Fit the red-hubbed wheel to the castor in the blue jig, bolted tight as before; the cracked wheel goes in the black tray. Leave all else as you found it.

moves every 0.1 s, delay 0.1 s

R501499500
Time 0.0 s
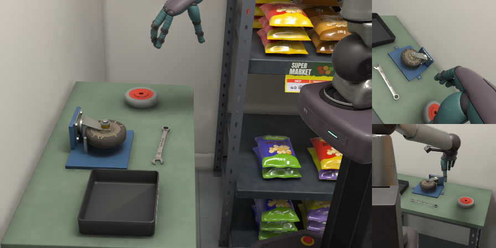C530 R500609540500600500406500465096t515488623i521606624m504606625r487607622l472604602e595520515

Rm500498500
Ri498500500m500481499r500489501l500498501
Ri496500500m500456485r500458494l502476507
Ri495500500m502445462r502437467l506446496
Rm502460457r503450448l507439468
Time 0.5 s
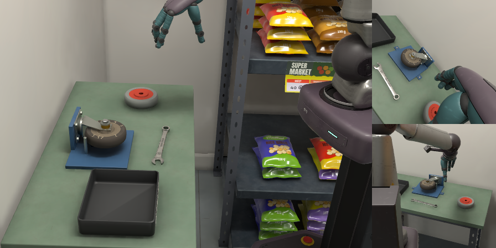C530 R500609540500600500406500465091t515488623i519605624m504583622r487589622l472597606e595520515

Ri498500500m502483470l505462455
Rm501496487l501489465
Rm500499494l500500486
Rm500500495r500501495l501500495
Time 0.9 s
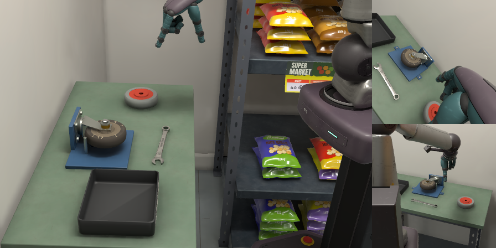C530 R500609540500600500406500465071t515488623i516605624m506544579r490539571l479538566e595520515

Rl501501497
R499499500500500502500r500500498l501500499
R496497499499501504500r500500499l500501499
R493495498498501506500
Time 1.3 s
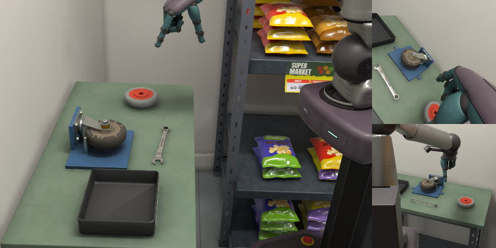C530 R500609540500600500406500465072t515488623i515605624m506544574r490540567l479538561e595520515

R491492497498502508500
R489490497497503511500
R487487497497505513500
R485485498497506514500
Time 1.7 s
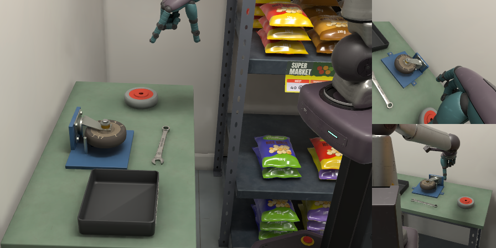C530 R497606538490600497406490468072t515488623i515606624m506544574r490540566l479539560e597520515

R484482500497508516500
R486481504497510516500
R488480508497512516500
R491481511497514515500
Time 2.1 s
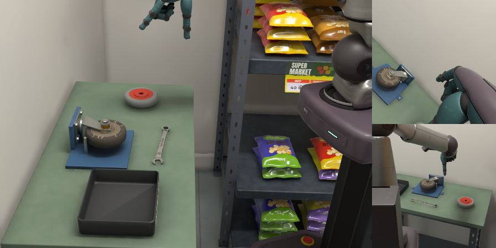C530 R490600538472596495407472477072t515488623i515606624m506544574r490540566l479539560e600520516

R495483514497516514500
R499486517498519512500
R504489520498520509500
R508494520498520506500
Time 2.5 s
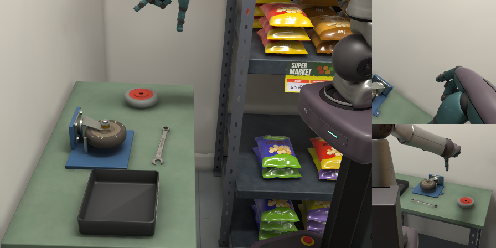C530 R487594542455589498411455496072t515488623i515606624m506544574r490540566l479539560e606519517

R509497519499519503500
R509501516502517499500
R507503511504513495500
R506506505505509491500
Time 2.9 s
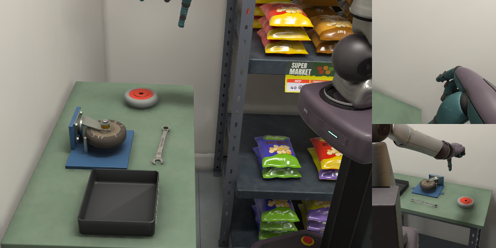C530 R489592550452587508415451517072t515488623i515606624m506544574r490540566l479539560e611519518

R506507498505506488500e501500498
R507510491504503486500e500500497
R508513483502499484500e499500498
R509515475500495483500e499500499
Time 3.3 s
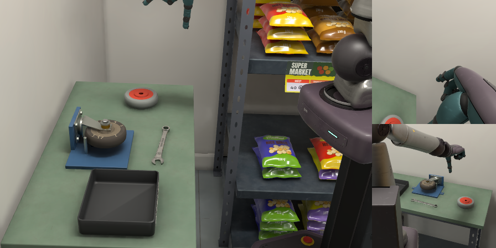C530 R492595550464592518411460523072t515488623i515606624m506544574r490540566l479539560e612520517

R509515469499492484500
R510514465497489485500
R510511462496487486500
R510508461494486487500
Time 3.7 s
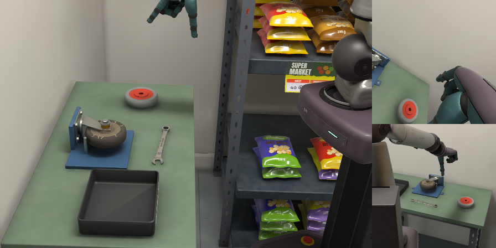C530 R496601541481597516403479515072t515488623i515606624m506544574r490540566l479539560e612520517

R510506462494486489500
R509505463494486491500
R508503466494486493500e499500497
R507501470494487495500
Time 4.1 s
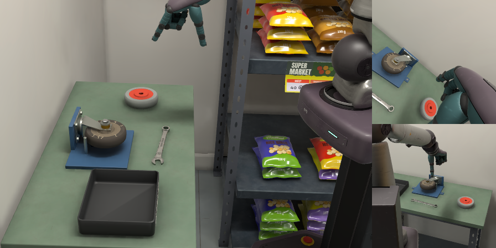C530 R500604527494599508400494499072t515488623i515606624m506544574r490540566l479539560e612520518

R506499476495489496500
R504499480496492497500
R503499487497494498500
R502500493
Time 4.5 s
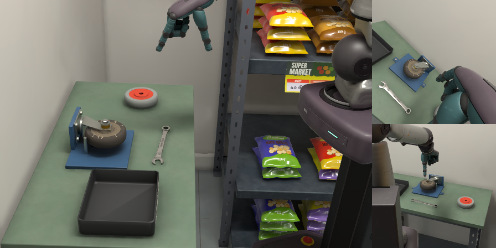C530 R503604517499600502401499485072t515488623i515606624m506544574r490540566l479539560e612520517

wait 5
R501499501
hold
hold
hold
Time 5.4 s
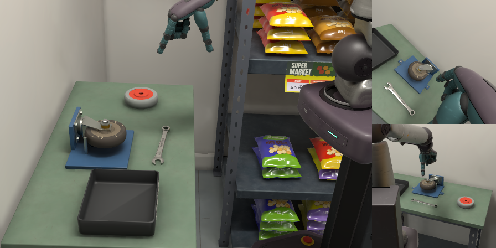C530 R503604515500600500402500482072t515488623i515606624m506544574r490540566l479539560e612520517

R501498492t500504501i500496501
R502496482t500512501i500489501
R504493469t500512501i500487501
R504492463t500511499i500487495
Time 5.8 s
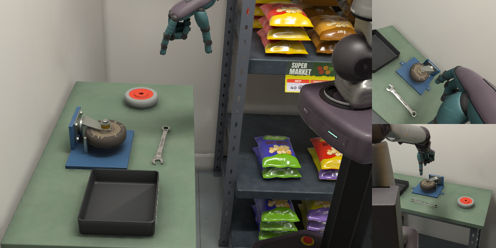C530 R504603511500600500402500482059t515496624i515597625m506544574r490540566l479539560e613520517

R504492464t500510493i500487487
R503493470t500512486i500487483
R502496482t501511484i501490488
Rt501512489i501490495
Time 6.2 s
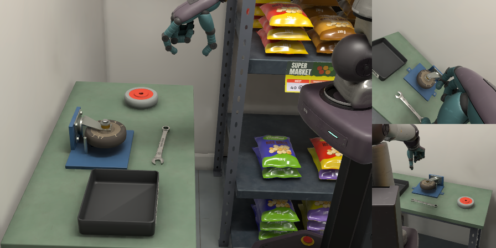C530 R506600499500600500402500482034t516511615i516578610m506544574r490540566l479539560e615520518

Rt501512494i501490499
Rt501510498i501495500
Rt501509499i501495500
Rt499498500i500497499l500500499
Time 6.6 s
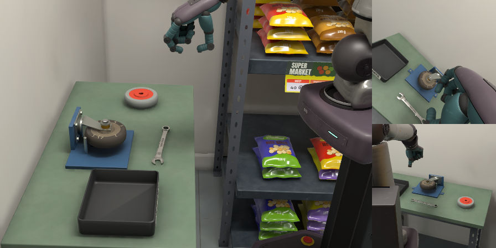C530 R506600498500600500402500482016t517525606i517569608m506544574r490540566l479539560e615520518

Rt499493500i500499500
Rt500499500i500498500 B502503494
Rt501503500 B506509481
B511516465
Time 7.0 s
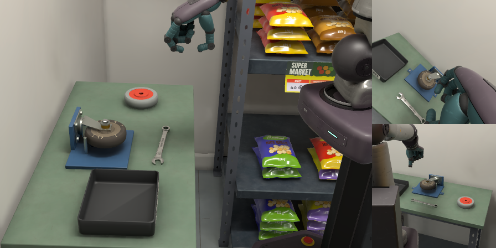C530 R505600499500600500401500483017t517523606i517566608m506544574r490540566l479539559e615520517

Rt500504500 B515523450
Rt500506498i501494497m500500499r500500499 B519528439
Rt500499500i500499500m501500500 B521530433
Rt500503499i500497499m500500499 B522530432
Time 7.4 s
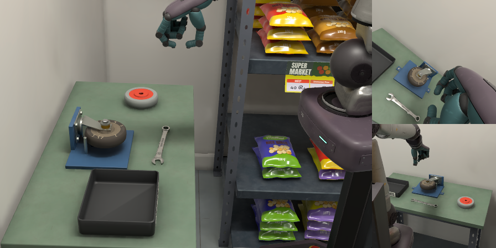C530 R500600505500600500400500499009t517529606i518562606m506543573r490540566l479539559e611520508

Rt500500501i499503502m500500501r500500501l500500501 B520529435
B518525443
B514520455
Ri500501500 B509513471
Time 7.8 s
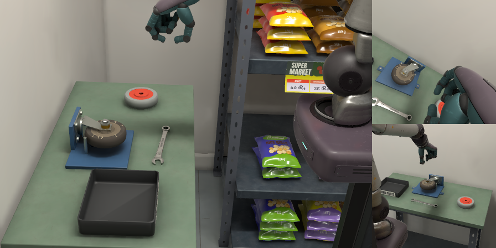C530 R494600513500600500402500518009t517529606i517565608m506543574r490540566l479539560e604520495

R502499502 B503505487
hold
hold
hold
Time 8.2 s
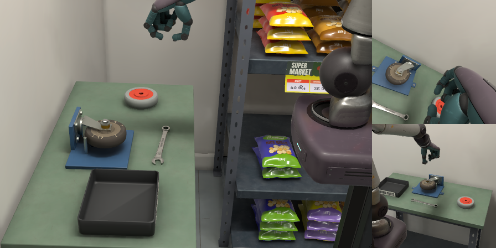C530 R494600516500600500402500521010t517529606i518565608m506543574r490540567l479539560e602520492

hold
hold
hold
hold
R501504501e500504500
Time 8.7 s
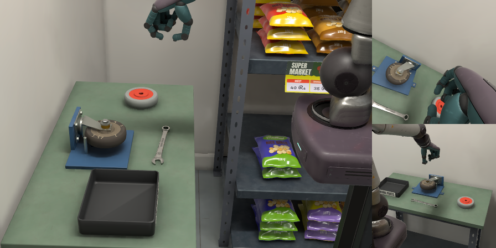C530 R494600515500600500402500521010t517529606i518565608m506543574r490540567l479539560e602520492

R501511500e500511500
R501520500e499519500
R500527500e498523501
R500530501e498525501
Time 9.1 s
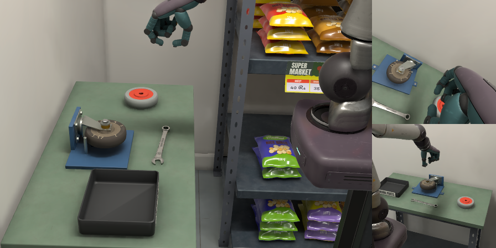C530 R494605515500600500402500521010t517529606i518565608m506543574r490540567l479539560e602523492

R501529501e499525500
R501526501e500525500
R501523500e501525500
R501522500e501525500
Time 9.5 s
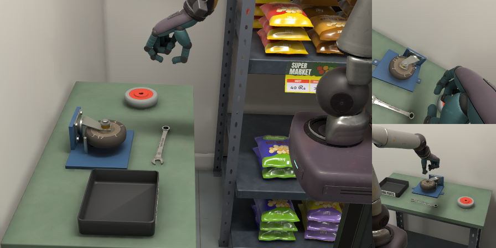C530 R494615515500600500402500521010t517529606i518565608m506543574r490540567l479539560e601532492

R501519501e502525499
R501513501e502521499
hold
hold
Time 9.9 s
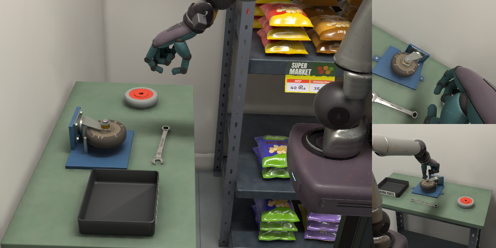C530 R494621515500600500402500521010t517529606i518565608m506543574r490540567l479539560e602540492

hold
hold
R499501500500501500500
R495503499500506500500
R490507496500512500500
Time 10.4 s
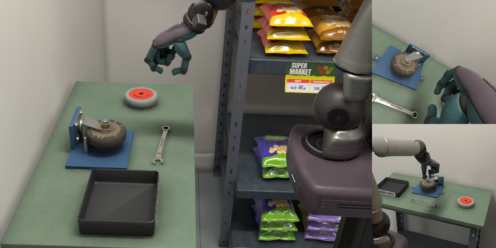C530 R494622515500600500402500521010t517529606i518565608m506543574r490540567l479539560e602541492

R483511493500520500500
R477514491500526500500
R472516490500531500500
R470517489500535501500
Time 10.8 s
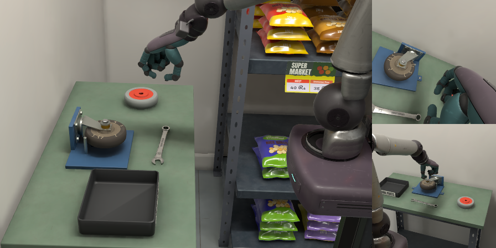C530 R488625513501600500409501541010t517529606i518565608m506543574r490540567l479539560e596541494

R468517489500537501500
R468517489500537501500
R468518489500537501500
R469519488501537501500
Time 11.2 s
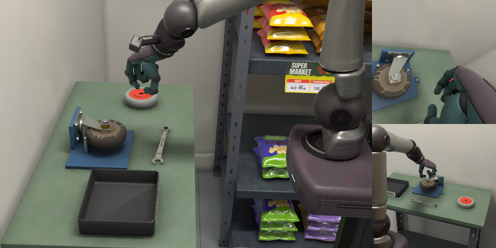C530 R477631509501600499434501576010t517529606i518565608m506543574r490540567l479539560e578542497

R469518488501537501500
R470518488500535500500
R474516490500532500500
R478514491500527500500
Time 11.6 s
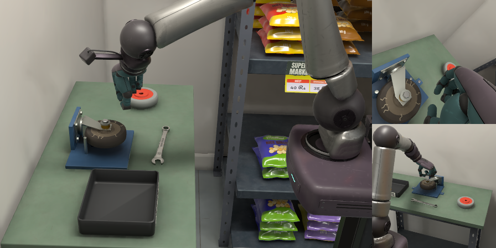C530 R466638504500600500474500597010t517529606i518565608m506543574r490540567l479539560e555550495

R483510493500521500500
R488508496500515500500
R493504498500509500500
hold
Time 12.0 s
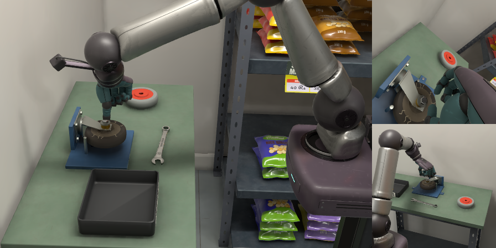C530 R459642500500600500502500600010t517529606i518565608m506543574r490540567l479539560e542558491

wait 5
R501499501
hold
hold
R501506502500501501500
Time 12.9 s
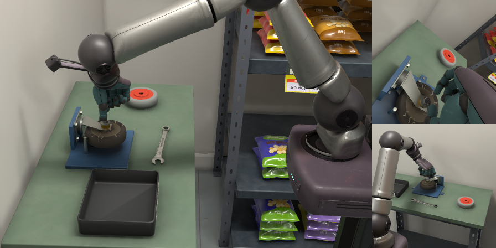C530 R458643500500600500506500600010t517529606i518565608m506543574r490540567l479539560e540559490

R501512503500502501500
R501515503
R501513502500502500500
R501508501
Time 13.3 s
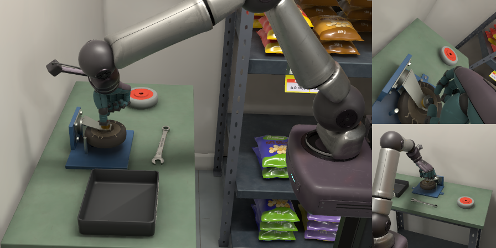C530 R458647501500600500508500600010t517529606i518565608m506543574r490540567l479539560e539560490

hold
R501500501
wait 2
Rt500505500i500495500
hold
Ri501495500
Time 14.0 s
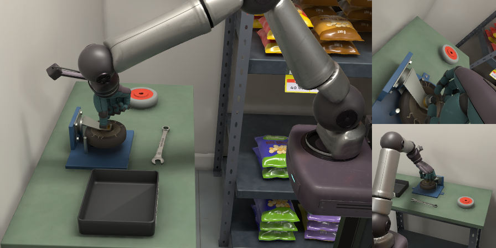C530 R458648501500600500509500600009t517530606i518564608m506543574r490540567l479539560e538561490

R501499501500499500500t501497500i501495500
Ri501495500
Rt500497500i500495500
R501500500499498500500i501495500
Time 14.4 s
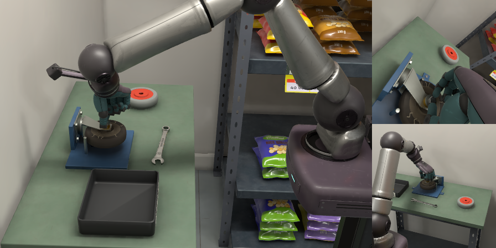C530 R458648501500600500508500600005t518531607i519558608m506543574r490540567l479539560e538561490

R501500500499497500500t500503499i500498498r500500499l500500499
R501500500500496500500t501507497i501495496m500500497r500500497l501500498
R501500500500495501500t501510496i502492494l501500497
R501499500500493501500t501509496i502490494m500500497r500500497
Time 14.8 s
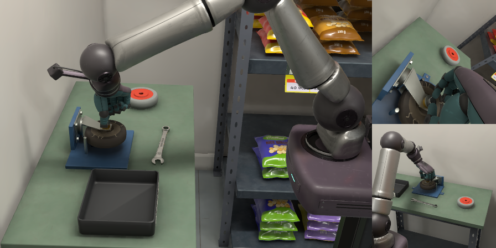C530 R458648501500600500505500600003t518532606i519556608m506543574r490540565l479539559e539561490

R501499501500490500500t501510495i502488493m500500497r500500497l501500497
R500500501500485500500t500510495m500500497r500500497
R501500501500480500500m500500497r500500497l501500498
R500500502500471500500m500500497r500500497l500500498
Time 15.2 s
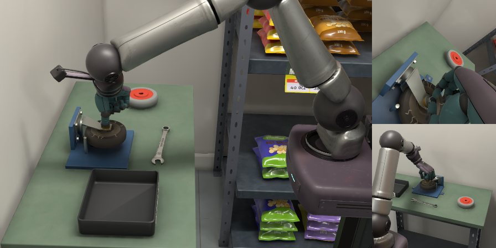C530 R458648501500600500493500600002t518533606i518557608m507544569r490540562l479539555e541559491

R500500502500461500500e525484515
R500500502500451500500m500500497r500501497l500501498
R500500502500443500500
R500500502500442500500
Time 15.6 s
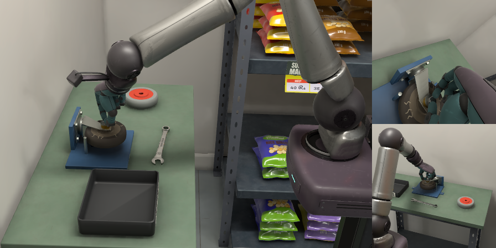C530 R458648502500600500451500587002t518533606i518557609m507544566r491540559l479539553e549553496

R500500501500444500500m500501498r499501499l500501499
R500501501500447500500e517499542
R500501500500449500500
R500501500499450500500r500501499l500501499
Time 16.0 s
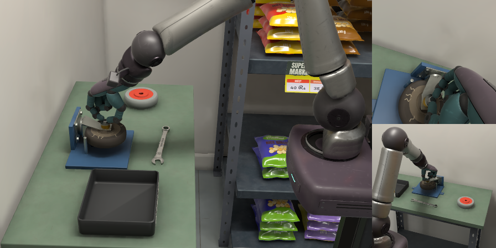C530 R457648502501600500407501536002t519534606i518557609m507544563r490541557l479541552e558550507

R500502500499448500500
R500501499499446500500e499550597
R500500499499443501500
R500500499498440501500
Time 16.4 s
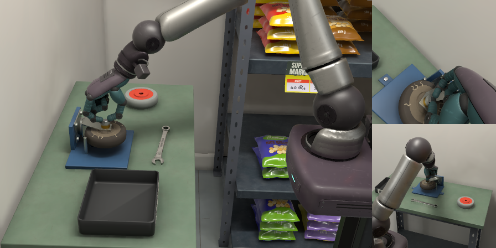C530 R456648502501600501404502473002t518534606i518557608m507545563r490542556l478542551e558559534

R501500499498437500500
R501500499499436500500
R502500499499435499500
R502500499499436499500e446553489
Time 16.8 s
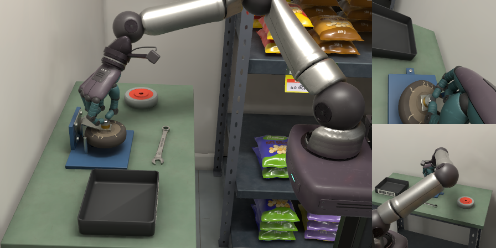C530 R456648501500600501448501415002t518534606i518557609m507545563r490542556l478542551e549585556

R502500499499440499500
R503500499499447500500
R503500500499463500500t499508496i503487492r500501500
R503500501500480500500
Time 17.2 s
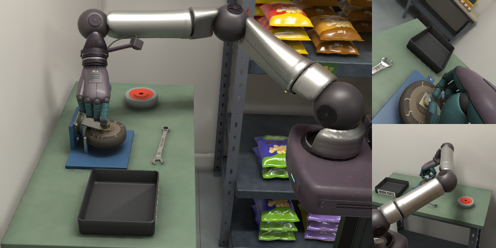C530 R456648500500600500519500402002t518534606i518557609m507545563r490542556l478542551e532600550

R502500501
hold
hold
R501500502500507500500t500506497i502491495
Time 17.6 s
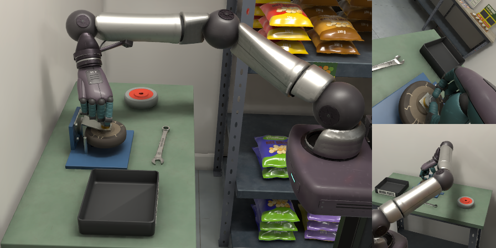C530 R456648500500600500537500407002t517534606i518557609m507545563r490543556l478542551e528602545

R501500502500515500500t500501499i500498499
R500500502500528500500t500498500i500501500
R500500503501541500500t500496501i499504500e535485527
R500499503501555500500t500493501i499509499m500500501r500500501l500500501
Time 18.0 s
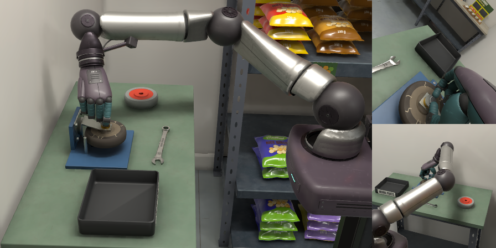C530 R456648500500600500522500402002t516534606i518558609m507545563r490543556l478542551e531600549

R501499503500564500500t501496500i499508499m500499505r500499502l500499504
R502499502499568501500m500500506r500498506l500499503
R503499501499569501500i500500499m500500506r500499504l501498505
R503500501500568501500t500501500m500500506l500499503
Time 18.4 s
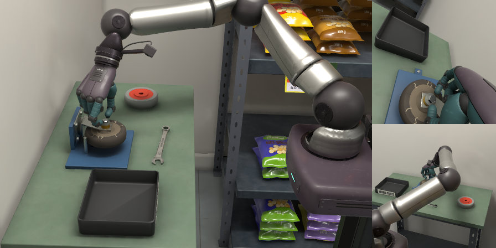C530 R456648501501600501453502412012t517528606i517567608m507544567r490541559l478541554e547587557

R503501501500566501500r500500502l500500503
R503500501500561502500i500499500m500500503l500500502e514429412
R503498501500555502500r500500502
R503497502500552502500r500500502l500500501
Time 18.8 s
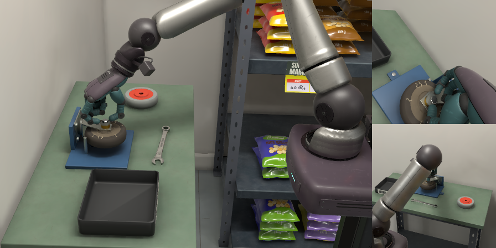C530 R456649501502600501404503471010t517529606i517566608m507544573r490541563l478540558e558560535

R503496502500551502500l500500501
R503496501500552502500t501499501r500500502
R503496501500554502500e487497451
R502497501501560502500r500499501e478506462
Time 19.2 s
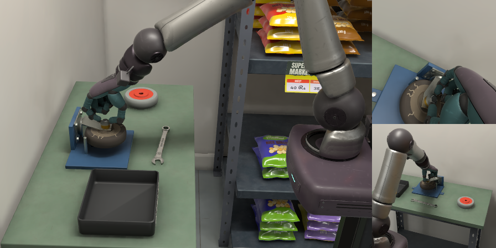C530 R457648502502600499405502532010t517529606i517565608m507544574r490541565l478540559e558550508

R502497501501563501500l501499501
R502498500501560501500
R503499499501548501500
R503500499501529501500
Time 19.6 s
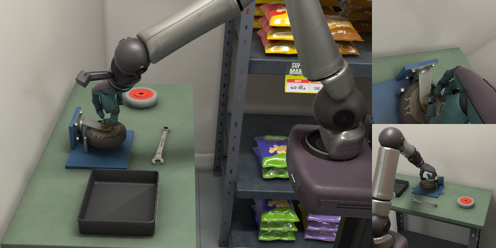C530 R457648502500600499451501587011t518529607i517565608m507544574r490540566l479539560e550553496

hold
R501499501500504500500
hold
hold
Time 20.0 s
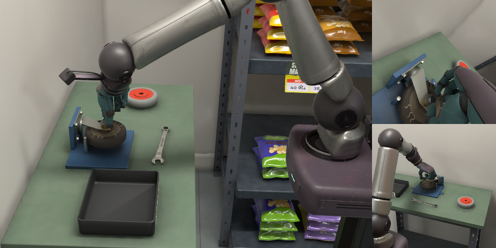C530 R458648501500600500474500597011t518529607i517565608m507544574r490540566l479539560e545556492

R501499501
Rt500505499i501495500
R501499501500499500500
Rt500504500i501495500
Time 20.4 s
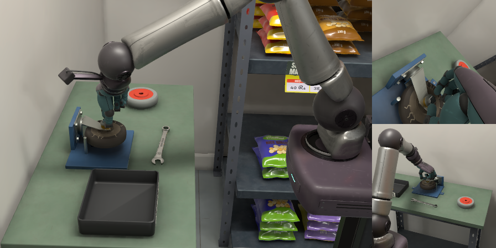C530 R458648501500600500474500597007t518531606i518563608m507544574r490540566l479539560e545556493

R501500501500499500500i500495500
R501500501500498500500i500495500
R501500501500496500500t499497500i500495500
R501500501500493500500t500499499i500499499
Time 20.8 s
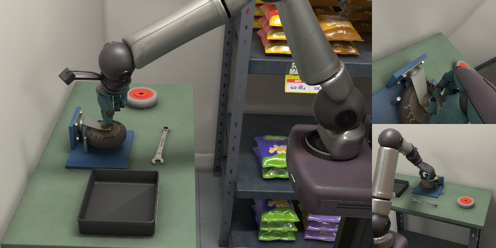C530 R458648501500600500472500596002t518533607i518557608m507544574r490540566l479539560e545556493

R501500500500488500500t500503498i501497498m500500499r500500499l500501498
R501500500500480500500m500500497r500500497l500500498
R500499501500468500500l500500497
R500499502500456500500t500504499i501495498m500500497r500500497l500500497
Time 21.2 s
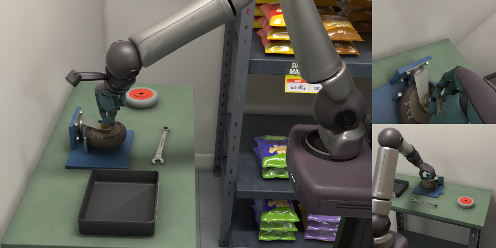C530 R458648501500600500456500590002t518534606i519557608m507544572r490540564l479539558e548554494

R500499502500446500500t500504498i501494497m500500497r500500497e528487527
R500500501499442500500t500505498i501493497m500500497l501501498
R500500501499443500500t500506497i501492496m500500497r500501498l501501498
R500501500499447501500
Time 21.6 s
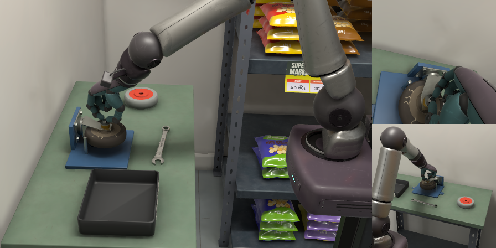C530 R457648502501600500411501545002t518534606i519557608m507544568r491540561l479540555e556550502

R500501500500449501500t500507497i501491496m500500497r499501498l500501498e508516568
R500501500500449501500
R500501500499448500500m500500497r500501497l500500498
R500500499499444500500
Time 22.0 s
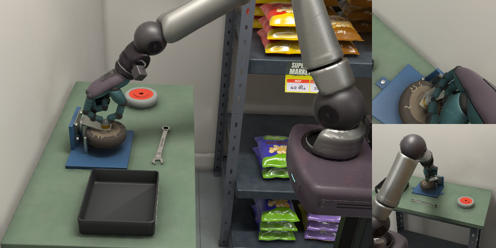C530 R456648502501600501402501483002t518534606i518557608m507544565r490541559l479541553e559554524

R500500499498438500500m500501498r500501498l500501498e483581587
R500499499498434500500
R501500499498432500500
R501500499499436500500
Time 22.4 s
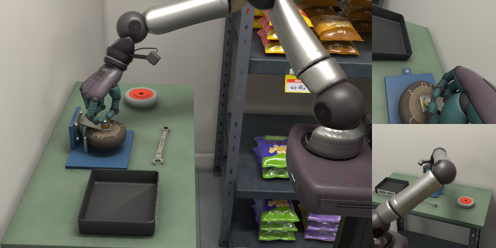C530 R456647501500600501440501420002t518534607i518557608m507545563r490542556l478542551e553578553

R502501499499443500500e452549493
R502501500499460499500
R502501500499478499500
hold
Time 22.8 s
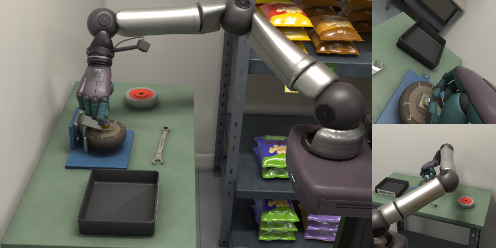C530 R456647500499600500498500400002t518534607i518557608m507545563r490542556l478542551e538596554

hold
hold
R502501502500506499500i502492496r500501500
R501501502500514499500t500503498i501496498
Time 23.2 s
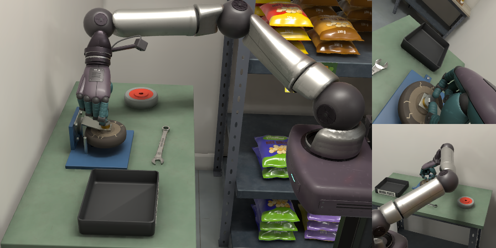C530 R456647500499600500502500400002t518534607i518557608m507545563r490542556l478542551e536597553

R501501502500528499500t500499500i500501500r500499500
R502501503500541499500t500497500i499503500r500499500e533474511
R502500503500554499500t500495500i499505500
R503500503500563499500i499508499m500499504r500499502l500499501
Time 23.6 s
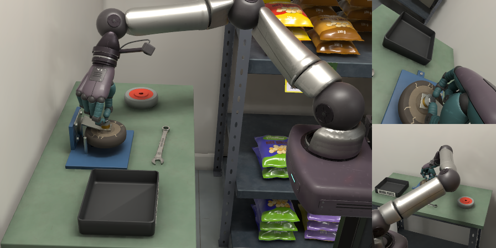C530 R456647501500600500466500406005t517532606i518559608m507545563r490542556l478542551e543592556

R503500502500566500500i499508499m500498507r500499506l501498506
R503501501500566500500i499503500m500498507r500499505l500499504
R503501501500561501500m500500506l500499503
R503499501500555501500i500498500m500501505r500500502l500500502e507441410
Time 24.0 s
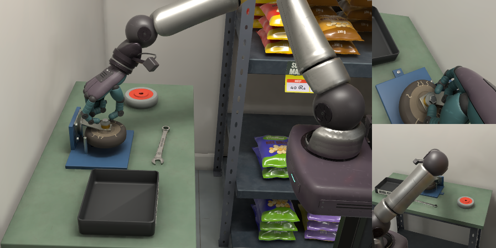C530 R456648502502600501410502457011t517529606i517566608m507543570r490540561l478540555e557568546

R503497501500551502500i500499500
R502496501500550501500r500500502l500500502
R502495501500550502500r500500502l500500502e494484433
R502496501500552501500
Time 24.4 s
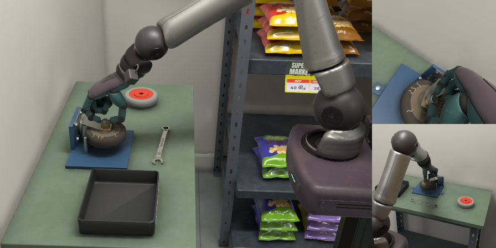C530 R457648502502600500402502518011t518529606i517565608m507544574r490540563l478540557e559551515

R502497501501558501500r500500502
R502498500501564501500l501500501
R502498499501568501500l501499501
R503498499501568500500
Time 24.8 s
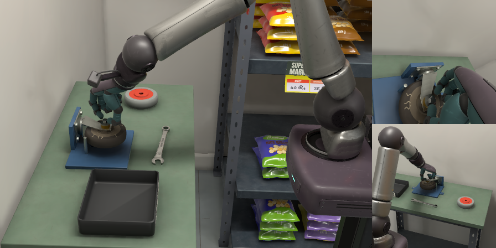C530 R457648502500600499437501577011t518529606i517565608m507544574r491540566l479540559e554550498

R503499498501562499500e458528481
R502499498501550499500
R502500498501531499500
R502499500
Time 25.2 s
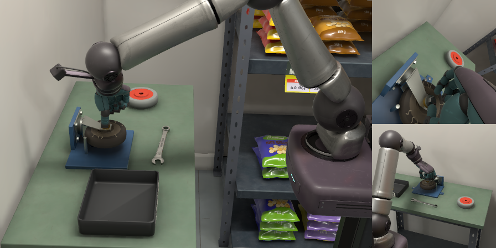C530 R458648501500600499501501600011t518529606i517565608m507544574r491540566l479539559e541559490

hold
R502499501500501500500
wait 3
Rt500502500i500497500
Rt500505500i501495500
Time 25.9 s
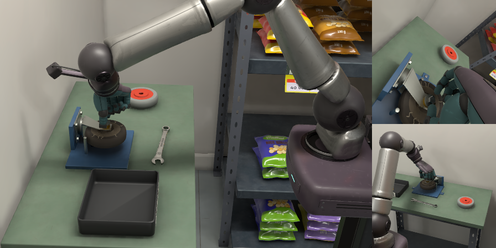C530 R458648501500600500509500600011t518529606i517565608m507544574r491540566l479539559e538561489

R500499501500499500500i501495500
R500499501500498500500i501495500
R501500501500497500500t500502500i500495500
R501500501500495500500t500497500i500495500
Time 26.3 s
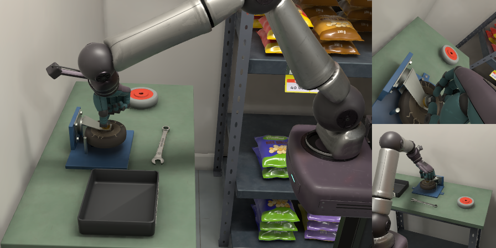C530 R458647501500600500508500600003t518533607i518560608m507544574r491540566l479539559e538561489

R501500501500490500500t500498500i500499500
R501500501500483501500t500502498i501498498l500500499
R501499501500471501500i501497497m500500497r499500497l500500498
R500499502500459500500t500504499i500496498l500500497
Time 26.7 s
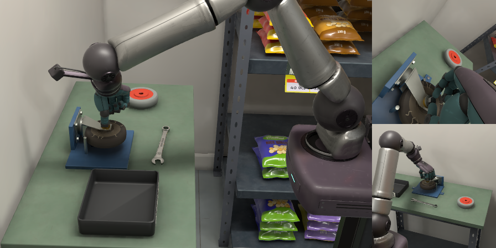C530 R458648501500600500496500600003t518532606i519557608m507544574r491540566l479539559e541559490

R500499502500447500500t500503499m500500497r500500497
R499499502500440500500i501494498m500500497r500500497l501500498e536479526
R500499502500439500500t501504498i501494497m500500497l501501498
R500500501499441500500t501506497i501493496m500500497r500500497l501501498
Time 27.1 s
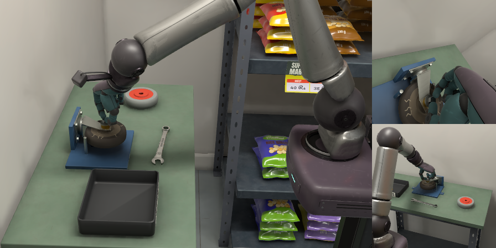C530 R457647502500600500441500581002t517533606i518557608m507544570r490540562l479539556e552552496

R500500501499444500500t501507497i502492496m500500497l500501498
R500501500499447501500m500500497r500501498l500500498
R500501500500449501500t501507497i502491496m500500497r500501498l500501498e508514566
R500501500500450501500
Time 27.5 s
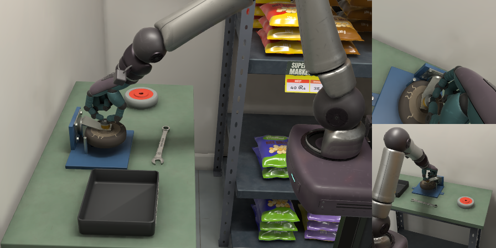C530 R457647502501600500403501524002t517534606i519557608m507544566r490540559l479540554e559549509

R500501499499449500500m500501498r500501498l500501498
R500500499498445500500
R500500499498440500500
R500499499498436500500r499501499
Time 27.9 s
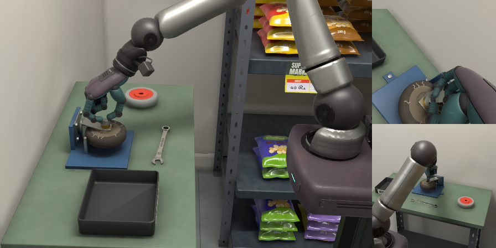C530 R456647501501600501408501461002t517534606i520557608m507545563r490542557l478541551e558562539

R500500499498434500500e461582543
R501500499498436500500
R501500499499442500500
R502501499499455499500
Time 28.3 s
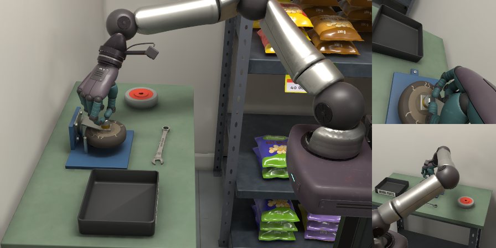C530 R456647501500600501462500407002t517534607i520557608m507545563r490542556l478541551e546589556

R502501500500474499500
hold
hold
hold
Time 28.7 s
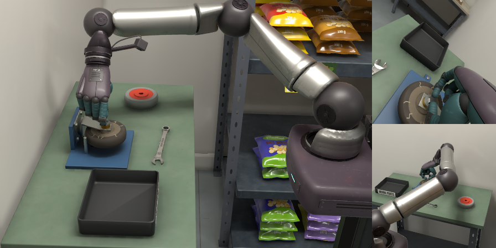C530 R456647500500600500502500400002t517534607i520557608m507545563r490542556l478541551e536596552

R501499500500500500500
hold
Rt502508496r500501499
hold
Rt502507496i501492496
R501500501500505499500t501503498i500496498
R502500502500511499500t500499500i500501500r500499500
R502501503500523500500t500497500i500503500
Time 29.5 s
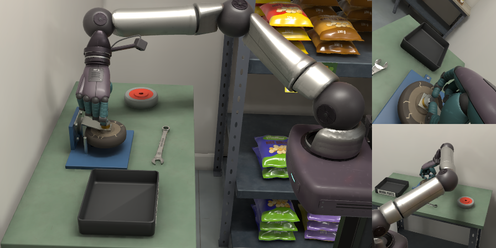C530 R456647500500600500501500400002t518534607i520557608m507545563r490543556l478541551e536596552

R501501503500536500500t500494502i500505500
R502500503500550500500t500495501i499508500m500499504r500500503l500499502
R502499502500560500500t500498499i498508499m500498507r500499504l500498505
R503499501500565501500i498504500m500498507r500499507l500499504e540430470
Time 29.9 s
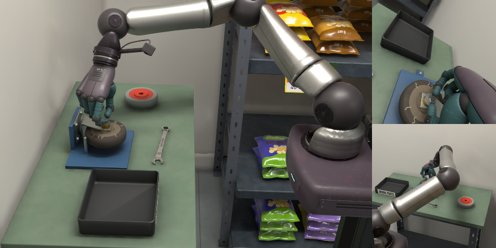C530 R456647501501600501462501407010t518529608i519562608m507545564r490542557l478541551e546588556

R503500500500566501500i499500500m499500506
R503500500500561501500m499500504r500499504l501499503
R502499500500555501500r500500502
R502498501500550502500m500500502r500500502l501499503
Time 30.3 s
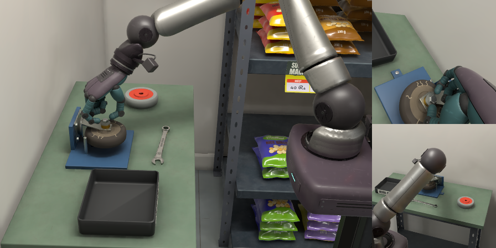C530 R456648501502600500408502461011t518529606i518566608m506543573r490541563l478540556e558562540

R502497501500547502500r500500502
R502496501500547501500e496482429
R502495501501548501500l500501501e493492443
R502496500501553500500
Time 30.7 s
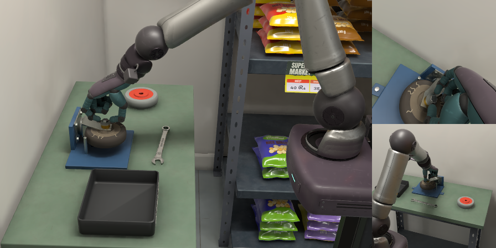C530 R457648502501600499402501519010t518529606i518566608m506543574r490540566l479538559e559550511

R502497500502560501500
R501498499502566500500
R502498498502568500500
R502499497501564500500
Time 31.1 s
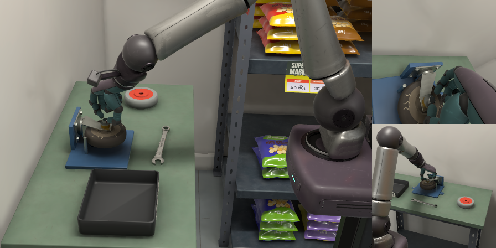C530 R457648502500600499437501578010t518529606i518566608m506543574r490540566l479539560e553551496

R503499497501557500500e460528484
R502499498501540499500
hold
R502499499500507499500
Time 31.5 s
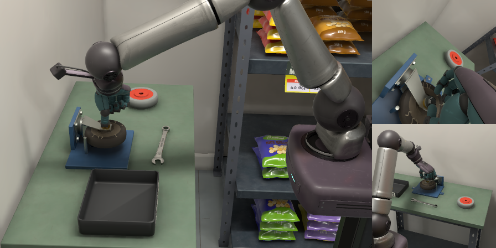C530 R458647501499600500503500600010t518529606i518566608m506543574r490540566l479539560e540560488

hold
hold
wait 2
R501500501t500505501i500495500
hold
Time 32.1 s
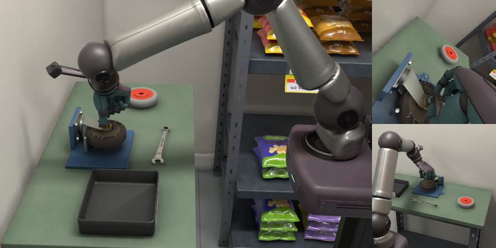C530 R458647501500600500509500600010t518529606i518566608m506543574r490540566l479539560e539561488

R501500501500499500500t500504500i501495500
R501499501500498500500i501494500
R501499501500496500500t500496500
R501499501500495500500t500496500i500494500
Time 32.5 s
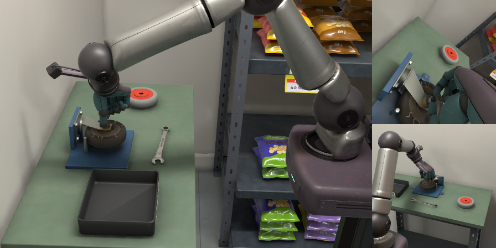C530 R458647501500600500508500600003t518533607i518559608m506543574r490540566l479539560e539561488

R501500501500490500500t500499499i500499499
R501500500500483500500t500504498i500497497m500500499r500500499l500500499
R500500501500471500500t501505498i501497497m500500497r500500497l500500498
R500499501500459501500l500500497
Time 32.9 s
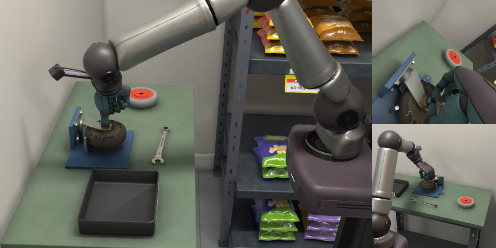C530 R458648501500600500496500600003t518532606i519557608m506543574r490540566l479539559e541559489

R499499502500447501500t500503499i501495498m500500497r500500497
R499499502500440500500t500503499m500500497r500500497l501501498
R499499502500439500500t500504498i501494497m500500497r500500497l501501498
R499500501500441500500i501493497m500500497r500500497l501501498e526489534
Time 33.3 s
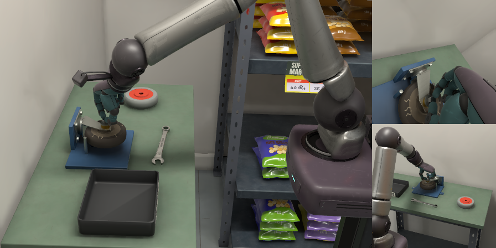C530 R457647502500600500441500581002t517534606i519557608m506543570r490540562l479540556e552552494

R500500501499445500500t501506497i502492496m500500497l500500498
R500501501499448500500t501507497i502491496m500500497r500501498l500500498
R500501500499451501500
R500501499499451501500m500501498r500501498l500501498e504524579
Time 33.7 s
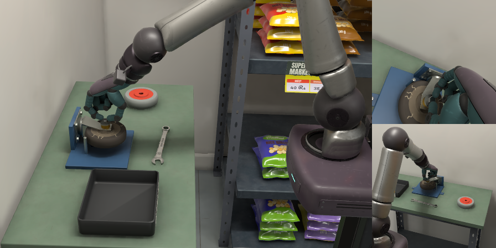C530 R457647502501600500403501524001t518534606i520557608m506543566r490540559l479540554e559549508

R500501499499449500500
R500501499499446500500
R500500499499441500500m500501498r500501499l500501499
R500500499498436500500
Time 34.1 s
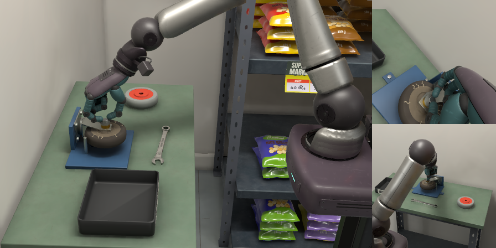C530 R456647502501600501407501463002t517534606i520557608m506544564r490541557l478541552e558560537

R500500499498433500500
R501500499498435500500r499501499e455571522
R502500499499442500500
R502501499499454499500
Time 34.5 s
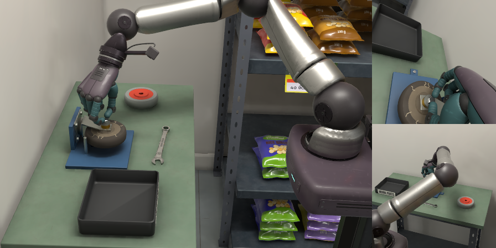C530 R456647501499600501461501408002t518534607i520557609m506545563r490542556l478542551e547586555

R502501500499472499500
hold
hold
hold
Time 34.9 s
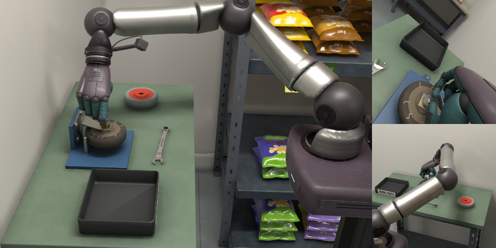C530 R456647500499600500501500400002t518534607i520557609m506545563r490543556l478542551e537595552

R501499500500500500500
hold
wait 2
R501500501500501499500t501507496
R501500502500506498500t501503498i500496498
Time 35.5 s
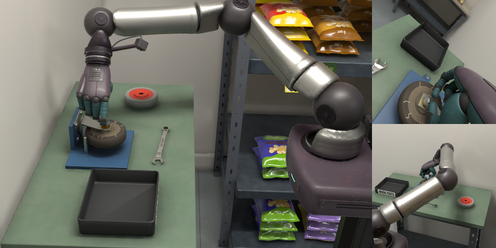C530 R456647500498600500502500400002t518534607i520557609m506545563r490543556l478542551e537595552

R502501502500514498500t500499500i500501500
R502501503500528498500t500497500i500502500
R502501503500541499500t500495500i500505500
R502500503499554499500t500495501i499509500m500499503r500499502l500499502
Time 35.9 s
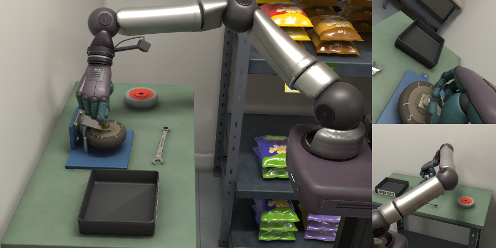C530 R456647500499600501487500401004t518533607i520558608m506545563r490543556l478542551e540592554

R502500502499562500500t500498500i499508499m500498507r501497504l500499503
R503500501499566500500i498504500m500498507r500498506l501498505
R503501501500566500500i499500500m500500507r500499503l501499503
R503500501500561500500m500500505r500500502l501498504
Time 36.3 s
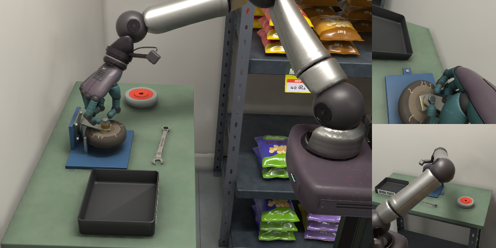C530 R456647501501600501426501433011t518529607i518567608m506543569r490540560l478541554e555573550

R502499501500554501500r500500502e507447412
R502497501500549502500l500499503
R502497501500547502500r500500502l500500502
R502496501500547501500r500500502
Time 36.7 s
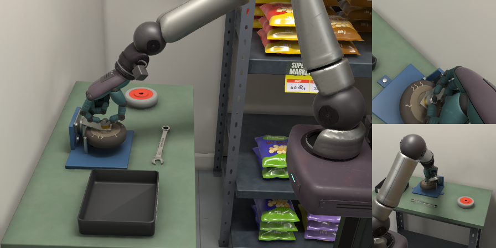C530 R457648502501600500400501494010t518529607i518566608m506543574r490540563l479539558e559552520

R502496501500548501500r500500502e491494447
R502497501500554501500e484502457
R502498501501562501500r500500501
R502498499501568500500
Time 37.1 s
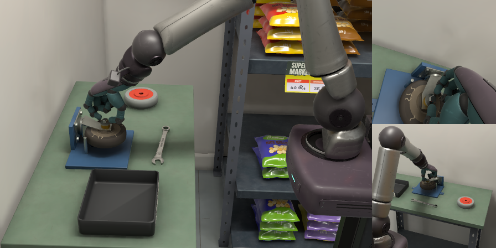C530 R457648502501600499414501550010t518529607i518566608m506543574r490540565l478539559e557549500

R502498498501569500500
R502498498501563500500
R502499498501555499500
R502499498501537499500
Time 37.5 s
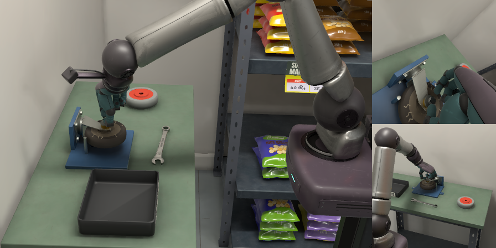C530 R458647501499600499476501597010t518529607i518566608m506543574r490540566l478539559e546556489

hold
hold
hold
hold
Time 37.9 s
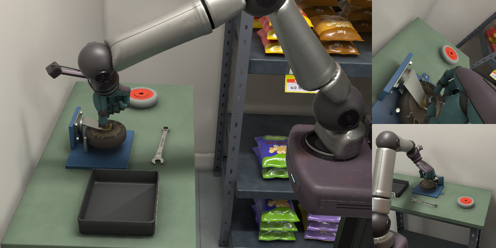C530 R458647501500600500508500600010t518529607i518566608m506543574r490540566l478539559e539561485

R501500501
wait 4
Rt500505500i500495500
hold
R502500501500499500500i500495500
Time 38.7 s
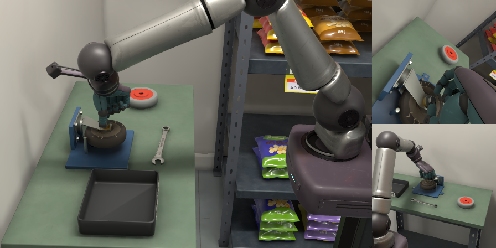C530 R458647501500600500508500600007t518531607i518563608m506543574r490540566l478539559e539561485

Ri501494500
R501500501500497500500t500496500i501494500e501499504
R501499501500495500500i501494500
R501499501500490500500t500500499i500498498
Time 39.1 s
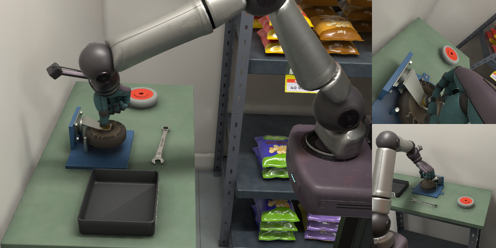C530 R458647501500600500506500600003t518532607i519557609m506543574r490540566l478539559e539560486

R501499500500483500500t500505498i500497497m500500498r500500498l500500498
R500500501500471500500t500509496i501494495m500500497r500500497l501500497
R500499501500458501500t500507497m500500497r500500497
R500499502500447501500t501507497i502492496m500500497r500500497l501501497
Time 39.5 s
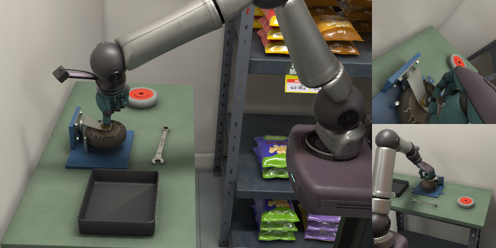C530 R458647501500600500481500598002t518533606i518557608m506543571r490540564l479539557e543557488

R499500502500440500500m500500497r500500497
R499500502500440500500m500500497r500500497l500500498
R499500501500442500500m500500497r500500497l500500498e525490534
R499500500499446500500
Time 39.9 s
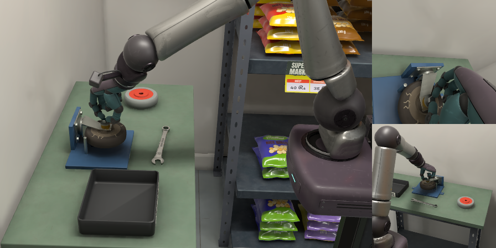C530 R457647502501600500421500562001t518534606i520557608m506543568r490540560l479540554e555550495

R500501500499450500500m500500497r500501497l500501498
R500501500500453501500
R500501499500453501500e504519574
R500501499499451500500m500501498r500501499l500501499
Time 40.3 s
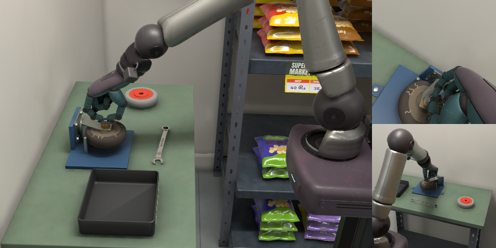C530 R457647502501600501400501505001t518534606i520557608m506543564r490541557l478541552e559550511

R500501499499449500500
R500500498498444500500
R500500498499438500500m500501500r499502499
R500499498498434500500
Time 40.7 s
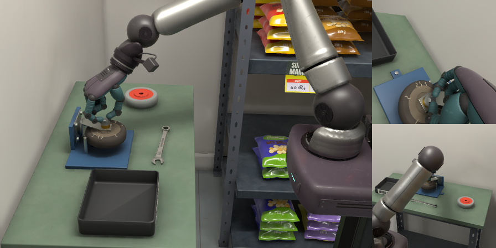C530 R456647501500600501417501444002t518534606i520558608m506544563r490542556l478541551e557564541

R501500498498434500500
R502500498498440499500
R502500498499449499500
R502501499500467500500
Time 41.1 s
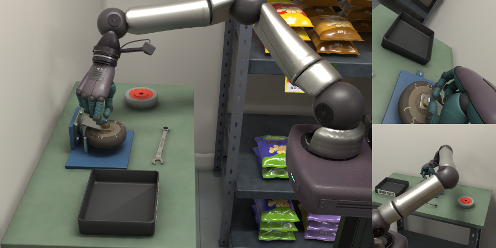C530 R456647501500600500480500402002t518534606i520557608m506545563r490543556l478542551e544588554

R502500500500484500500
hold
hold
hold
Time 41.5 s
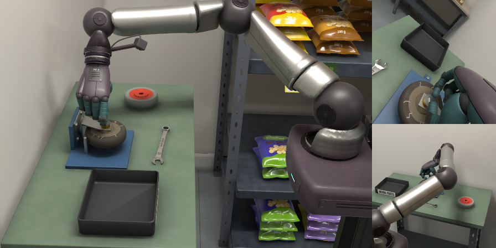C530 R456647500500600500502500400002t518534606i520557608m506545563r490543556l478542551e537594551

R501499500500500500500
hold
hold
hold
R501499500500500500500
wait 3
R501499500500501500500t502506498
R502500500500507500500t501503499i500496498
R502501501500514500500t500499500i500501500
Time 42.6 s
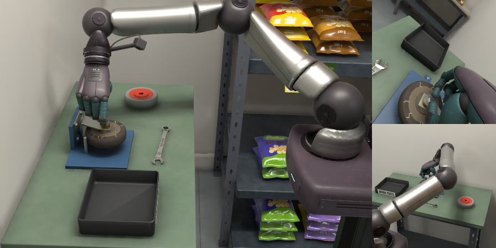C530 R456647500500600500502500400002t518534606i520557608m506545563r490543556l478542551e536594551

R502501502500527500500t500498500i500503500
R502501502500540500500t500495501i500505500
R502500502500554500500t500494501i499508500m500499503r500498502l500499502
R502499502500562500500t500497500m500500506r500499504l501497503
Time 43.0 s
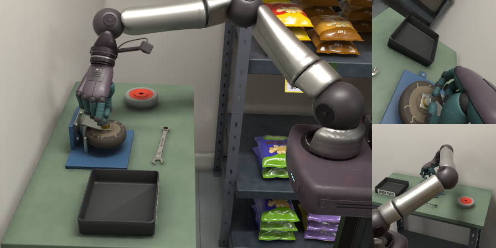C530 R456647501501600500474500404006t518532606i520560608m506545563r490543556l478542551e543588554

R503499501500566501500i499503500m500500506r500497504l501498505
R503500501500565501500i499500500m500500506r500499505
R503500501500559501500m500499505r500500504
R502498501500551501500m500499504r500500504l500500502e506451415
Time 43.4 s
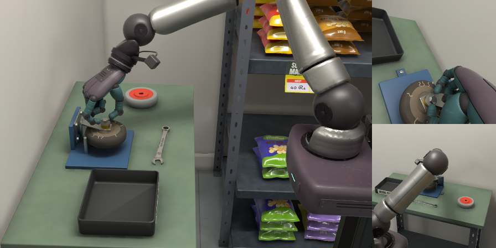C530 R456648501502600500414501449011t518529607i518566608m506544570r490540561l479539556e557565542

R502497501501546501500r500500502
R502496500501544501500r500500502l500500502
R502496500501544501500r500500502e496486433
R502496500501544501500e493494446
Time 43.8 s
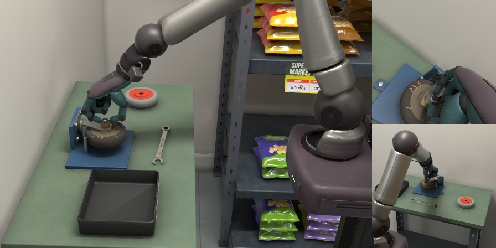C530 R457648502502600499400502507011t518529606i518565608m506543574r490540565l478539558e559550513

R502497500501550501500l501500501e487501455
R502498500501558500500
R501498499502565500500
R501498498502568500500
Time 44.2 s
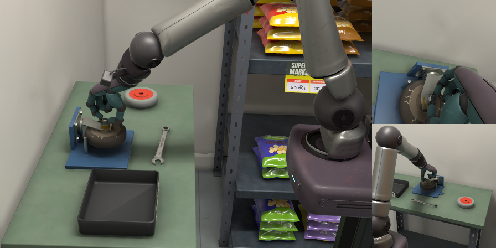C530 R458648502501600498422502562011t518529606i518565608m506543574r490540566l479539560e556549496

R502498497502564500500
R503499497501557499500
R503499497501541499500
R502500498501523499500
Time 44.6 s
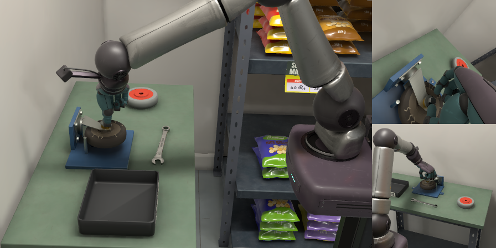C530 R458647501499600499489501599011t518529606i518565608m506543574r490540566l479539560e544557486

hold
hold
hold
Rt499505500i500495500
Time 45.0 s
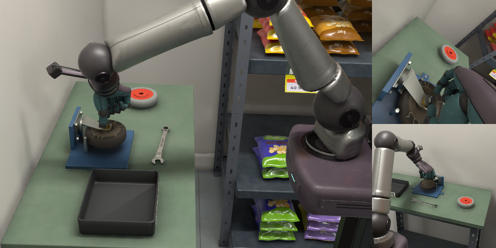C530 R458647501500600500509500600011t518529606i518565608m506543574r490540566l479539560e539561483

hold
R501499501499499500500t500504500i500494500
R501499501499498500500i501494500
R501499501500496500500t501501500i501494500
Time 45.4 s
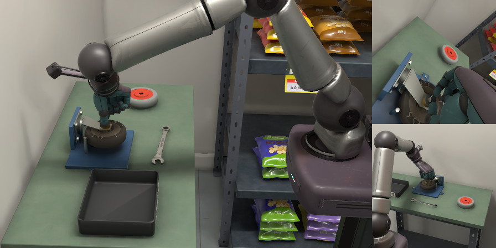C530 R458647501500600500508500600003t517533607i518560608m506543574r490540566l479539560e539561483

R501499501500494500500t500498500i500499499
R500499500500490500500t500501498i500497497r500500499l500500499
R500500501500484500500t500504497i501494496m500500497r500500497l500500497
R500499501500471500500t501506497i502493496l501500497e519485511
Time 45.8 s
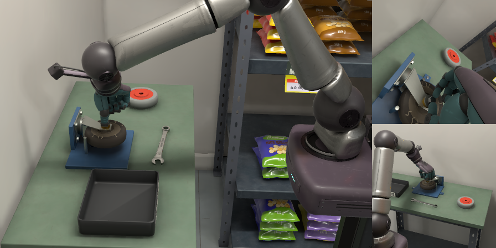C530 R458647501500600500499500600002t518533606i518557608m506543574r490540566l479539559e541559484

R500499502500459500500m500500497r500500497
R500499502500447500500t500506497i501491496m500500497r500500497l501501498
R499500502500440500500t501507497i501491496m500500497l500500498
R499500502500439500500m500500497r500500497l500500498
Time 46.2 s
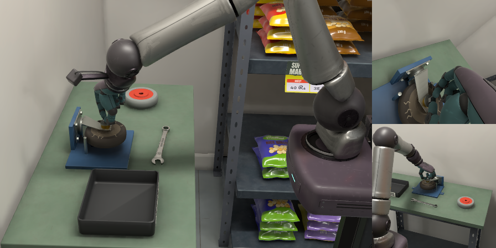C530 R458647501501600500450500586002t518534606i518557608m507544569r490540562l479540556e549553489

R500500501499441500500m500500497r500500497l500500498
R500501500499445501500
R500501500499450501500m500500497r500501497l500501498
R500501500500454501500e507509561
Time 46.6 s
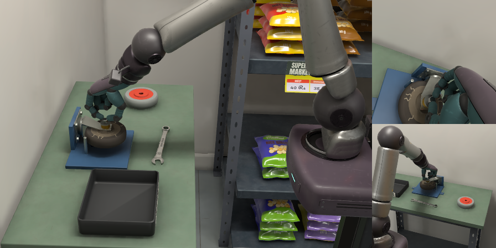C530 R457647502501600500405501532001t518534606i519557608m507544566r490540559l479540553e558548500

R500501500500454500500
R500501499499453500500m500501498r500501499l500501499
R500501499499451500500
R500501498498445500500
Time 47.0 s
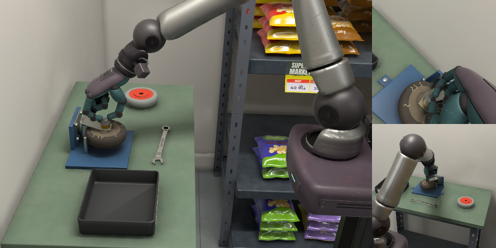C530 R456647502501600501403501476002t518534606i519557608m507544563r490541557l478541552e559553524

R500500498498439500500r499501499
R500500498498435500500
R501500498499434500500
R501500498499439500500
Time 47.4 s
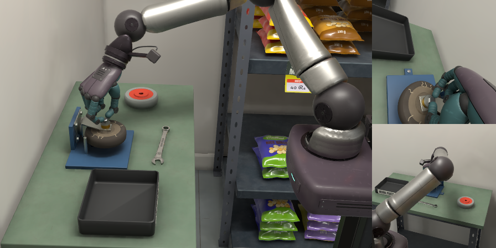C530 R456647501500600501445501417002t518534607i519557608m507545563r490542556l478541551e552575550

R502501499499447499500e455547497
R502501499499465499500
R502501500
hold
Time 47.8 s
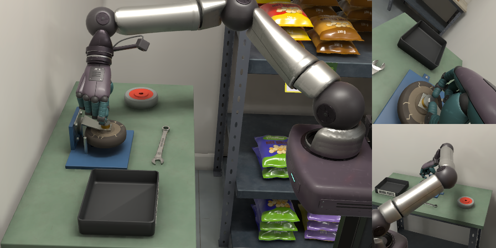C530 R456647500499600500499500400002t518534607i519557608m507545563r489542556l478541551e538592552

hold
hold
R502501501500506499500t500504498i500495498
R502501501500513499500t500501500i500499500
R501501502500527499500t500498500i500502500
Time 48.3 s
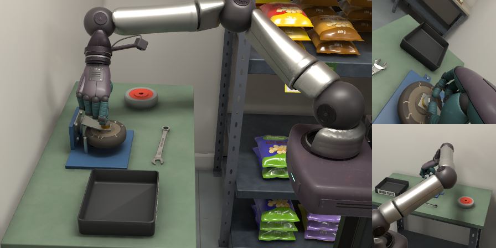C530 R456647500499600500500500400002t518534607i519557608m507545563r489542556l478541551e537593551

R501501502500541499500t500495501i500504500
R502500503500554500500t500493501i499509500m500499502r500499502l500500502
R503499502499563500500t500497500i499508500m500499506r500500504
R503500501499566500500i499504499m500498507r500499503l501498505
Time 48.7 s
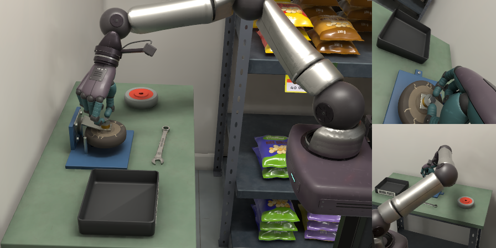C530 R456647501500600501458501409009t518529607i519562608m507544563r490542557l478541552e547583553

R503501501499566500500t500501499m500499507r500499506l500499503
R502500501500559501500m500500506l501498504
R502498501500552502500i500499500r500499505
R502497501500547502500r500500502l501499503e503467420
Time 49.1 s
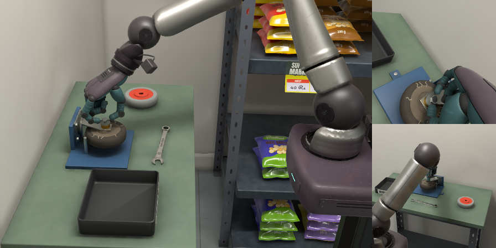C530 R456648501502600500406502465010t518529606i518566607m507543572r490540563l478540556e558558533

R502496501500545501500r500500502
R502496501500544501500
R502496501501545501500
R502497500501550501500
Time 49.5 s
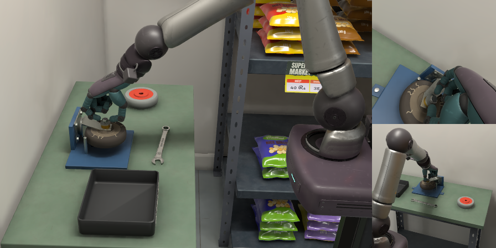C530 R457648502501600499402501520010t518529606i518565608m507543574r490540566l479539559e559549507

R502498500501559500500
R502498500501566500500e469515465
R502498499501569500500
R502498498501565500500
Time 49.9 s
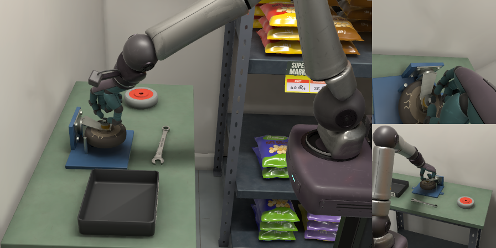C530 R458647502501600499436501576010t518529606i518565608m507543574r490540566l479539559e554551492

R502499497501558500500
R502500498501542500500
R502500499501524499500
hold
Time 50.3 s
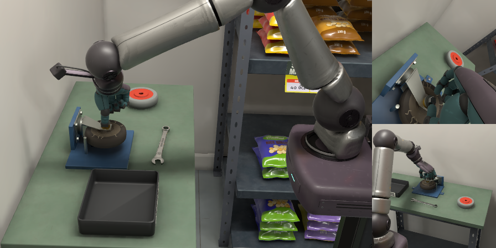C530 R458647501499600499501501600010t518529606i518565608m507543574r490540566l479539559e541559484

hold
R501499500500500500500
Rt500501500i500499500
Rt500505500i501495500
hold
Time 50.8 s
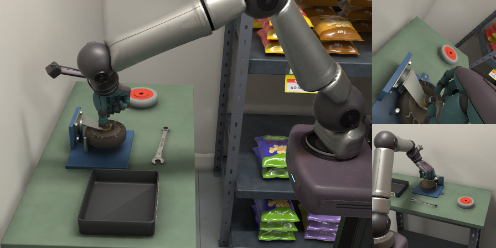C530 R458647501500600500509500600010t518529606i518565608m507543574r490540566l479539559e539561483

R501499501500499500500i501495500
R501499501500498500500t500502500i500495500
R501499501500497500500i500495500
R501500501500496500500i499500500
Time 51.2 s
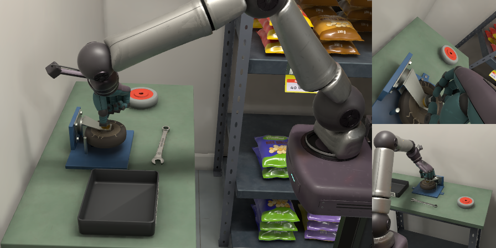C530 R458647501500600500508500600002t518534606i519559608m507543574r490540566l479539559e539561483

R501500501500492501500t500500498i500498498r500500499
R501500501500487501500t500502498i501497498m500500498r500500497l500501498
R501500501500476500500i501495498m500500497
R500499502499464500500t500503499m500500497r500500497l501500497
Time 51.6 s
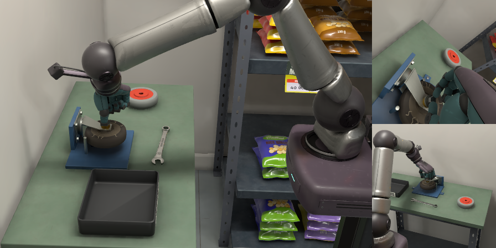C530 R458647501500600500499500600002t518533606i518558607m507543573r490540565l479539559e541559483

R500500502499451500500t500504498m500500497r500500497l501501498e531478520
R500500502500442500500i501495498m500500497l501501498
R500500502500439500500t501505498i501494498m500500497r500501497l500501498
R499500501500440500500
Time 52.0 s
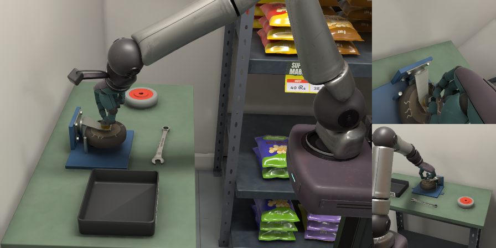C530 R457647501500600499448501585001t518534606i519558608m507543569r490540561l479540556e551552490

R499500501500443500500t500506497i501493497m500500497r500501497l500500498
R500501500500448501500
R500501500499453501500t501507496m500500497r500501498l500501498
R500501500499455501500e505514569
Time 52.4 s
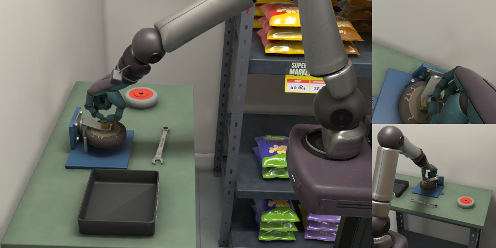C530 R457647502501600500405501530001t517534606i518558608m507543566r490541558l478540553e559548502

R500501500499454500500
R499501500499452500500t501507497i502492496m500501499r500501498l500501499
R499500499499447500500
R499500499498441500500
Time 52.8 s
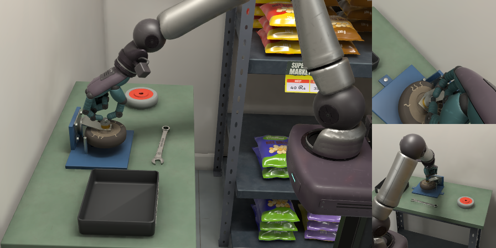C530 R456647501501600501403501474001t518534606i519558608m507543564r490542557l478542552e559555528

R500500498498436500500
R500500498498434500500
R501500498499437500500
R501500498499443499500
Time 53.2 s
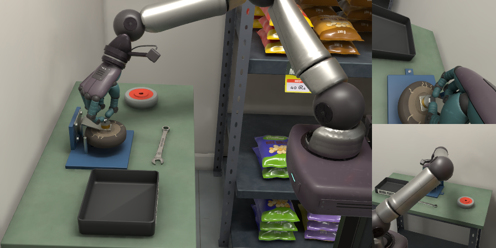C530 R456647501500600501447501415002t518534606i520557608m507544563r490543556l478542551e550578551

R502500499499457499500
R502501500499476499500e477523495
hold
hold
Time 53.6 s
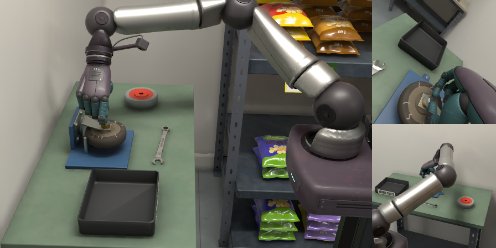C530 R456647500499600500500500400002t518534606i520557608m507544563r490543556l478542551e538591551

hold
R502501501500506499500t501505497i500494497m500501499
R501501501500513499500t500502499i500498499m500501500
R501500502500527499500t500499500i500501500m500499500
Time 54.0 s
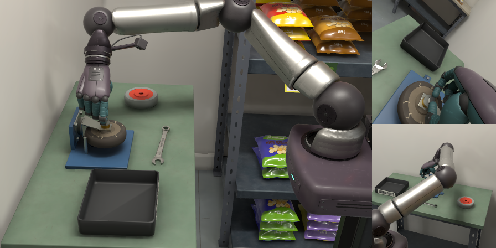C530 R456647500500600500500500400002t518534606i519557608m507544563r490543556l478542551e537592551

R501500502500541500500t500496500i500503500m500499501
R502500502500554500500t500494500i500505500
R503500502499563500500t500496500i499507500m500499505r500500503l501498503
R503500501499566500500m500500506r500499504l500499503
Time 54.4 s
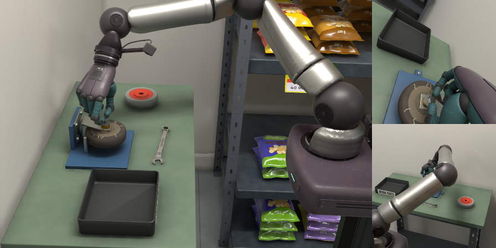C530 R456647501500600501458501409007t518530606i519560608m507544564r490543556l478542551e547582553

R503501501499566500500i499503500m500499507r500498507l500499504
R502500501500560501500m500500506r500499504l500499502
R502498502500552502500i499500500r500501503l501498504
R502496502500547502500r500500502
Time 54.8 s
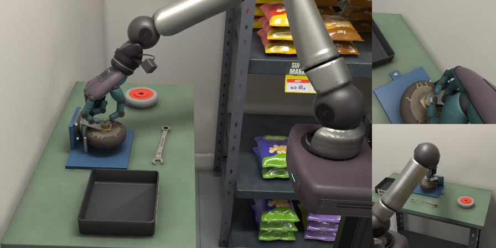C530 R456648501502600500406502465010t518529606i518565608m507543572r490541562l478540555e558558533

R502496501500544501500l501499503e499478427
R502496500500544501500r500500502e496488436
R502496501501544501500m499500501r500500502l500500501
R502497501501549501500r500499501
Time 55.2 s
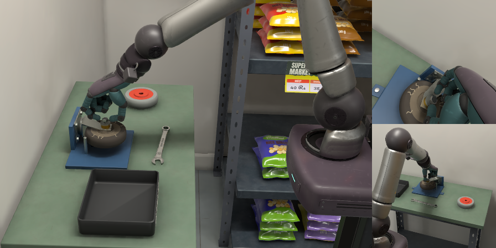C530 R457648501501600499402501519011t518529606i517565608m507543573r490541564l479539559e559549507

R502498500501557500500r500499501
R502498499501564500500
R502498499501568500500e462521469
R502498499501566500500
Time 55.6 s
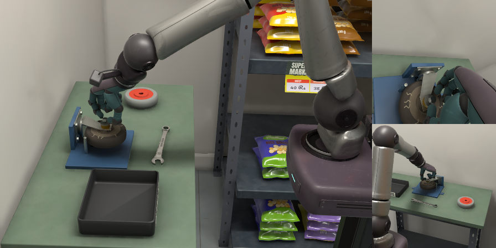C530 R457647502501600499434501575011t518529606i517565608m506543574r490540566l479539559e554550491

R502499498501559500500
R502500498501544499500
R502500498501525499500
hold
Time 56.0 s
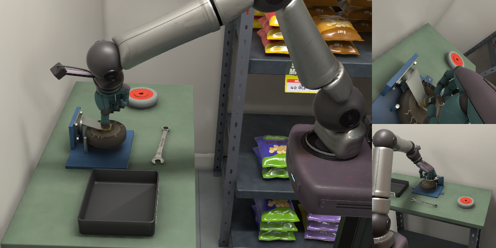C530 R458647501499600499500501600011t518529606i517565608m506543574r490540566l479539559e541559483

hold
hold
hold
Rt500505500i501495500
hold
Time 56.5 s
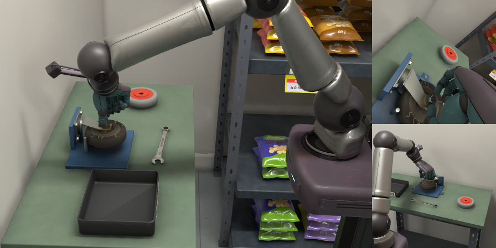C530 R458647501500600500508500600010t518529606i517565608m506543574r490540566l479539559e539561482

R501499501500499500500i501495500
R501499501500498500500i500495500
R501499501500497501500t500501500i500495500
R501499501500495501500t500502500i500495500
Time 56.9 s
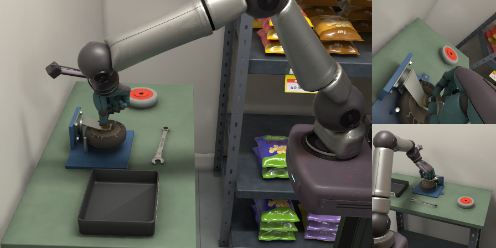C530 R458647501500600500507500600002t518534606i518559608m506543574r490540566l479539559e540560482

R501500501500490500500t500501500i500500499
R501500501500483500500t500501499i501497498m500501499r500500499
R501500502499471500500t500502498i501496497m500500498r500500497l500501498
R500499502499459500500t500503498i501495498m500500497
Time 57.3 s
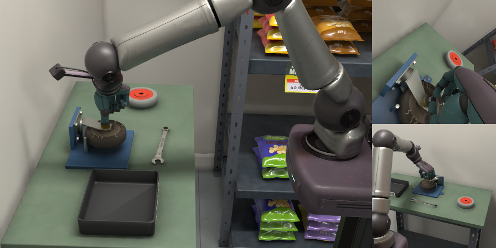C530 R458647501500600500492500600002t518534606i519558608m506543574r490540566l479539559e542558483

R500500502500446500500m500500497r500500497l501500497
R500500502500439500500t500504498m500500497r500500497l501501498e535479528
R500500502500439501500t501505498i501495498m501500497l501501498
R500500501500442500500i501494498m501500497r500501498l500501498
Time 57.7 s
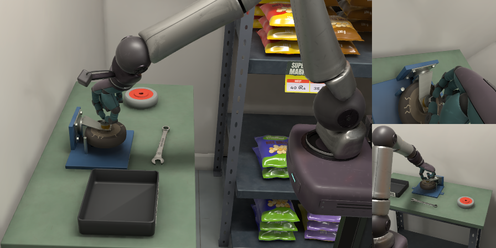C530 R457647501501600500433501574002t518534606i519558608m506543570r490540562l479540556e553551490

R500500501500447500500t501506497i501493497m500500497r500501498l500500498
R500500501500451500500
R500501501499454501500t501507496i501492496m500500497r499501497l500500498
R500501500499455501500e504516572
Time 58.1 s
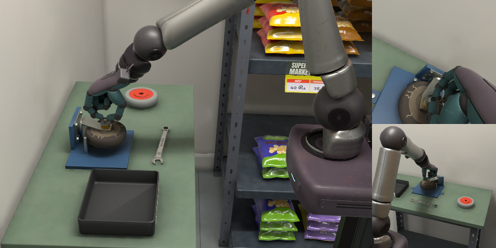C530 R457647502501600501402501519001t518534606i519558608m506543566r490541559l479540554e559548503

R500501500499454500500
R499501500499452500500m500501498r500501498l500501499
R499500499498446500500
R499499499498439500500
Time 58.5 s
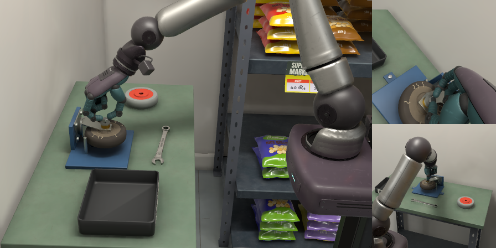C530 R456647501501600502408501462002t518534606i519558607m507544564r490542557l478541552e559556529

R500499499498435500500
R500499499498433500500
R501500498498432500500
R501500498499432499500
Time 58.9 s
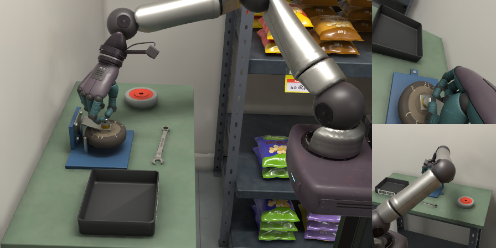C530 R456646501500600501462501408002t518534606i519557608m507544563r490543556l478542552e549579551

R502500498499437499500
R502500499500444498500e449535467
R502500500500461498500
R502501500500479498500
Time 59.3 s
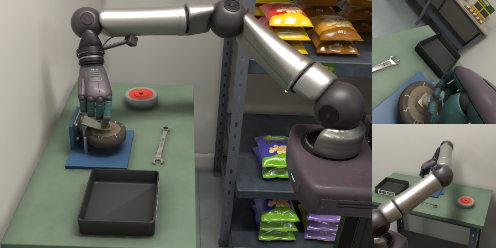C530 R456646500499600500535501406002t519534606i519557608m507544563r490543556l478542552e531595545

hold
hold
hold
R502500501500499499500t500505498i501495498
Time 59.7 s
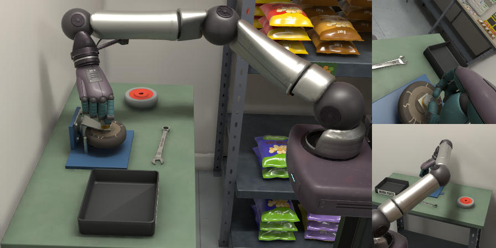C530 R456646500500600500545500411002t518534606i519557608m507544563r490543556l478542552e526598541

R502500501500498500500t500501500i500499500
R501500501500498500500t500498500i500501500
R501499501t500496501i499504500
R501498500t500494501i499507500m500500501r500500501l500500501
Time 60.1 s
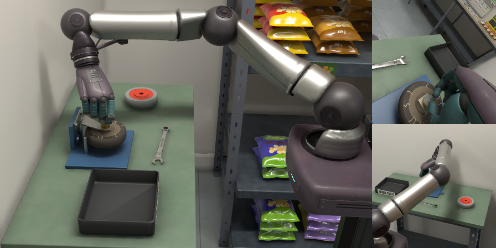C530 R456646500500600500547500412003t518533606i519558608m507544563r490543556l478542552e526598541

R501495500500501500500t500497500i499507500m500499505r500500503l500500503
R501492499500505500500m500500506r500499503l501498505
R501491500500510500500t499500499i500501500m500500506r500498506l500499503
R502491500500515500500m500500506
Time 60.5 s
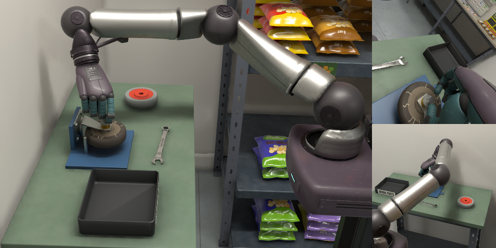C530 R456645500500600500544500410010t518529607i517565608m507544568r490542559l478540555e526597541

R502493500500517500500r500500504l500500502
R501495500499512500500m500500503r500500502
R501498500499506500500r500500502
Rl500500501
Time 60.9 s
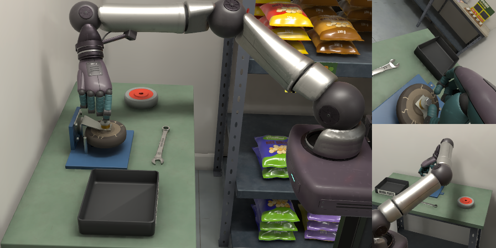C530 R456643500500600500528500404010t517529606i518565608m507544573r490541564l478540557e530594544

Rr500500501
Rr500500501l501500501
Rm500500501
hold
R501499499l500499501
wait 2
R501499499t500499501i500501502
Rt501493509i499509511m499501510
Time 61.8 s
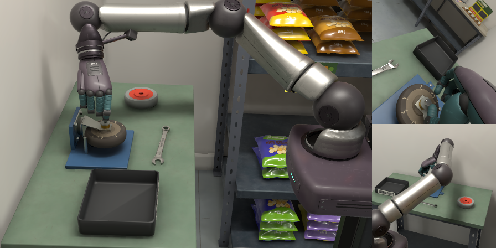C530 R456643500500600500528500404010t517529606i518565608m507544574r490540566l478539559e531594545

Rt501479517i500525517m498513533
Rt500470516i503534513m499543547
Rt499470508i506528504m501557537
Rt498480500i506514499m502546516
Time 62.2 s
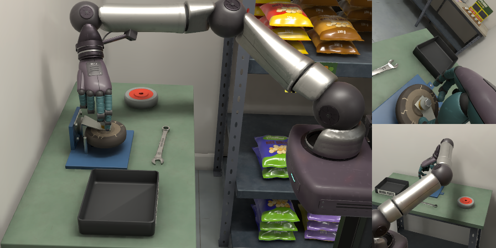C530 R456643500500600500528500404064t518504624i519597626m505569618r490540566l478539559e531594545

Rt498490499i504505499m501525502
Rt498495499
hold
hold
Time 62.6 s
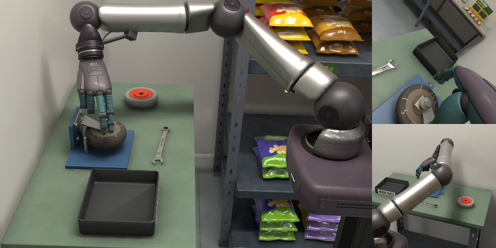C530 R456643500500600500528500404096t515488623i524606624m506606625r490540566l478539559e531594545

R501499500500512500500t500511501i500487501m500491500
R501499500501525500500i500485501m500488500
R502498501501541500500t500514501i500487501m500489500
R502498500500552500500t500512500i500489500m500488500e546468519
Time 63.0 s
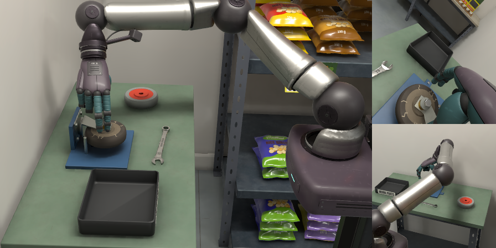C530 R456643500500600501510501400081t515498624i524592625m506596625r490540566l478539559e534592547

R502499501499558501500t500513500i500489500m500488500
R502499500499561501500t500512500i500490500m500488500
R502499500500561501500t500511500i500488500m500488500
R502500500500561500500t500510500i500495500m500488500
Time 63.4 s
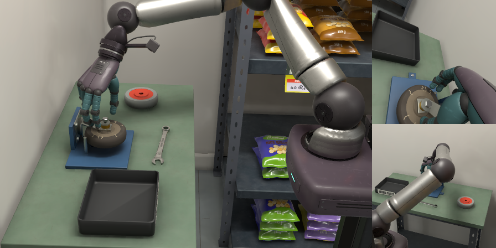C530 R456642500501600501443501418052t515513625i524579626m506582626r490540566l478539559e550578551

R502500500500560500500t500502500i500495500m500495500
R501500500500558501500t500503500m500496500
R501498501501554501500t500500499
R501496501501551502500t500506499i500496499m500496499r500500499l501500499
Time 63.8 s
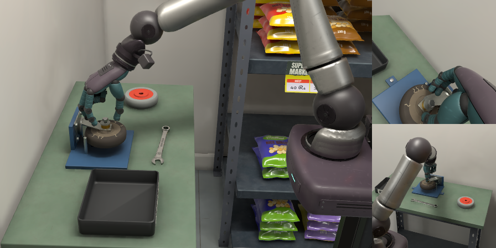C530 R457644500502600500403502477039t515519625i524573626m506573626r490540566l478539559e560556530

R501495501501549501500t500501500i500499500m500499500r500499500l501500500e498482430
R501495501501550501500t500501501e494492443
R501497501501551501500e488499455
R500497501502553501500
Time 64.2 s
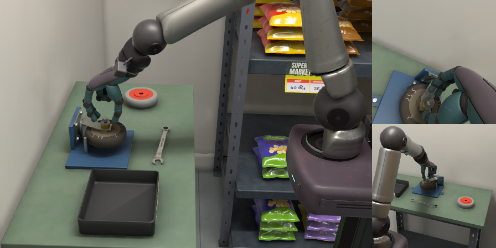C530 R457643500502600499407502537035t515521625i524572626m506571625r490540566l479539559e561548504

R500498501502556501500r500501500
R501498501502555500500
R501499501501551500500
R502499500501545499500
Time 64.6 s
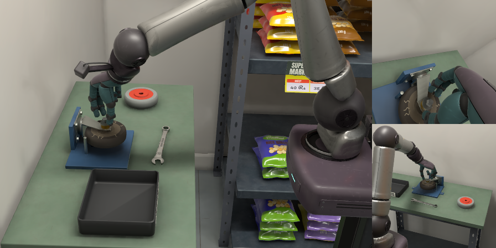C530 R457642500500600499449501586035t515522625i524572626m506571626r490540566l479539559e553551492

R502499500501540499500
R502504500501531499500
R501510500500522500500
R501513501500513500500
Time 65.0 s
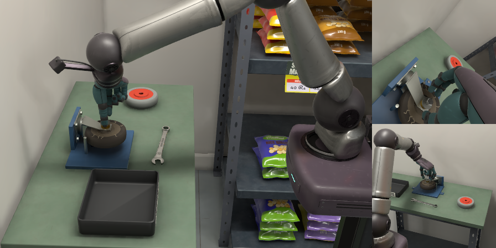C530 R457643500500600500493500600035t515522625i524572626m506571626r490540566l479539559e544557486

R501513501e490508501
hold
R501504501
hold
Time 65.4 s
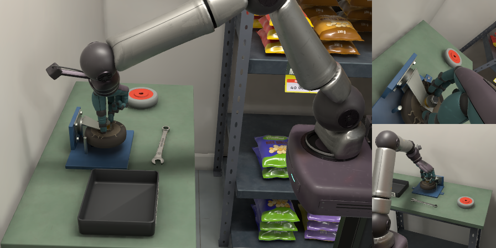C530 R457647500500600500501500600035t515522625i524572626m506571626r490540566l479539559e540560486

hold
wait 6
Rt500506500i500494500m500495500
hold
Rt500506500i500493500m500494500
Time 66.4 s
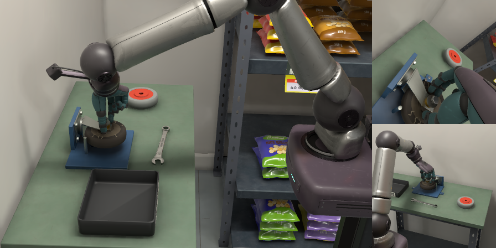C530 R457647500500600500501500600032t515523625i524570626m506570626r490540566l479539559e540560486

Rt500506500i500493500m500494500
Rt500505500i500493500m500494500
Rt500506499i500493499m500494499
Rt500503499i499496499m500499499
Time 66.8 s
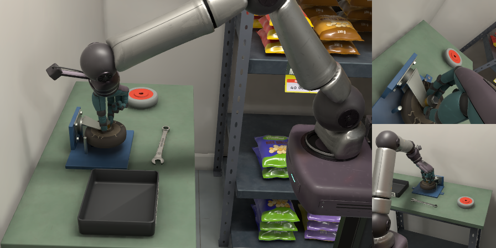C530 R457647501500600500501500600018t515530625i524563626m506563626r490540566l479539559e540560486

Rt500508497i499496498m500498498r500500499l500500499
Rt501511497i499494498m500496498r500500497l500500497
Rt501512497m500495498
Ri499493498m500494498r500500497l501500497
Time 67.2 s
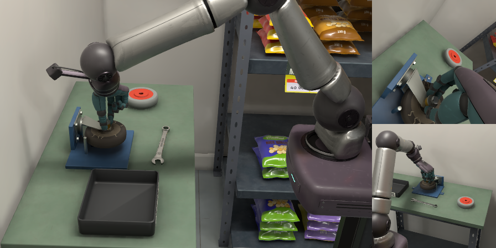C530 R457647501500600500501500600016t515531624i524562626m506562625r490540565l479539558e540560486

Rr500500497l501501498
R501497501t501511497r500500497l501501498
R501490501r500500497l500500498
R501480501
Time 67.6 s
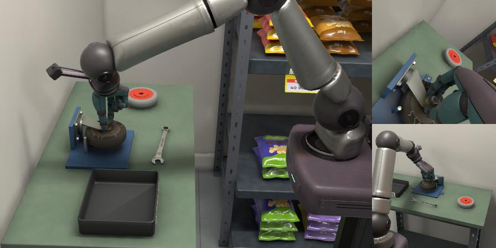C530 R457647501500600500501500600015t515532624i524562626m506562625r490540561l479540555e540560486

R501468501i499492498r500500497l500500498
R501463505t501508498i499495498m500497499l500501498
R502463516r499501498
R503469531t501510497i498494498m500496498l500501499
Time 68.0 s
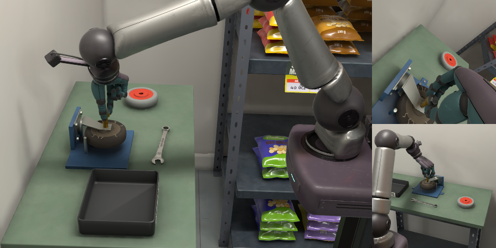C530 R457638501500600500501500600014t515532624i524561626m506561625r491540558l479540552e543558486

R504480548t501511497r500501499l500501499
R504492559i499493498m500495498r500501499
R504500563t502511497
R504509558r500502499
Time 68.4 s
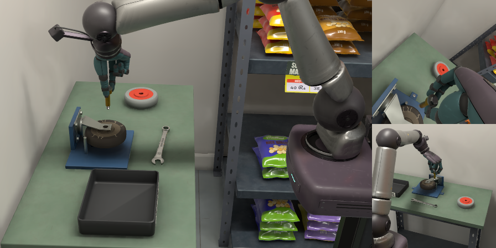C530 R457630515500600500501500600014t515532624i524561626m506561625r490541557l478541551e545555491

R504520546e494504518
R503531532
R502537517
R501538508
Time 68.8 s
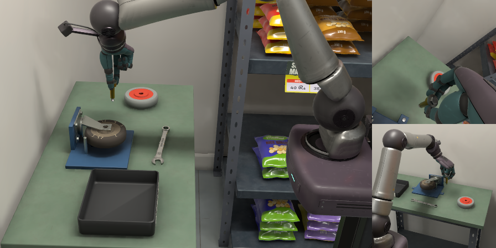C530 R457637533500600499501501600014t515532624i525561626m506561625r490543556l478541551e544556497

R501535502
R501530500t501510497i498494498m500497499
R501524500t501508498i498495499
R501519500t501509498
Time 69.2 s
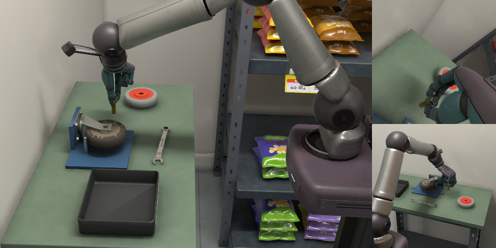C530 R457650534500600500501500600014t515532624i524561626m506561625r490543556l478541551e540560497

R501514500t502510497i499493498m500496498
R501509500t502512496
hold
R501502501t501511497
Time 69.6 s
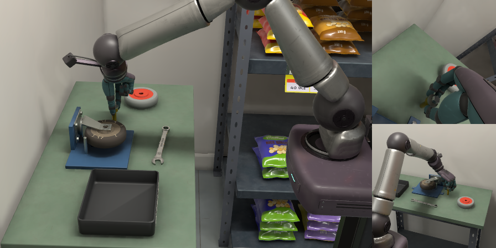C530 R457656534500600500501500600014t516532624i524561626m506561625r490543556l478541551e537561497

hold
hold
hold
Rt501507498i499496498m500497499
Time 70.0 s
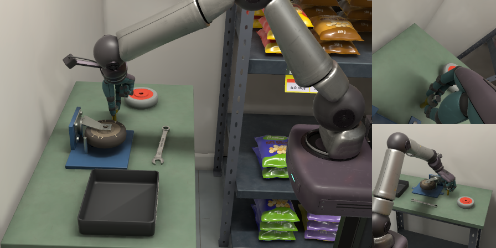C530 R457656535500600500501500600014t515532624i524561626m506561625r490543556l478541551e537561497

Rt500501500i500499500m500499500
Rt500498500i500502500m500502500
Rt500497500i500504500m500504500
Rt500493500i500510500m500509500r500499501l500499501
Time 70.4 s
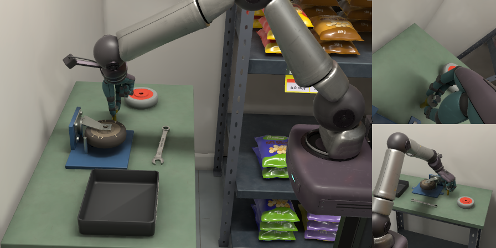C530 R457656535500600500501500600017t515530625i524562626m506562625r490543556l478541551e537561497

R501499500t500489500i500513500m500511501r500499502l501498503
Rt500492500i499509500r500498506l500498505
Rm500504500r500499504
Rr500497504
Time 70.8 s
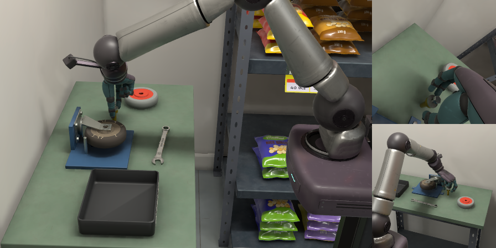C530 R457656535500600500501500600038t515521624i524574626m506573626r490541559l479539554e537561497

Ri500499500r500498503l501500502
Rr500499503
Rl500500502
Rl500500502
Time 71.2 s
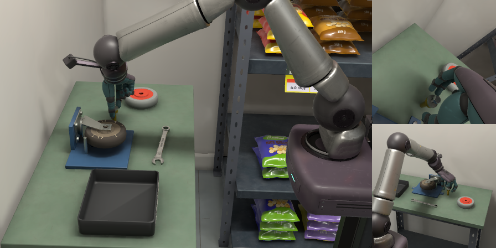C530 R457656534500600500501500600039t515519624i524574626m506574625r490539564l479539558e537561497

Rr500501501
R501496500r500501501
R501488500r500501501l500500501
R501476500
R501463498
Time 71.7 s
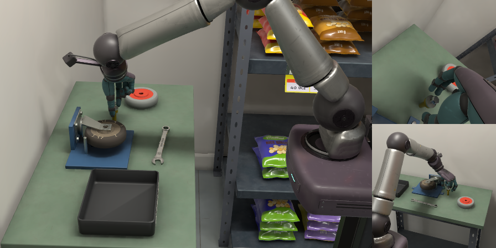C530 R457654534500600500501500600039t515519624i524574626m506574625r491540566l479539559e538561497

R500459491
R499466474
R498479457e505496488
R497490446e501499485
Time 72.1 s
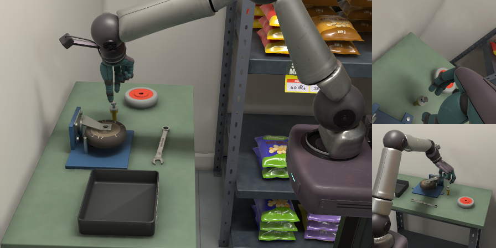C530 R457641529500600500501500600039t515519624i524574626m506574625r491540566l478539560e542558496

R497496444
R497499447
R498500453
R499500463
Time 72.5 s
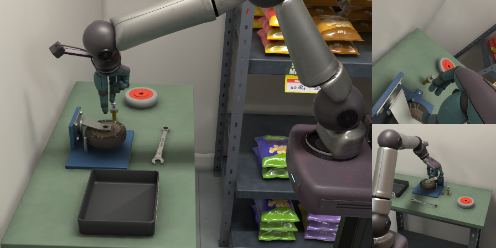C530 R456640509500600500501500600039t515519624i524574626m506574625r491540566l478539560e543557490

R500499475
R500499487
hold
hold
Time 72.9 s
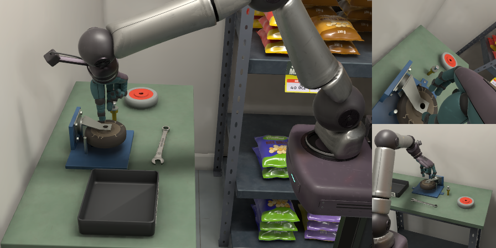C530 R456640501500600500501500600039t515519624i524574626m506574625r490540566l478539560e542558486

hold
Rt500499500i500502500
Rt500489501i500514499m500507500r499500503
Rt499470499i499529496m500521499r499503520l501498509
Rt499456490i498544487m499539492r497534546l498514537
Rt499459483i498539484m498545485r497577539l493554542
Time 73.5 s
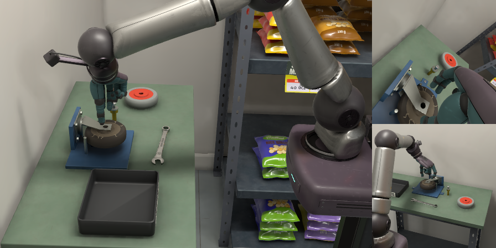C530 R456640501500600500501500600063t515507626i523588625m506583625r490540572l479538562e542558486

Rt499473484m498531487r498578518l488581516
Rt500488490i499512492r501550495l490568488
Rt501496495m499507495l497535479
Rr500511494l501512489
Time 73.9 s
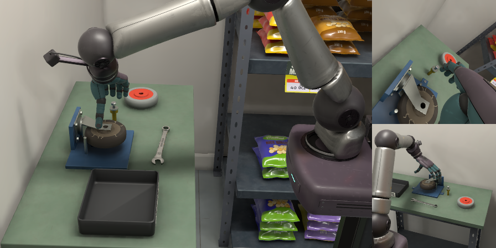C530 R456640501500600500501500600096t514465609i521627609m504626611r487619611l468613595e542558486

R501502501t501505505i500490508m500490508r500496506l505494506
R501510501t500512509i500487510r500493508l504492509
R501518501t500511509i500487510m500488510r500489509
R501523500t500510506i500495504m500495504l500497503
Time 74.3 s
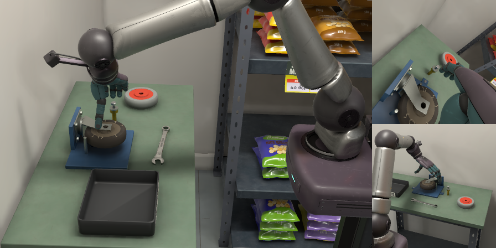C530 R456641501500600500501500600096t515469612i521622614m504621616r488621613l472616593e541559486

R501524500t500503503i500499500m500500499
R501522500t500498498i500497501m500499500
R501519501t500497498i500498501m500499501
R500514501t500500499
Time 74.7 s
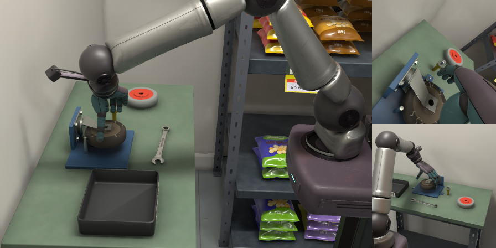C530 R456649501500600500501500600096t515477617i521616618m504617619r488616617l472613596e539561485

R501510501t500503502i500502499m499500500
R501506500t500503502i500499501m500498501
Rt500499499i500500501m500499500
Rt500501500i500501500
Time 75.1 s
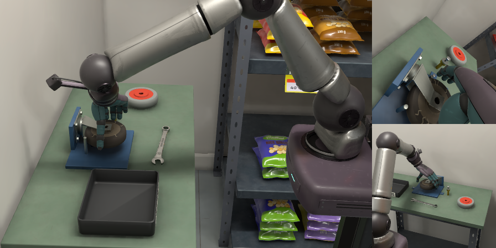C530 R456654501500600500501500600096t515478618i521615618m504616620r488616617l472613596e537562484

Rt502501501i500499500
Rt501501501i500499500m500501500
Rt500504503i500494504m500496503r500494503l500495503
Rt499504502i500495503
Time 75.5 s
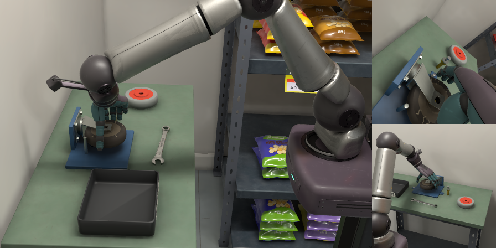C530 R456654500500600500501500600096t516478618i521614619m504615620r488616617l472613596e537562484

Rt499506503i500492504m500495503r500495503l500496503
Rt500506503i500490504m500494503r500496502l500495504
Ri500498501m500495502r500496502
Rt500504502i500501500m500495501r500495501l500495503
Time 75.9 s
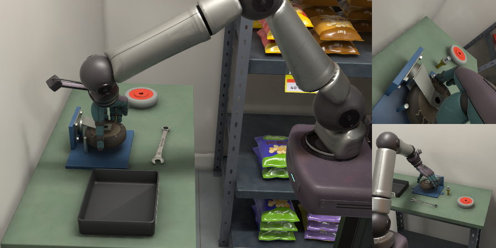C530 R456654501500600500501500600096t515484621i521604625m504609624r488609620l472607600e537562484

Rt500505502m500495500r500496501l500497502
Rm500495500r500495500
Rt500501500i500501500m500494500r500495500
Rm500499501r500496500l500497502
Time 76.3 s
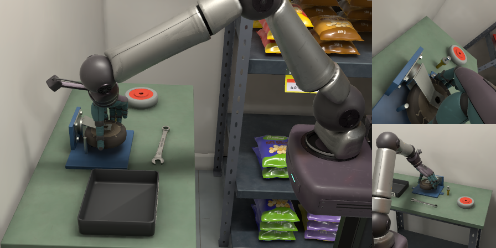C530 R456654500500600500501500600096t515489623i521605624m504603625r488603622l472602604e537562484

Rt500506502i500497501m500498501
Rt500515504i500493502m500497501
Rt500522504i500491502m500494500
hold
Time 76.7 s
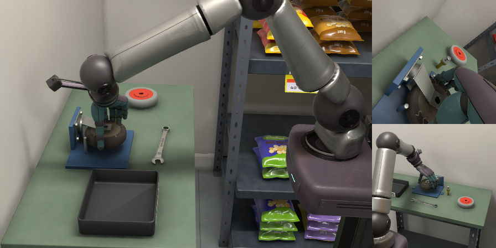C530 R456654500500600500501500600096t515489624i521604625m504601626r488599622l472599605e537562484

Rt500522504i500490503m500492500r500497500l501498501
hold
R504500501r500498500
R510500501
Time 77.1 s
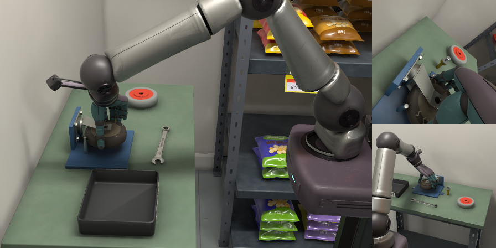C530 R456654500500600500501500600096t515490624i521603625m504601625r488597622l472597606e537562484

R519500500
R529500499e517487503
R537500498e523483504
R544500498
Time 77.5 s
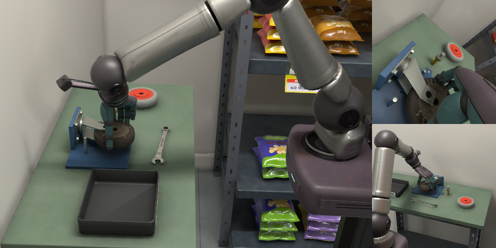C530 R463654500500600500501500600096t516491624i521603625m504601625r488597622l473597606e541559485

R544498491
R534494472
R521490454i499490502r500497500
R509487441
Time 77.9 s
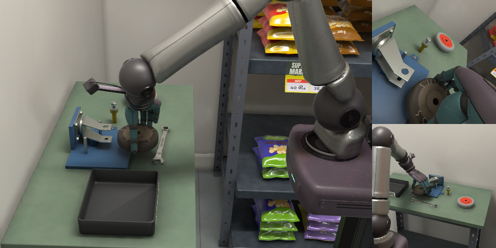C530 R477653495499600500501500600096t515491624i521603625m504601625r488597622l473597606e551553485

R502486437500499499500
R499487436500496499500
R497489439500491500500
R496492448500485500500
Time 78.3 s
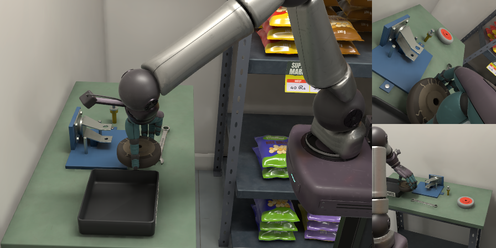C530 R478649473500600500498500600095t515491624i521602625m504601625r487597621l473597606e552553478

R495494459499481500500
R494497469499478500500
R493498475499477500500e502499501
R493499478500477500500
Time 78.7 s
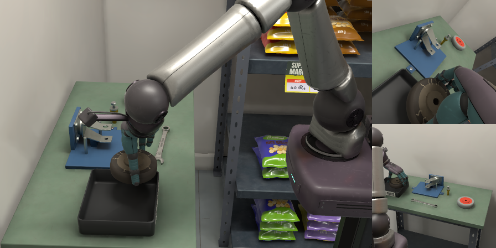C530 R477647458500600500475500597095t515491624i521602625m504601625r487597621l473597606e552554474

R493499479500477500500
R494498479500477500500
R494498479500478501500
R495498481499481501500
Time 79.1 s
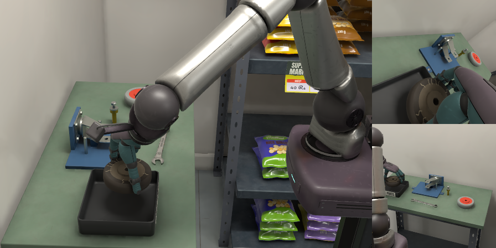C530 R474647450501600500449500586095t515491624i521602625m504601625r487597621l473597606e553554474

R496499485499484500500
R497499489500488500500
R498498493500491500500
hold
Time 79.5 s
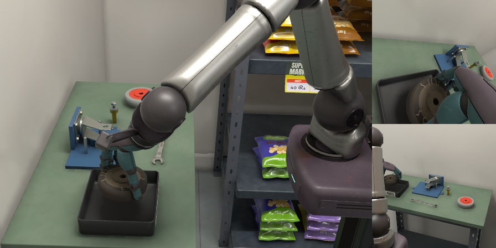C530 R473648444500600500433500575095t515491624i521602625m504601625r487597621l473597606e554553475

hold
hold
R501508501
R501517500t498520503i500492502
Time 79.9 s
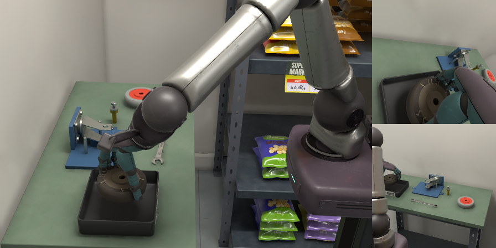C530 R473647443500600500431500573095t515491624i521602625m504601625r487597621l473597606e554553475

R501525500
R501525501
R501522501
R501518502
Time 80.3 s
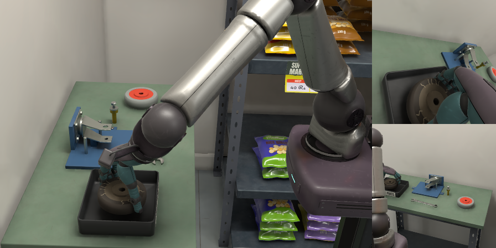C530 R473656443500600500431500573095t515491624i521602625m504601625r487597621l473597606e551555473

R501514501
R501509501
R501505500
hold
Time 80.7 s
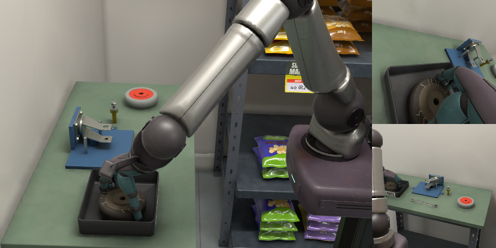C530 R472661443500600500431500573095t515491624i521602625m504601625r487597621l473597606e549557471

hold
Rt500515503i499494502m500493500
Rt500505501i500498501m500498500r500499500
Rt500499500i500501500m500501500r500501500l500501500
R501500501t500497499i500502499m500503500r500503500l500503499
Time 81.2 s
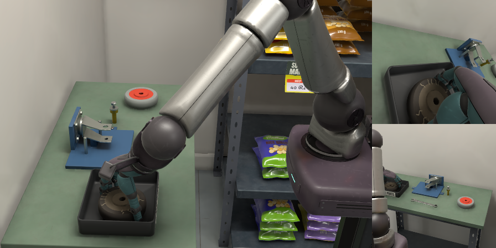C530 R472661443500600500431500573096t515491624i521604625m504602625r487597621l473597606e549557471

Rt500496499i500504499m500505500r500504500l500504498
Rt500492496i500508496m500509497r500513497l500508495
Ri500508495m500507497r500512497
Ri500504498l500506496
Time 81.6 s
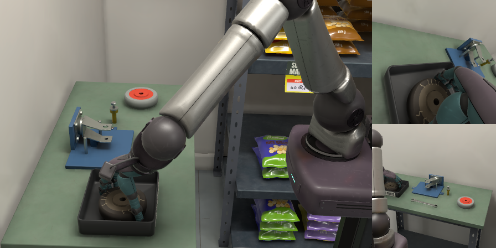C530 R472662443500600500431500573096t514485622i521608623m504608625r487603621l473601604e549557471

Rl499505497
Rt500501501i500499501r500501500
hold
Rt501501500
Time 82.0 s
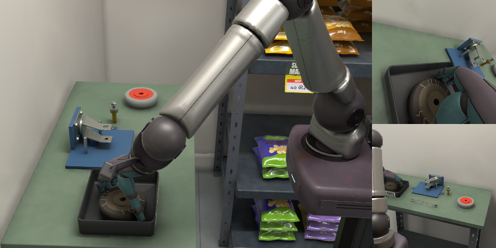C530 R472662443500600500431500573096t515482620i521612621m504612622r487612618l472608599e549557471

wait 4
R501498501
R501490501
R501481501
R501467501
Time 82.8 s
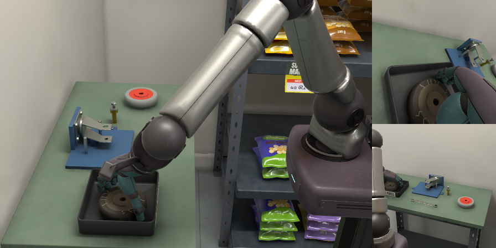C530 R472661443500600500431500573096t515483620i521611621m504612622r487612619l472609599e549557471

R501457503
R501450512500503501500e518485517
R502451524500506500500
R502465541500510500500
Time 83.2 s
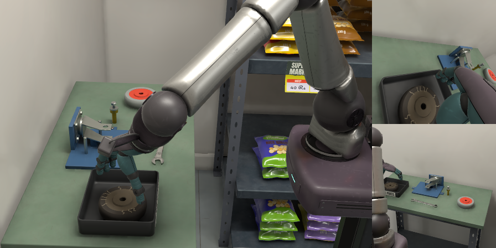C530 R472647444500600500432500573096t515483620i521611621m504612622r487612619l472609599e554553475

R503481554500513500500
R504494562500515500500
R504499565500516500500
R504500565500516500500
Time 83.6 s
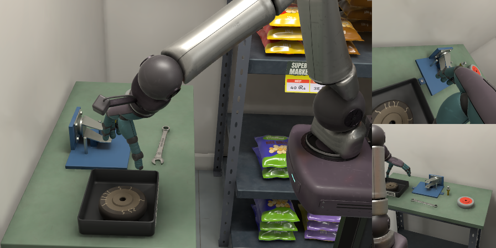C530 R472638461500600500443500582096t515483620i521611621m504612622r487612619l472609599e559549482

R503500566500516500500
R503499565500516500500
R503500566500516500500
R504500566500516500500
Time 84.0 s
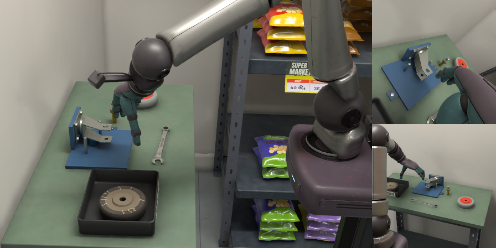C530 R472638484500600499460501592096t515483620i521611621m504612622r487612619l472609599e561547486

R504500565500516500500
R504500565501516500500
R503500565501516500500
R503501565501515500500e489505516
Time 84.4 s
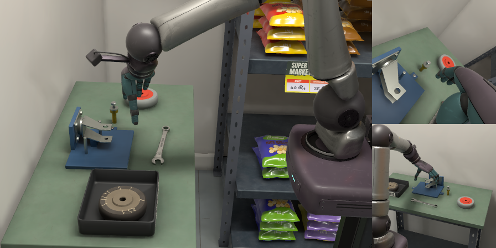C530 R472639507500600499480501598096t515483620i521611621m504612622r487612619l472609599e560548490

R503501565500514500500
R504503565500511500500
R504505565500508500500
R504507564
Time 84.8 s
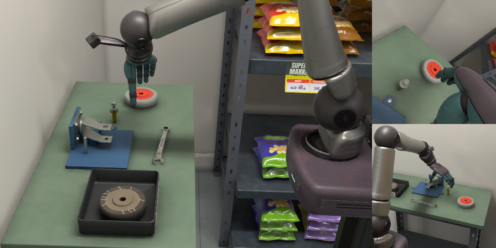C530 R472639531500600500497500600096t515483620i521611621m504612622r487612619l472609599e556550496

R504508563501503501500
R504508558
R504508552
R503506542500500500500
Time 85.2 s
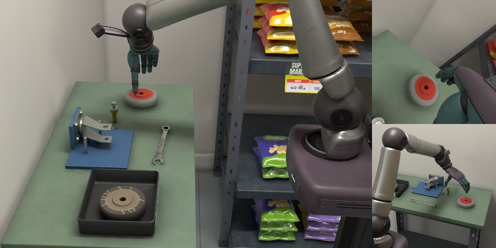C530 R472642553500600500501500600096t515483620i521611621m504612622r487612619l472609599e551552502

R503505532
R502502519
hold
hold
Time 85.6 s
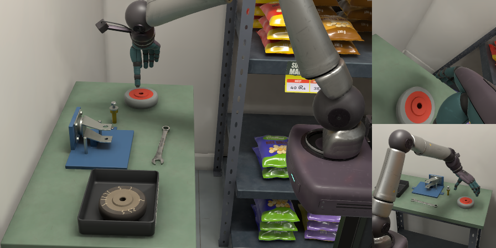C530 R473645565500600500501500600096t515483620i521611621m504612622r487612619l472609599e549554506

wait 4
R501499499
hold
hold
hold
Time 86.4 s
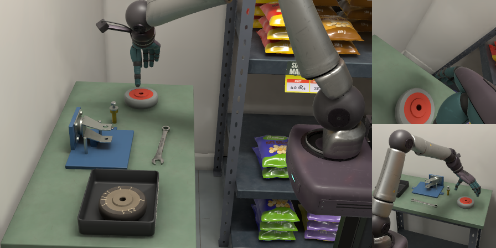C530 R473644566500600500501500600096t515483620i521611621m504612622r487612619l472609599e549554506

R501509500t500496498i500503498m500503498r500504498l500504497
R501520500
R501529499t500497498i500503498
R500532499
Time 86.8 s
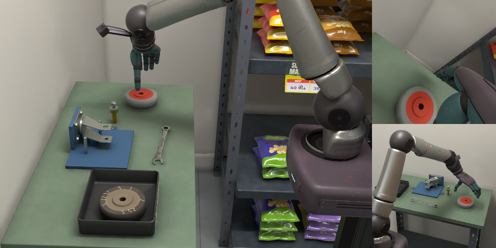C530 R473649566500600500501500600096t515480619i521614620m504614621r487615617l472612597e547555506

R501531499e488509505
R501527500
R501521500
R501515500
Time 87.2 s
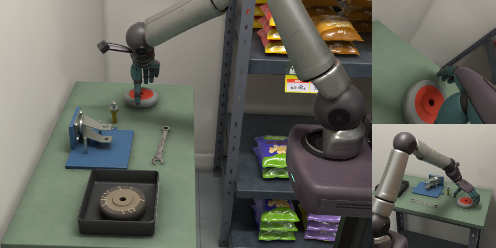C530 R473659565500600500501500600096t515479618i521615619m504615620r487616617l472612596e543558507

R501509500
hold
hold
hold
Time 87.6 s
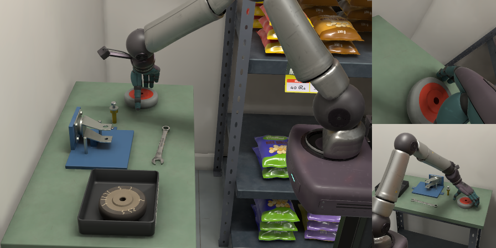C530 R473663565500600500501500600096t515479618i521615619m504615620r487616617l472612596e541560508

Rt500504502i500494503m500495503r500494503l500495504
hold
Ri500495503r500494503
Rt499503502i500496502m500495502r500496503l501493504
Ri500496502m500496502r500496502l501494504
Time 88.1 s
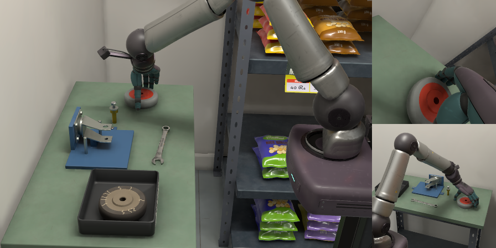C530 R473663565500600500501500600096t515483620i521609622m504610623r487609620l472607600e541560508

Rt500503502i500496502m500496502r500495501
Rt500504502m500496501r500494500l500499501
Rt500504502i500497501m500495500r500495500
Rt500505502i500501500m500495500r500495500l500497501
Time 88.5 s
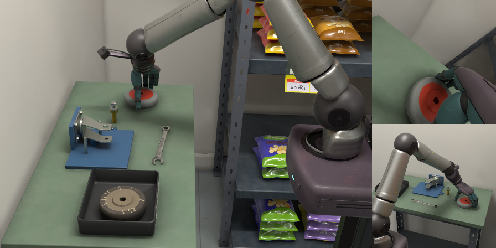C530 R473663565500600500501500600096t515487623i521606624m504604625r487603622l472602604e541560508

Rm500495500r500495500
Ri500496501m500499500r500496500l500496502
Rt500510503i500490503m500497501
Rt500518504i500487503m500494501
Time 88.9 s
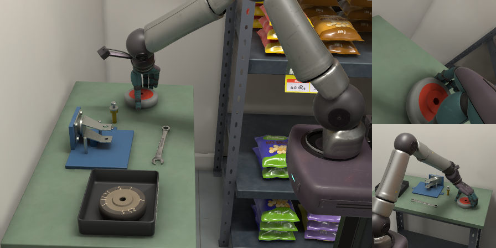C530 R473663565500600500501500600096t515489623i521604625m504602625r487597621l473596607e541560508

Rt500521504i500488503m500493501
Rt500522504i499487502m500492500r500498500l499500500
Rr500497500
Rr500496501
Ri500489502m501492500
R501499500
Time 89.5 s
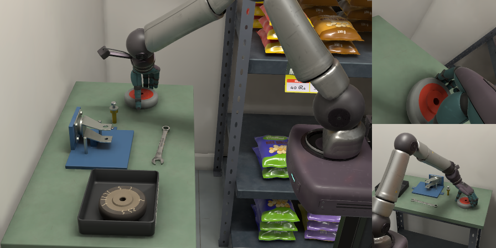C530 R473663565500600500501500600096t515490624i521601625m503601625r487596622l472594607e541560508

R501493499
R501486496i499489502r501498500l500502499
R503481488
R505480479
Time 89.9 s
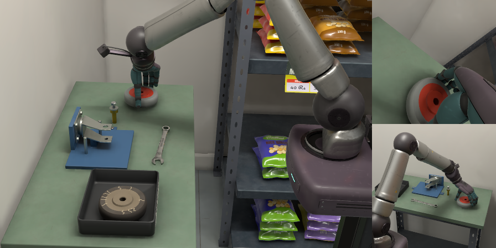C530 R473660565500600500502500600096t515490624i521601625m504601625r487596622l472594607e542559507

R507484468
R509488459
R510492450
R512494445
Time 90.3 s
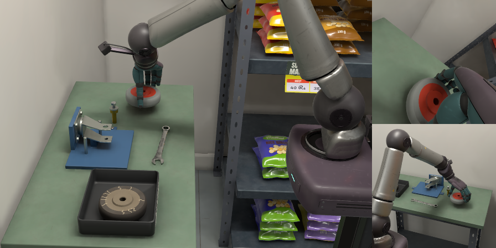C530 R475655553500600500502500600096t515490624i521601625m504601625r487596622l473594608e547555502

R511494441
R509495439
R503496438e508495484
R498498438e502499486
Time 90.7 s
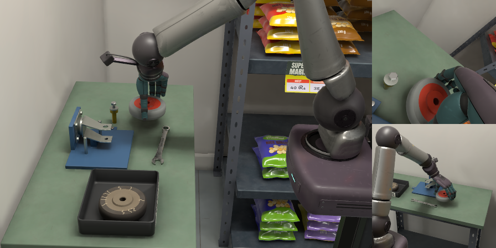C530 R480653532500600500501500600096t515490624i521601625m504601625r488596622l473594607e553551494

R494499442
R492500447
R492500454
R493500462
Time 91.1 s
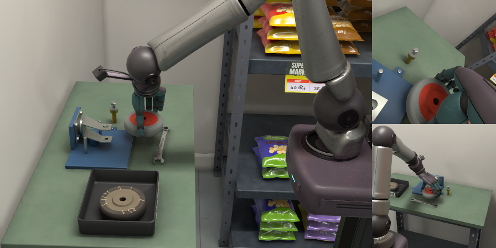C530 R478653511500600500501500600096t515490624i521601625m504601625r488596622l473594607e553551489

R495500470
R497499478
R499499488
hold
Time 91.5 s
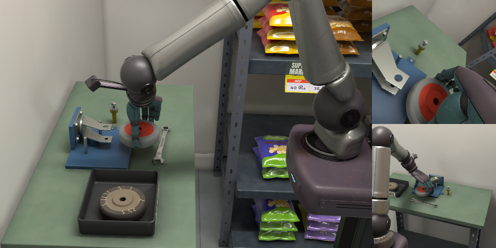C530 R477654501500600500501500600096t515490624i521601625m504601625r488596622l472594607e551552485

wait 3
R501499501
R501499502
hold
hold
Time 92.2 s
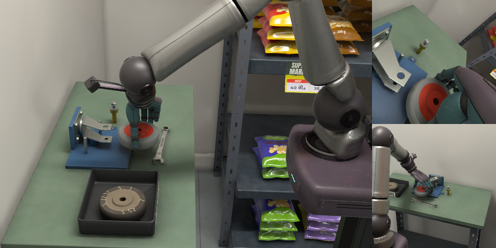C530 R476654500500600500501500600096t515490624i521601625m504601625r488596622l472595607e551552485

R501499501
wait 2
R491499502
R480499503
R472499503500499500500
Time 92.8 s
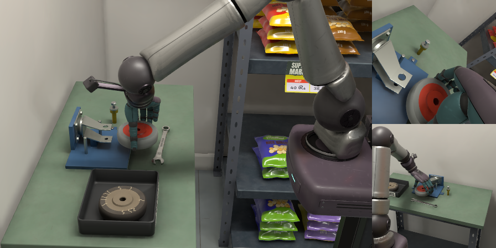C530 R475654500500600500501500600096t515490624i521601625m504601625r488596622l472595607e551553485

R470499503
R471499502
R474499502t500520504i499490502m500492501
R478499502
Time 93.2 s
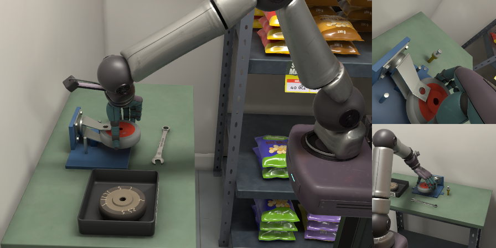C530 R464654501500600500501500600096t515490624i521601625m504601625r488596622l472595607e543557484

R483499502
R487499502
R490499501
hold
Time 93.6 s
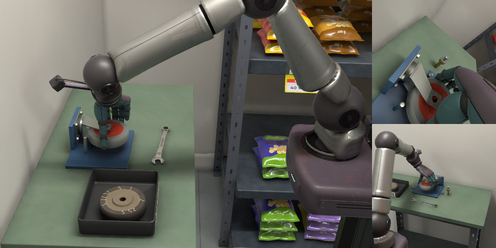C530 R457654501500600500501500600096t515490624i521601625m504601625r487596622l472595607e538561484

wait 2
R501499501
hold
R501500501t500515504i499493502m500494501l500501500
Rt500505501i500498500m500498500r500499500
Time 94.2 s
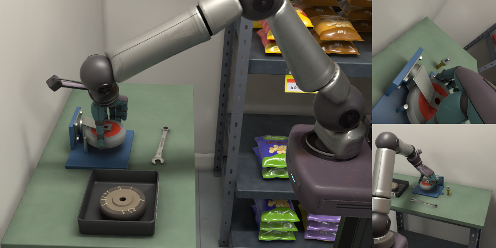C530 R456654501500600500501500600096t515490624i521601625m504601625r487596622l472595607e537562484

Rt500499500i500501500m500501500r500501500
Rt500498500i500503500m500503500r500504500l500502499
Rt500496499i500503500m500505500r500504500l500504498
Rt499487493i500513493m500513495r500517495l500517489
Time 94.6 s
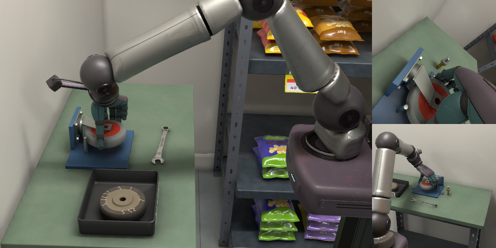C530 R456654501500600500501500600096t516488623i521604625m504603625r487598622l472596607e537562484

Rt500491495i500515492
Ri500508495m500507496r500512496l500511493
Rt501500499r500504498
Ri500497501
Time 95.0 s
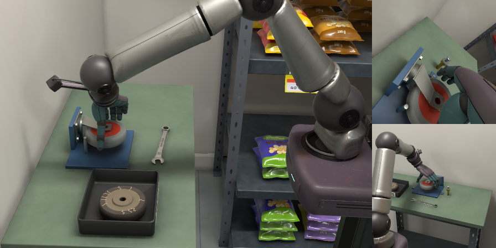C530 R456654501500600500501500600096t515478618i521617618m504615621r487614617l472612596e537562484

Rt500501500
hold
hold
Rt499500500
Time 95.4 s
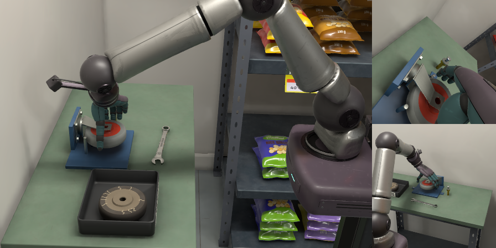C530 R456654501500600500501500600096t516479618i521615619m504615620r487615616l472613596e537562484

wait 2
R501498501
R501491501
R501483501e505496505
R501472503e508493506
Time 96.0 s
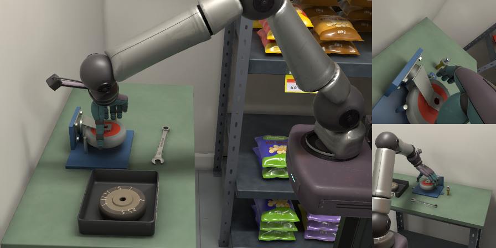C530 R456652501500600500501500600096t515479618i521615619m504615620r487615616l472613596e538562484

R501466508
R502472524
R504484541
R505495555
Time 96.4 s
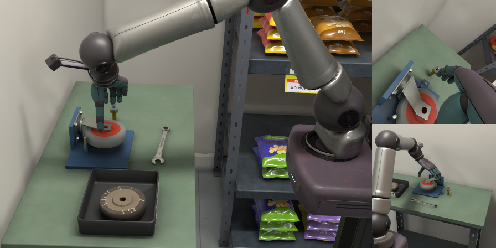C530 R456643506500600500501500600096t515479618i521615619m504615620r487615616l472613596e541559486

R506500558
R505502554
R505502547
R504502537
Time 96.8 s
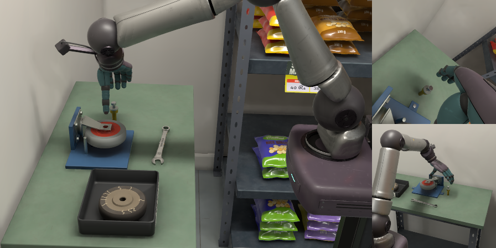C530 R457643525500600500500500600096t515479618i521615619m504615620r487615616l472613596e542558493

R503501528
R502500517
hold
hold
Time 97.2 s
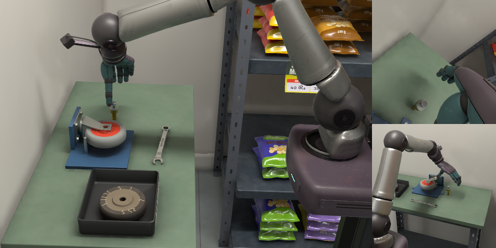C530 R457643534500600500500500600096t515479618i521615619m504615620r487615616l472613596e542558496

hold
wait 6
Rt500502501i501498502m501499500r500491503l500499501
Rt500505503i502494504m502496502r500465501l501479510
Rt501508505i502491505m502493504r501435479l504443504
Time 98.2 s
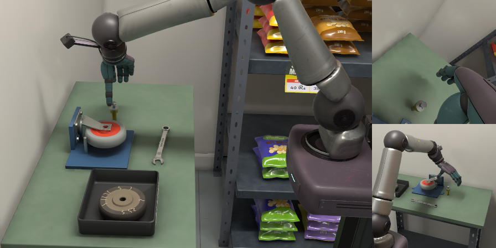C530 R457643534500600500501500600096t515480618i522614620m504614621r487609618l472611597e542558496

Rm502493504r503438456l507431475
Rm501495503r503465452l506453453
Rt500502501r502490471l503484462
hold
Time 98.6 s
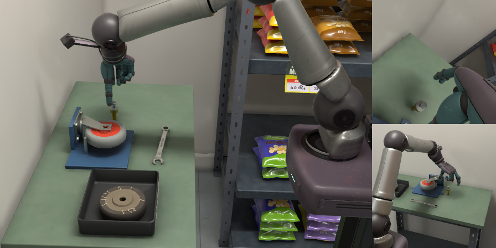C530 R457643534500600500501500600096t516487623i523606624m506607625r490540573l479538569e542558496

Rr500501497
R502502500t500512501i500484501m500488500r500500498l500501498
R502507500t500513501
R502512500t500514501i500487500m500489500
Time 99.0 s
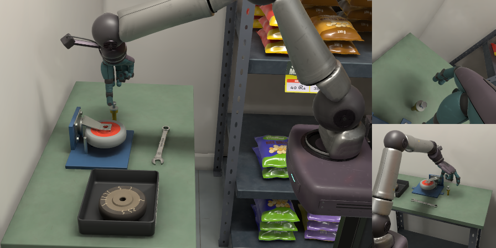C530 R457644534500600500501500600090t515492624i523596626m506600626r490540567l478539560e542558496

R501516500i500488500m500488500e494504504
R501517501i500487500m500488500
R501516501t500503498i500488500m500488500
R501514501t500509499i500495500m500488500
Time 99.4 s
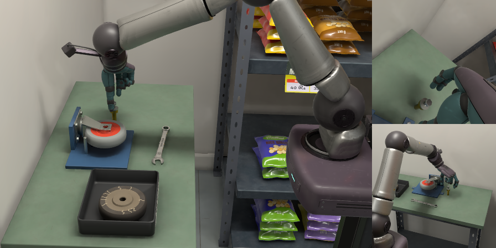C530 R457649534500600500501500600063t515504625i523579625m506585625r490540566l478539560e540559497

R501512500t500511500i500496500m500495500
R501511501t500512500m500495500
R501509501t500502500i500497500m500498499
R501508501t500507499i500495499m500493498r500501498l501500498
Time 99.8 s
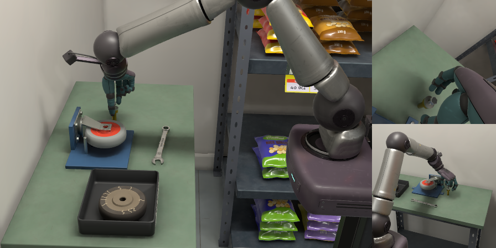C530 R458654535500600500501500600043t515516624i523574625m506576626r490540566l478539560e538560497

R501506500t500501500i500499500m500499500r500501500l501500500
R501504500t500509499i500497500m500497500r500500499l500500499
Rt500501501i500503501m500502501r500500501l500500501
hold
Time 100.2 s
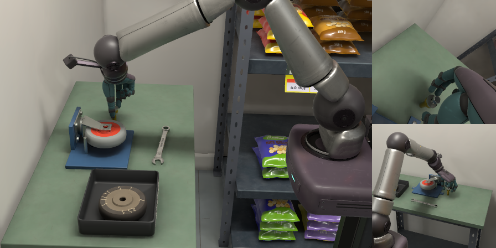C530 R457656535500600500500500600035t515522624i523571625m506572625r490540565l479539559e537561497

hold
Rt500506500i500494500m500495500
Ri500494500m500495500
Rt500506500i500494500m500495500
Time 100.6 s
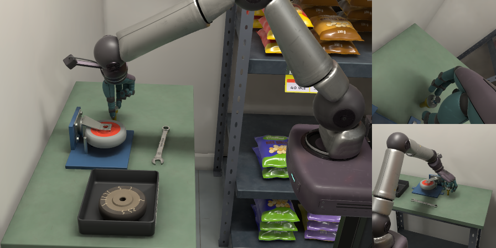C530 R457656535500600500501500600032t515523625i523570626m506571625r490540566l479539560e537561497

Rt500505500i500494500m500495500
Rt500505500i500494500m500495500
Rt499505500i500493500m500495500
Rt499506500i500493500m500495500
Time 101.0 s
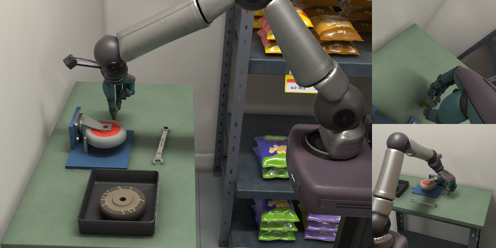C530 R457656535500600500501500600019t516530625i523563626m506565625r490540566l479539560e537561497

Rt500501499i500498499m500495500
Rm500495500
Rt501507498i500495498m500499499
Rt501512498i499493499m500499499r500500498l500500499
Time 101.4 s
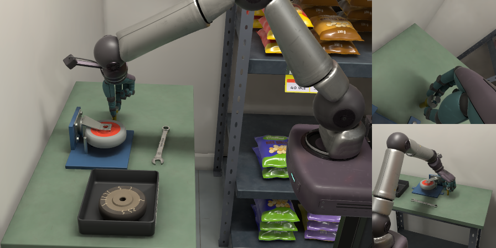C530 R457656535500600500501500600016t515529625i524561625m506560626r490540566l479539560e537561497

Rt501513497i499493499m500498498r500500497l500500497
Rl501500497
Ri499492498m500496498r500500497
R501499501r500500497l501501498
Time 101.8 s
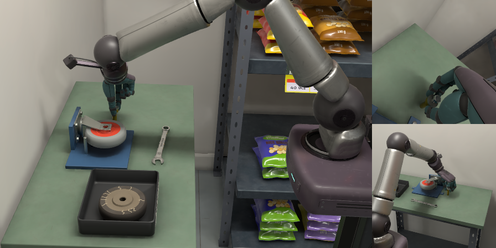C530 R457656535500600500501500600014t514532625i524560626m506562625r490540563l479539557e537561497

R501492501
R501483500r500500497l500500498
R501471500t502511497i498492497l500500498
R501462498t502512497m500495498r500501497l500500498
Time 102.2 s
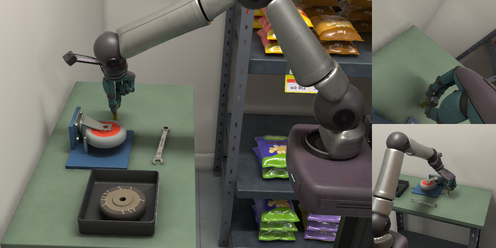C530 R458653535500600500501500600014t514532625i525560626m506561625r490540560l479540555e538561497

R501454493l500501498
R500451484t502513496i498492497r500501498l500501498
R499458467t503514496
R498469452500501500500r499501499l500501499
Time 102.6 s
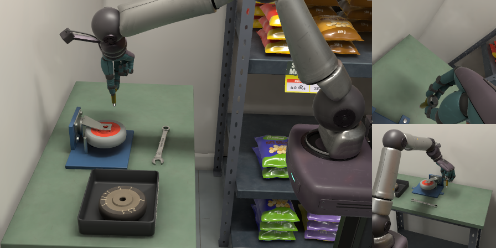C530 R458637531500600500501500600014t514532625i525560626m507561625r490541557l478541552e543557496

R498483444i498491497m499495498r499501499
R498493445
R499499452e497503488
R499501459
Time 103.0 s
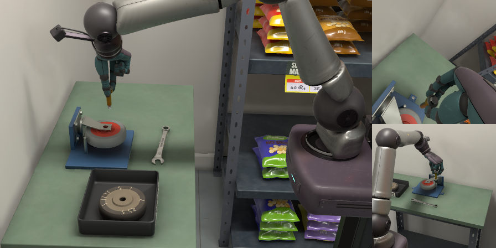C530 R457631512500600500501500600014t514532625i525560626m506561625r490542556l478542551e545555490

R499500469
R499499478
R500499488
hold
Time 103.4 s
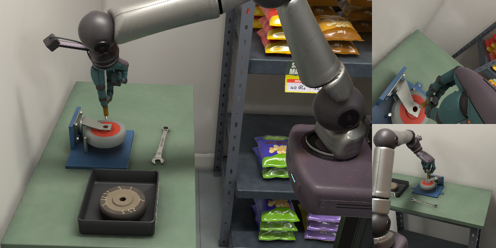C530 R457632501500600500501500600013t514532625i525560626m506561625r490542556l478542551e544556486

hold
hold
hold
hold
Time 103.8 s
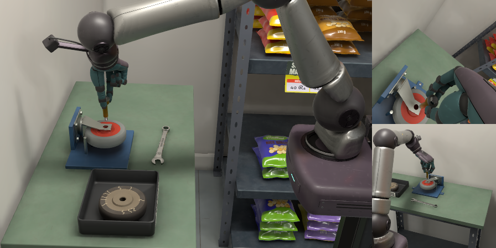C530 R457632500500600500501500600013t514532625i525560626m506561625r490542556l478542551e544557486

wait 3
R501500502
R501503502
R500505502
R500506502
R500506502
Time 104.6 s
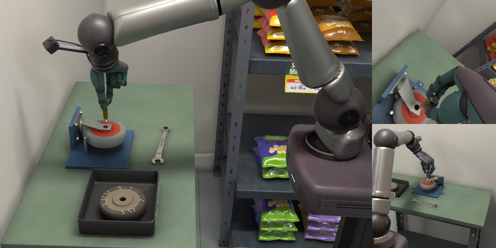C530 R457633501500600500501500600013t514532625i525560626m506561625r490542556l478542551e544557486

R501506501
R501505501
R501505501
R501505501
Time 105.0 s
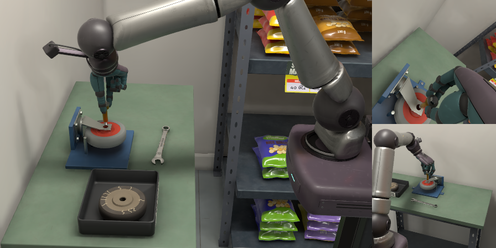C530 R457635501500600500501500600013t514532625i525560626m506561625r490542556l478542551e543557486

R501506501
R501506500
R501506500
R501506501
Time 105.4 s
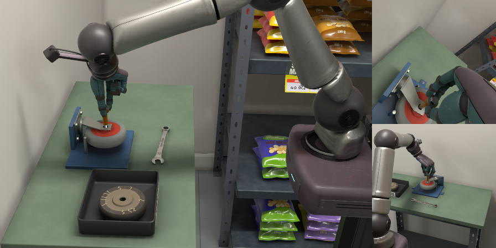C530 R457638501500600500501500600013t514532625i525560626m506561625r490542556l478542551e542558486

R501506501
R501506501
R501506500
R501506500
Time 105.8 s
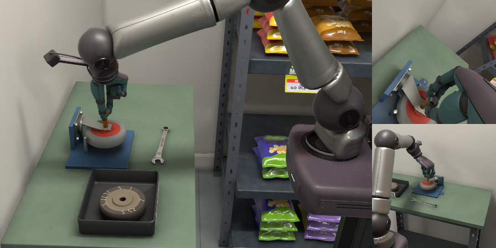C530 R457640501500600500501500600013t514532625i525560626m506561625r490542556l478542551e542558485

R501505500
R502505501
R502505500
R502506500
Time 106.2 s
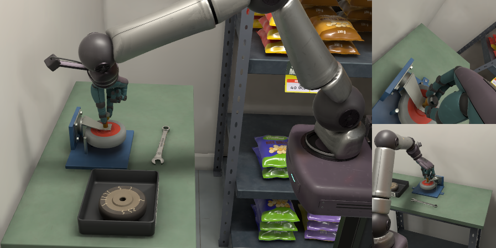C530 R457643501500600500501500600013t514532625i525560626m506561625r490542556l478542551e541559485

R501506500
R501506501
R501506501
R501506501
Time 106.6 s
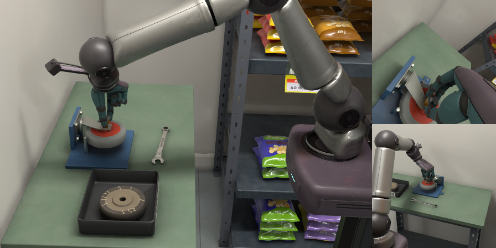C530 R457645501500600500501500600013t514532625i525560626m506561625r490542556l478542551e541559485

R501506500
R501504500
R501502501
hold
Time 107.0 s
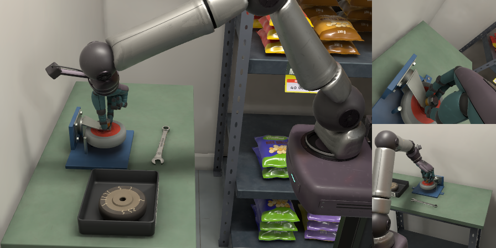C530 R457647501500600500501500600013t514532625i525559626m506561625r490542556l478542551e540560485

hold
R501499501
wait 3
R501500501t502509498i498494498m500497499
R501501501t500501500i500499500m500499500
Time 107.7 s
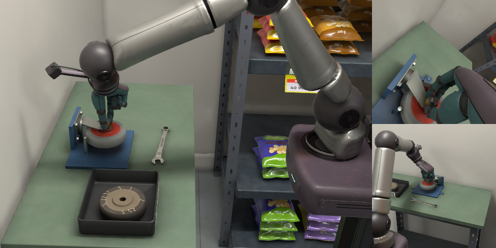C530 R457647501500600500501500600013t514532625i525559626m506561625r490542556l478542551e540560485

Rt500498500i500502500m500502500
Rt500497500i500504500m500504500
Rt501494499i500511500m500509500r500499501l500499501
Rt501488499i500518499m500512500r500497503l500500503
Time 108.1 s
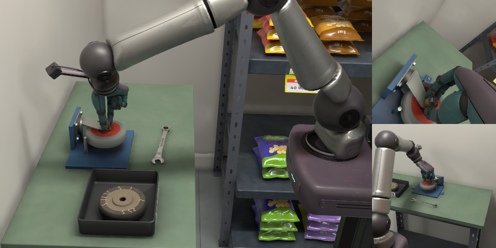C530 R457647501500600500501500600018t514529625i524560625m506563625r490542556l478542551e540560485

Rt501491499i500518499m500508500r500499506l500499504
R501500500t500496500i499507500r500500505l501497504
Ri500499500r500499503l501498504
Rr500500502
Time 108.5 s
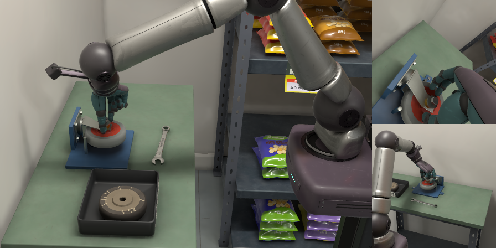C530 R457647501500600500501500600042t515519624i524578625m506573625r490540562l478540555e540560485

Ri500497500r500500502
R501499501r500500502l500500502
Rr500500502
hold
R501496501500499500500
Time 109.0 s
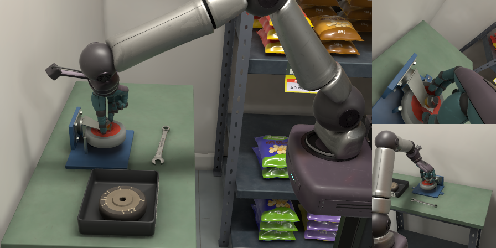C530 R457647501500600500501500600039t515519624i524574625m506573625r490540565l478539559e540560485

R501490501500497500500
R501486501500493500500
R501487501500486500500
R501490501500480500500
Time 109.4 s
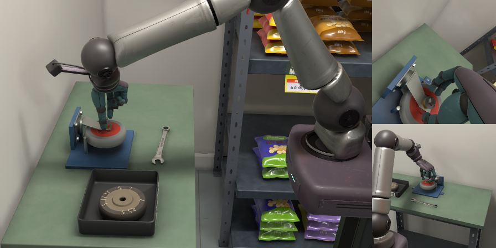C530 R457644501500600500496500600039t515519624i524574625m506573625r490540565l478539559e541559485

R502494501500476500500
R502495501500476501500
R501496501500479501500
R501497501500485500500
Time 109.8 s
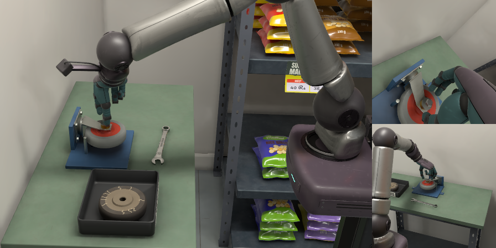C530 R457642501500600500468500595039t515519624i524574625m506573625r490540565l478539559e548554487

R501498500500492500500
hold
hold
hold
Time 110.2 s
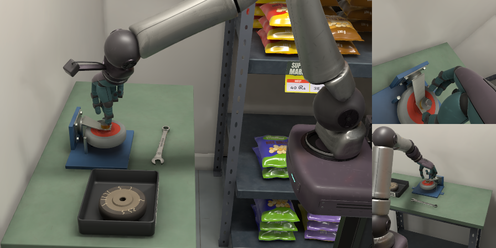C530 R457641501500600500459500591039t515519624i524574625m506573625r490540565l478539559e551552489

Ri500501501
Rt500494501i499507502m500493497
Rt500484502i496518502m499479483
Rt500474500i495526499m500471462
Rt500475497i494523496m501481461
Rt501484497i495513497m501493471
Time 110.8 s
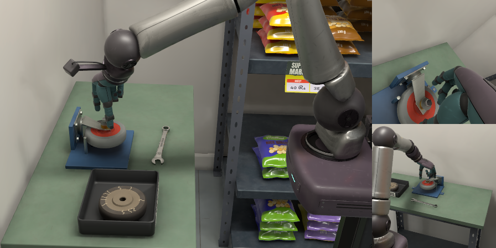C530 R457641501500600500459500591058t514499626i520598626m505546596r490540565l478539559e551552489

hold
Rm500499494
Rm500499497
R501499501499499500500t499509501i499491501
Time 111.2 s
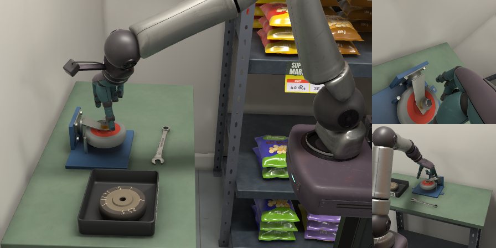C530 R457641501500600500459500591071t515488623i516604624m506544576r490540565l478539559e551552489

R501499501499497500500t500512501i500488501m500500499
R501499501500494500500t500513500i500489500
R501500501500490500500t500511496
R501500501500485500500t500511490i500492488
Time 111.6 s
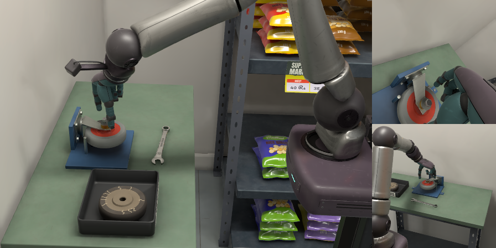C530 R457641501500600500455500589050t515501624i515590626m506543574r490540565l478539559e551552489

R502499501500480500500t501512484i501488482
R501499501500476500500t501510486i501490484
R502499501500472500500t501512492i501491493
R501499501500468500500t501510497i501490499
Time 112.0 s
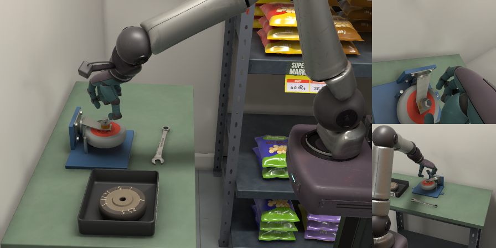C530 R457642501500600500434500575029t516516608i516577608m506543574r490540565l478539559e555550492

R501499501499465501500t501509500i501494500
R501499501499462500500t500501499i500499499m500500499l501500499
R501499502499459500500t500502500i500495500m501500500l501500500
R501500502500457500500t499497500i500498500m501500500e508503545
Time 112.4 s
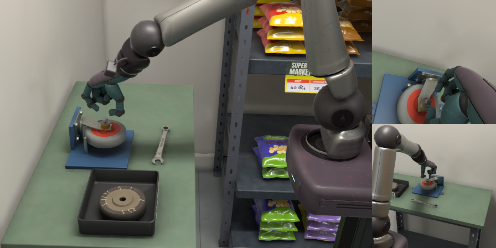C530 R457642501501600500408501540017t517525606i517570608m506543574r490540565l479539559e560548498

R500500502500455501500t500499500i501494499m500500499r500500499l500500499
R500500502500454501500t500503500i500498500m499500500r500500501l500500501
R500498501499453501500l500500501
R500497501499452500500t501504500m500500501l500500501
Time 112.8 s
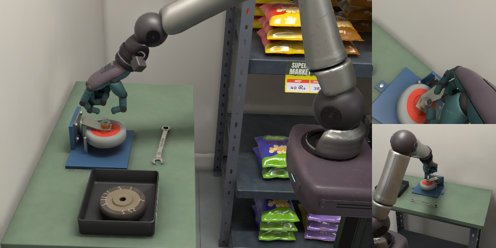C530 R457642501501600501401501486014t517526607i517565608m506543574r490540566l479539559e562550516

R499497500498451500500t500501499i500497499m501500500r500500499l500500499e489546575
R499498500498451500500i500499500m500500501r500501500l500500499
R500499500499452500500t500500499i500498499m500501500
R500499500499453500500t500501500i500501500
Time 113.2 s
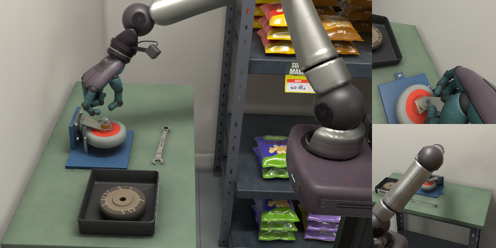C530 R456641501501600501426501433011t517528606i518564608m506543574r490540566l479539559e557564541

R501499499499454500500l500500501
R501500498499456500500
R501501498500458500500m500499500r500499500
R501502498500461500500
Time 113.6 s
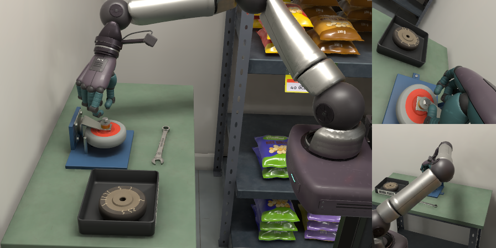C530 R456641501500600500473500404011t517529606i518565607m506544574r490541566l478539560e547580550

R501503499500464500500
R501503499500467500500
R501504498500470500500
R501505498501474500500e474519485
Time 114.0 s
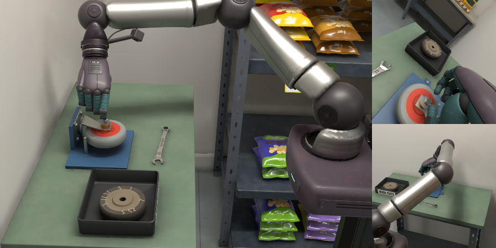C530 R456642500500600500517500401010t517529606i518565607m506543574r490540566l478539560e535589546

R502506499501478499500
R502506499500483499500
R501505500500488500500
R501505500500492500500
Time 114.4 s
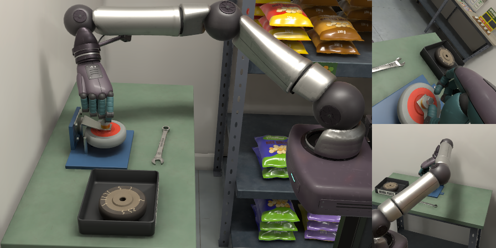C530 R456645500500600500542500409010t517529606i518565607m506543574r490540566l478539560e528595541

R501504500
R501504500
hold
R501501500
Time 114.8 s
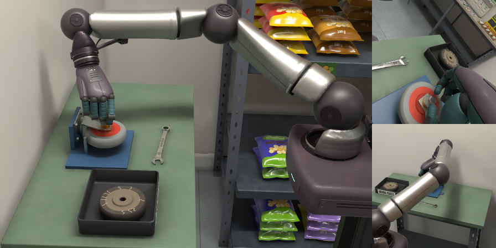C530 R456646500500600500546500411010t517529606i518565607m506543574r490540566l478539560e526596540

hold
hold
R501500500
hold
R501500499
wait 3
Rt500503500i500497500
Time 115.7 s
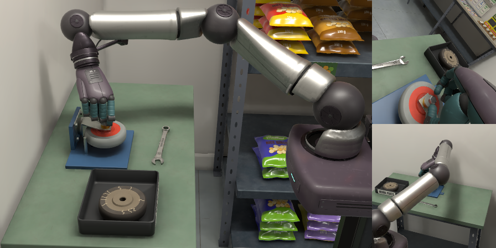C530 R456647500500600500546500411010t517529606i518565607m506543574r490540566l478539560e526597540

Rt500504500i500495500
R501499500500501500500t500504500
R501499500500502500500t500503500i500495500
R501499500500504500500i500495500
R501500500500505500500i500495500
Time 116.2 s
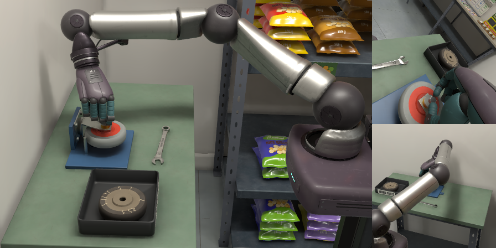C530 R456647500500600500545500411003t517533606i518560608m506543574r490540566l478539560e526597540

R501500500500510500500t500499499i500499499l501500499
R501500500500517501500t501502498i501497497m500500498r500501498l501500498
R500500501500529501500m500500497r500500497l501500497
R501499501500541500500t501504499i500496499r500500497
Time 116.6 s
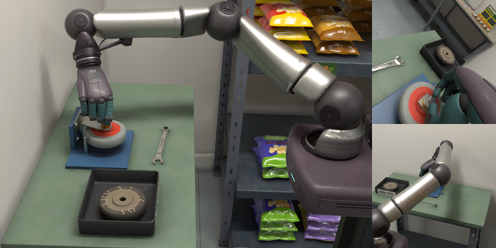C530 R456647500500600500535500406003t517533606i518558607m506543573r490540566l479539559e529595543

R501499502500554500500t501504499i501495499m500500497r500500497l500500498
R501499502500564500500t501505498i501494498m500500497l500500498e554456515
R502500502500569501500t501506497i501494497m500500497r500501498
R503500502499571501500i501493496m500500497r500501498l500501498
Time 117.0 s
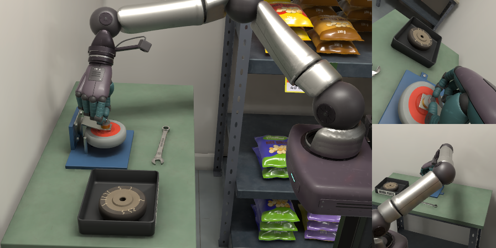C530 R456647500501600501476501403002t518533606i519558608m507543569r490540562l479539556e543584550

R503501501500569501500t501507497m500501498r500501498
R504502500500566501500i502492496m500501498r500501497l500501498
R504501500500558501500t501508496i502491495m500501498l500501498
R504501500500550501500
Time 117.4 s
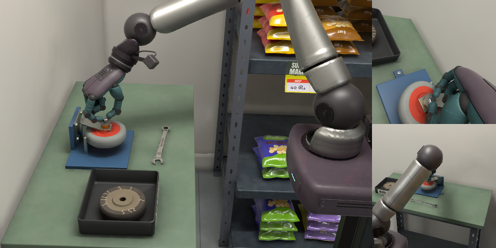C530 R456647501502600501411502454002t518534606i518558608m507544566r490541560l478540554e557560536

R503501499500544501500t501509496i501490495m500501498r500501498l500501498
R503500499500542501500
R503500499500542500500
R503500499501542500500e493498448
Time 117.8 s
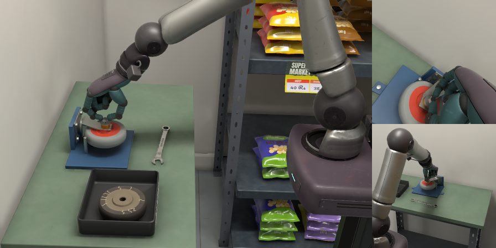C530 R457647502501600499401501510003t518534606i518558608m507545564r490542557l478542552e559549508

R503500499501544500500
R503500498501553500500
R503500498501562500500
R503500498502568500500
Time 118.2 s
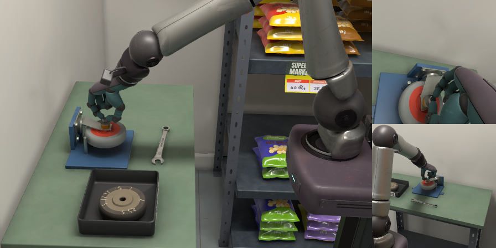C530 R457647502500600498421501561002t518534606i518558608m507545564r490542557l478542551e557549491

R502500497502569500500
R502500497501564500500e456533479
R502500497500554499500
R501500497500535499500
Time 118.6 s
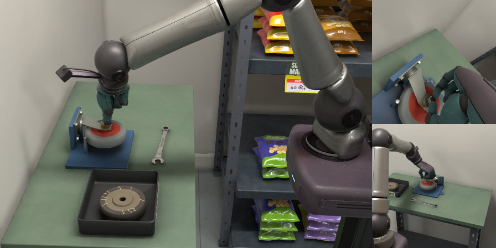C530 R458647501499600500491500600002t518534606i518558608m507545564r490542557l478542551e544558480

R501500498500517499500
hold
R501500499500501500500
hold
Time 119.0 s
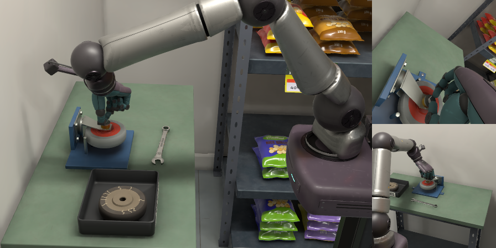C530 R458647501500600500521500598002t518535606i518558608m507545564r490542557l478542551e538563478

hold
R501500500500494500500t500506498i502492496m500500499r500501499
R501500500500486500500t500502499i501497498r500500499
R500500501500473500500t500499500i500501500m500500501r500499500
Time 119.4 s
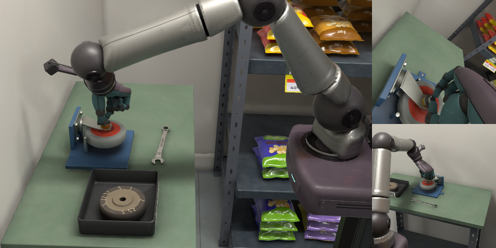C530 R458647501500600500520500598002t518535606i518558608m507545563r490543556l478542551e538563478

R500501501500460500500t500496501i499503500m500500501r500500501
R500500502500447500500t500494502i499505500
R500499502500438500500t500495501i499507500m500499504r500498503l500498504
R500499502500434500500i499505499m500500506r500497504l500499503
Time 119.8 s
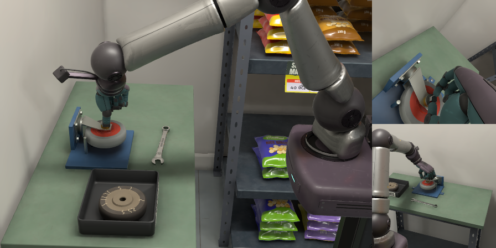C530 R458647501500600500477500597007t518531607i518561608m507545564r490542557l478542551e546556481

R500499502500434500500i500502499m500500506r500499506l501498504
R500499502500441501500m500500505r500500504l501499504
R500498502500450501500i500499500m500499504l501499504
R499498502499456501500m500499503r500500502l500500503
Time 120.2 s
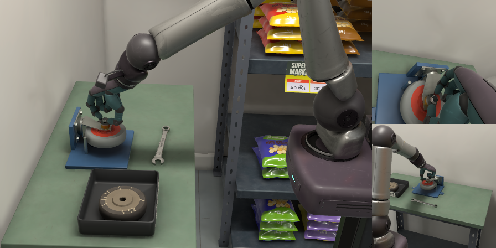C530 R457648501502600500415501552011t518529607i517566607m507545571r491540563l479539556e557549492

R499498502499458501500e506504558
R499499502499459501500r499500502l500500501
R499498501499459501500
R499498500499455501500
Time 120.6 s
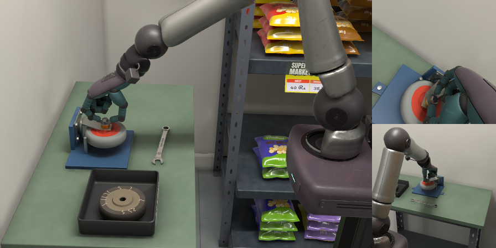C530 R457648501501600501400501501011t518528607i517565608m507544574r490540565l479539559e559549511

R498497500499446500500r500500501e493548591
R498497500498438500500
R498496501498433500500
R500497501498434501500
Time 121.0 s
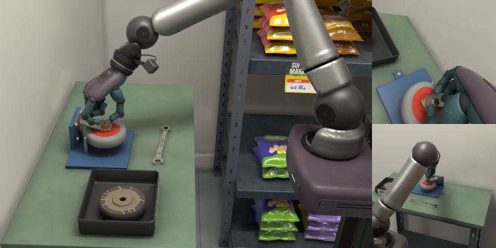C530 R456648500501600502418502442011t518528607i517565608m507544574r490540566l479539559e556563539

R501498500498440500500
R502500500498453500500
R501500500499472499500
hold
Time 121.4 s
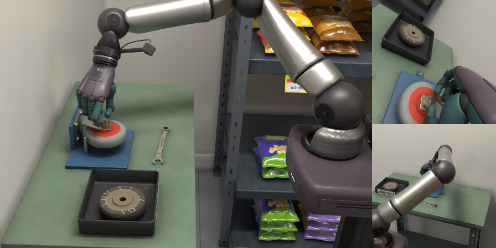C530 R456647500500600501478500402011t518528607i517565608m507544574r490540566l479539559e543584550

hold
hold
R501500500500500500500
hold
Rt500505499i501495500
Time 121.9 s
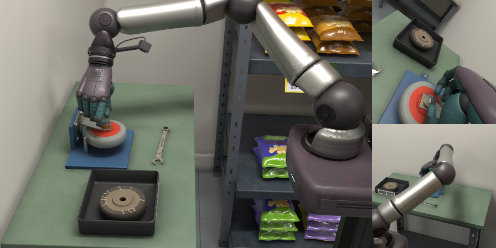C530 R456647500500600500489500401011t518528607i517565608m507544574r490540566l479539559e540587550

hold
R501499500500501500500i500495500
Ri500495500
R501499500500502500500t499497500i500495500
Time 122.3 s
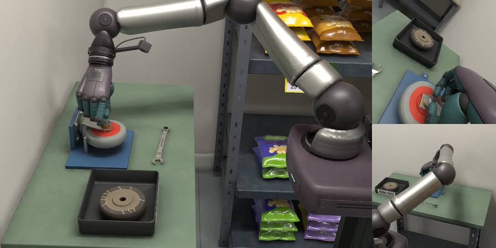C530 R456647500500600500488500401004t518533606i518560608m507544574r490540566l479539559e540587550

R501499500500504500500i501495500
R501499500500507500500t500501500i500498499
R501499501500512500500t501506498i501496497m500500498r500500497l500500498
R501499501500520500500t501510496i501493495m500500497l501500497
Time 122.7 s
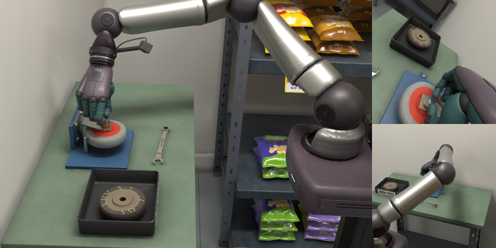C530 R456647500501600500482500402003t517532606i518557608m507544574r490540566l479539559e541586550

R502499501500532501500i502492495m500500497r500500497
R502499501500545501500t501509496i502490494m500500497r500500497l501501497
R502500501500556500500m500500497r500500497
R503501501500561500500m500500497r500500497l500500498
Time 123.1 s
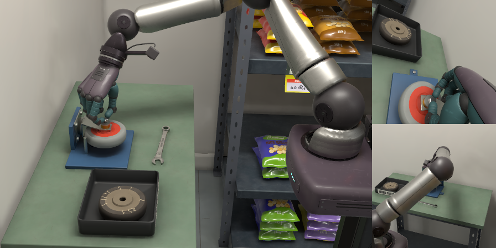C530 R456647501500600500443500418002t518534606i518557608m507544570r490540562l479540556e549577550

R503501501500559500500i502490494m500500497r500501497l500500498
R503501500500555500500
R503501500500549501500m500500497r500501497l500501498
R503501499501544501500
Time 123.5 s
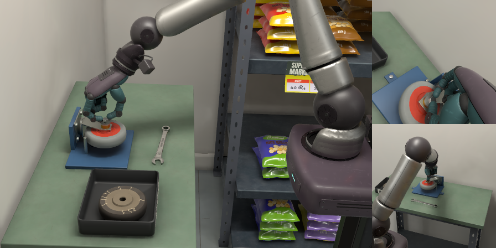C530 R456647501501600500403501475002t518534606i518558608m507544566r490541559l479540553e558556529

R503500499501541501500
R503500499500541500500t500508497m500501498r500501499l500501499e496491438
R503500499500543500500
R503500499501546500500
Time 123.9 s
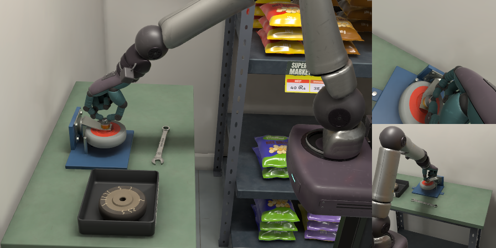C530 R457647502500600499403501526002t518534606i518558608m507544563r490542557l478541552e559548503

R503500498501551500500r499501499
R503500498501558500500e475513462
R503500498501563500500
R503500497501566499500
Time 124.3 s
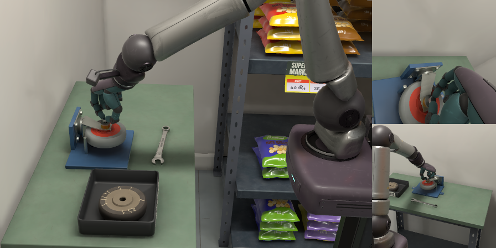C530 R457647501500600498438501579002t518534606i518558608m507545563r490542556l478542551e555550487

R503500497501563499500
R502500497501557499500
R502500497501542499500
R502500498501524499500
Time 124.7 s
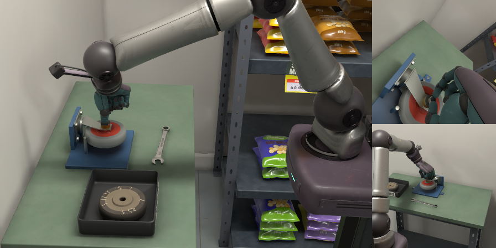C530 R458647501499600500508500600002t518534606i518558608m507545563r489542556l478542551e542559478

hold
hold
hold
R501501499499494500500t500506497i502491495
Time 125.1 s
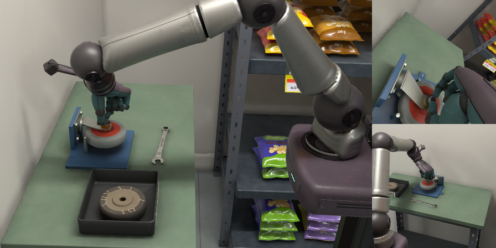C530 R458647501500600500522500598002t518534606i518558608m507545563r489542556l478542551e538563476

R501501499499486500500t500502499i501497498
R501500500500472500500t500499500i500501500
R500500501500459500500t500496500i499503500
R500500501500446500500t500494501i499505500
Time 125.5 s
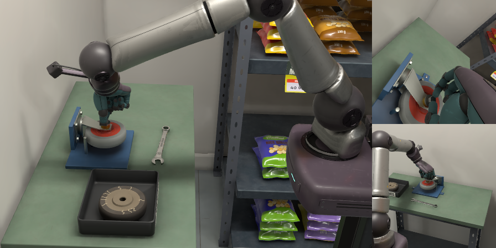C530 R458647501500600500501500600003t518534606i518559608m507545563r489542556l478542551e541561477

R500500502500438500500i499508500m500499505r500500503l501498502e538473526
R500499502500435500500i499505499m500498507r500499504l501497503
R500499502500435500500m500498507r500498507l500498505
R500498501500441501500i500499500m499500506r500500504
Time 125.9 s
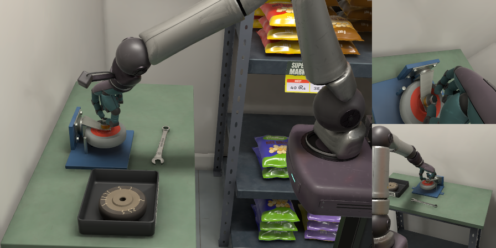C530 R457648501501600499433501574011t518528607i517566608m507543568r490542559l479539554e553551485

R500498501500449501500i500499500r500500504l501500503
R499498501500455501500m500501503l501500502
R499499501500458501500r500500502
R499499501499459501500t499501500l500500502e504510565
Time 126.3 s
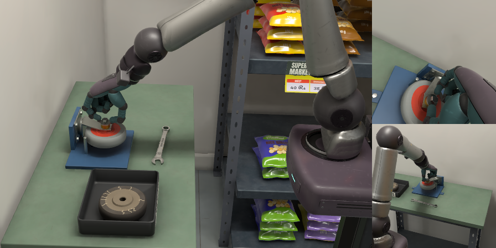C530 R457648501501600500402501520011t518528607i517565608m506543573r490541564l479539558e559548499

R499499501499460501500r500499501
R499498501499457501500
R498498500499448500500r500499501
R498497500498439500500
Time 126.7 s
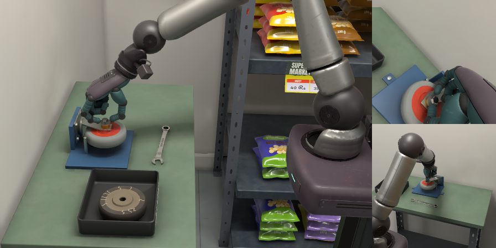C530 R457648501501600501405501469010t517529607i517565608m507544574r490540565l478539559e559553522

R498496500498434500500e475572578
R500496501498434501500e466572554
R501498501498440500500
R501500500498451500500
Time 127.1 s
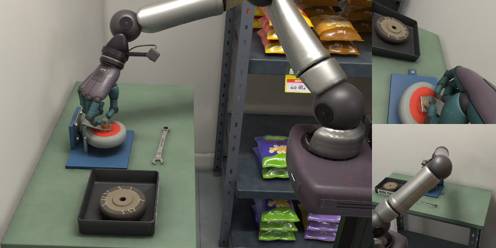C530 R456647500500600501455501411010t517529607i517565608m507544574r490540566l478539559e550574548

R501500499499469499500
hold
hold
hold
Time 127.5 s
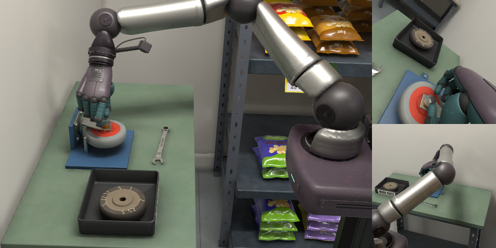C530 R456647500500600500489500401010t517529607i517565608m507544574r490540566l478539559e541586550

hold
Rt500505500i500495500
R501499500500501500500
Ri501495500
R501499500500502500500t501499500i501495500
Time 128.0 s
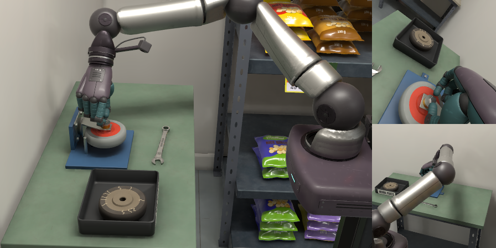C530 R456647500500600500488500401004t517533607i518561608m507544574r490540566l478539559e540586550

R501500499500503500500t501497500i501495500
R501500500500506500500t500497500i500495500
R501500501500510500500t500500499i500499499
R501499501500517500500t500505498i500497498m500500499r500500499l501500499
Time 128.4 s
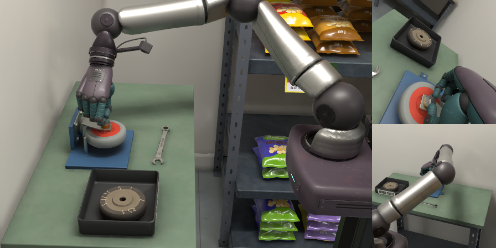C530 R456647500500600500483500401004t518531607i518556608m507544574r490540566l478539559e541586550

R501499502500529500500t500509497i501494496m500500497r500500497l501500497
R501499502500541501500t501509496i502491495
R502500502500553501500m500500497r500500497l501500497
R503500501500560500500t501509496i502490494m500500497r500500497l501501497
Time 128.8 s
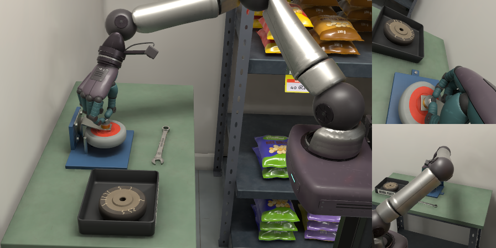C530 R456647501500600500448500415002t518534606i519557608m507544571r490540563l479539557e548578549

R503501500500560500500m500500497
R504501500500556500500m500500497r500500497l500500498
R504501500500551501500m500500497r500501497l500500498
R503501500500546501500
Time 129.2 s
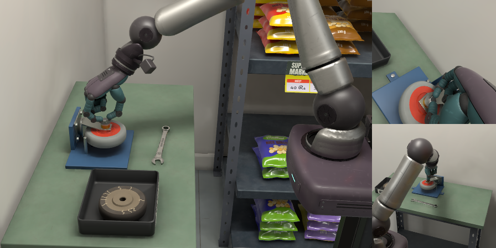C530 R456647501501600500405501470002t518534606i518558608m507544567r490540560l479539554e558557531

R503501499501542500500m500500497r500501498l500501498
R503501499501541500500
R503500499501543500500e494495442
R504500499501545500500m500501498r500501499l500501499
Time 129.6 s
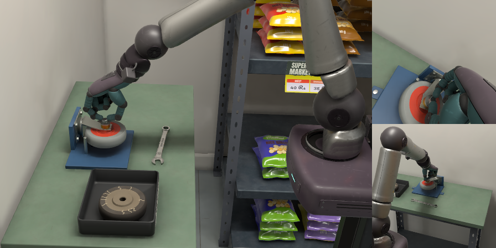C530 R457647502500600499402501522002t518534606i518558608m507544564r490541557l478540552e559549504

R503500499501549500500
R503500498501555500500
R503500498501562500500r499501499l500501500
R503500497501566500500
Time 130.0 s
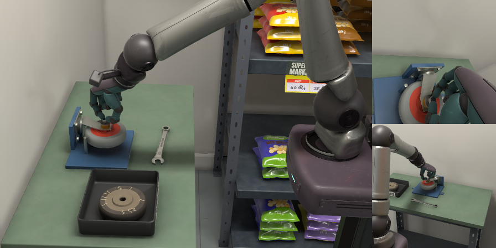C530 R457647502500600499434501575002t518534606i518558608m507545562r490542556l478541551e556550488

R503500497501565500500
R502500497501559499500
R502500497501548499500
R502500497500529499500
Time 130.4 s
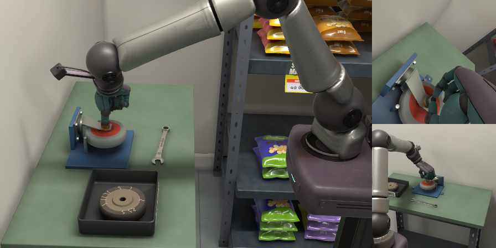C530 R458647501499600500504500600002t518534606i518558608m507545562r489542556l478542551e543559477

R502500498500513499500
hold
hold
hold
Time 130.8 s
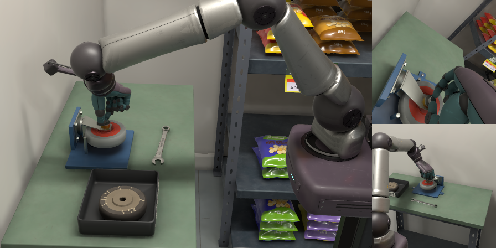C530 R458647501500600500522500598002t518534606i518558608m507545562r489542556l478542551e538564475

R501500499500494500500t500505498i502492496
R501500499500486500500t500501499i500498499
R501500500500472500500t500498500i500502500
R500500500500459500500t500495502i499504500
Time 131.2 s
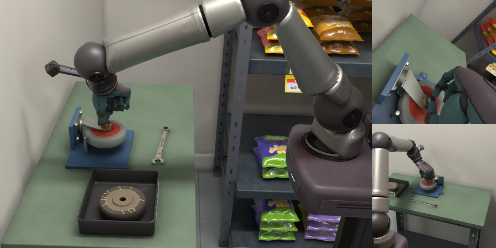C530 R458647501499600500512500599002t519534606i518558609m507545562r489542556l478542551e539563475

R500500501500446500500t500493501i499508500m500500501r500500501l500500501
R500500502500438500500t499497500i499507499m500499506r500500503l501498503
R500499502500434500500r500499503l501497504
R500499501500434500500i500500499m500500506r500498507l500499503
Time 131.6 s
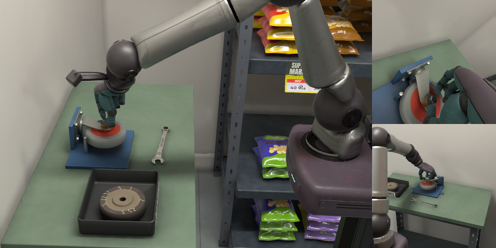C530 R457648501500600499449501586011t518528606i517566608m507544566r490542558l478541553e550554480

R500499501500442501500i500499500m500500506l500500502
R500499502500450501500r500500504l501500502
R499499502500457501500m499500504r500500502l501500502e510498550
R499499501500459501500r500500502
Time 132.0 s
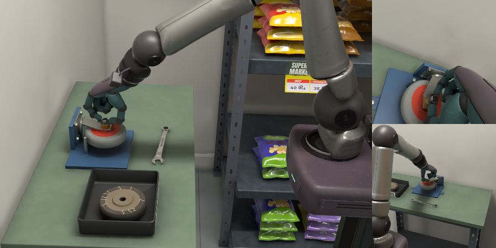C530 R457648501501600500406501534010t517529606i517565608m507544573r490541564l478540556e558548494

R499498501500460501500m500500501l500500502
R499498501499460501500
R499498501499458500500
R499498500499450500500l500500501
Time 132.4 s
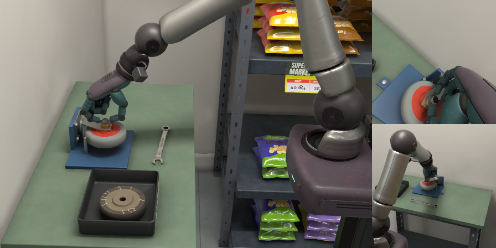C530 R457648501501600501401501485010t517529606i517565608m506544574r490540566l478540558e559551514

R499497500499442500500
R499497500498435500500
R499497500498434500500l501499501
R500498500498438500500
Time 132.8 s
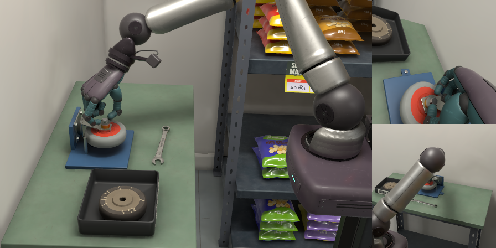C530 R456648500500600502435502424010t517529606i517565608m506544574r490540566l478540559e554566542

R501499499498447500500
R502500500498466499500
R502500500499483499500
hold
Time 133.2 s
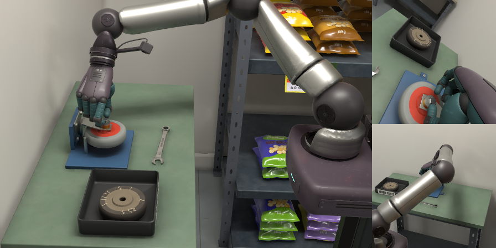C530 R456647500500600500486500401010t517529606i517565608m506544574r490540566l479539560e542584549

hold
hold
R500500500500501500500t500505500i501495500
hold
R500499500500502500500i501495500
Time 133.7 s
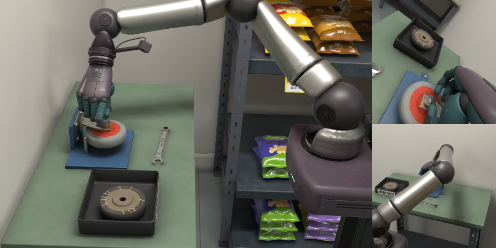C530 R456647500500600500489500401009t517530606i518564608m506544574r490540566l479539560e540585549

R501499500500502500500t500501500i500495500e501501502
R501499499500503500500t500496500i500495500e502501503
R501500499500505500500t500496500i500495500
R501500500500510500500t500500499i500499499
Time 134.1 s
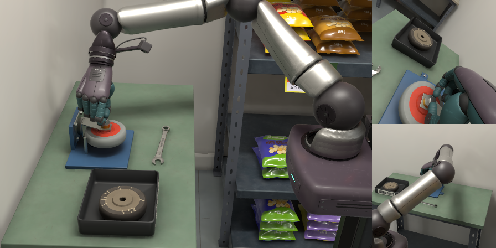C530 R456647500500600500486500401003t517532606i518558608m507544574r490540566l479539560e541585549

R501499501500517500500t501505498i501497497m500500498r500500498l500500498
R501499502500529500500t501506498m500500497r500500497
R501499502500541500500t501505499i501495498m500500497l501500497
R502499501500553500500t500505498i501494497m500500497r500500497
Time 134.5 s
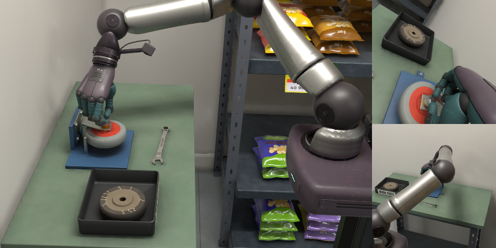C530 R456647500501600500467500406002t518533606i519557607m507544572r490540564l479539558e545581550

R503500501501560500500t500506498i501493497m500500497r500500497l501501497
R503501500501559501500t500507497i501492496m500500497
R503501500501555501500i501491495m500500497r500500497l500500498
R503501500500550501500t501508497i502490495m500500497l500501498
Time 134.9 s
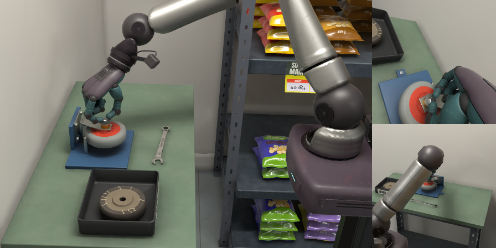C530 R456647501501600500415501447002t518534606i518557608m507544569r490540561l479540555e556561537

R503501500500546501500
R503501499500543500500t501508496m500500497r500501498l500501498e500482432
R503501499500541500500
R503501499500543500500
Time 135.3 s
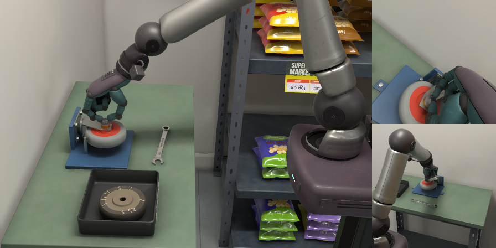C530 R456647502500600499400500503002t518534606i518557608m507544565r490540559l479541553e559549510

R503501498501545500500m500501499r500501498l500501499
R503500498502549500500
R503501498502556499500
R503501498501562499500r500502499
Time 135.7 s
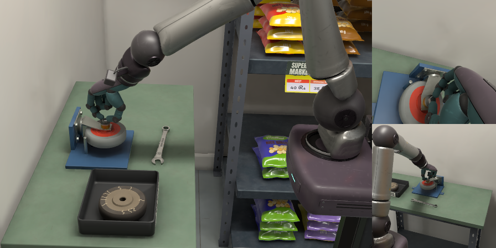C530 R457647502500600499416501555002t518534606i518558608m507545563r490542556l478542551e557549492

R503501497501566500500
R502501497501565500500
R502501496501559499500
R502501496501547499500
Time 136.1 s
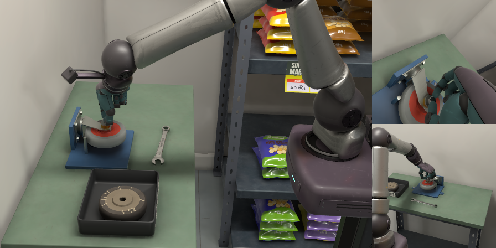C530 R458647501499600499479501598002t518534606i519557608m507545563r490543556l478542551e546556479

R501501497500529499500
R501501498500513499500t500508496i502489493m500500499
hold
hold
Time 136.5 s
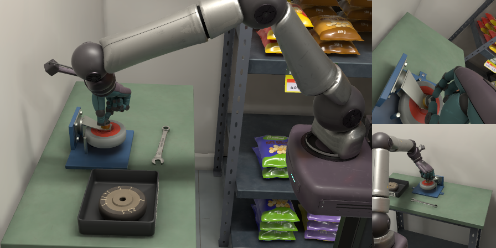C530 R458647501499600500522500598002t518534606i518558608m507545563r490543556l478542551e538564476

R501500499500494499500t500507497i502490494
R501500499500486499500t500503499i501495498
R501500499500472499500t500499500i500501500
R501501500500459500500t500497500i500503500
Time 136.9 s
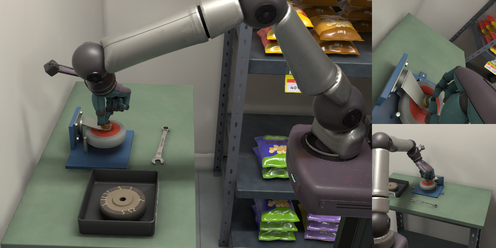C530 R458647501500600500516500599002t518534606i518558608m507545562r490543556l478542551e539563476

R500501501500446500500t500495500i499505500e535471519
R500500502500438500500i499507499m500499504r500499502l500499501
R500499502500433500500i499506499m500498507r500498506l500499503
R500499501500433500500i500503500m500499509r500498504l500499503
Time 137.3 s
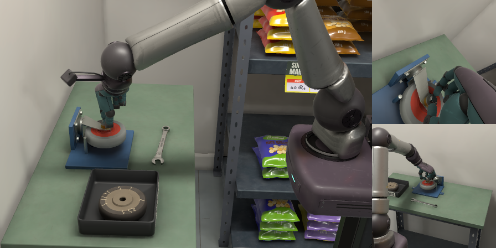C530 R457648501500600500459500591009t518530606i518563608m507544563r490543556l478541551e549554482

R500498501500440501500r500497504l501498505
R499498501500450501500i500499500m500501504r500498504l501499504
R499498501500456501500m500500503l500500503
R499499501500459501500l500500502
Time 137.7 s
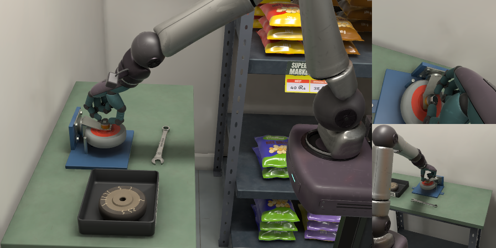C530 R457648501501600500408501539010t518529606i518566608m507543572r490539562l479539557e558548495

R499499502500460501500r500500502l500500502
R499499501499460501500
R499498501499457500500r500501501e500528580
R499498500499449500500r500501501
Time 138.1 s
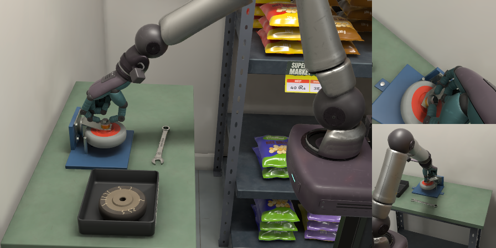C530 R457648501501600501400501490010t518529606i517565608m507543574r490539565l478539559e559551515

R499497500499441500500
R499496500498435500500
R499497501498434500500
R500498501498439500500
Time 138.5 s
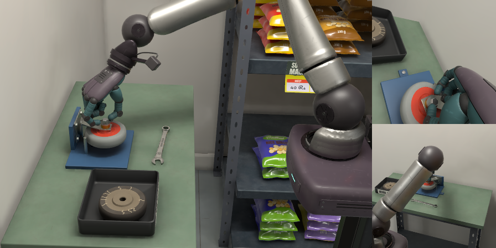C530 R456648500501600502429502430010t518529606i517565608m507543574r490540566l478539559e554568543

R501500500498449500500
R502500499499467500500
hold
hold
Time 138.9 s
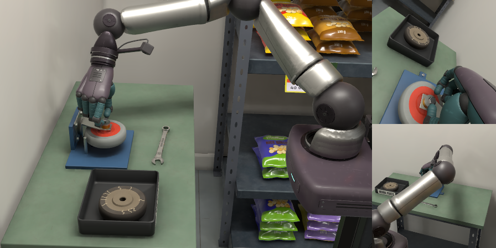C530 R456648500499600500484500401010t518529606i517565608m507543574r490540566l478539559e541585550

hold
hold
Rt500505501i501495500
R500499500500501499500
Ri501495500
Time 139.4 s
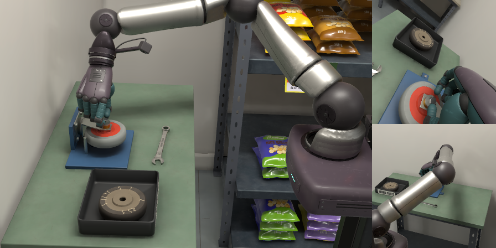C530 R456648500500600500488500401009t518530606i518564608m507543574r490540566l478539559e541586550

R501499500500502500500t499497500i500495500
R501500500500503500500i500495500
R501499500500505500500i500495500
R501499501500510500500t500500499i500499500
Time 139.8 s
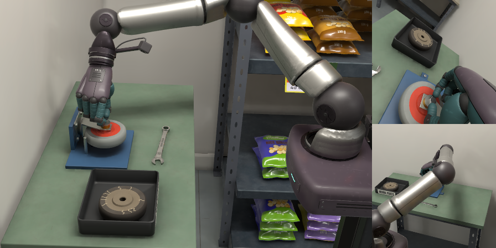C530 R456647500500600500486500401005t517530607i518558608m507543574r490540566l478539559e541586550

R501499501500517500500t501503498i501498498m499500499r500500499
R502500502500529500500t501506497i501495496m500500497r500500497l501500498
R501500502500541500500t501509497i502492495
R502499502500553500500i501491495m500500497r500500497l501500497
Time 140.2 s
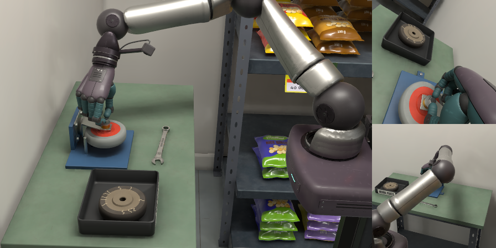C530 R456648500501600500467500406003t518532605i519557608m506543573r490540565l479539559e545581550

R503500501500560500500t500508497i502489495m500500497r500500497
R503501501500560501500m500500497r500500497l500500498
R503502500501557501500m500500497r500500497l500500498
R504502500500552501500m500500497r500500497l500500498
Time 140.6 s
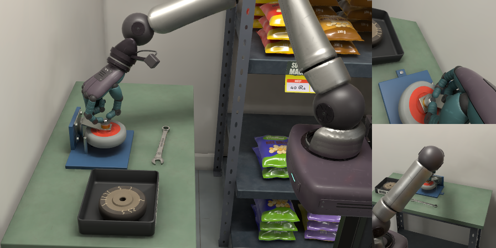C530 R456647501501600500415501447002t519533606i519557609m507543569r490540561l479540556e556562537

R503501499500546500500
R503501499500542500500m500500497r500501498l500501498
R503501499501541500500e496489436
R503501499501542500500
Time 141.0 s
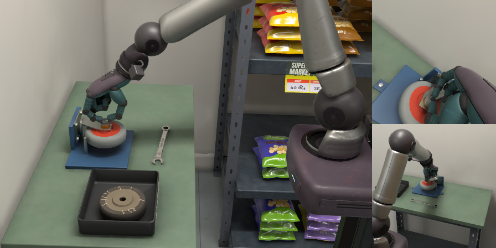C530 R456647502501600499400501504001t519534606i520557609m507543566r491540558l479540553e559549510

R503501498501544500500i501489493m500501498r499501499l500501498
R503500498501547500500
R503500498501554500500
R503500497501561500500m500501500r500501499
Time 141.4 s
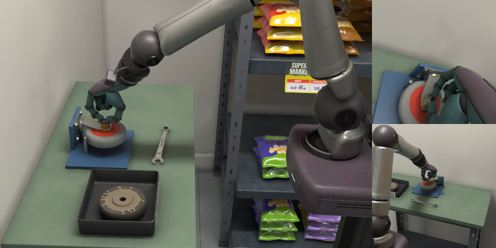C530 R457647502501600499416501554002t519534606i521557609m507544563r490541557l478541551e557549492

R502501497501566500500
R502501497502565500500
R502500496501560500500
R502501496501549499500
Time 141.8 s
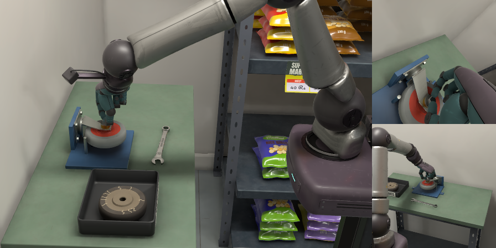C530 R458647501499600499477501597002t518534606i521557609m507545563r490542556l478541551e547556479

R501501497500531499500
R501501498500515499500
hold
hold
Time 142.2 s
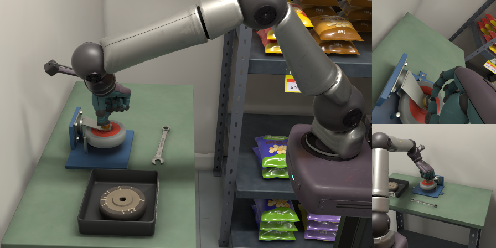C530 R458647501499600500521500598002t518534606i521557609m507545563r490542556l478541551e538564475

hold
R501500499500494500500t501505498i500492495
R501500499500486500500t500501499i499498499
R501500500500472500500t500499500i500501500
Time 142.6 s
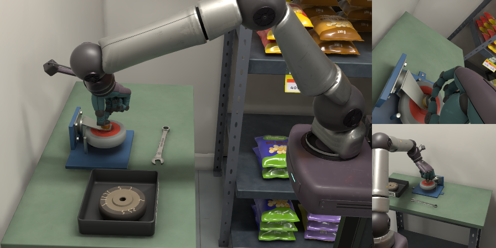C530 R458647501499600500521500598002t518534606i521557609m507545563r490542556l478541551e538564475

R500501500500459499500t500496500i501504500
R500500501500446499500t500494501i501507500m500500501
R500500502500438500500t499496500i498508499m500499505r500498503l501498503e538471528
R500499502500434500500m500498507r500498506l500498505
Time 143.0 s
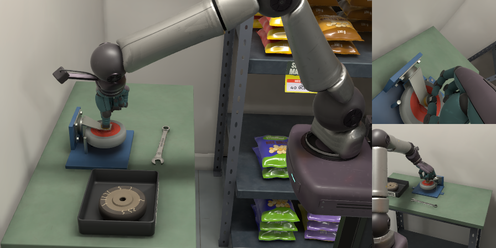C530 R457648501500600500477500597008t519530606i521561609m507545563r490542556l478541551e546557478

R500499501499434501500t499500500i498501499m500499507r500499505l500499504
R500498501500442501500i498499500m500500506r500500503l500499505
R500498501500451501500r500500502
R499499501500457501500r500500502l501500503
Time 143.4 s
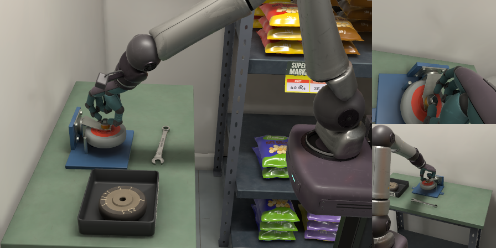C530 R457648501501600499415501553011t518529606i518566608m507543572r490540562l478539556e557549491

R499499501499459501500m500500501r500500502
R499499502499460501500r500500502
R499498502499460501500r500500502l500500501
R499499501499459500500
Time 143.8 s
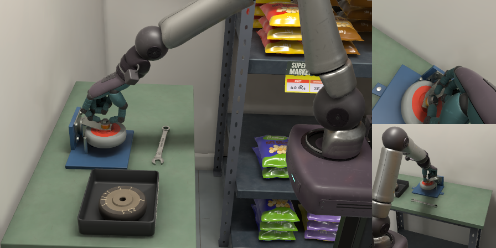C530 R457648501501600500400501504010t517529606i517565608m507544574r490540564l479539559e559549508

R499498500499451500500e496540586
R499498499499441500500
R499496500498434501500
R499496501498433501500
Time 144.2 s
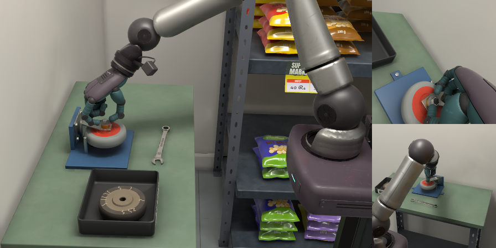C530 R456648500501600501415502448010t517529606i517565608m507543574r490540566l479539560e556561536

R500498500498438500500
R501500499499448499500
R502500499499466499500
hold
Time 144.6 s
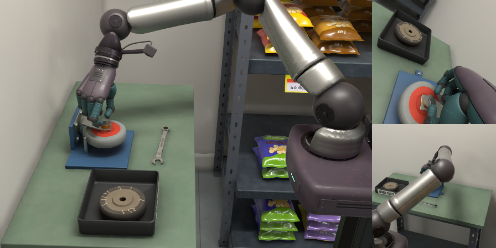C530 R456648500500600501474500403010t517529606i517565608m507544574r490540566l479539560e544582550

hold
R501500500
hold
R501500500500500500500
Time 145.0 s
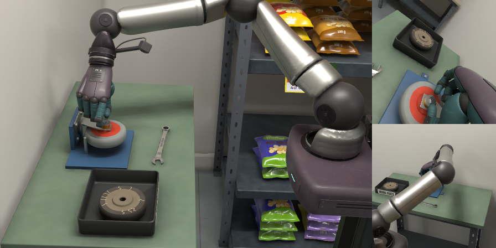C530 R456648500500600500488500401010t517529606i517565608m507544574r490540566l479539560e540586549

hold
R501499500t500505500i501495500
hold
R501499500500501500500i501495500
Ri500495500
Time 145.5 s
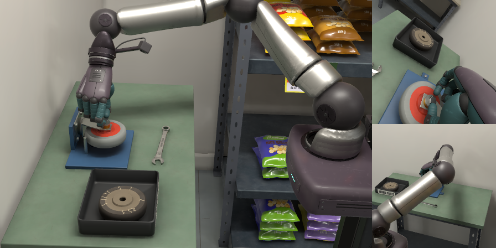C530 R456648500500600500488500401005t517532606i518562608m507544574r490540566l479539560e540586549

R501499500500503500500t500496500i500495500
R501499499500504500500t500496500i500495500
R501499500500508500500t500500499i500498499
R501500501500513500500t501505498i501496497m500500499r500500499l500500498
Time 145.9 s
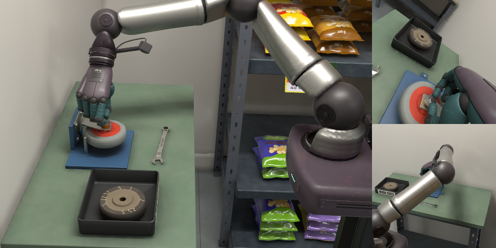C530 R456648500500600500485500401005t517531606i518557609m507544574r490540566l479539560e541585549

R501500502500523500500t501506498m500500497r500500497l501500497
R501499502500535501500t501506498i501494497
R502499501500547500500t500506498i501493496m500500497r500500497l501500497
R502500501500557500500i502492496m500500497r500500497
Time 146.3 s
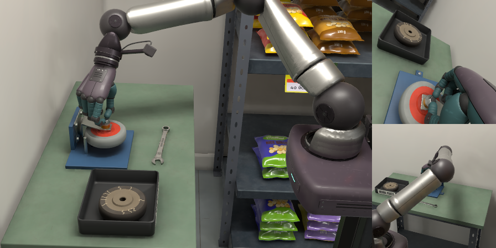C530 R456648501501600500461500408002t518533606i518557608m507544571r490540563l479539557e547579549

R502501501500560500500t500506497i502491495m500500497l500500498
R503501501501557501500t500507497m500500497r500500497l500501498
R503501500501552500500i501490494m500500497l500501498
R503501500501548500500
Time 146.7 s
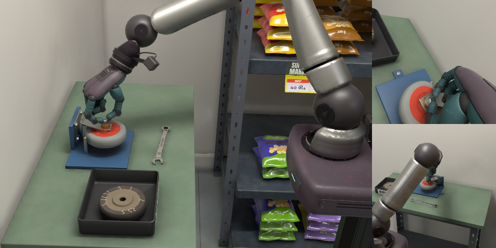C530 R456648501501600500411501455002t518534606i519558609m507544568r490540560l479540554e557559534

R503501500500544501500t500508496m500500497r500501498l500501498e501477428
R503501500500542501500
R503501499500542500500e495493443
R503500499501544500500m500501499r499501499l500501499
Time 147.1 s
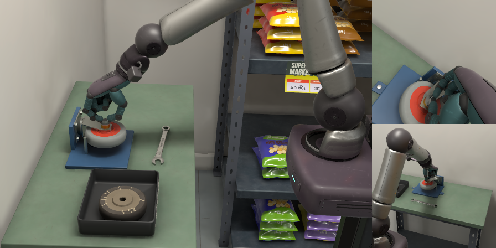C530 R457648501500600499400500509002t518534606i518558608m507544564r490541558l479541552e559549508

R503500499501547500500
R503500499501552500500
R503500499501559500500m500501499r500501499
R503500498501564499500
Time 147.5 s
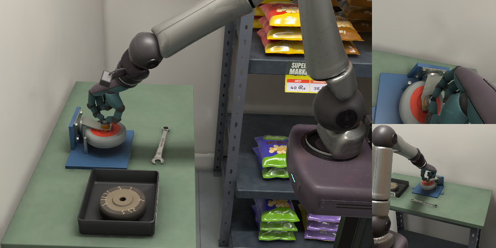C530 R457648501500600498421501562002t518534606i518558609m507545563r490542557l478542551e556549490

R503500497502566499500
R503500497501562499500
R502500497501555499500
R502500497500539499500
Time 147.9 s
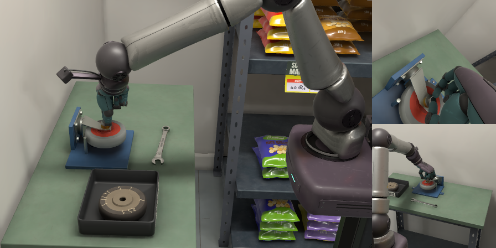C530 R458648501499600500487500599002t518534606i518558609m507545562r490542556l478542551e544558479

Ri502489493r500501500
R502500498500507500500
hold
hold
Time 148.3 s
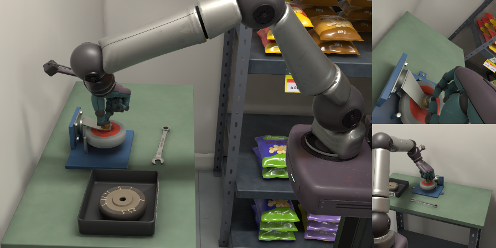C530 R458648501499600500522500598002t518534606i518558609m507545562r490543556l478542551e538564476

R501499501500500500500
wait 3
R501499500
R501500500500496500500t500504499i501494497
R501500499500490499500t500499500i500499500
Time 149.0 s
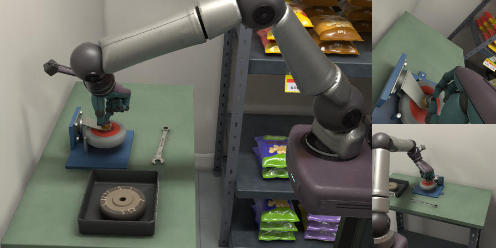C530 R458648501499600500523500597002t518534606i518558609m507545562r490543556l478542551e537564476

R501500499500479499500t500498500i500502500
R501500500500466499500t500495502i499505500
R501500501500453500500t500495500i499508499m500499503r500499502l500499501
R500499502500442500500t500497500i499507499m500498507r500500504l500500503
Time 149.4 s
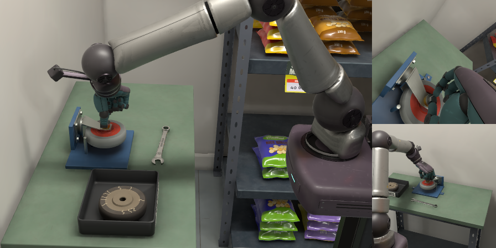C530 R458648501500600500493500600007t518531607i518561609m507545562r490543556l478542551e542560477

R500499502500436501500i500503499m500498507r500499504l500499504
R500499502499434501500m500499507l501497504
R500499502500438501500i500499500m500500505r500497504l501498505
R500498502500446501500i500499500r500498504
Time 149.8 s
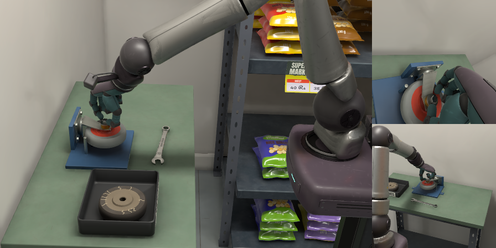C530 R457648501501600500426501567010t518529606i518566608m507543571r490542561l478539556e554551485

R499499502500454501500r500499504
R499499502499458501500m500500501l500500501
R499499501499460501500r500500502l500500501
R499498501499460501500e504513570
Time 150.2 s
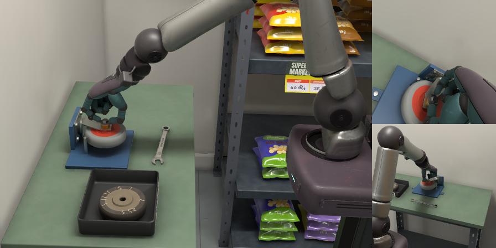C530 R457648501501600500401501515010t518529606i517565608m507543574r490540565l479539559e559548500

R499498501499460500500
R499498501499454500500
R499497500499446500500
R499497500498439501500
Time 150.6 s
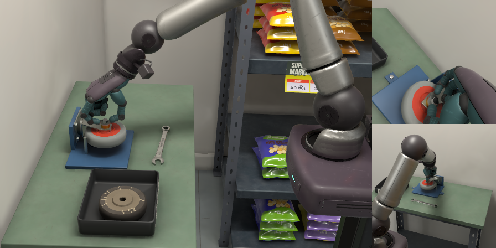C530 R456649500501600501407502463010t518529606i517565608m507543574r490540566l478539560e558555525

R499496501498434501500
R499498501498436500500
R500499500498442500500
R501500499499456499500
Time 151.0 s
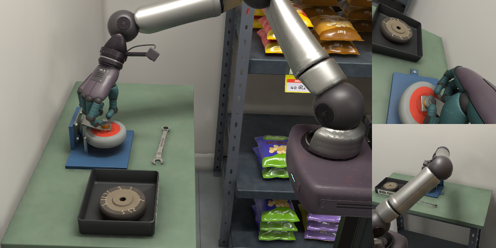C530 R456648500500600501459501409010t518529606i517565608m507543574r490540566l478539560e549576549

R502500500499475499500
hold
hold
hold
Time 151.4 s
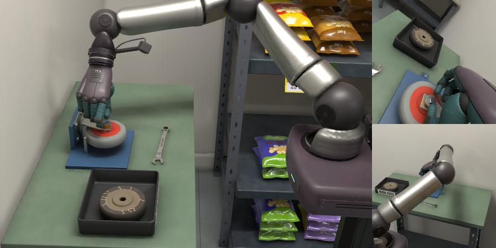C530 R456648500500600500489500401010t518529606i517565608m507543574r490540566l478539560e540586549

hold
Rt500505500i501495500
hold
R501499500500501500500i501495500
R501499500500502500500t499499500i500495500
R501499499500504501500t500497500i500495500
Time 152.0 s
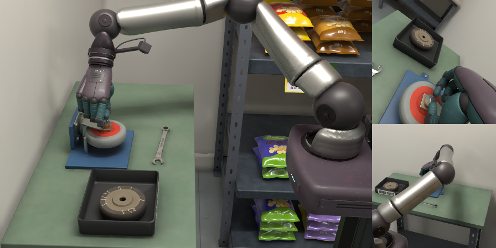C530 R456648500501600500488500401004t518533606i518560608m507543574r490540566l478539560e540586549

R501499499500506501500i500495500
R501499500500510500500i501495500
R501500501500517500500t500502499i500499499
R501500502500529500500t500505498i501497497m500500498r500500498l501500498
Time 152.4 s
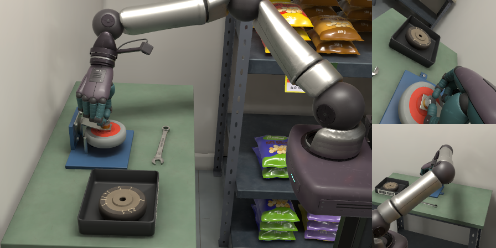C530 R456648500500600500481500402004t518530606i519556608m507543574r490540566l478539560e542584550

R501500503500541500500t500506498m500500497r500500497e530466494
R502499502500553500500t500505498i501494497m500500497r500500497l501500497
R502500501500560500500t500505498i501492496m500500497r500500497
R503501500501559500500m500500497r500500497l500500498
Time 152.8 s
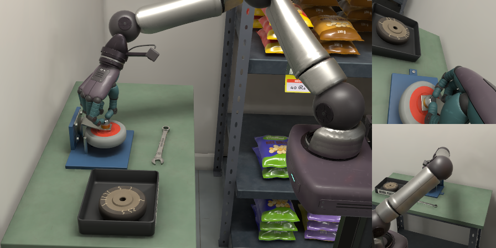C530 R456648501501600500440500420002t518533606i519557608m507543571r490540564l479539557e551573548

R503501500501555500500t500505498i502491495m500500497r500500497l500500498
R503501500500550501500
R503501500500546501500t501506497i502490495m500500497r500501498l500501498
R503501499500542501500t501507497i502489494m500500497r500501498l500501498e500481431
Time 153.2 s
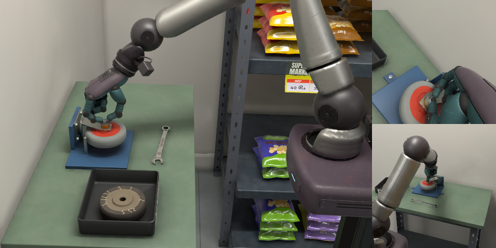C530 R456648501501600500403501477002t518534606i519557608m507543568r490540560l479539555e558554523

R503501499501541500500
R503501499501543500500m500501498r500501498l500501498
R503500498501546500500e490500450
R503500498501549500500
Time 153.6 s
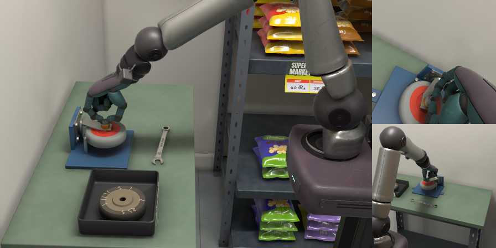C530 R457648502500600499404501528002t518534606i519557608m507544565r490541558l479541553e559548500

R503500498501555500500m500501499r499501499l500501499
R503500497501561499500
R503500497501566499500
R502500496501565499500
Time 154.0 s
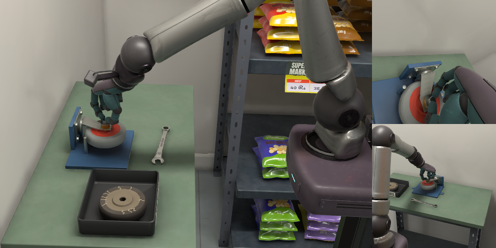C530 R457648502500600498441501581002t518534606i519557609m507545563r490542557l478542551e553551487

R502500496501559499500
R501500496501548499500
R501501496501529499500
hold
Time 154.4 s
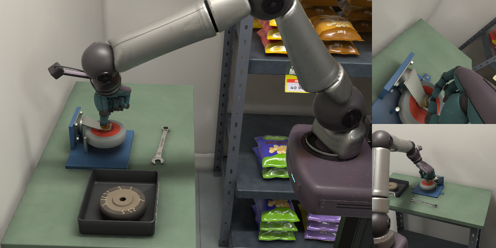C530 R458648501499600500511500599002t518534606i519557609m507545563r490542556l478542551e540561478

R501500498500503499500
hold
hold
R501500498500494499500t500505498i501492496
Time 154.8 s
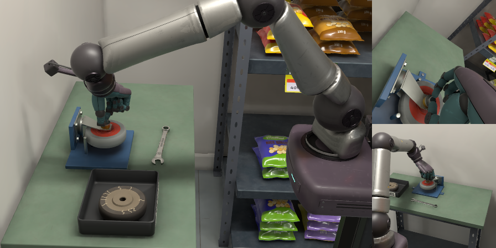C530 R458648501499600500522500597002t518534606i519557609m507545563r490542556l478542551e537564477

R501500498500486500500t500501499i500498499
R500501499500472500500t500498500i500502500
R500501500499459500500t500496501i500504500
R500500501500446499500t500493501i500509500m500500501r500500501l500500501
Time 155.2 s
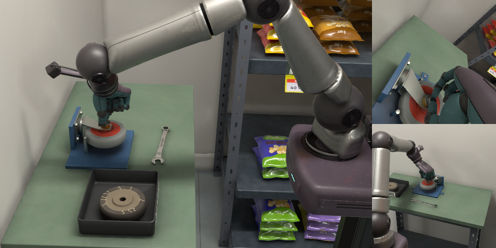C530 R458648501499600500508500600003t518534606i519558609m507545563r490542556l478542551e540561478

R500499501500437500500t500497500i499508499m500499505r500498503l501498503
R500499501500433500500t499499500i498505499m500500506r500498506l501497504
R500499501500433500500i498500499m499500506r500500504l500499504
R500499501501441501500m499500505r500500503l500500503
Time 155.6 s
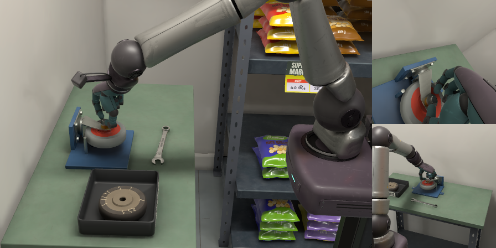C530 R457648501500600499441501580012t518529607i518567608m507544567r490540560l479540554e553552485

R500499501500450501500m500499504r500499503l500500503
R500499501500456501500i500499500m500499503r500499503
R499499502500458501500
R499499502500459501500m500500501r500500502l501500501
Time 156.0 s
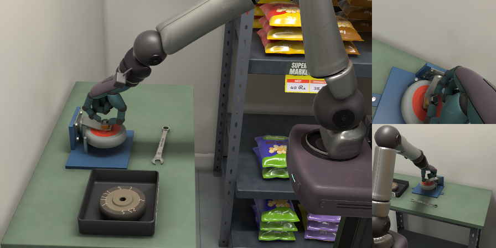C530 R457648501501600500404501527011t517529607i517566608m506544573r490540564l478540558e558548499

R499499501499460500500m500500501r500501501
R499498500499457500500l501500501e500528580
R499498499499449500500
R499497500498441500500
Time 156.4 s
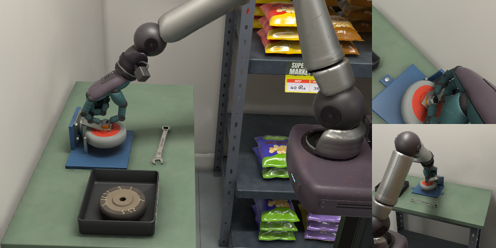C530 R457649501501600501403501477010t517529607i517565608m506543574r490540566l479540559e558553522

R498496500498435501500
R499496500498434501500
R500498500498439500500t500501499
R501499499499449500500
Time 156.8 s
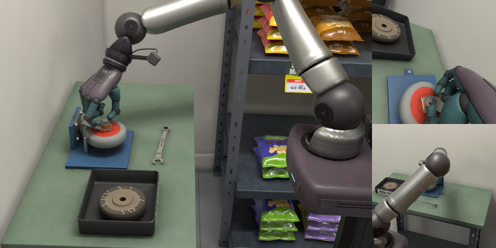C530 R456648500500600501444501417011t517528607i517565608m506543574r490540566l479540559e551574548

R501500499499467499500
hold
R502500500
hold
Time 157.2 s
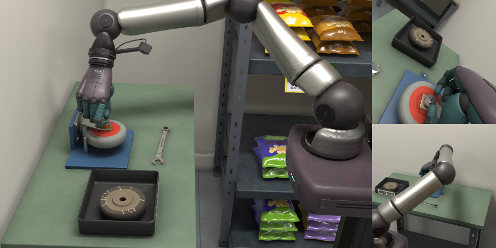C530 R456648500500600500488500401010t517529606i517565608m506543574r490540566l479540559e540586550

hold
R501499500t500505500i501495500
R501499500500501500500
Ri500495500
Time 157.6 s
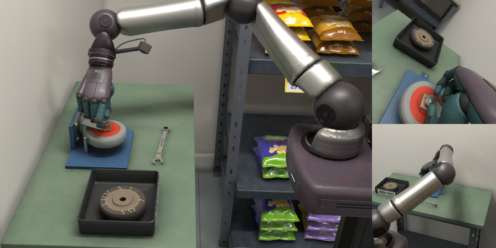C530 R456648500500600500488500401007t517531606i518563608m506543574r490540566l479540559e540587550

R501499500500502500500t500501500i500495500
R501499500500503500500t500497500i500495500
R501499500500505500500i501495500
R501499500500510500500t500497500i501495500
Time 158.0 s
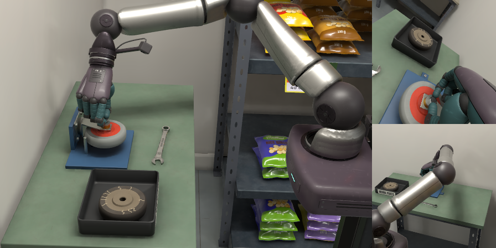C530 R456648500500600500486500401004t517532606i518557608m506543574r490540566l479540559e541586550

R501499501500517501500t501503499i501497498
R501500502500529501500t501508497i501495495m500500497r500500497l500500498
R501500502500541500500t501510496i501492494e530466494
R502500502500552500500m500500497r500500497l500500497
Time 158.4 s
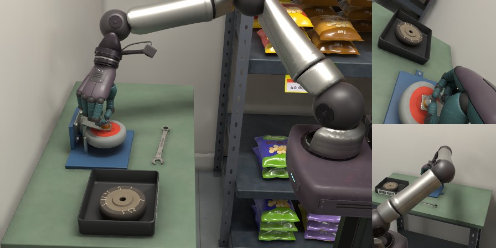C530 R456648500500600500461500408002t518533606i519557608m506543573r490540564l479540558e545581550

R502500501500559500500t500508496i502490494m500500497r500500497
R503501501500560500500i502489494m500500497l501501498
R503501501500558500500i502490494m500500497r500500497l501501498
R503501500500552501500m500500497l500501498
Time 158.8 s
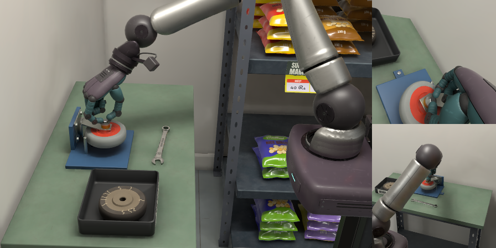C530 R456648501501600500411501454002t518534606i518557608m506544569r490540561l479540555e556562538

R503501500501546501500m500500497r500501497l500500498
R503500500501541501500
R503500499500540500500m500500497r500501498l500501498
R503500499500541500500
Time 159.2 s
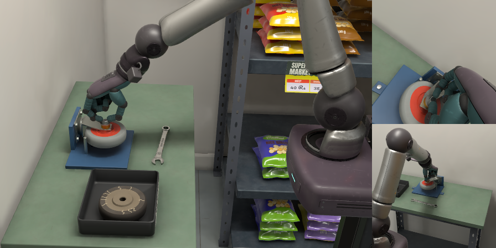C530 R456648501500600500400500509002t518534606i518557608m506544565r490541558l479541553e559550510

R503500499501543500500e491501450
R503500499501548500500m500501499r500501499l500500499
R503500499501554500500
R503500498501557500500
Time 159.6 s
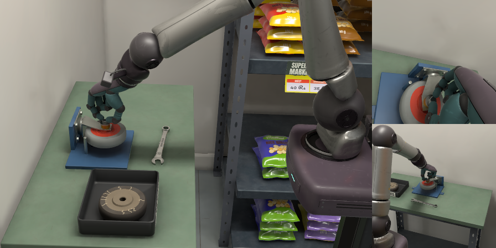C530 R457648501500600499420501560002t518534606i518558608m506544563r490542557l478542551e557549492

R503500498501553499500
R503500498501541499500
R502500498501523499500
hold
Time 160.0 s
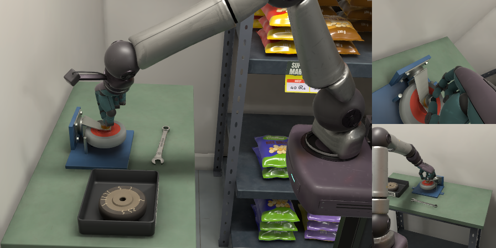C530 R457648501500600499467500594002t518534606i518558608m506545563r490542556l478542551e549554481

hold
hold
R502500499500494500500t500505498i502492496
R502500499500486500500t500502499i501497499
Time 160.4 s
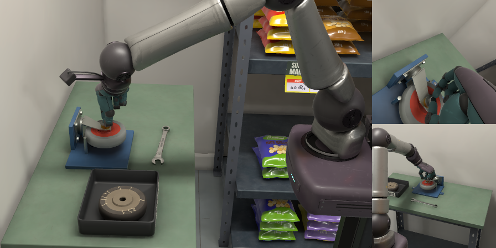C530 R457648501500600500471500596002t518534606i518558608m506545563r490542556l478542551e548556479

R501500500500472500500t500499500i500501500
R500500500500459499500t500496502i499503500
R500500500500448499500t500494502i499505500
R500500501500444500500t500496500i499508499m500499505r500499502l500500503
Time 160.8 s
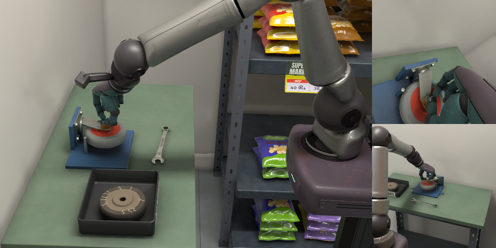C530 R457648501500600500439501579005t518532607i518560609m506545563r490542556l478542551e552552483

R500499501500447501500i499507499m500498507r500498506l500499503
R499499501500453501500i499505499m500499508r500500505l501498506
R499499501500458501500i499500500m500500506r500499503
R499499501500460501500i500498500m500501504r500500502l500500503e505506561
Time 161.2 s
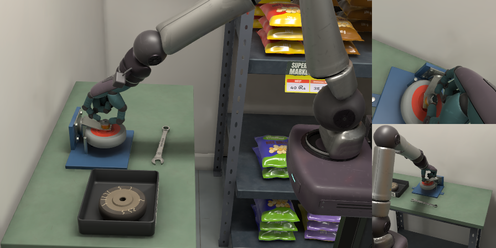C530 R457648501501600500404501528011t518529606i517568607m506543571r490541562l479540556e558548496

R499499501500460501500r500500502l500500502
R499498500499459500500r500500502
R499498499499454500500m500500501r500500502
R499498499498447500500r500500502l500500501
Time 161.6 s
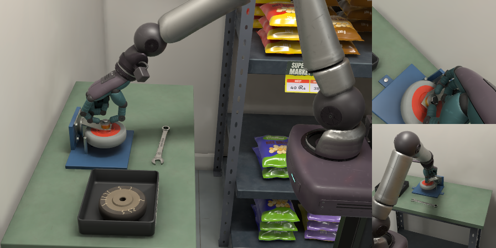C530 R456649501501600501402501479011t518529606i517566608m506544574r490541564l478540559e559552518

R499497501498446501500
R499497501498451501500
R500497501499466501500
R501499500499482500500
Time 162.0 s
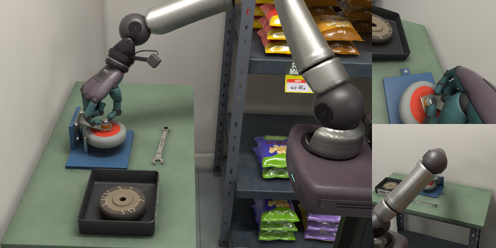C530 R456648501500600501433500426010t518529606i517566608m506543574r490541566l478540559e554568544

hold
hold
hold
Rt500505500i501495500
hold
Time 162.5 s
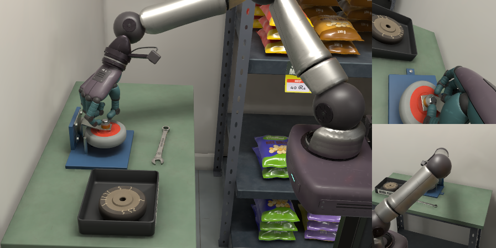C530 R456648501500600500440500420010t518529606i517566608m506543574r490541566l478540559e552573548

R501499499500501500500i501495500
Ri500495500
Rt499496500i500495500
Ri500495500
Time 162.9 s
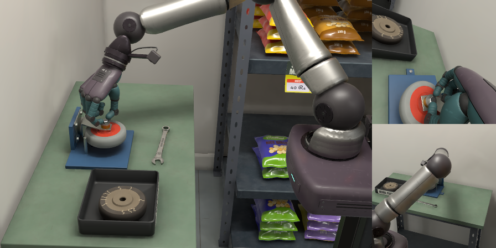C530 R456648501500600500440500420003t518533606i518560608m506543574r490541566l478540559e552573548

R501499500500501500500t500497500i501495500
R501499500500502500500t501504499i501497498m500500499
R501500501500503500500t501506498i501497497m500500498r500500498l501500498
R502500501500505500500t501507498i501495497m500500497r500500497
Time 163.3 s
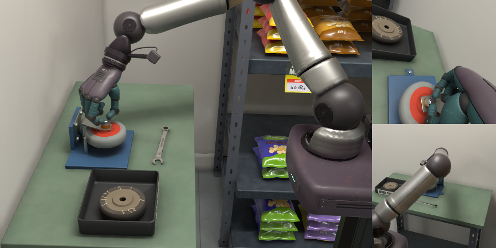C530 R456648500500600500439500421004t518531606i519556609m506543574r490541566l478540559e552572547

R502500501500506500500t500506498i501494497m500500497l500500497
R501500500500507500500t500506497i501492496m500500497r499500497
R501500500500508500500t501507497m500500497l500500498
R501500500500508500500i501491495
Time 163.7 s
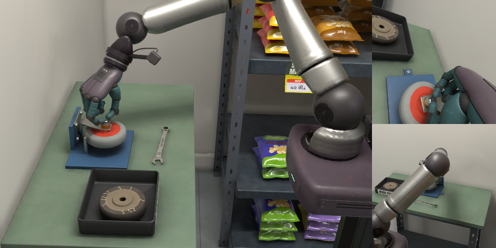C530 R456648501500600500434500425002t517534606i519557608m507544570r490541562l478540556e553570546

R501500501500508500500
R501500501500508500500t501508496i502490494m500500499r500501499l500501499
R501500501500508500500t501509495i502489494
R501500500500508500500
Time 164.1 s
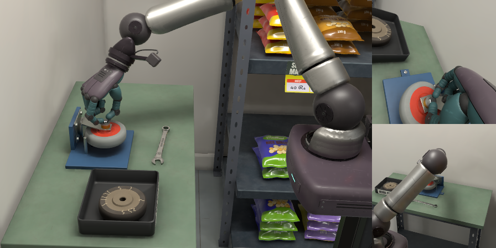C530 R456648501500600500427500432002t517534606i518557608m507544568r490541561l478540555e555568544

R501500500500508501500t501510495i502488493m500501498r500501499l501500499
R501500500500509501500t502511494i503487492r500501498
R502500501500514500500
R502500501500519500500t502512493m500500499l500500499
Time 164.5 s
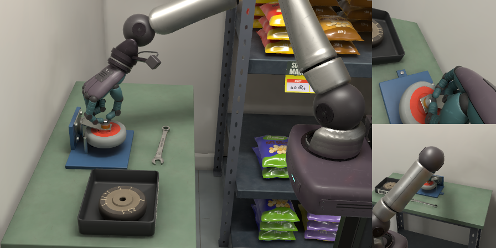C530 R456648501500600500420500440002t517534606i518557608m507544566r490542559l479541554e556564541

R502500501500523500500t502513493i503486491r500500499
R502501500500524500500
R502501500500524500500t502514492i503485490m500500499r500500499l500501499
R502501500501523500500
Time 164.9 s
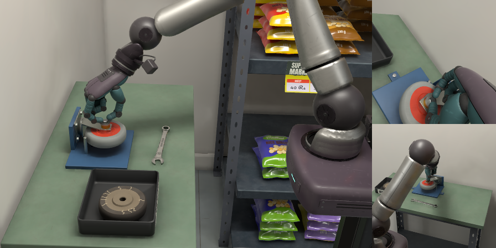C530 R456648501500600499408500462002t517534606i519557608m507544565r490542558l478541553e558557531

R503501500501523500500t502515491i503484489m500500499r500501499l500501499
R503501500500522500500
R503501500500521500500t503516490i503482488m500501499r500501499
R502501501500520500500
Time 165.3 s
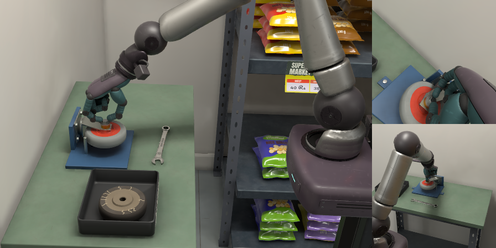C530 R456648501500600500401500489002t516534606i519558609m507544564r490543557l478542552e559551516

R502500501500519500500
R502500500500516500500
R502500500500511500500
hold
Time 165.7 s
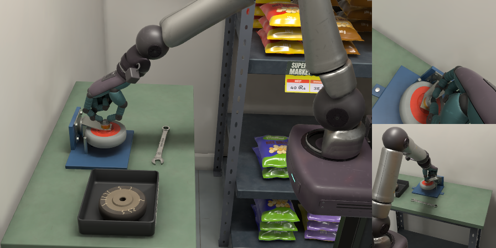C530 R456648501499600499401499511003t515534607i519558609m507545564r490543557l478542552e559549505

hold
hold
hold
Rt503509496i501490495
Rt500500499i500499500
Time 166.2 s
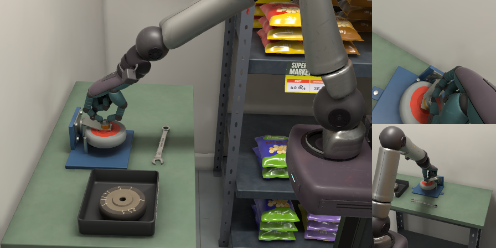C530 R457648501499600500401499516003t515534607i519558609m507545564r490543557l478542552e559548503

Rt500498500i500502500
Rt500496500i500505500
Rt500490500i499513499m500499503r500499502l500500501
Rt499483503i497524501m500498506r500498503l500500503
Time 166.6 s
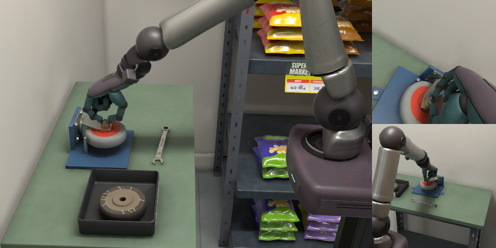C530 R457648501500600500401500516006t514532606i518560609m507545564r490543557l478542552e559548503

Rt500482511i497526514m500498507r500497504l501498505
Rt500481516i498516516m500500506r500497504l500499503
Rt502486513m500500504r500498503l501498504
Rt502493506i500502504m500500503r500500502
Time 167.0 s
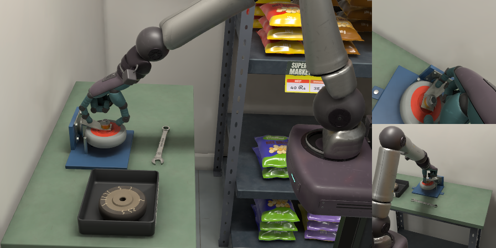C530 R457648501500600500401500516040t514511618i515588622m507543571r490540561l478540556e559548503

R501502500500500499500i500504502r500500502l501499503
Rt501499501i501505501r500500502
Ri501505500r500500502
R501503501t499499500r500501501
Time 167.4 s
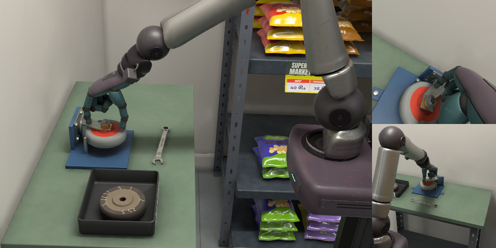C530 R457647501499600500401499516047t516504624i515589626m507543574r490539564l479539559e560548502

R501498501r500501501
R501488501
R503473501i500502500
R507457500i500499500
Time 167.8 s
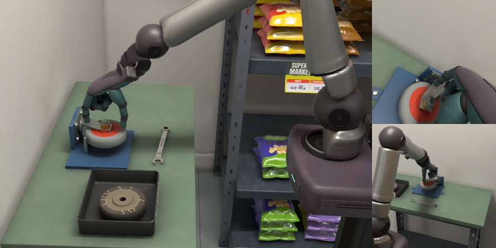C530 R457645501500600500401500516050t515503624i515593626m507543574r490540566l479539560e560548503

R517450501500501500500i500498500
R529451501500502500500
R542459503500504500500
R552467503500505500500
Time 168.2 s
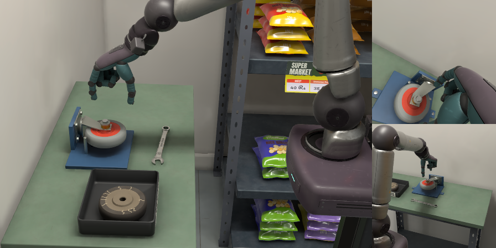C530 R463629502500600500402500518049t515503624i515591626m507543574r490540566l479539560e571544502

R555474503500505500500
R554478503500504499500
R549482503500504499500
R542484503500504499500
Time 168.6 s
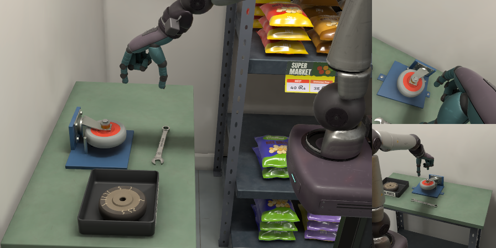C530 R482619503499600500403499523049t515503624i515591626m507543574r490540566l479539560e592541495

R533488503
R524491502500502500500
R516494502
hold
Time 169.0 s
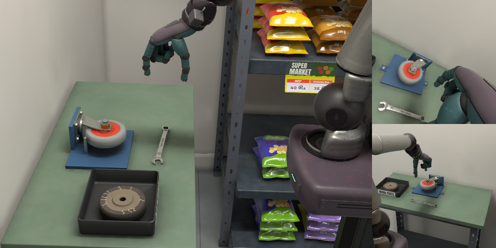C530 R493615505499600500404499527049t515503624i515591626m507543574r490540566l479539560e605542490

hold
hold
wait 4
R501499502
hold
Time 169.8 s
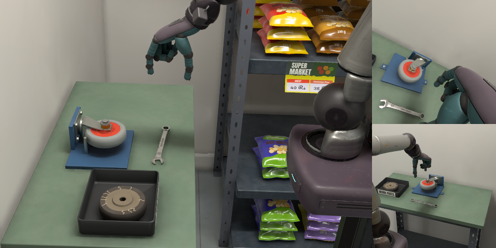C530 R494615505500600500404499527049t515503624i515591626m507543574r490540566l479539560e607542489

hold
hold
R500500500
hold
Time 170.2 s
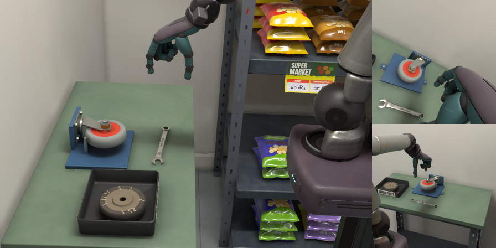C530 R495614505500600500404500527049t515503624i515591626m507543574r490540566l479539560e607542489

hold
hold
hold
hold
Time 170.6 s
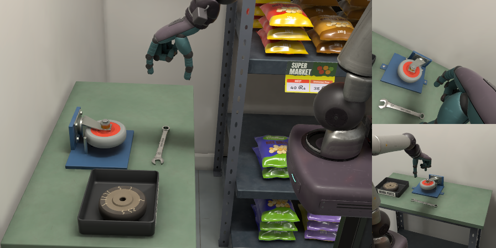C530 R494614505500600500404499527049t515503624i515591626m507543574r490540566l479539560e607542489

hold
hold
hold
hold
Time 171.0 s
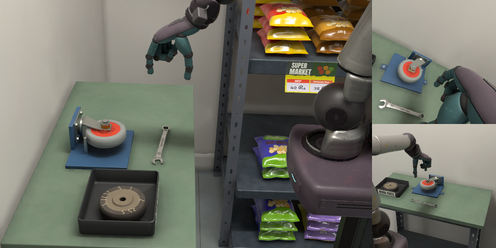C530 R494614505500600500404499527049t515503624i515591626m507543574r490540566l479539560e607542489

done
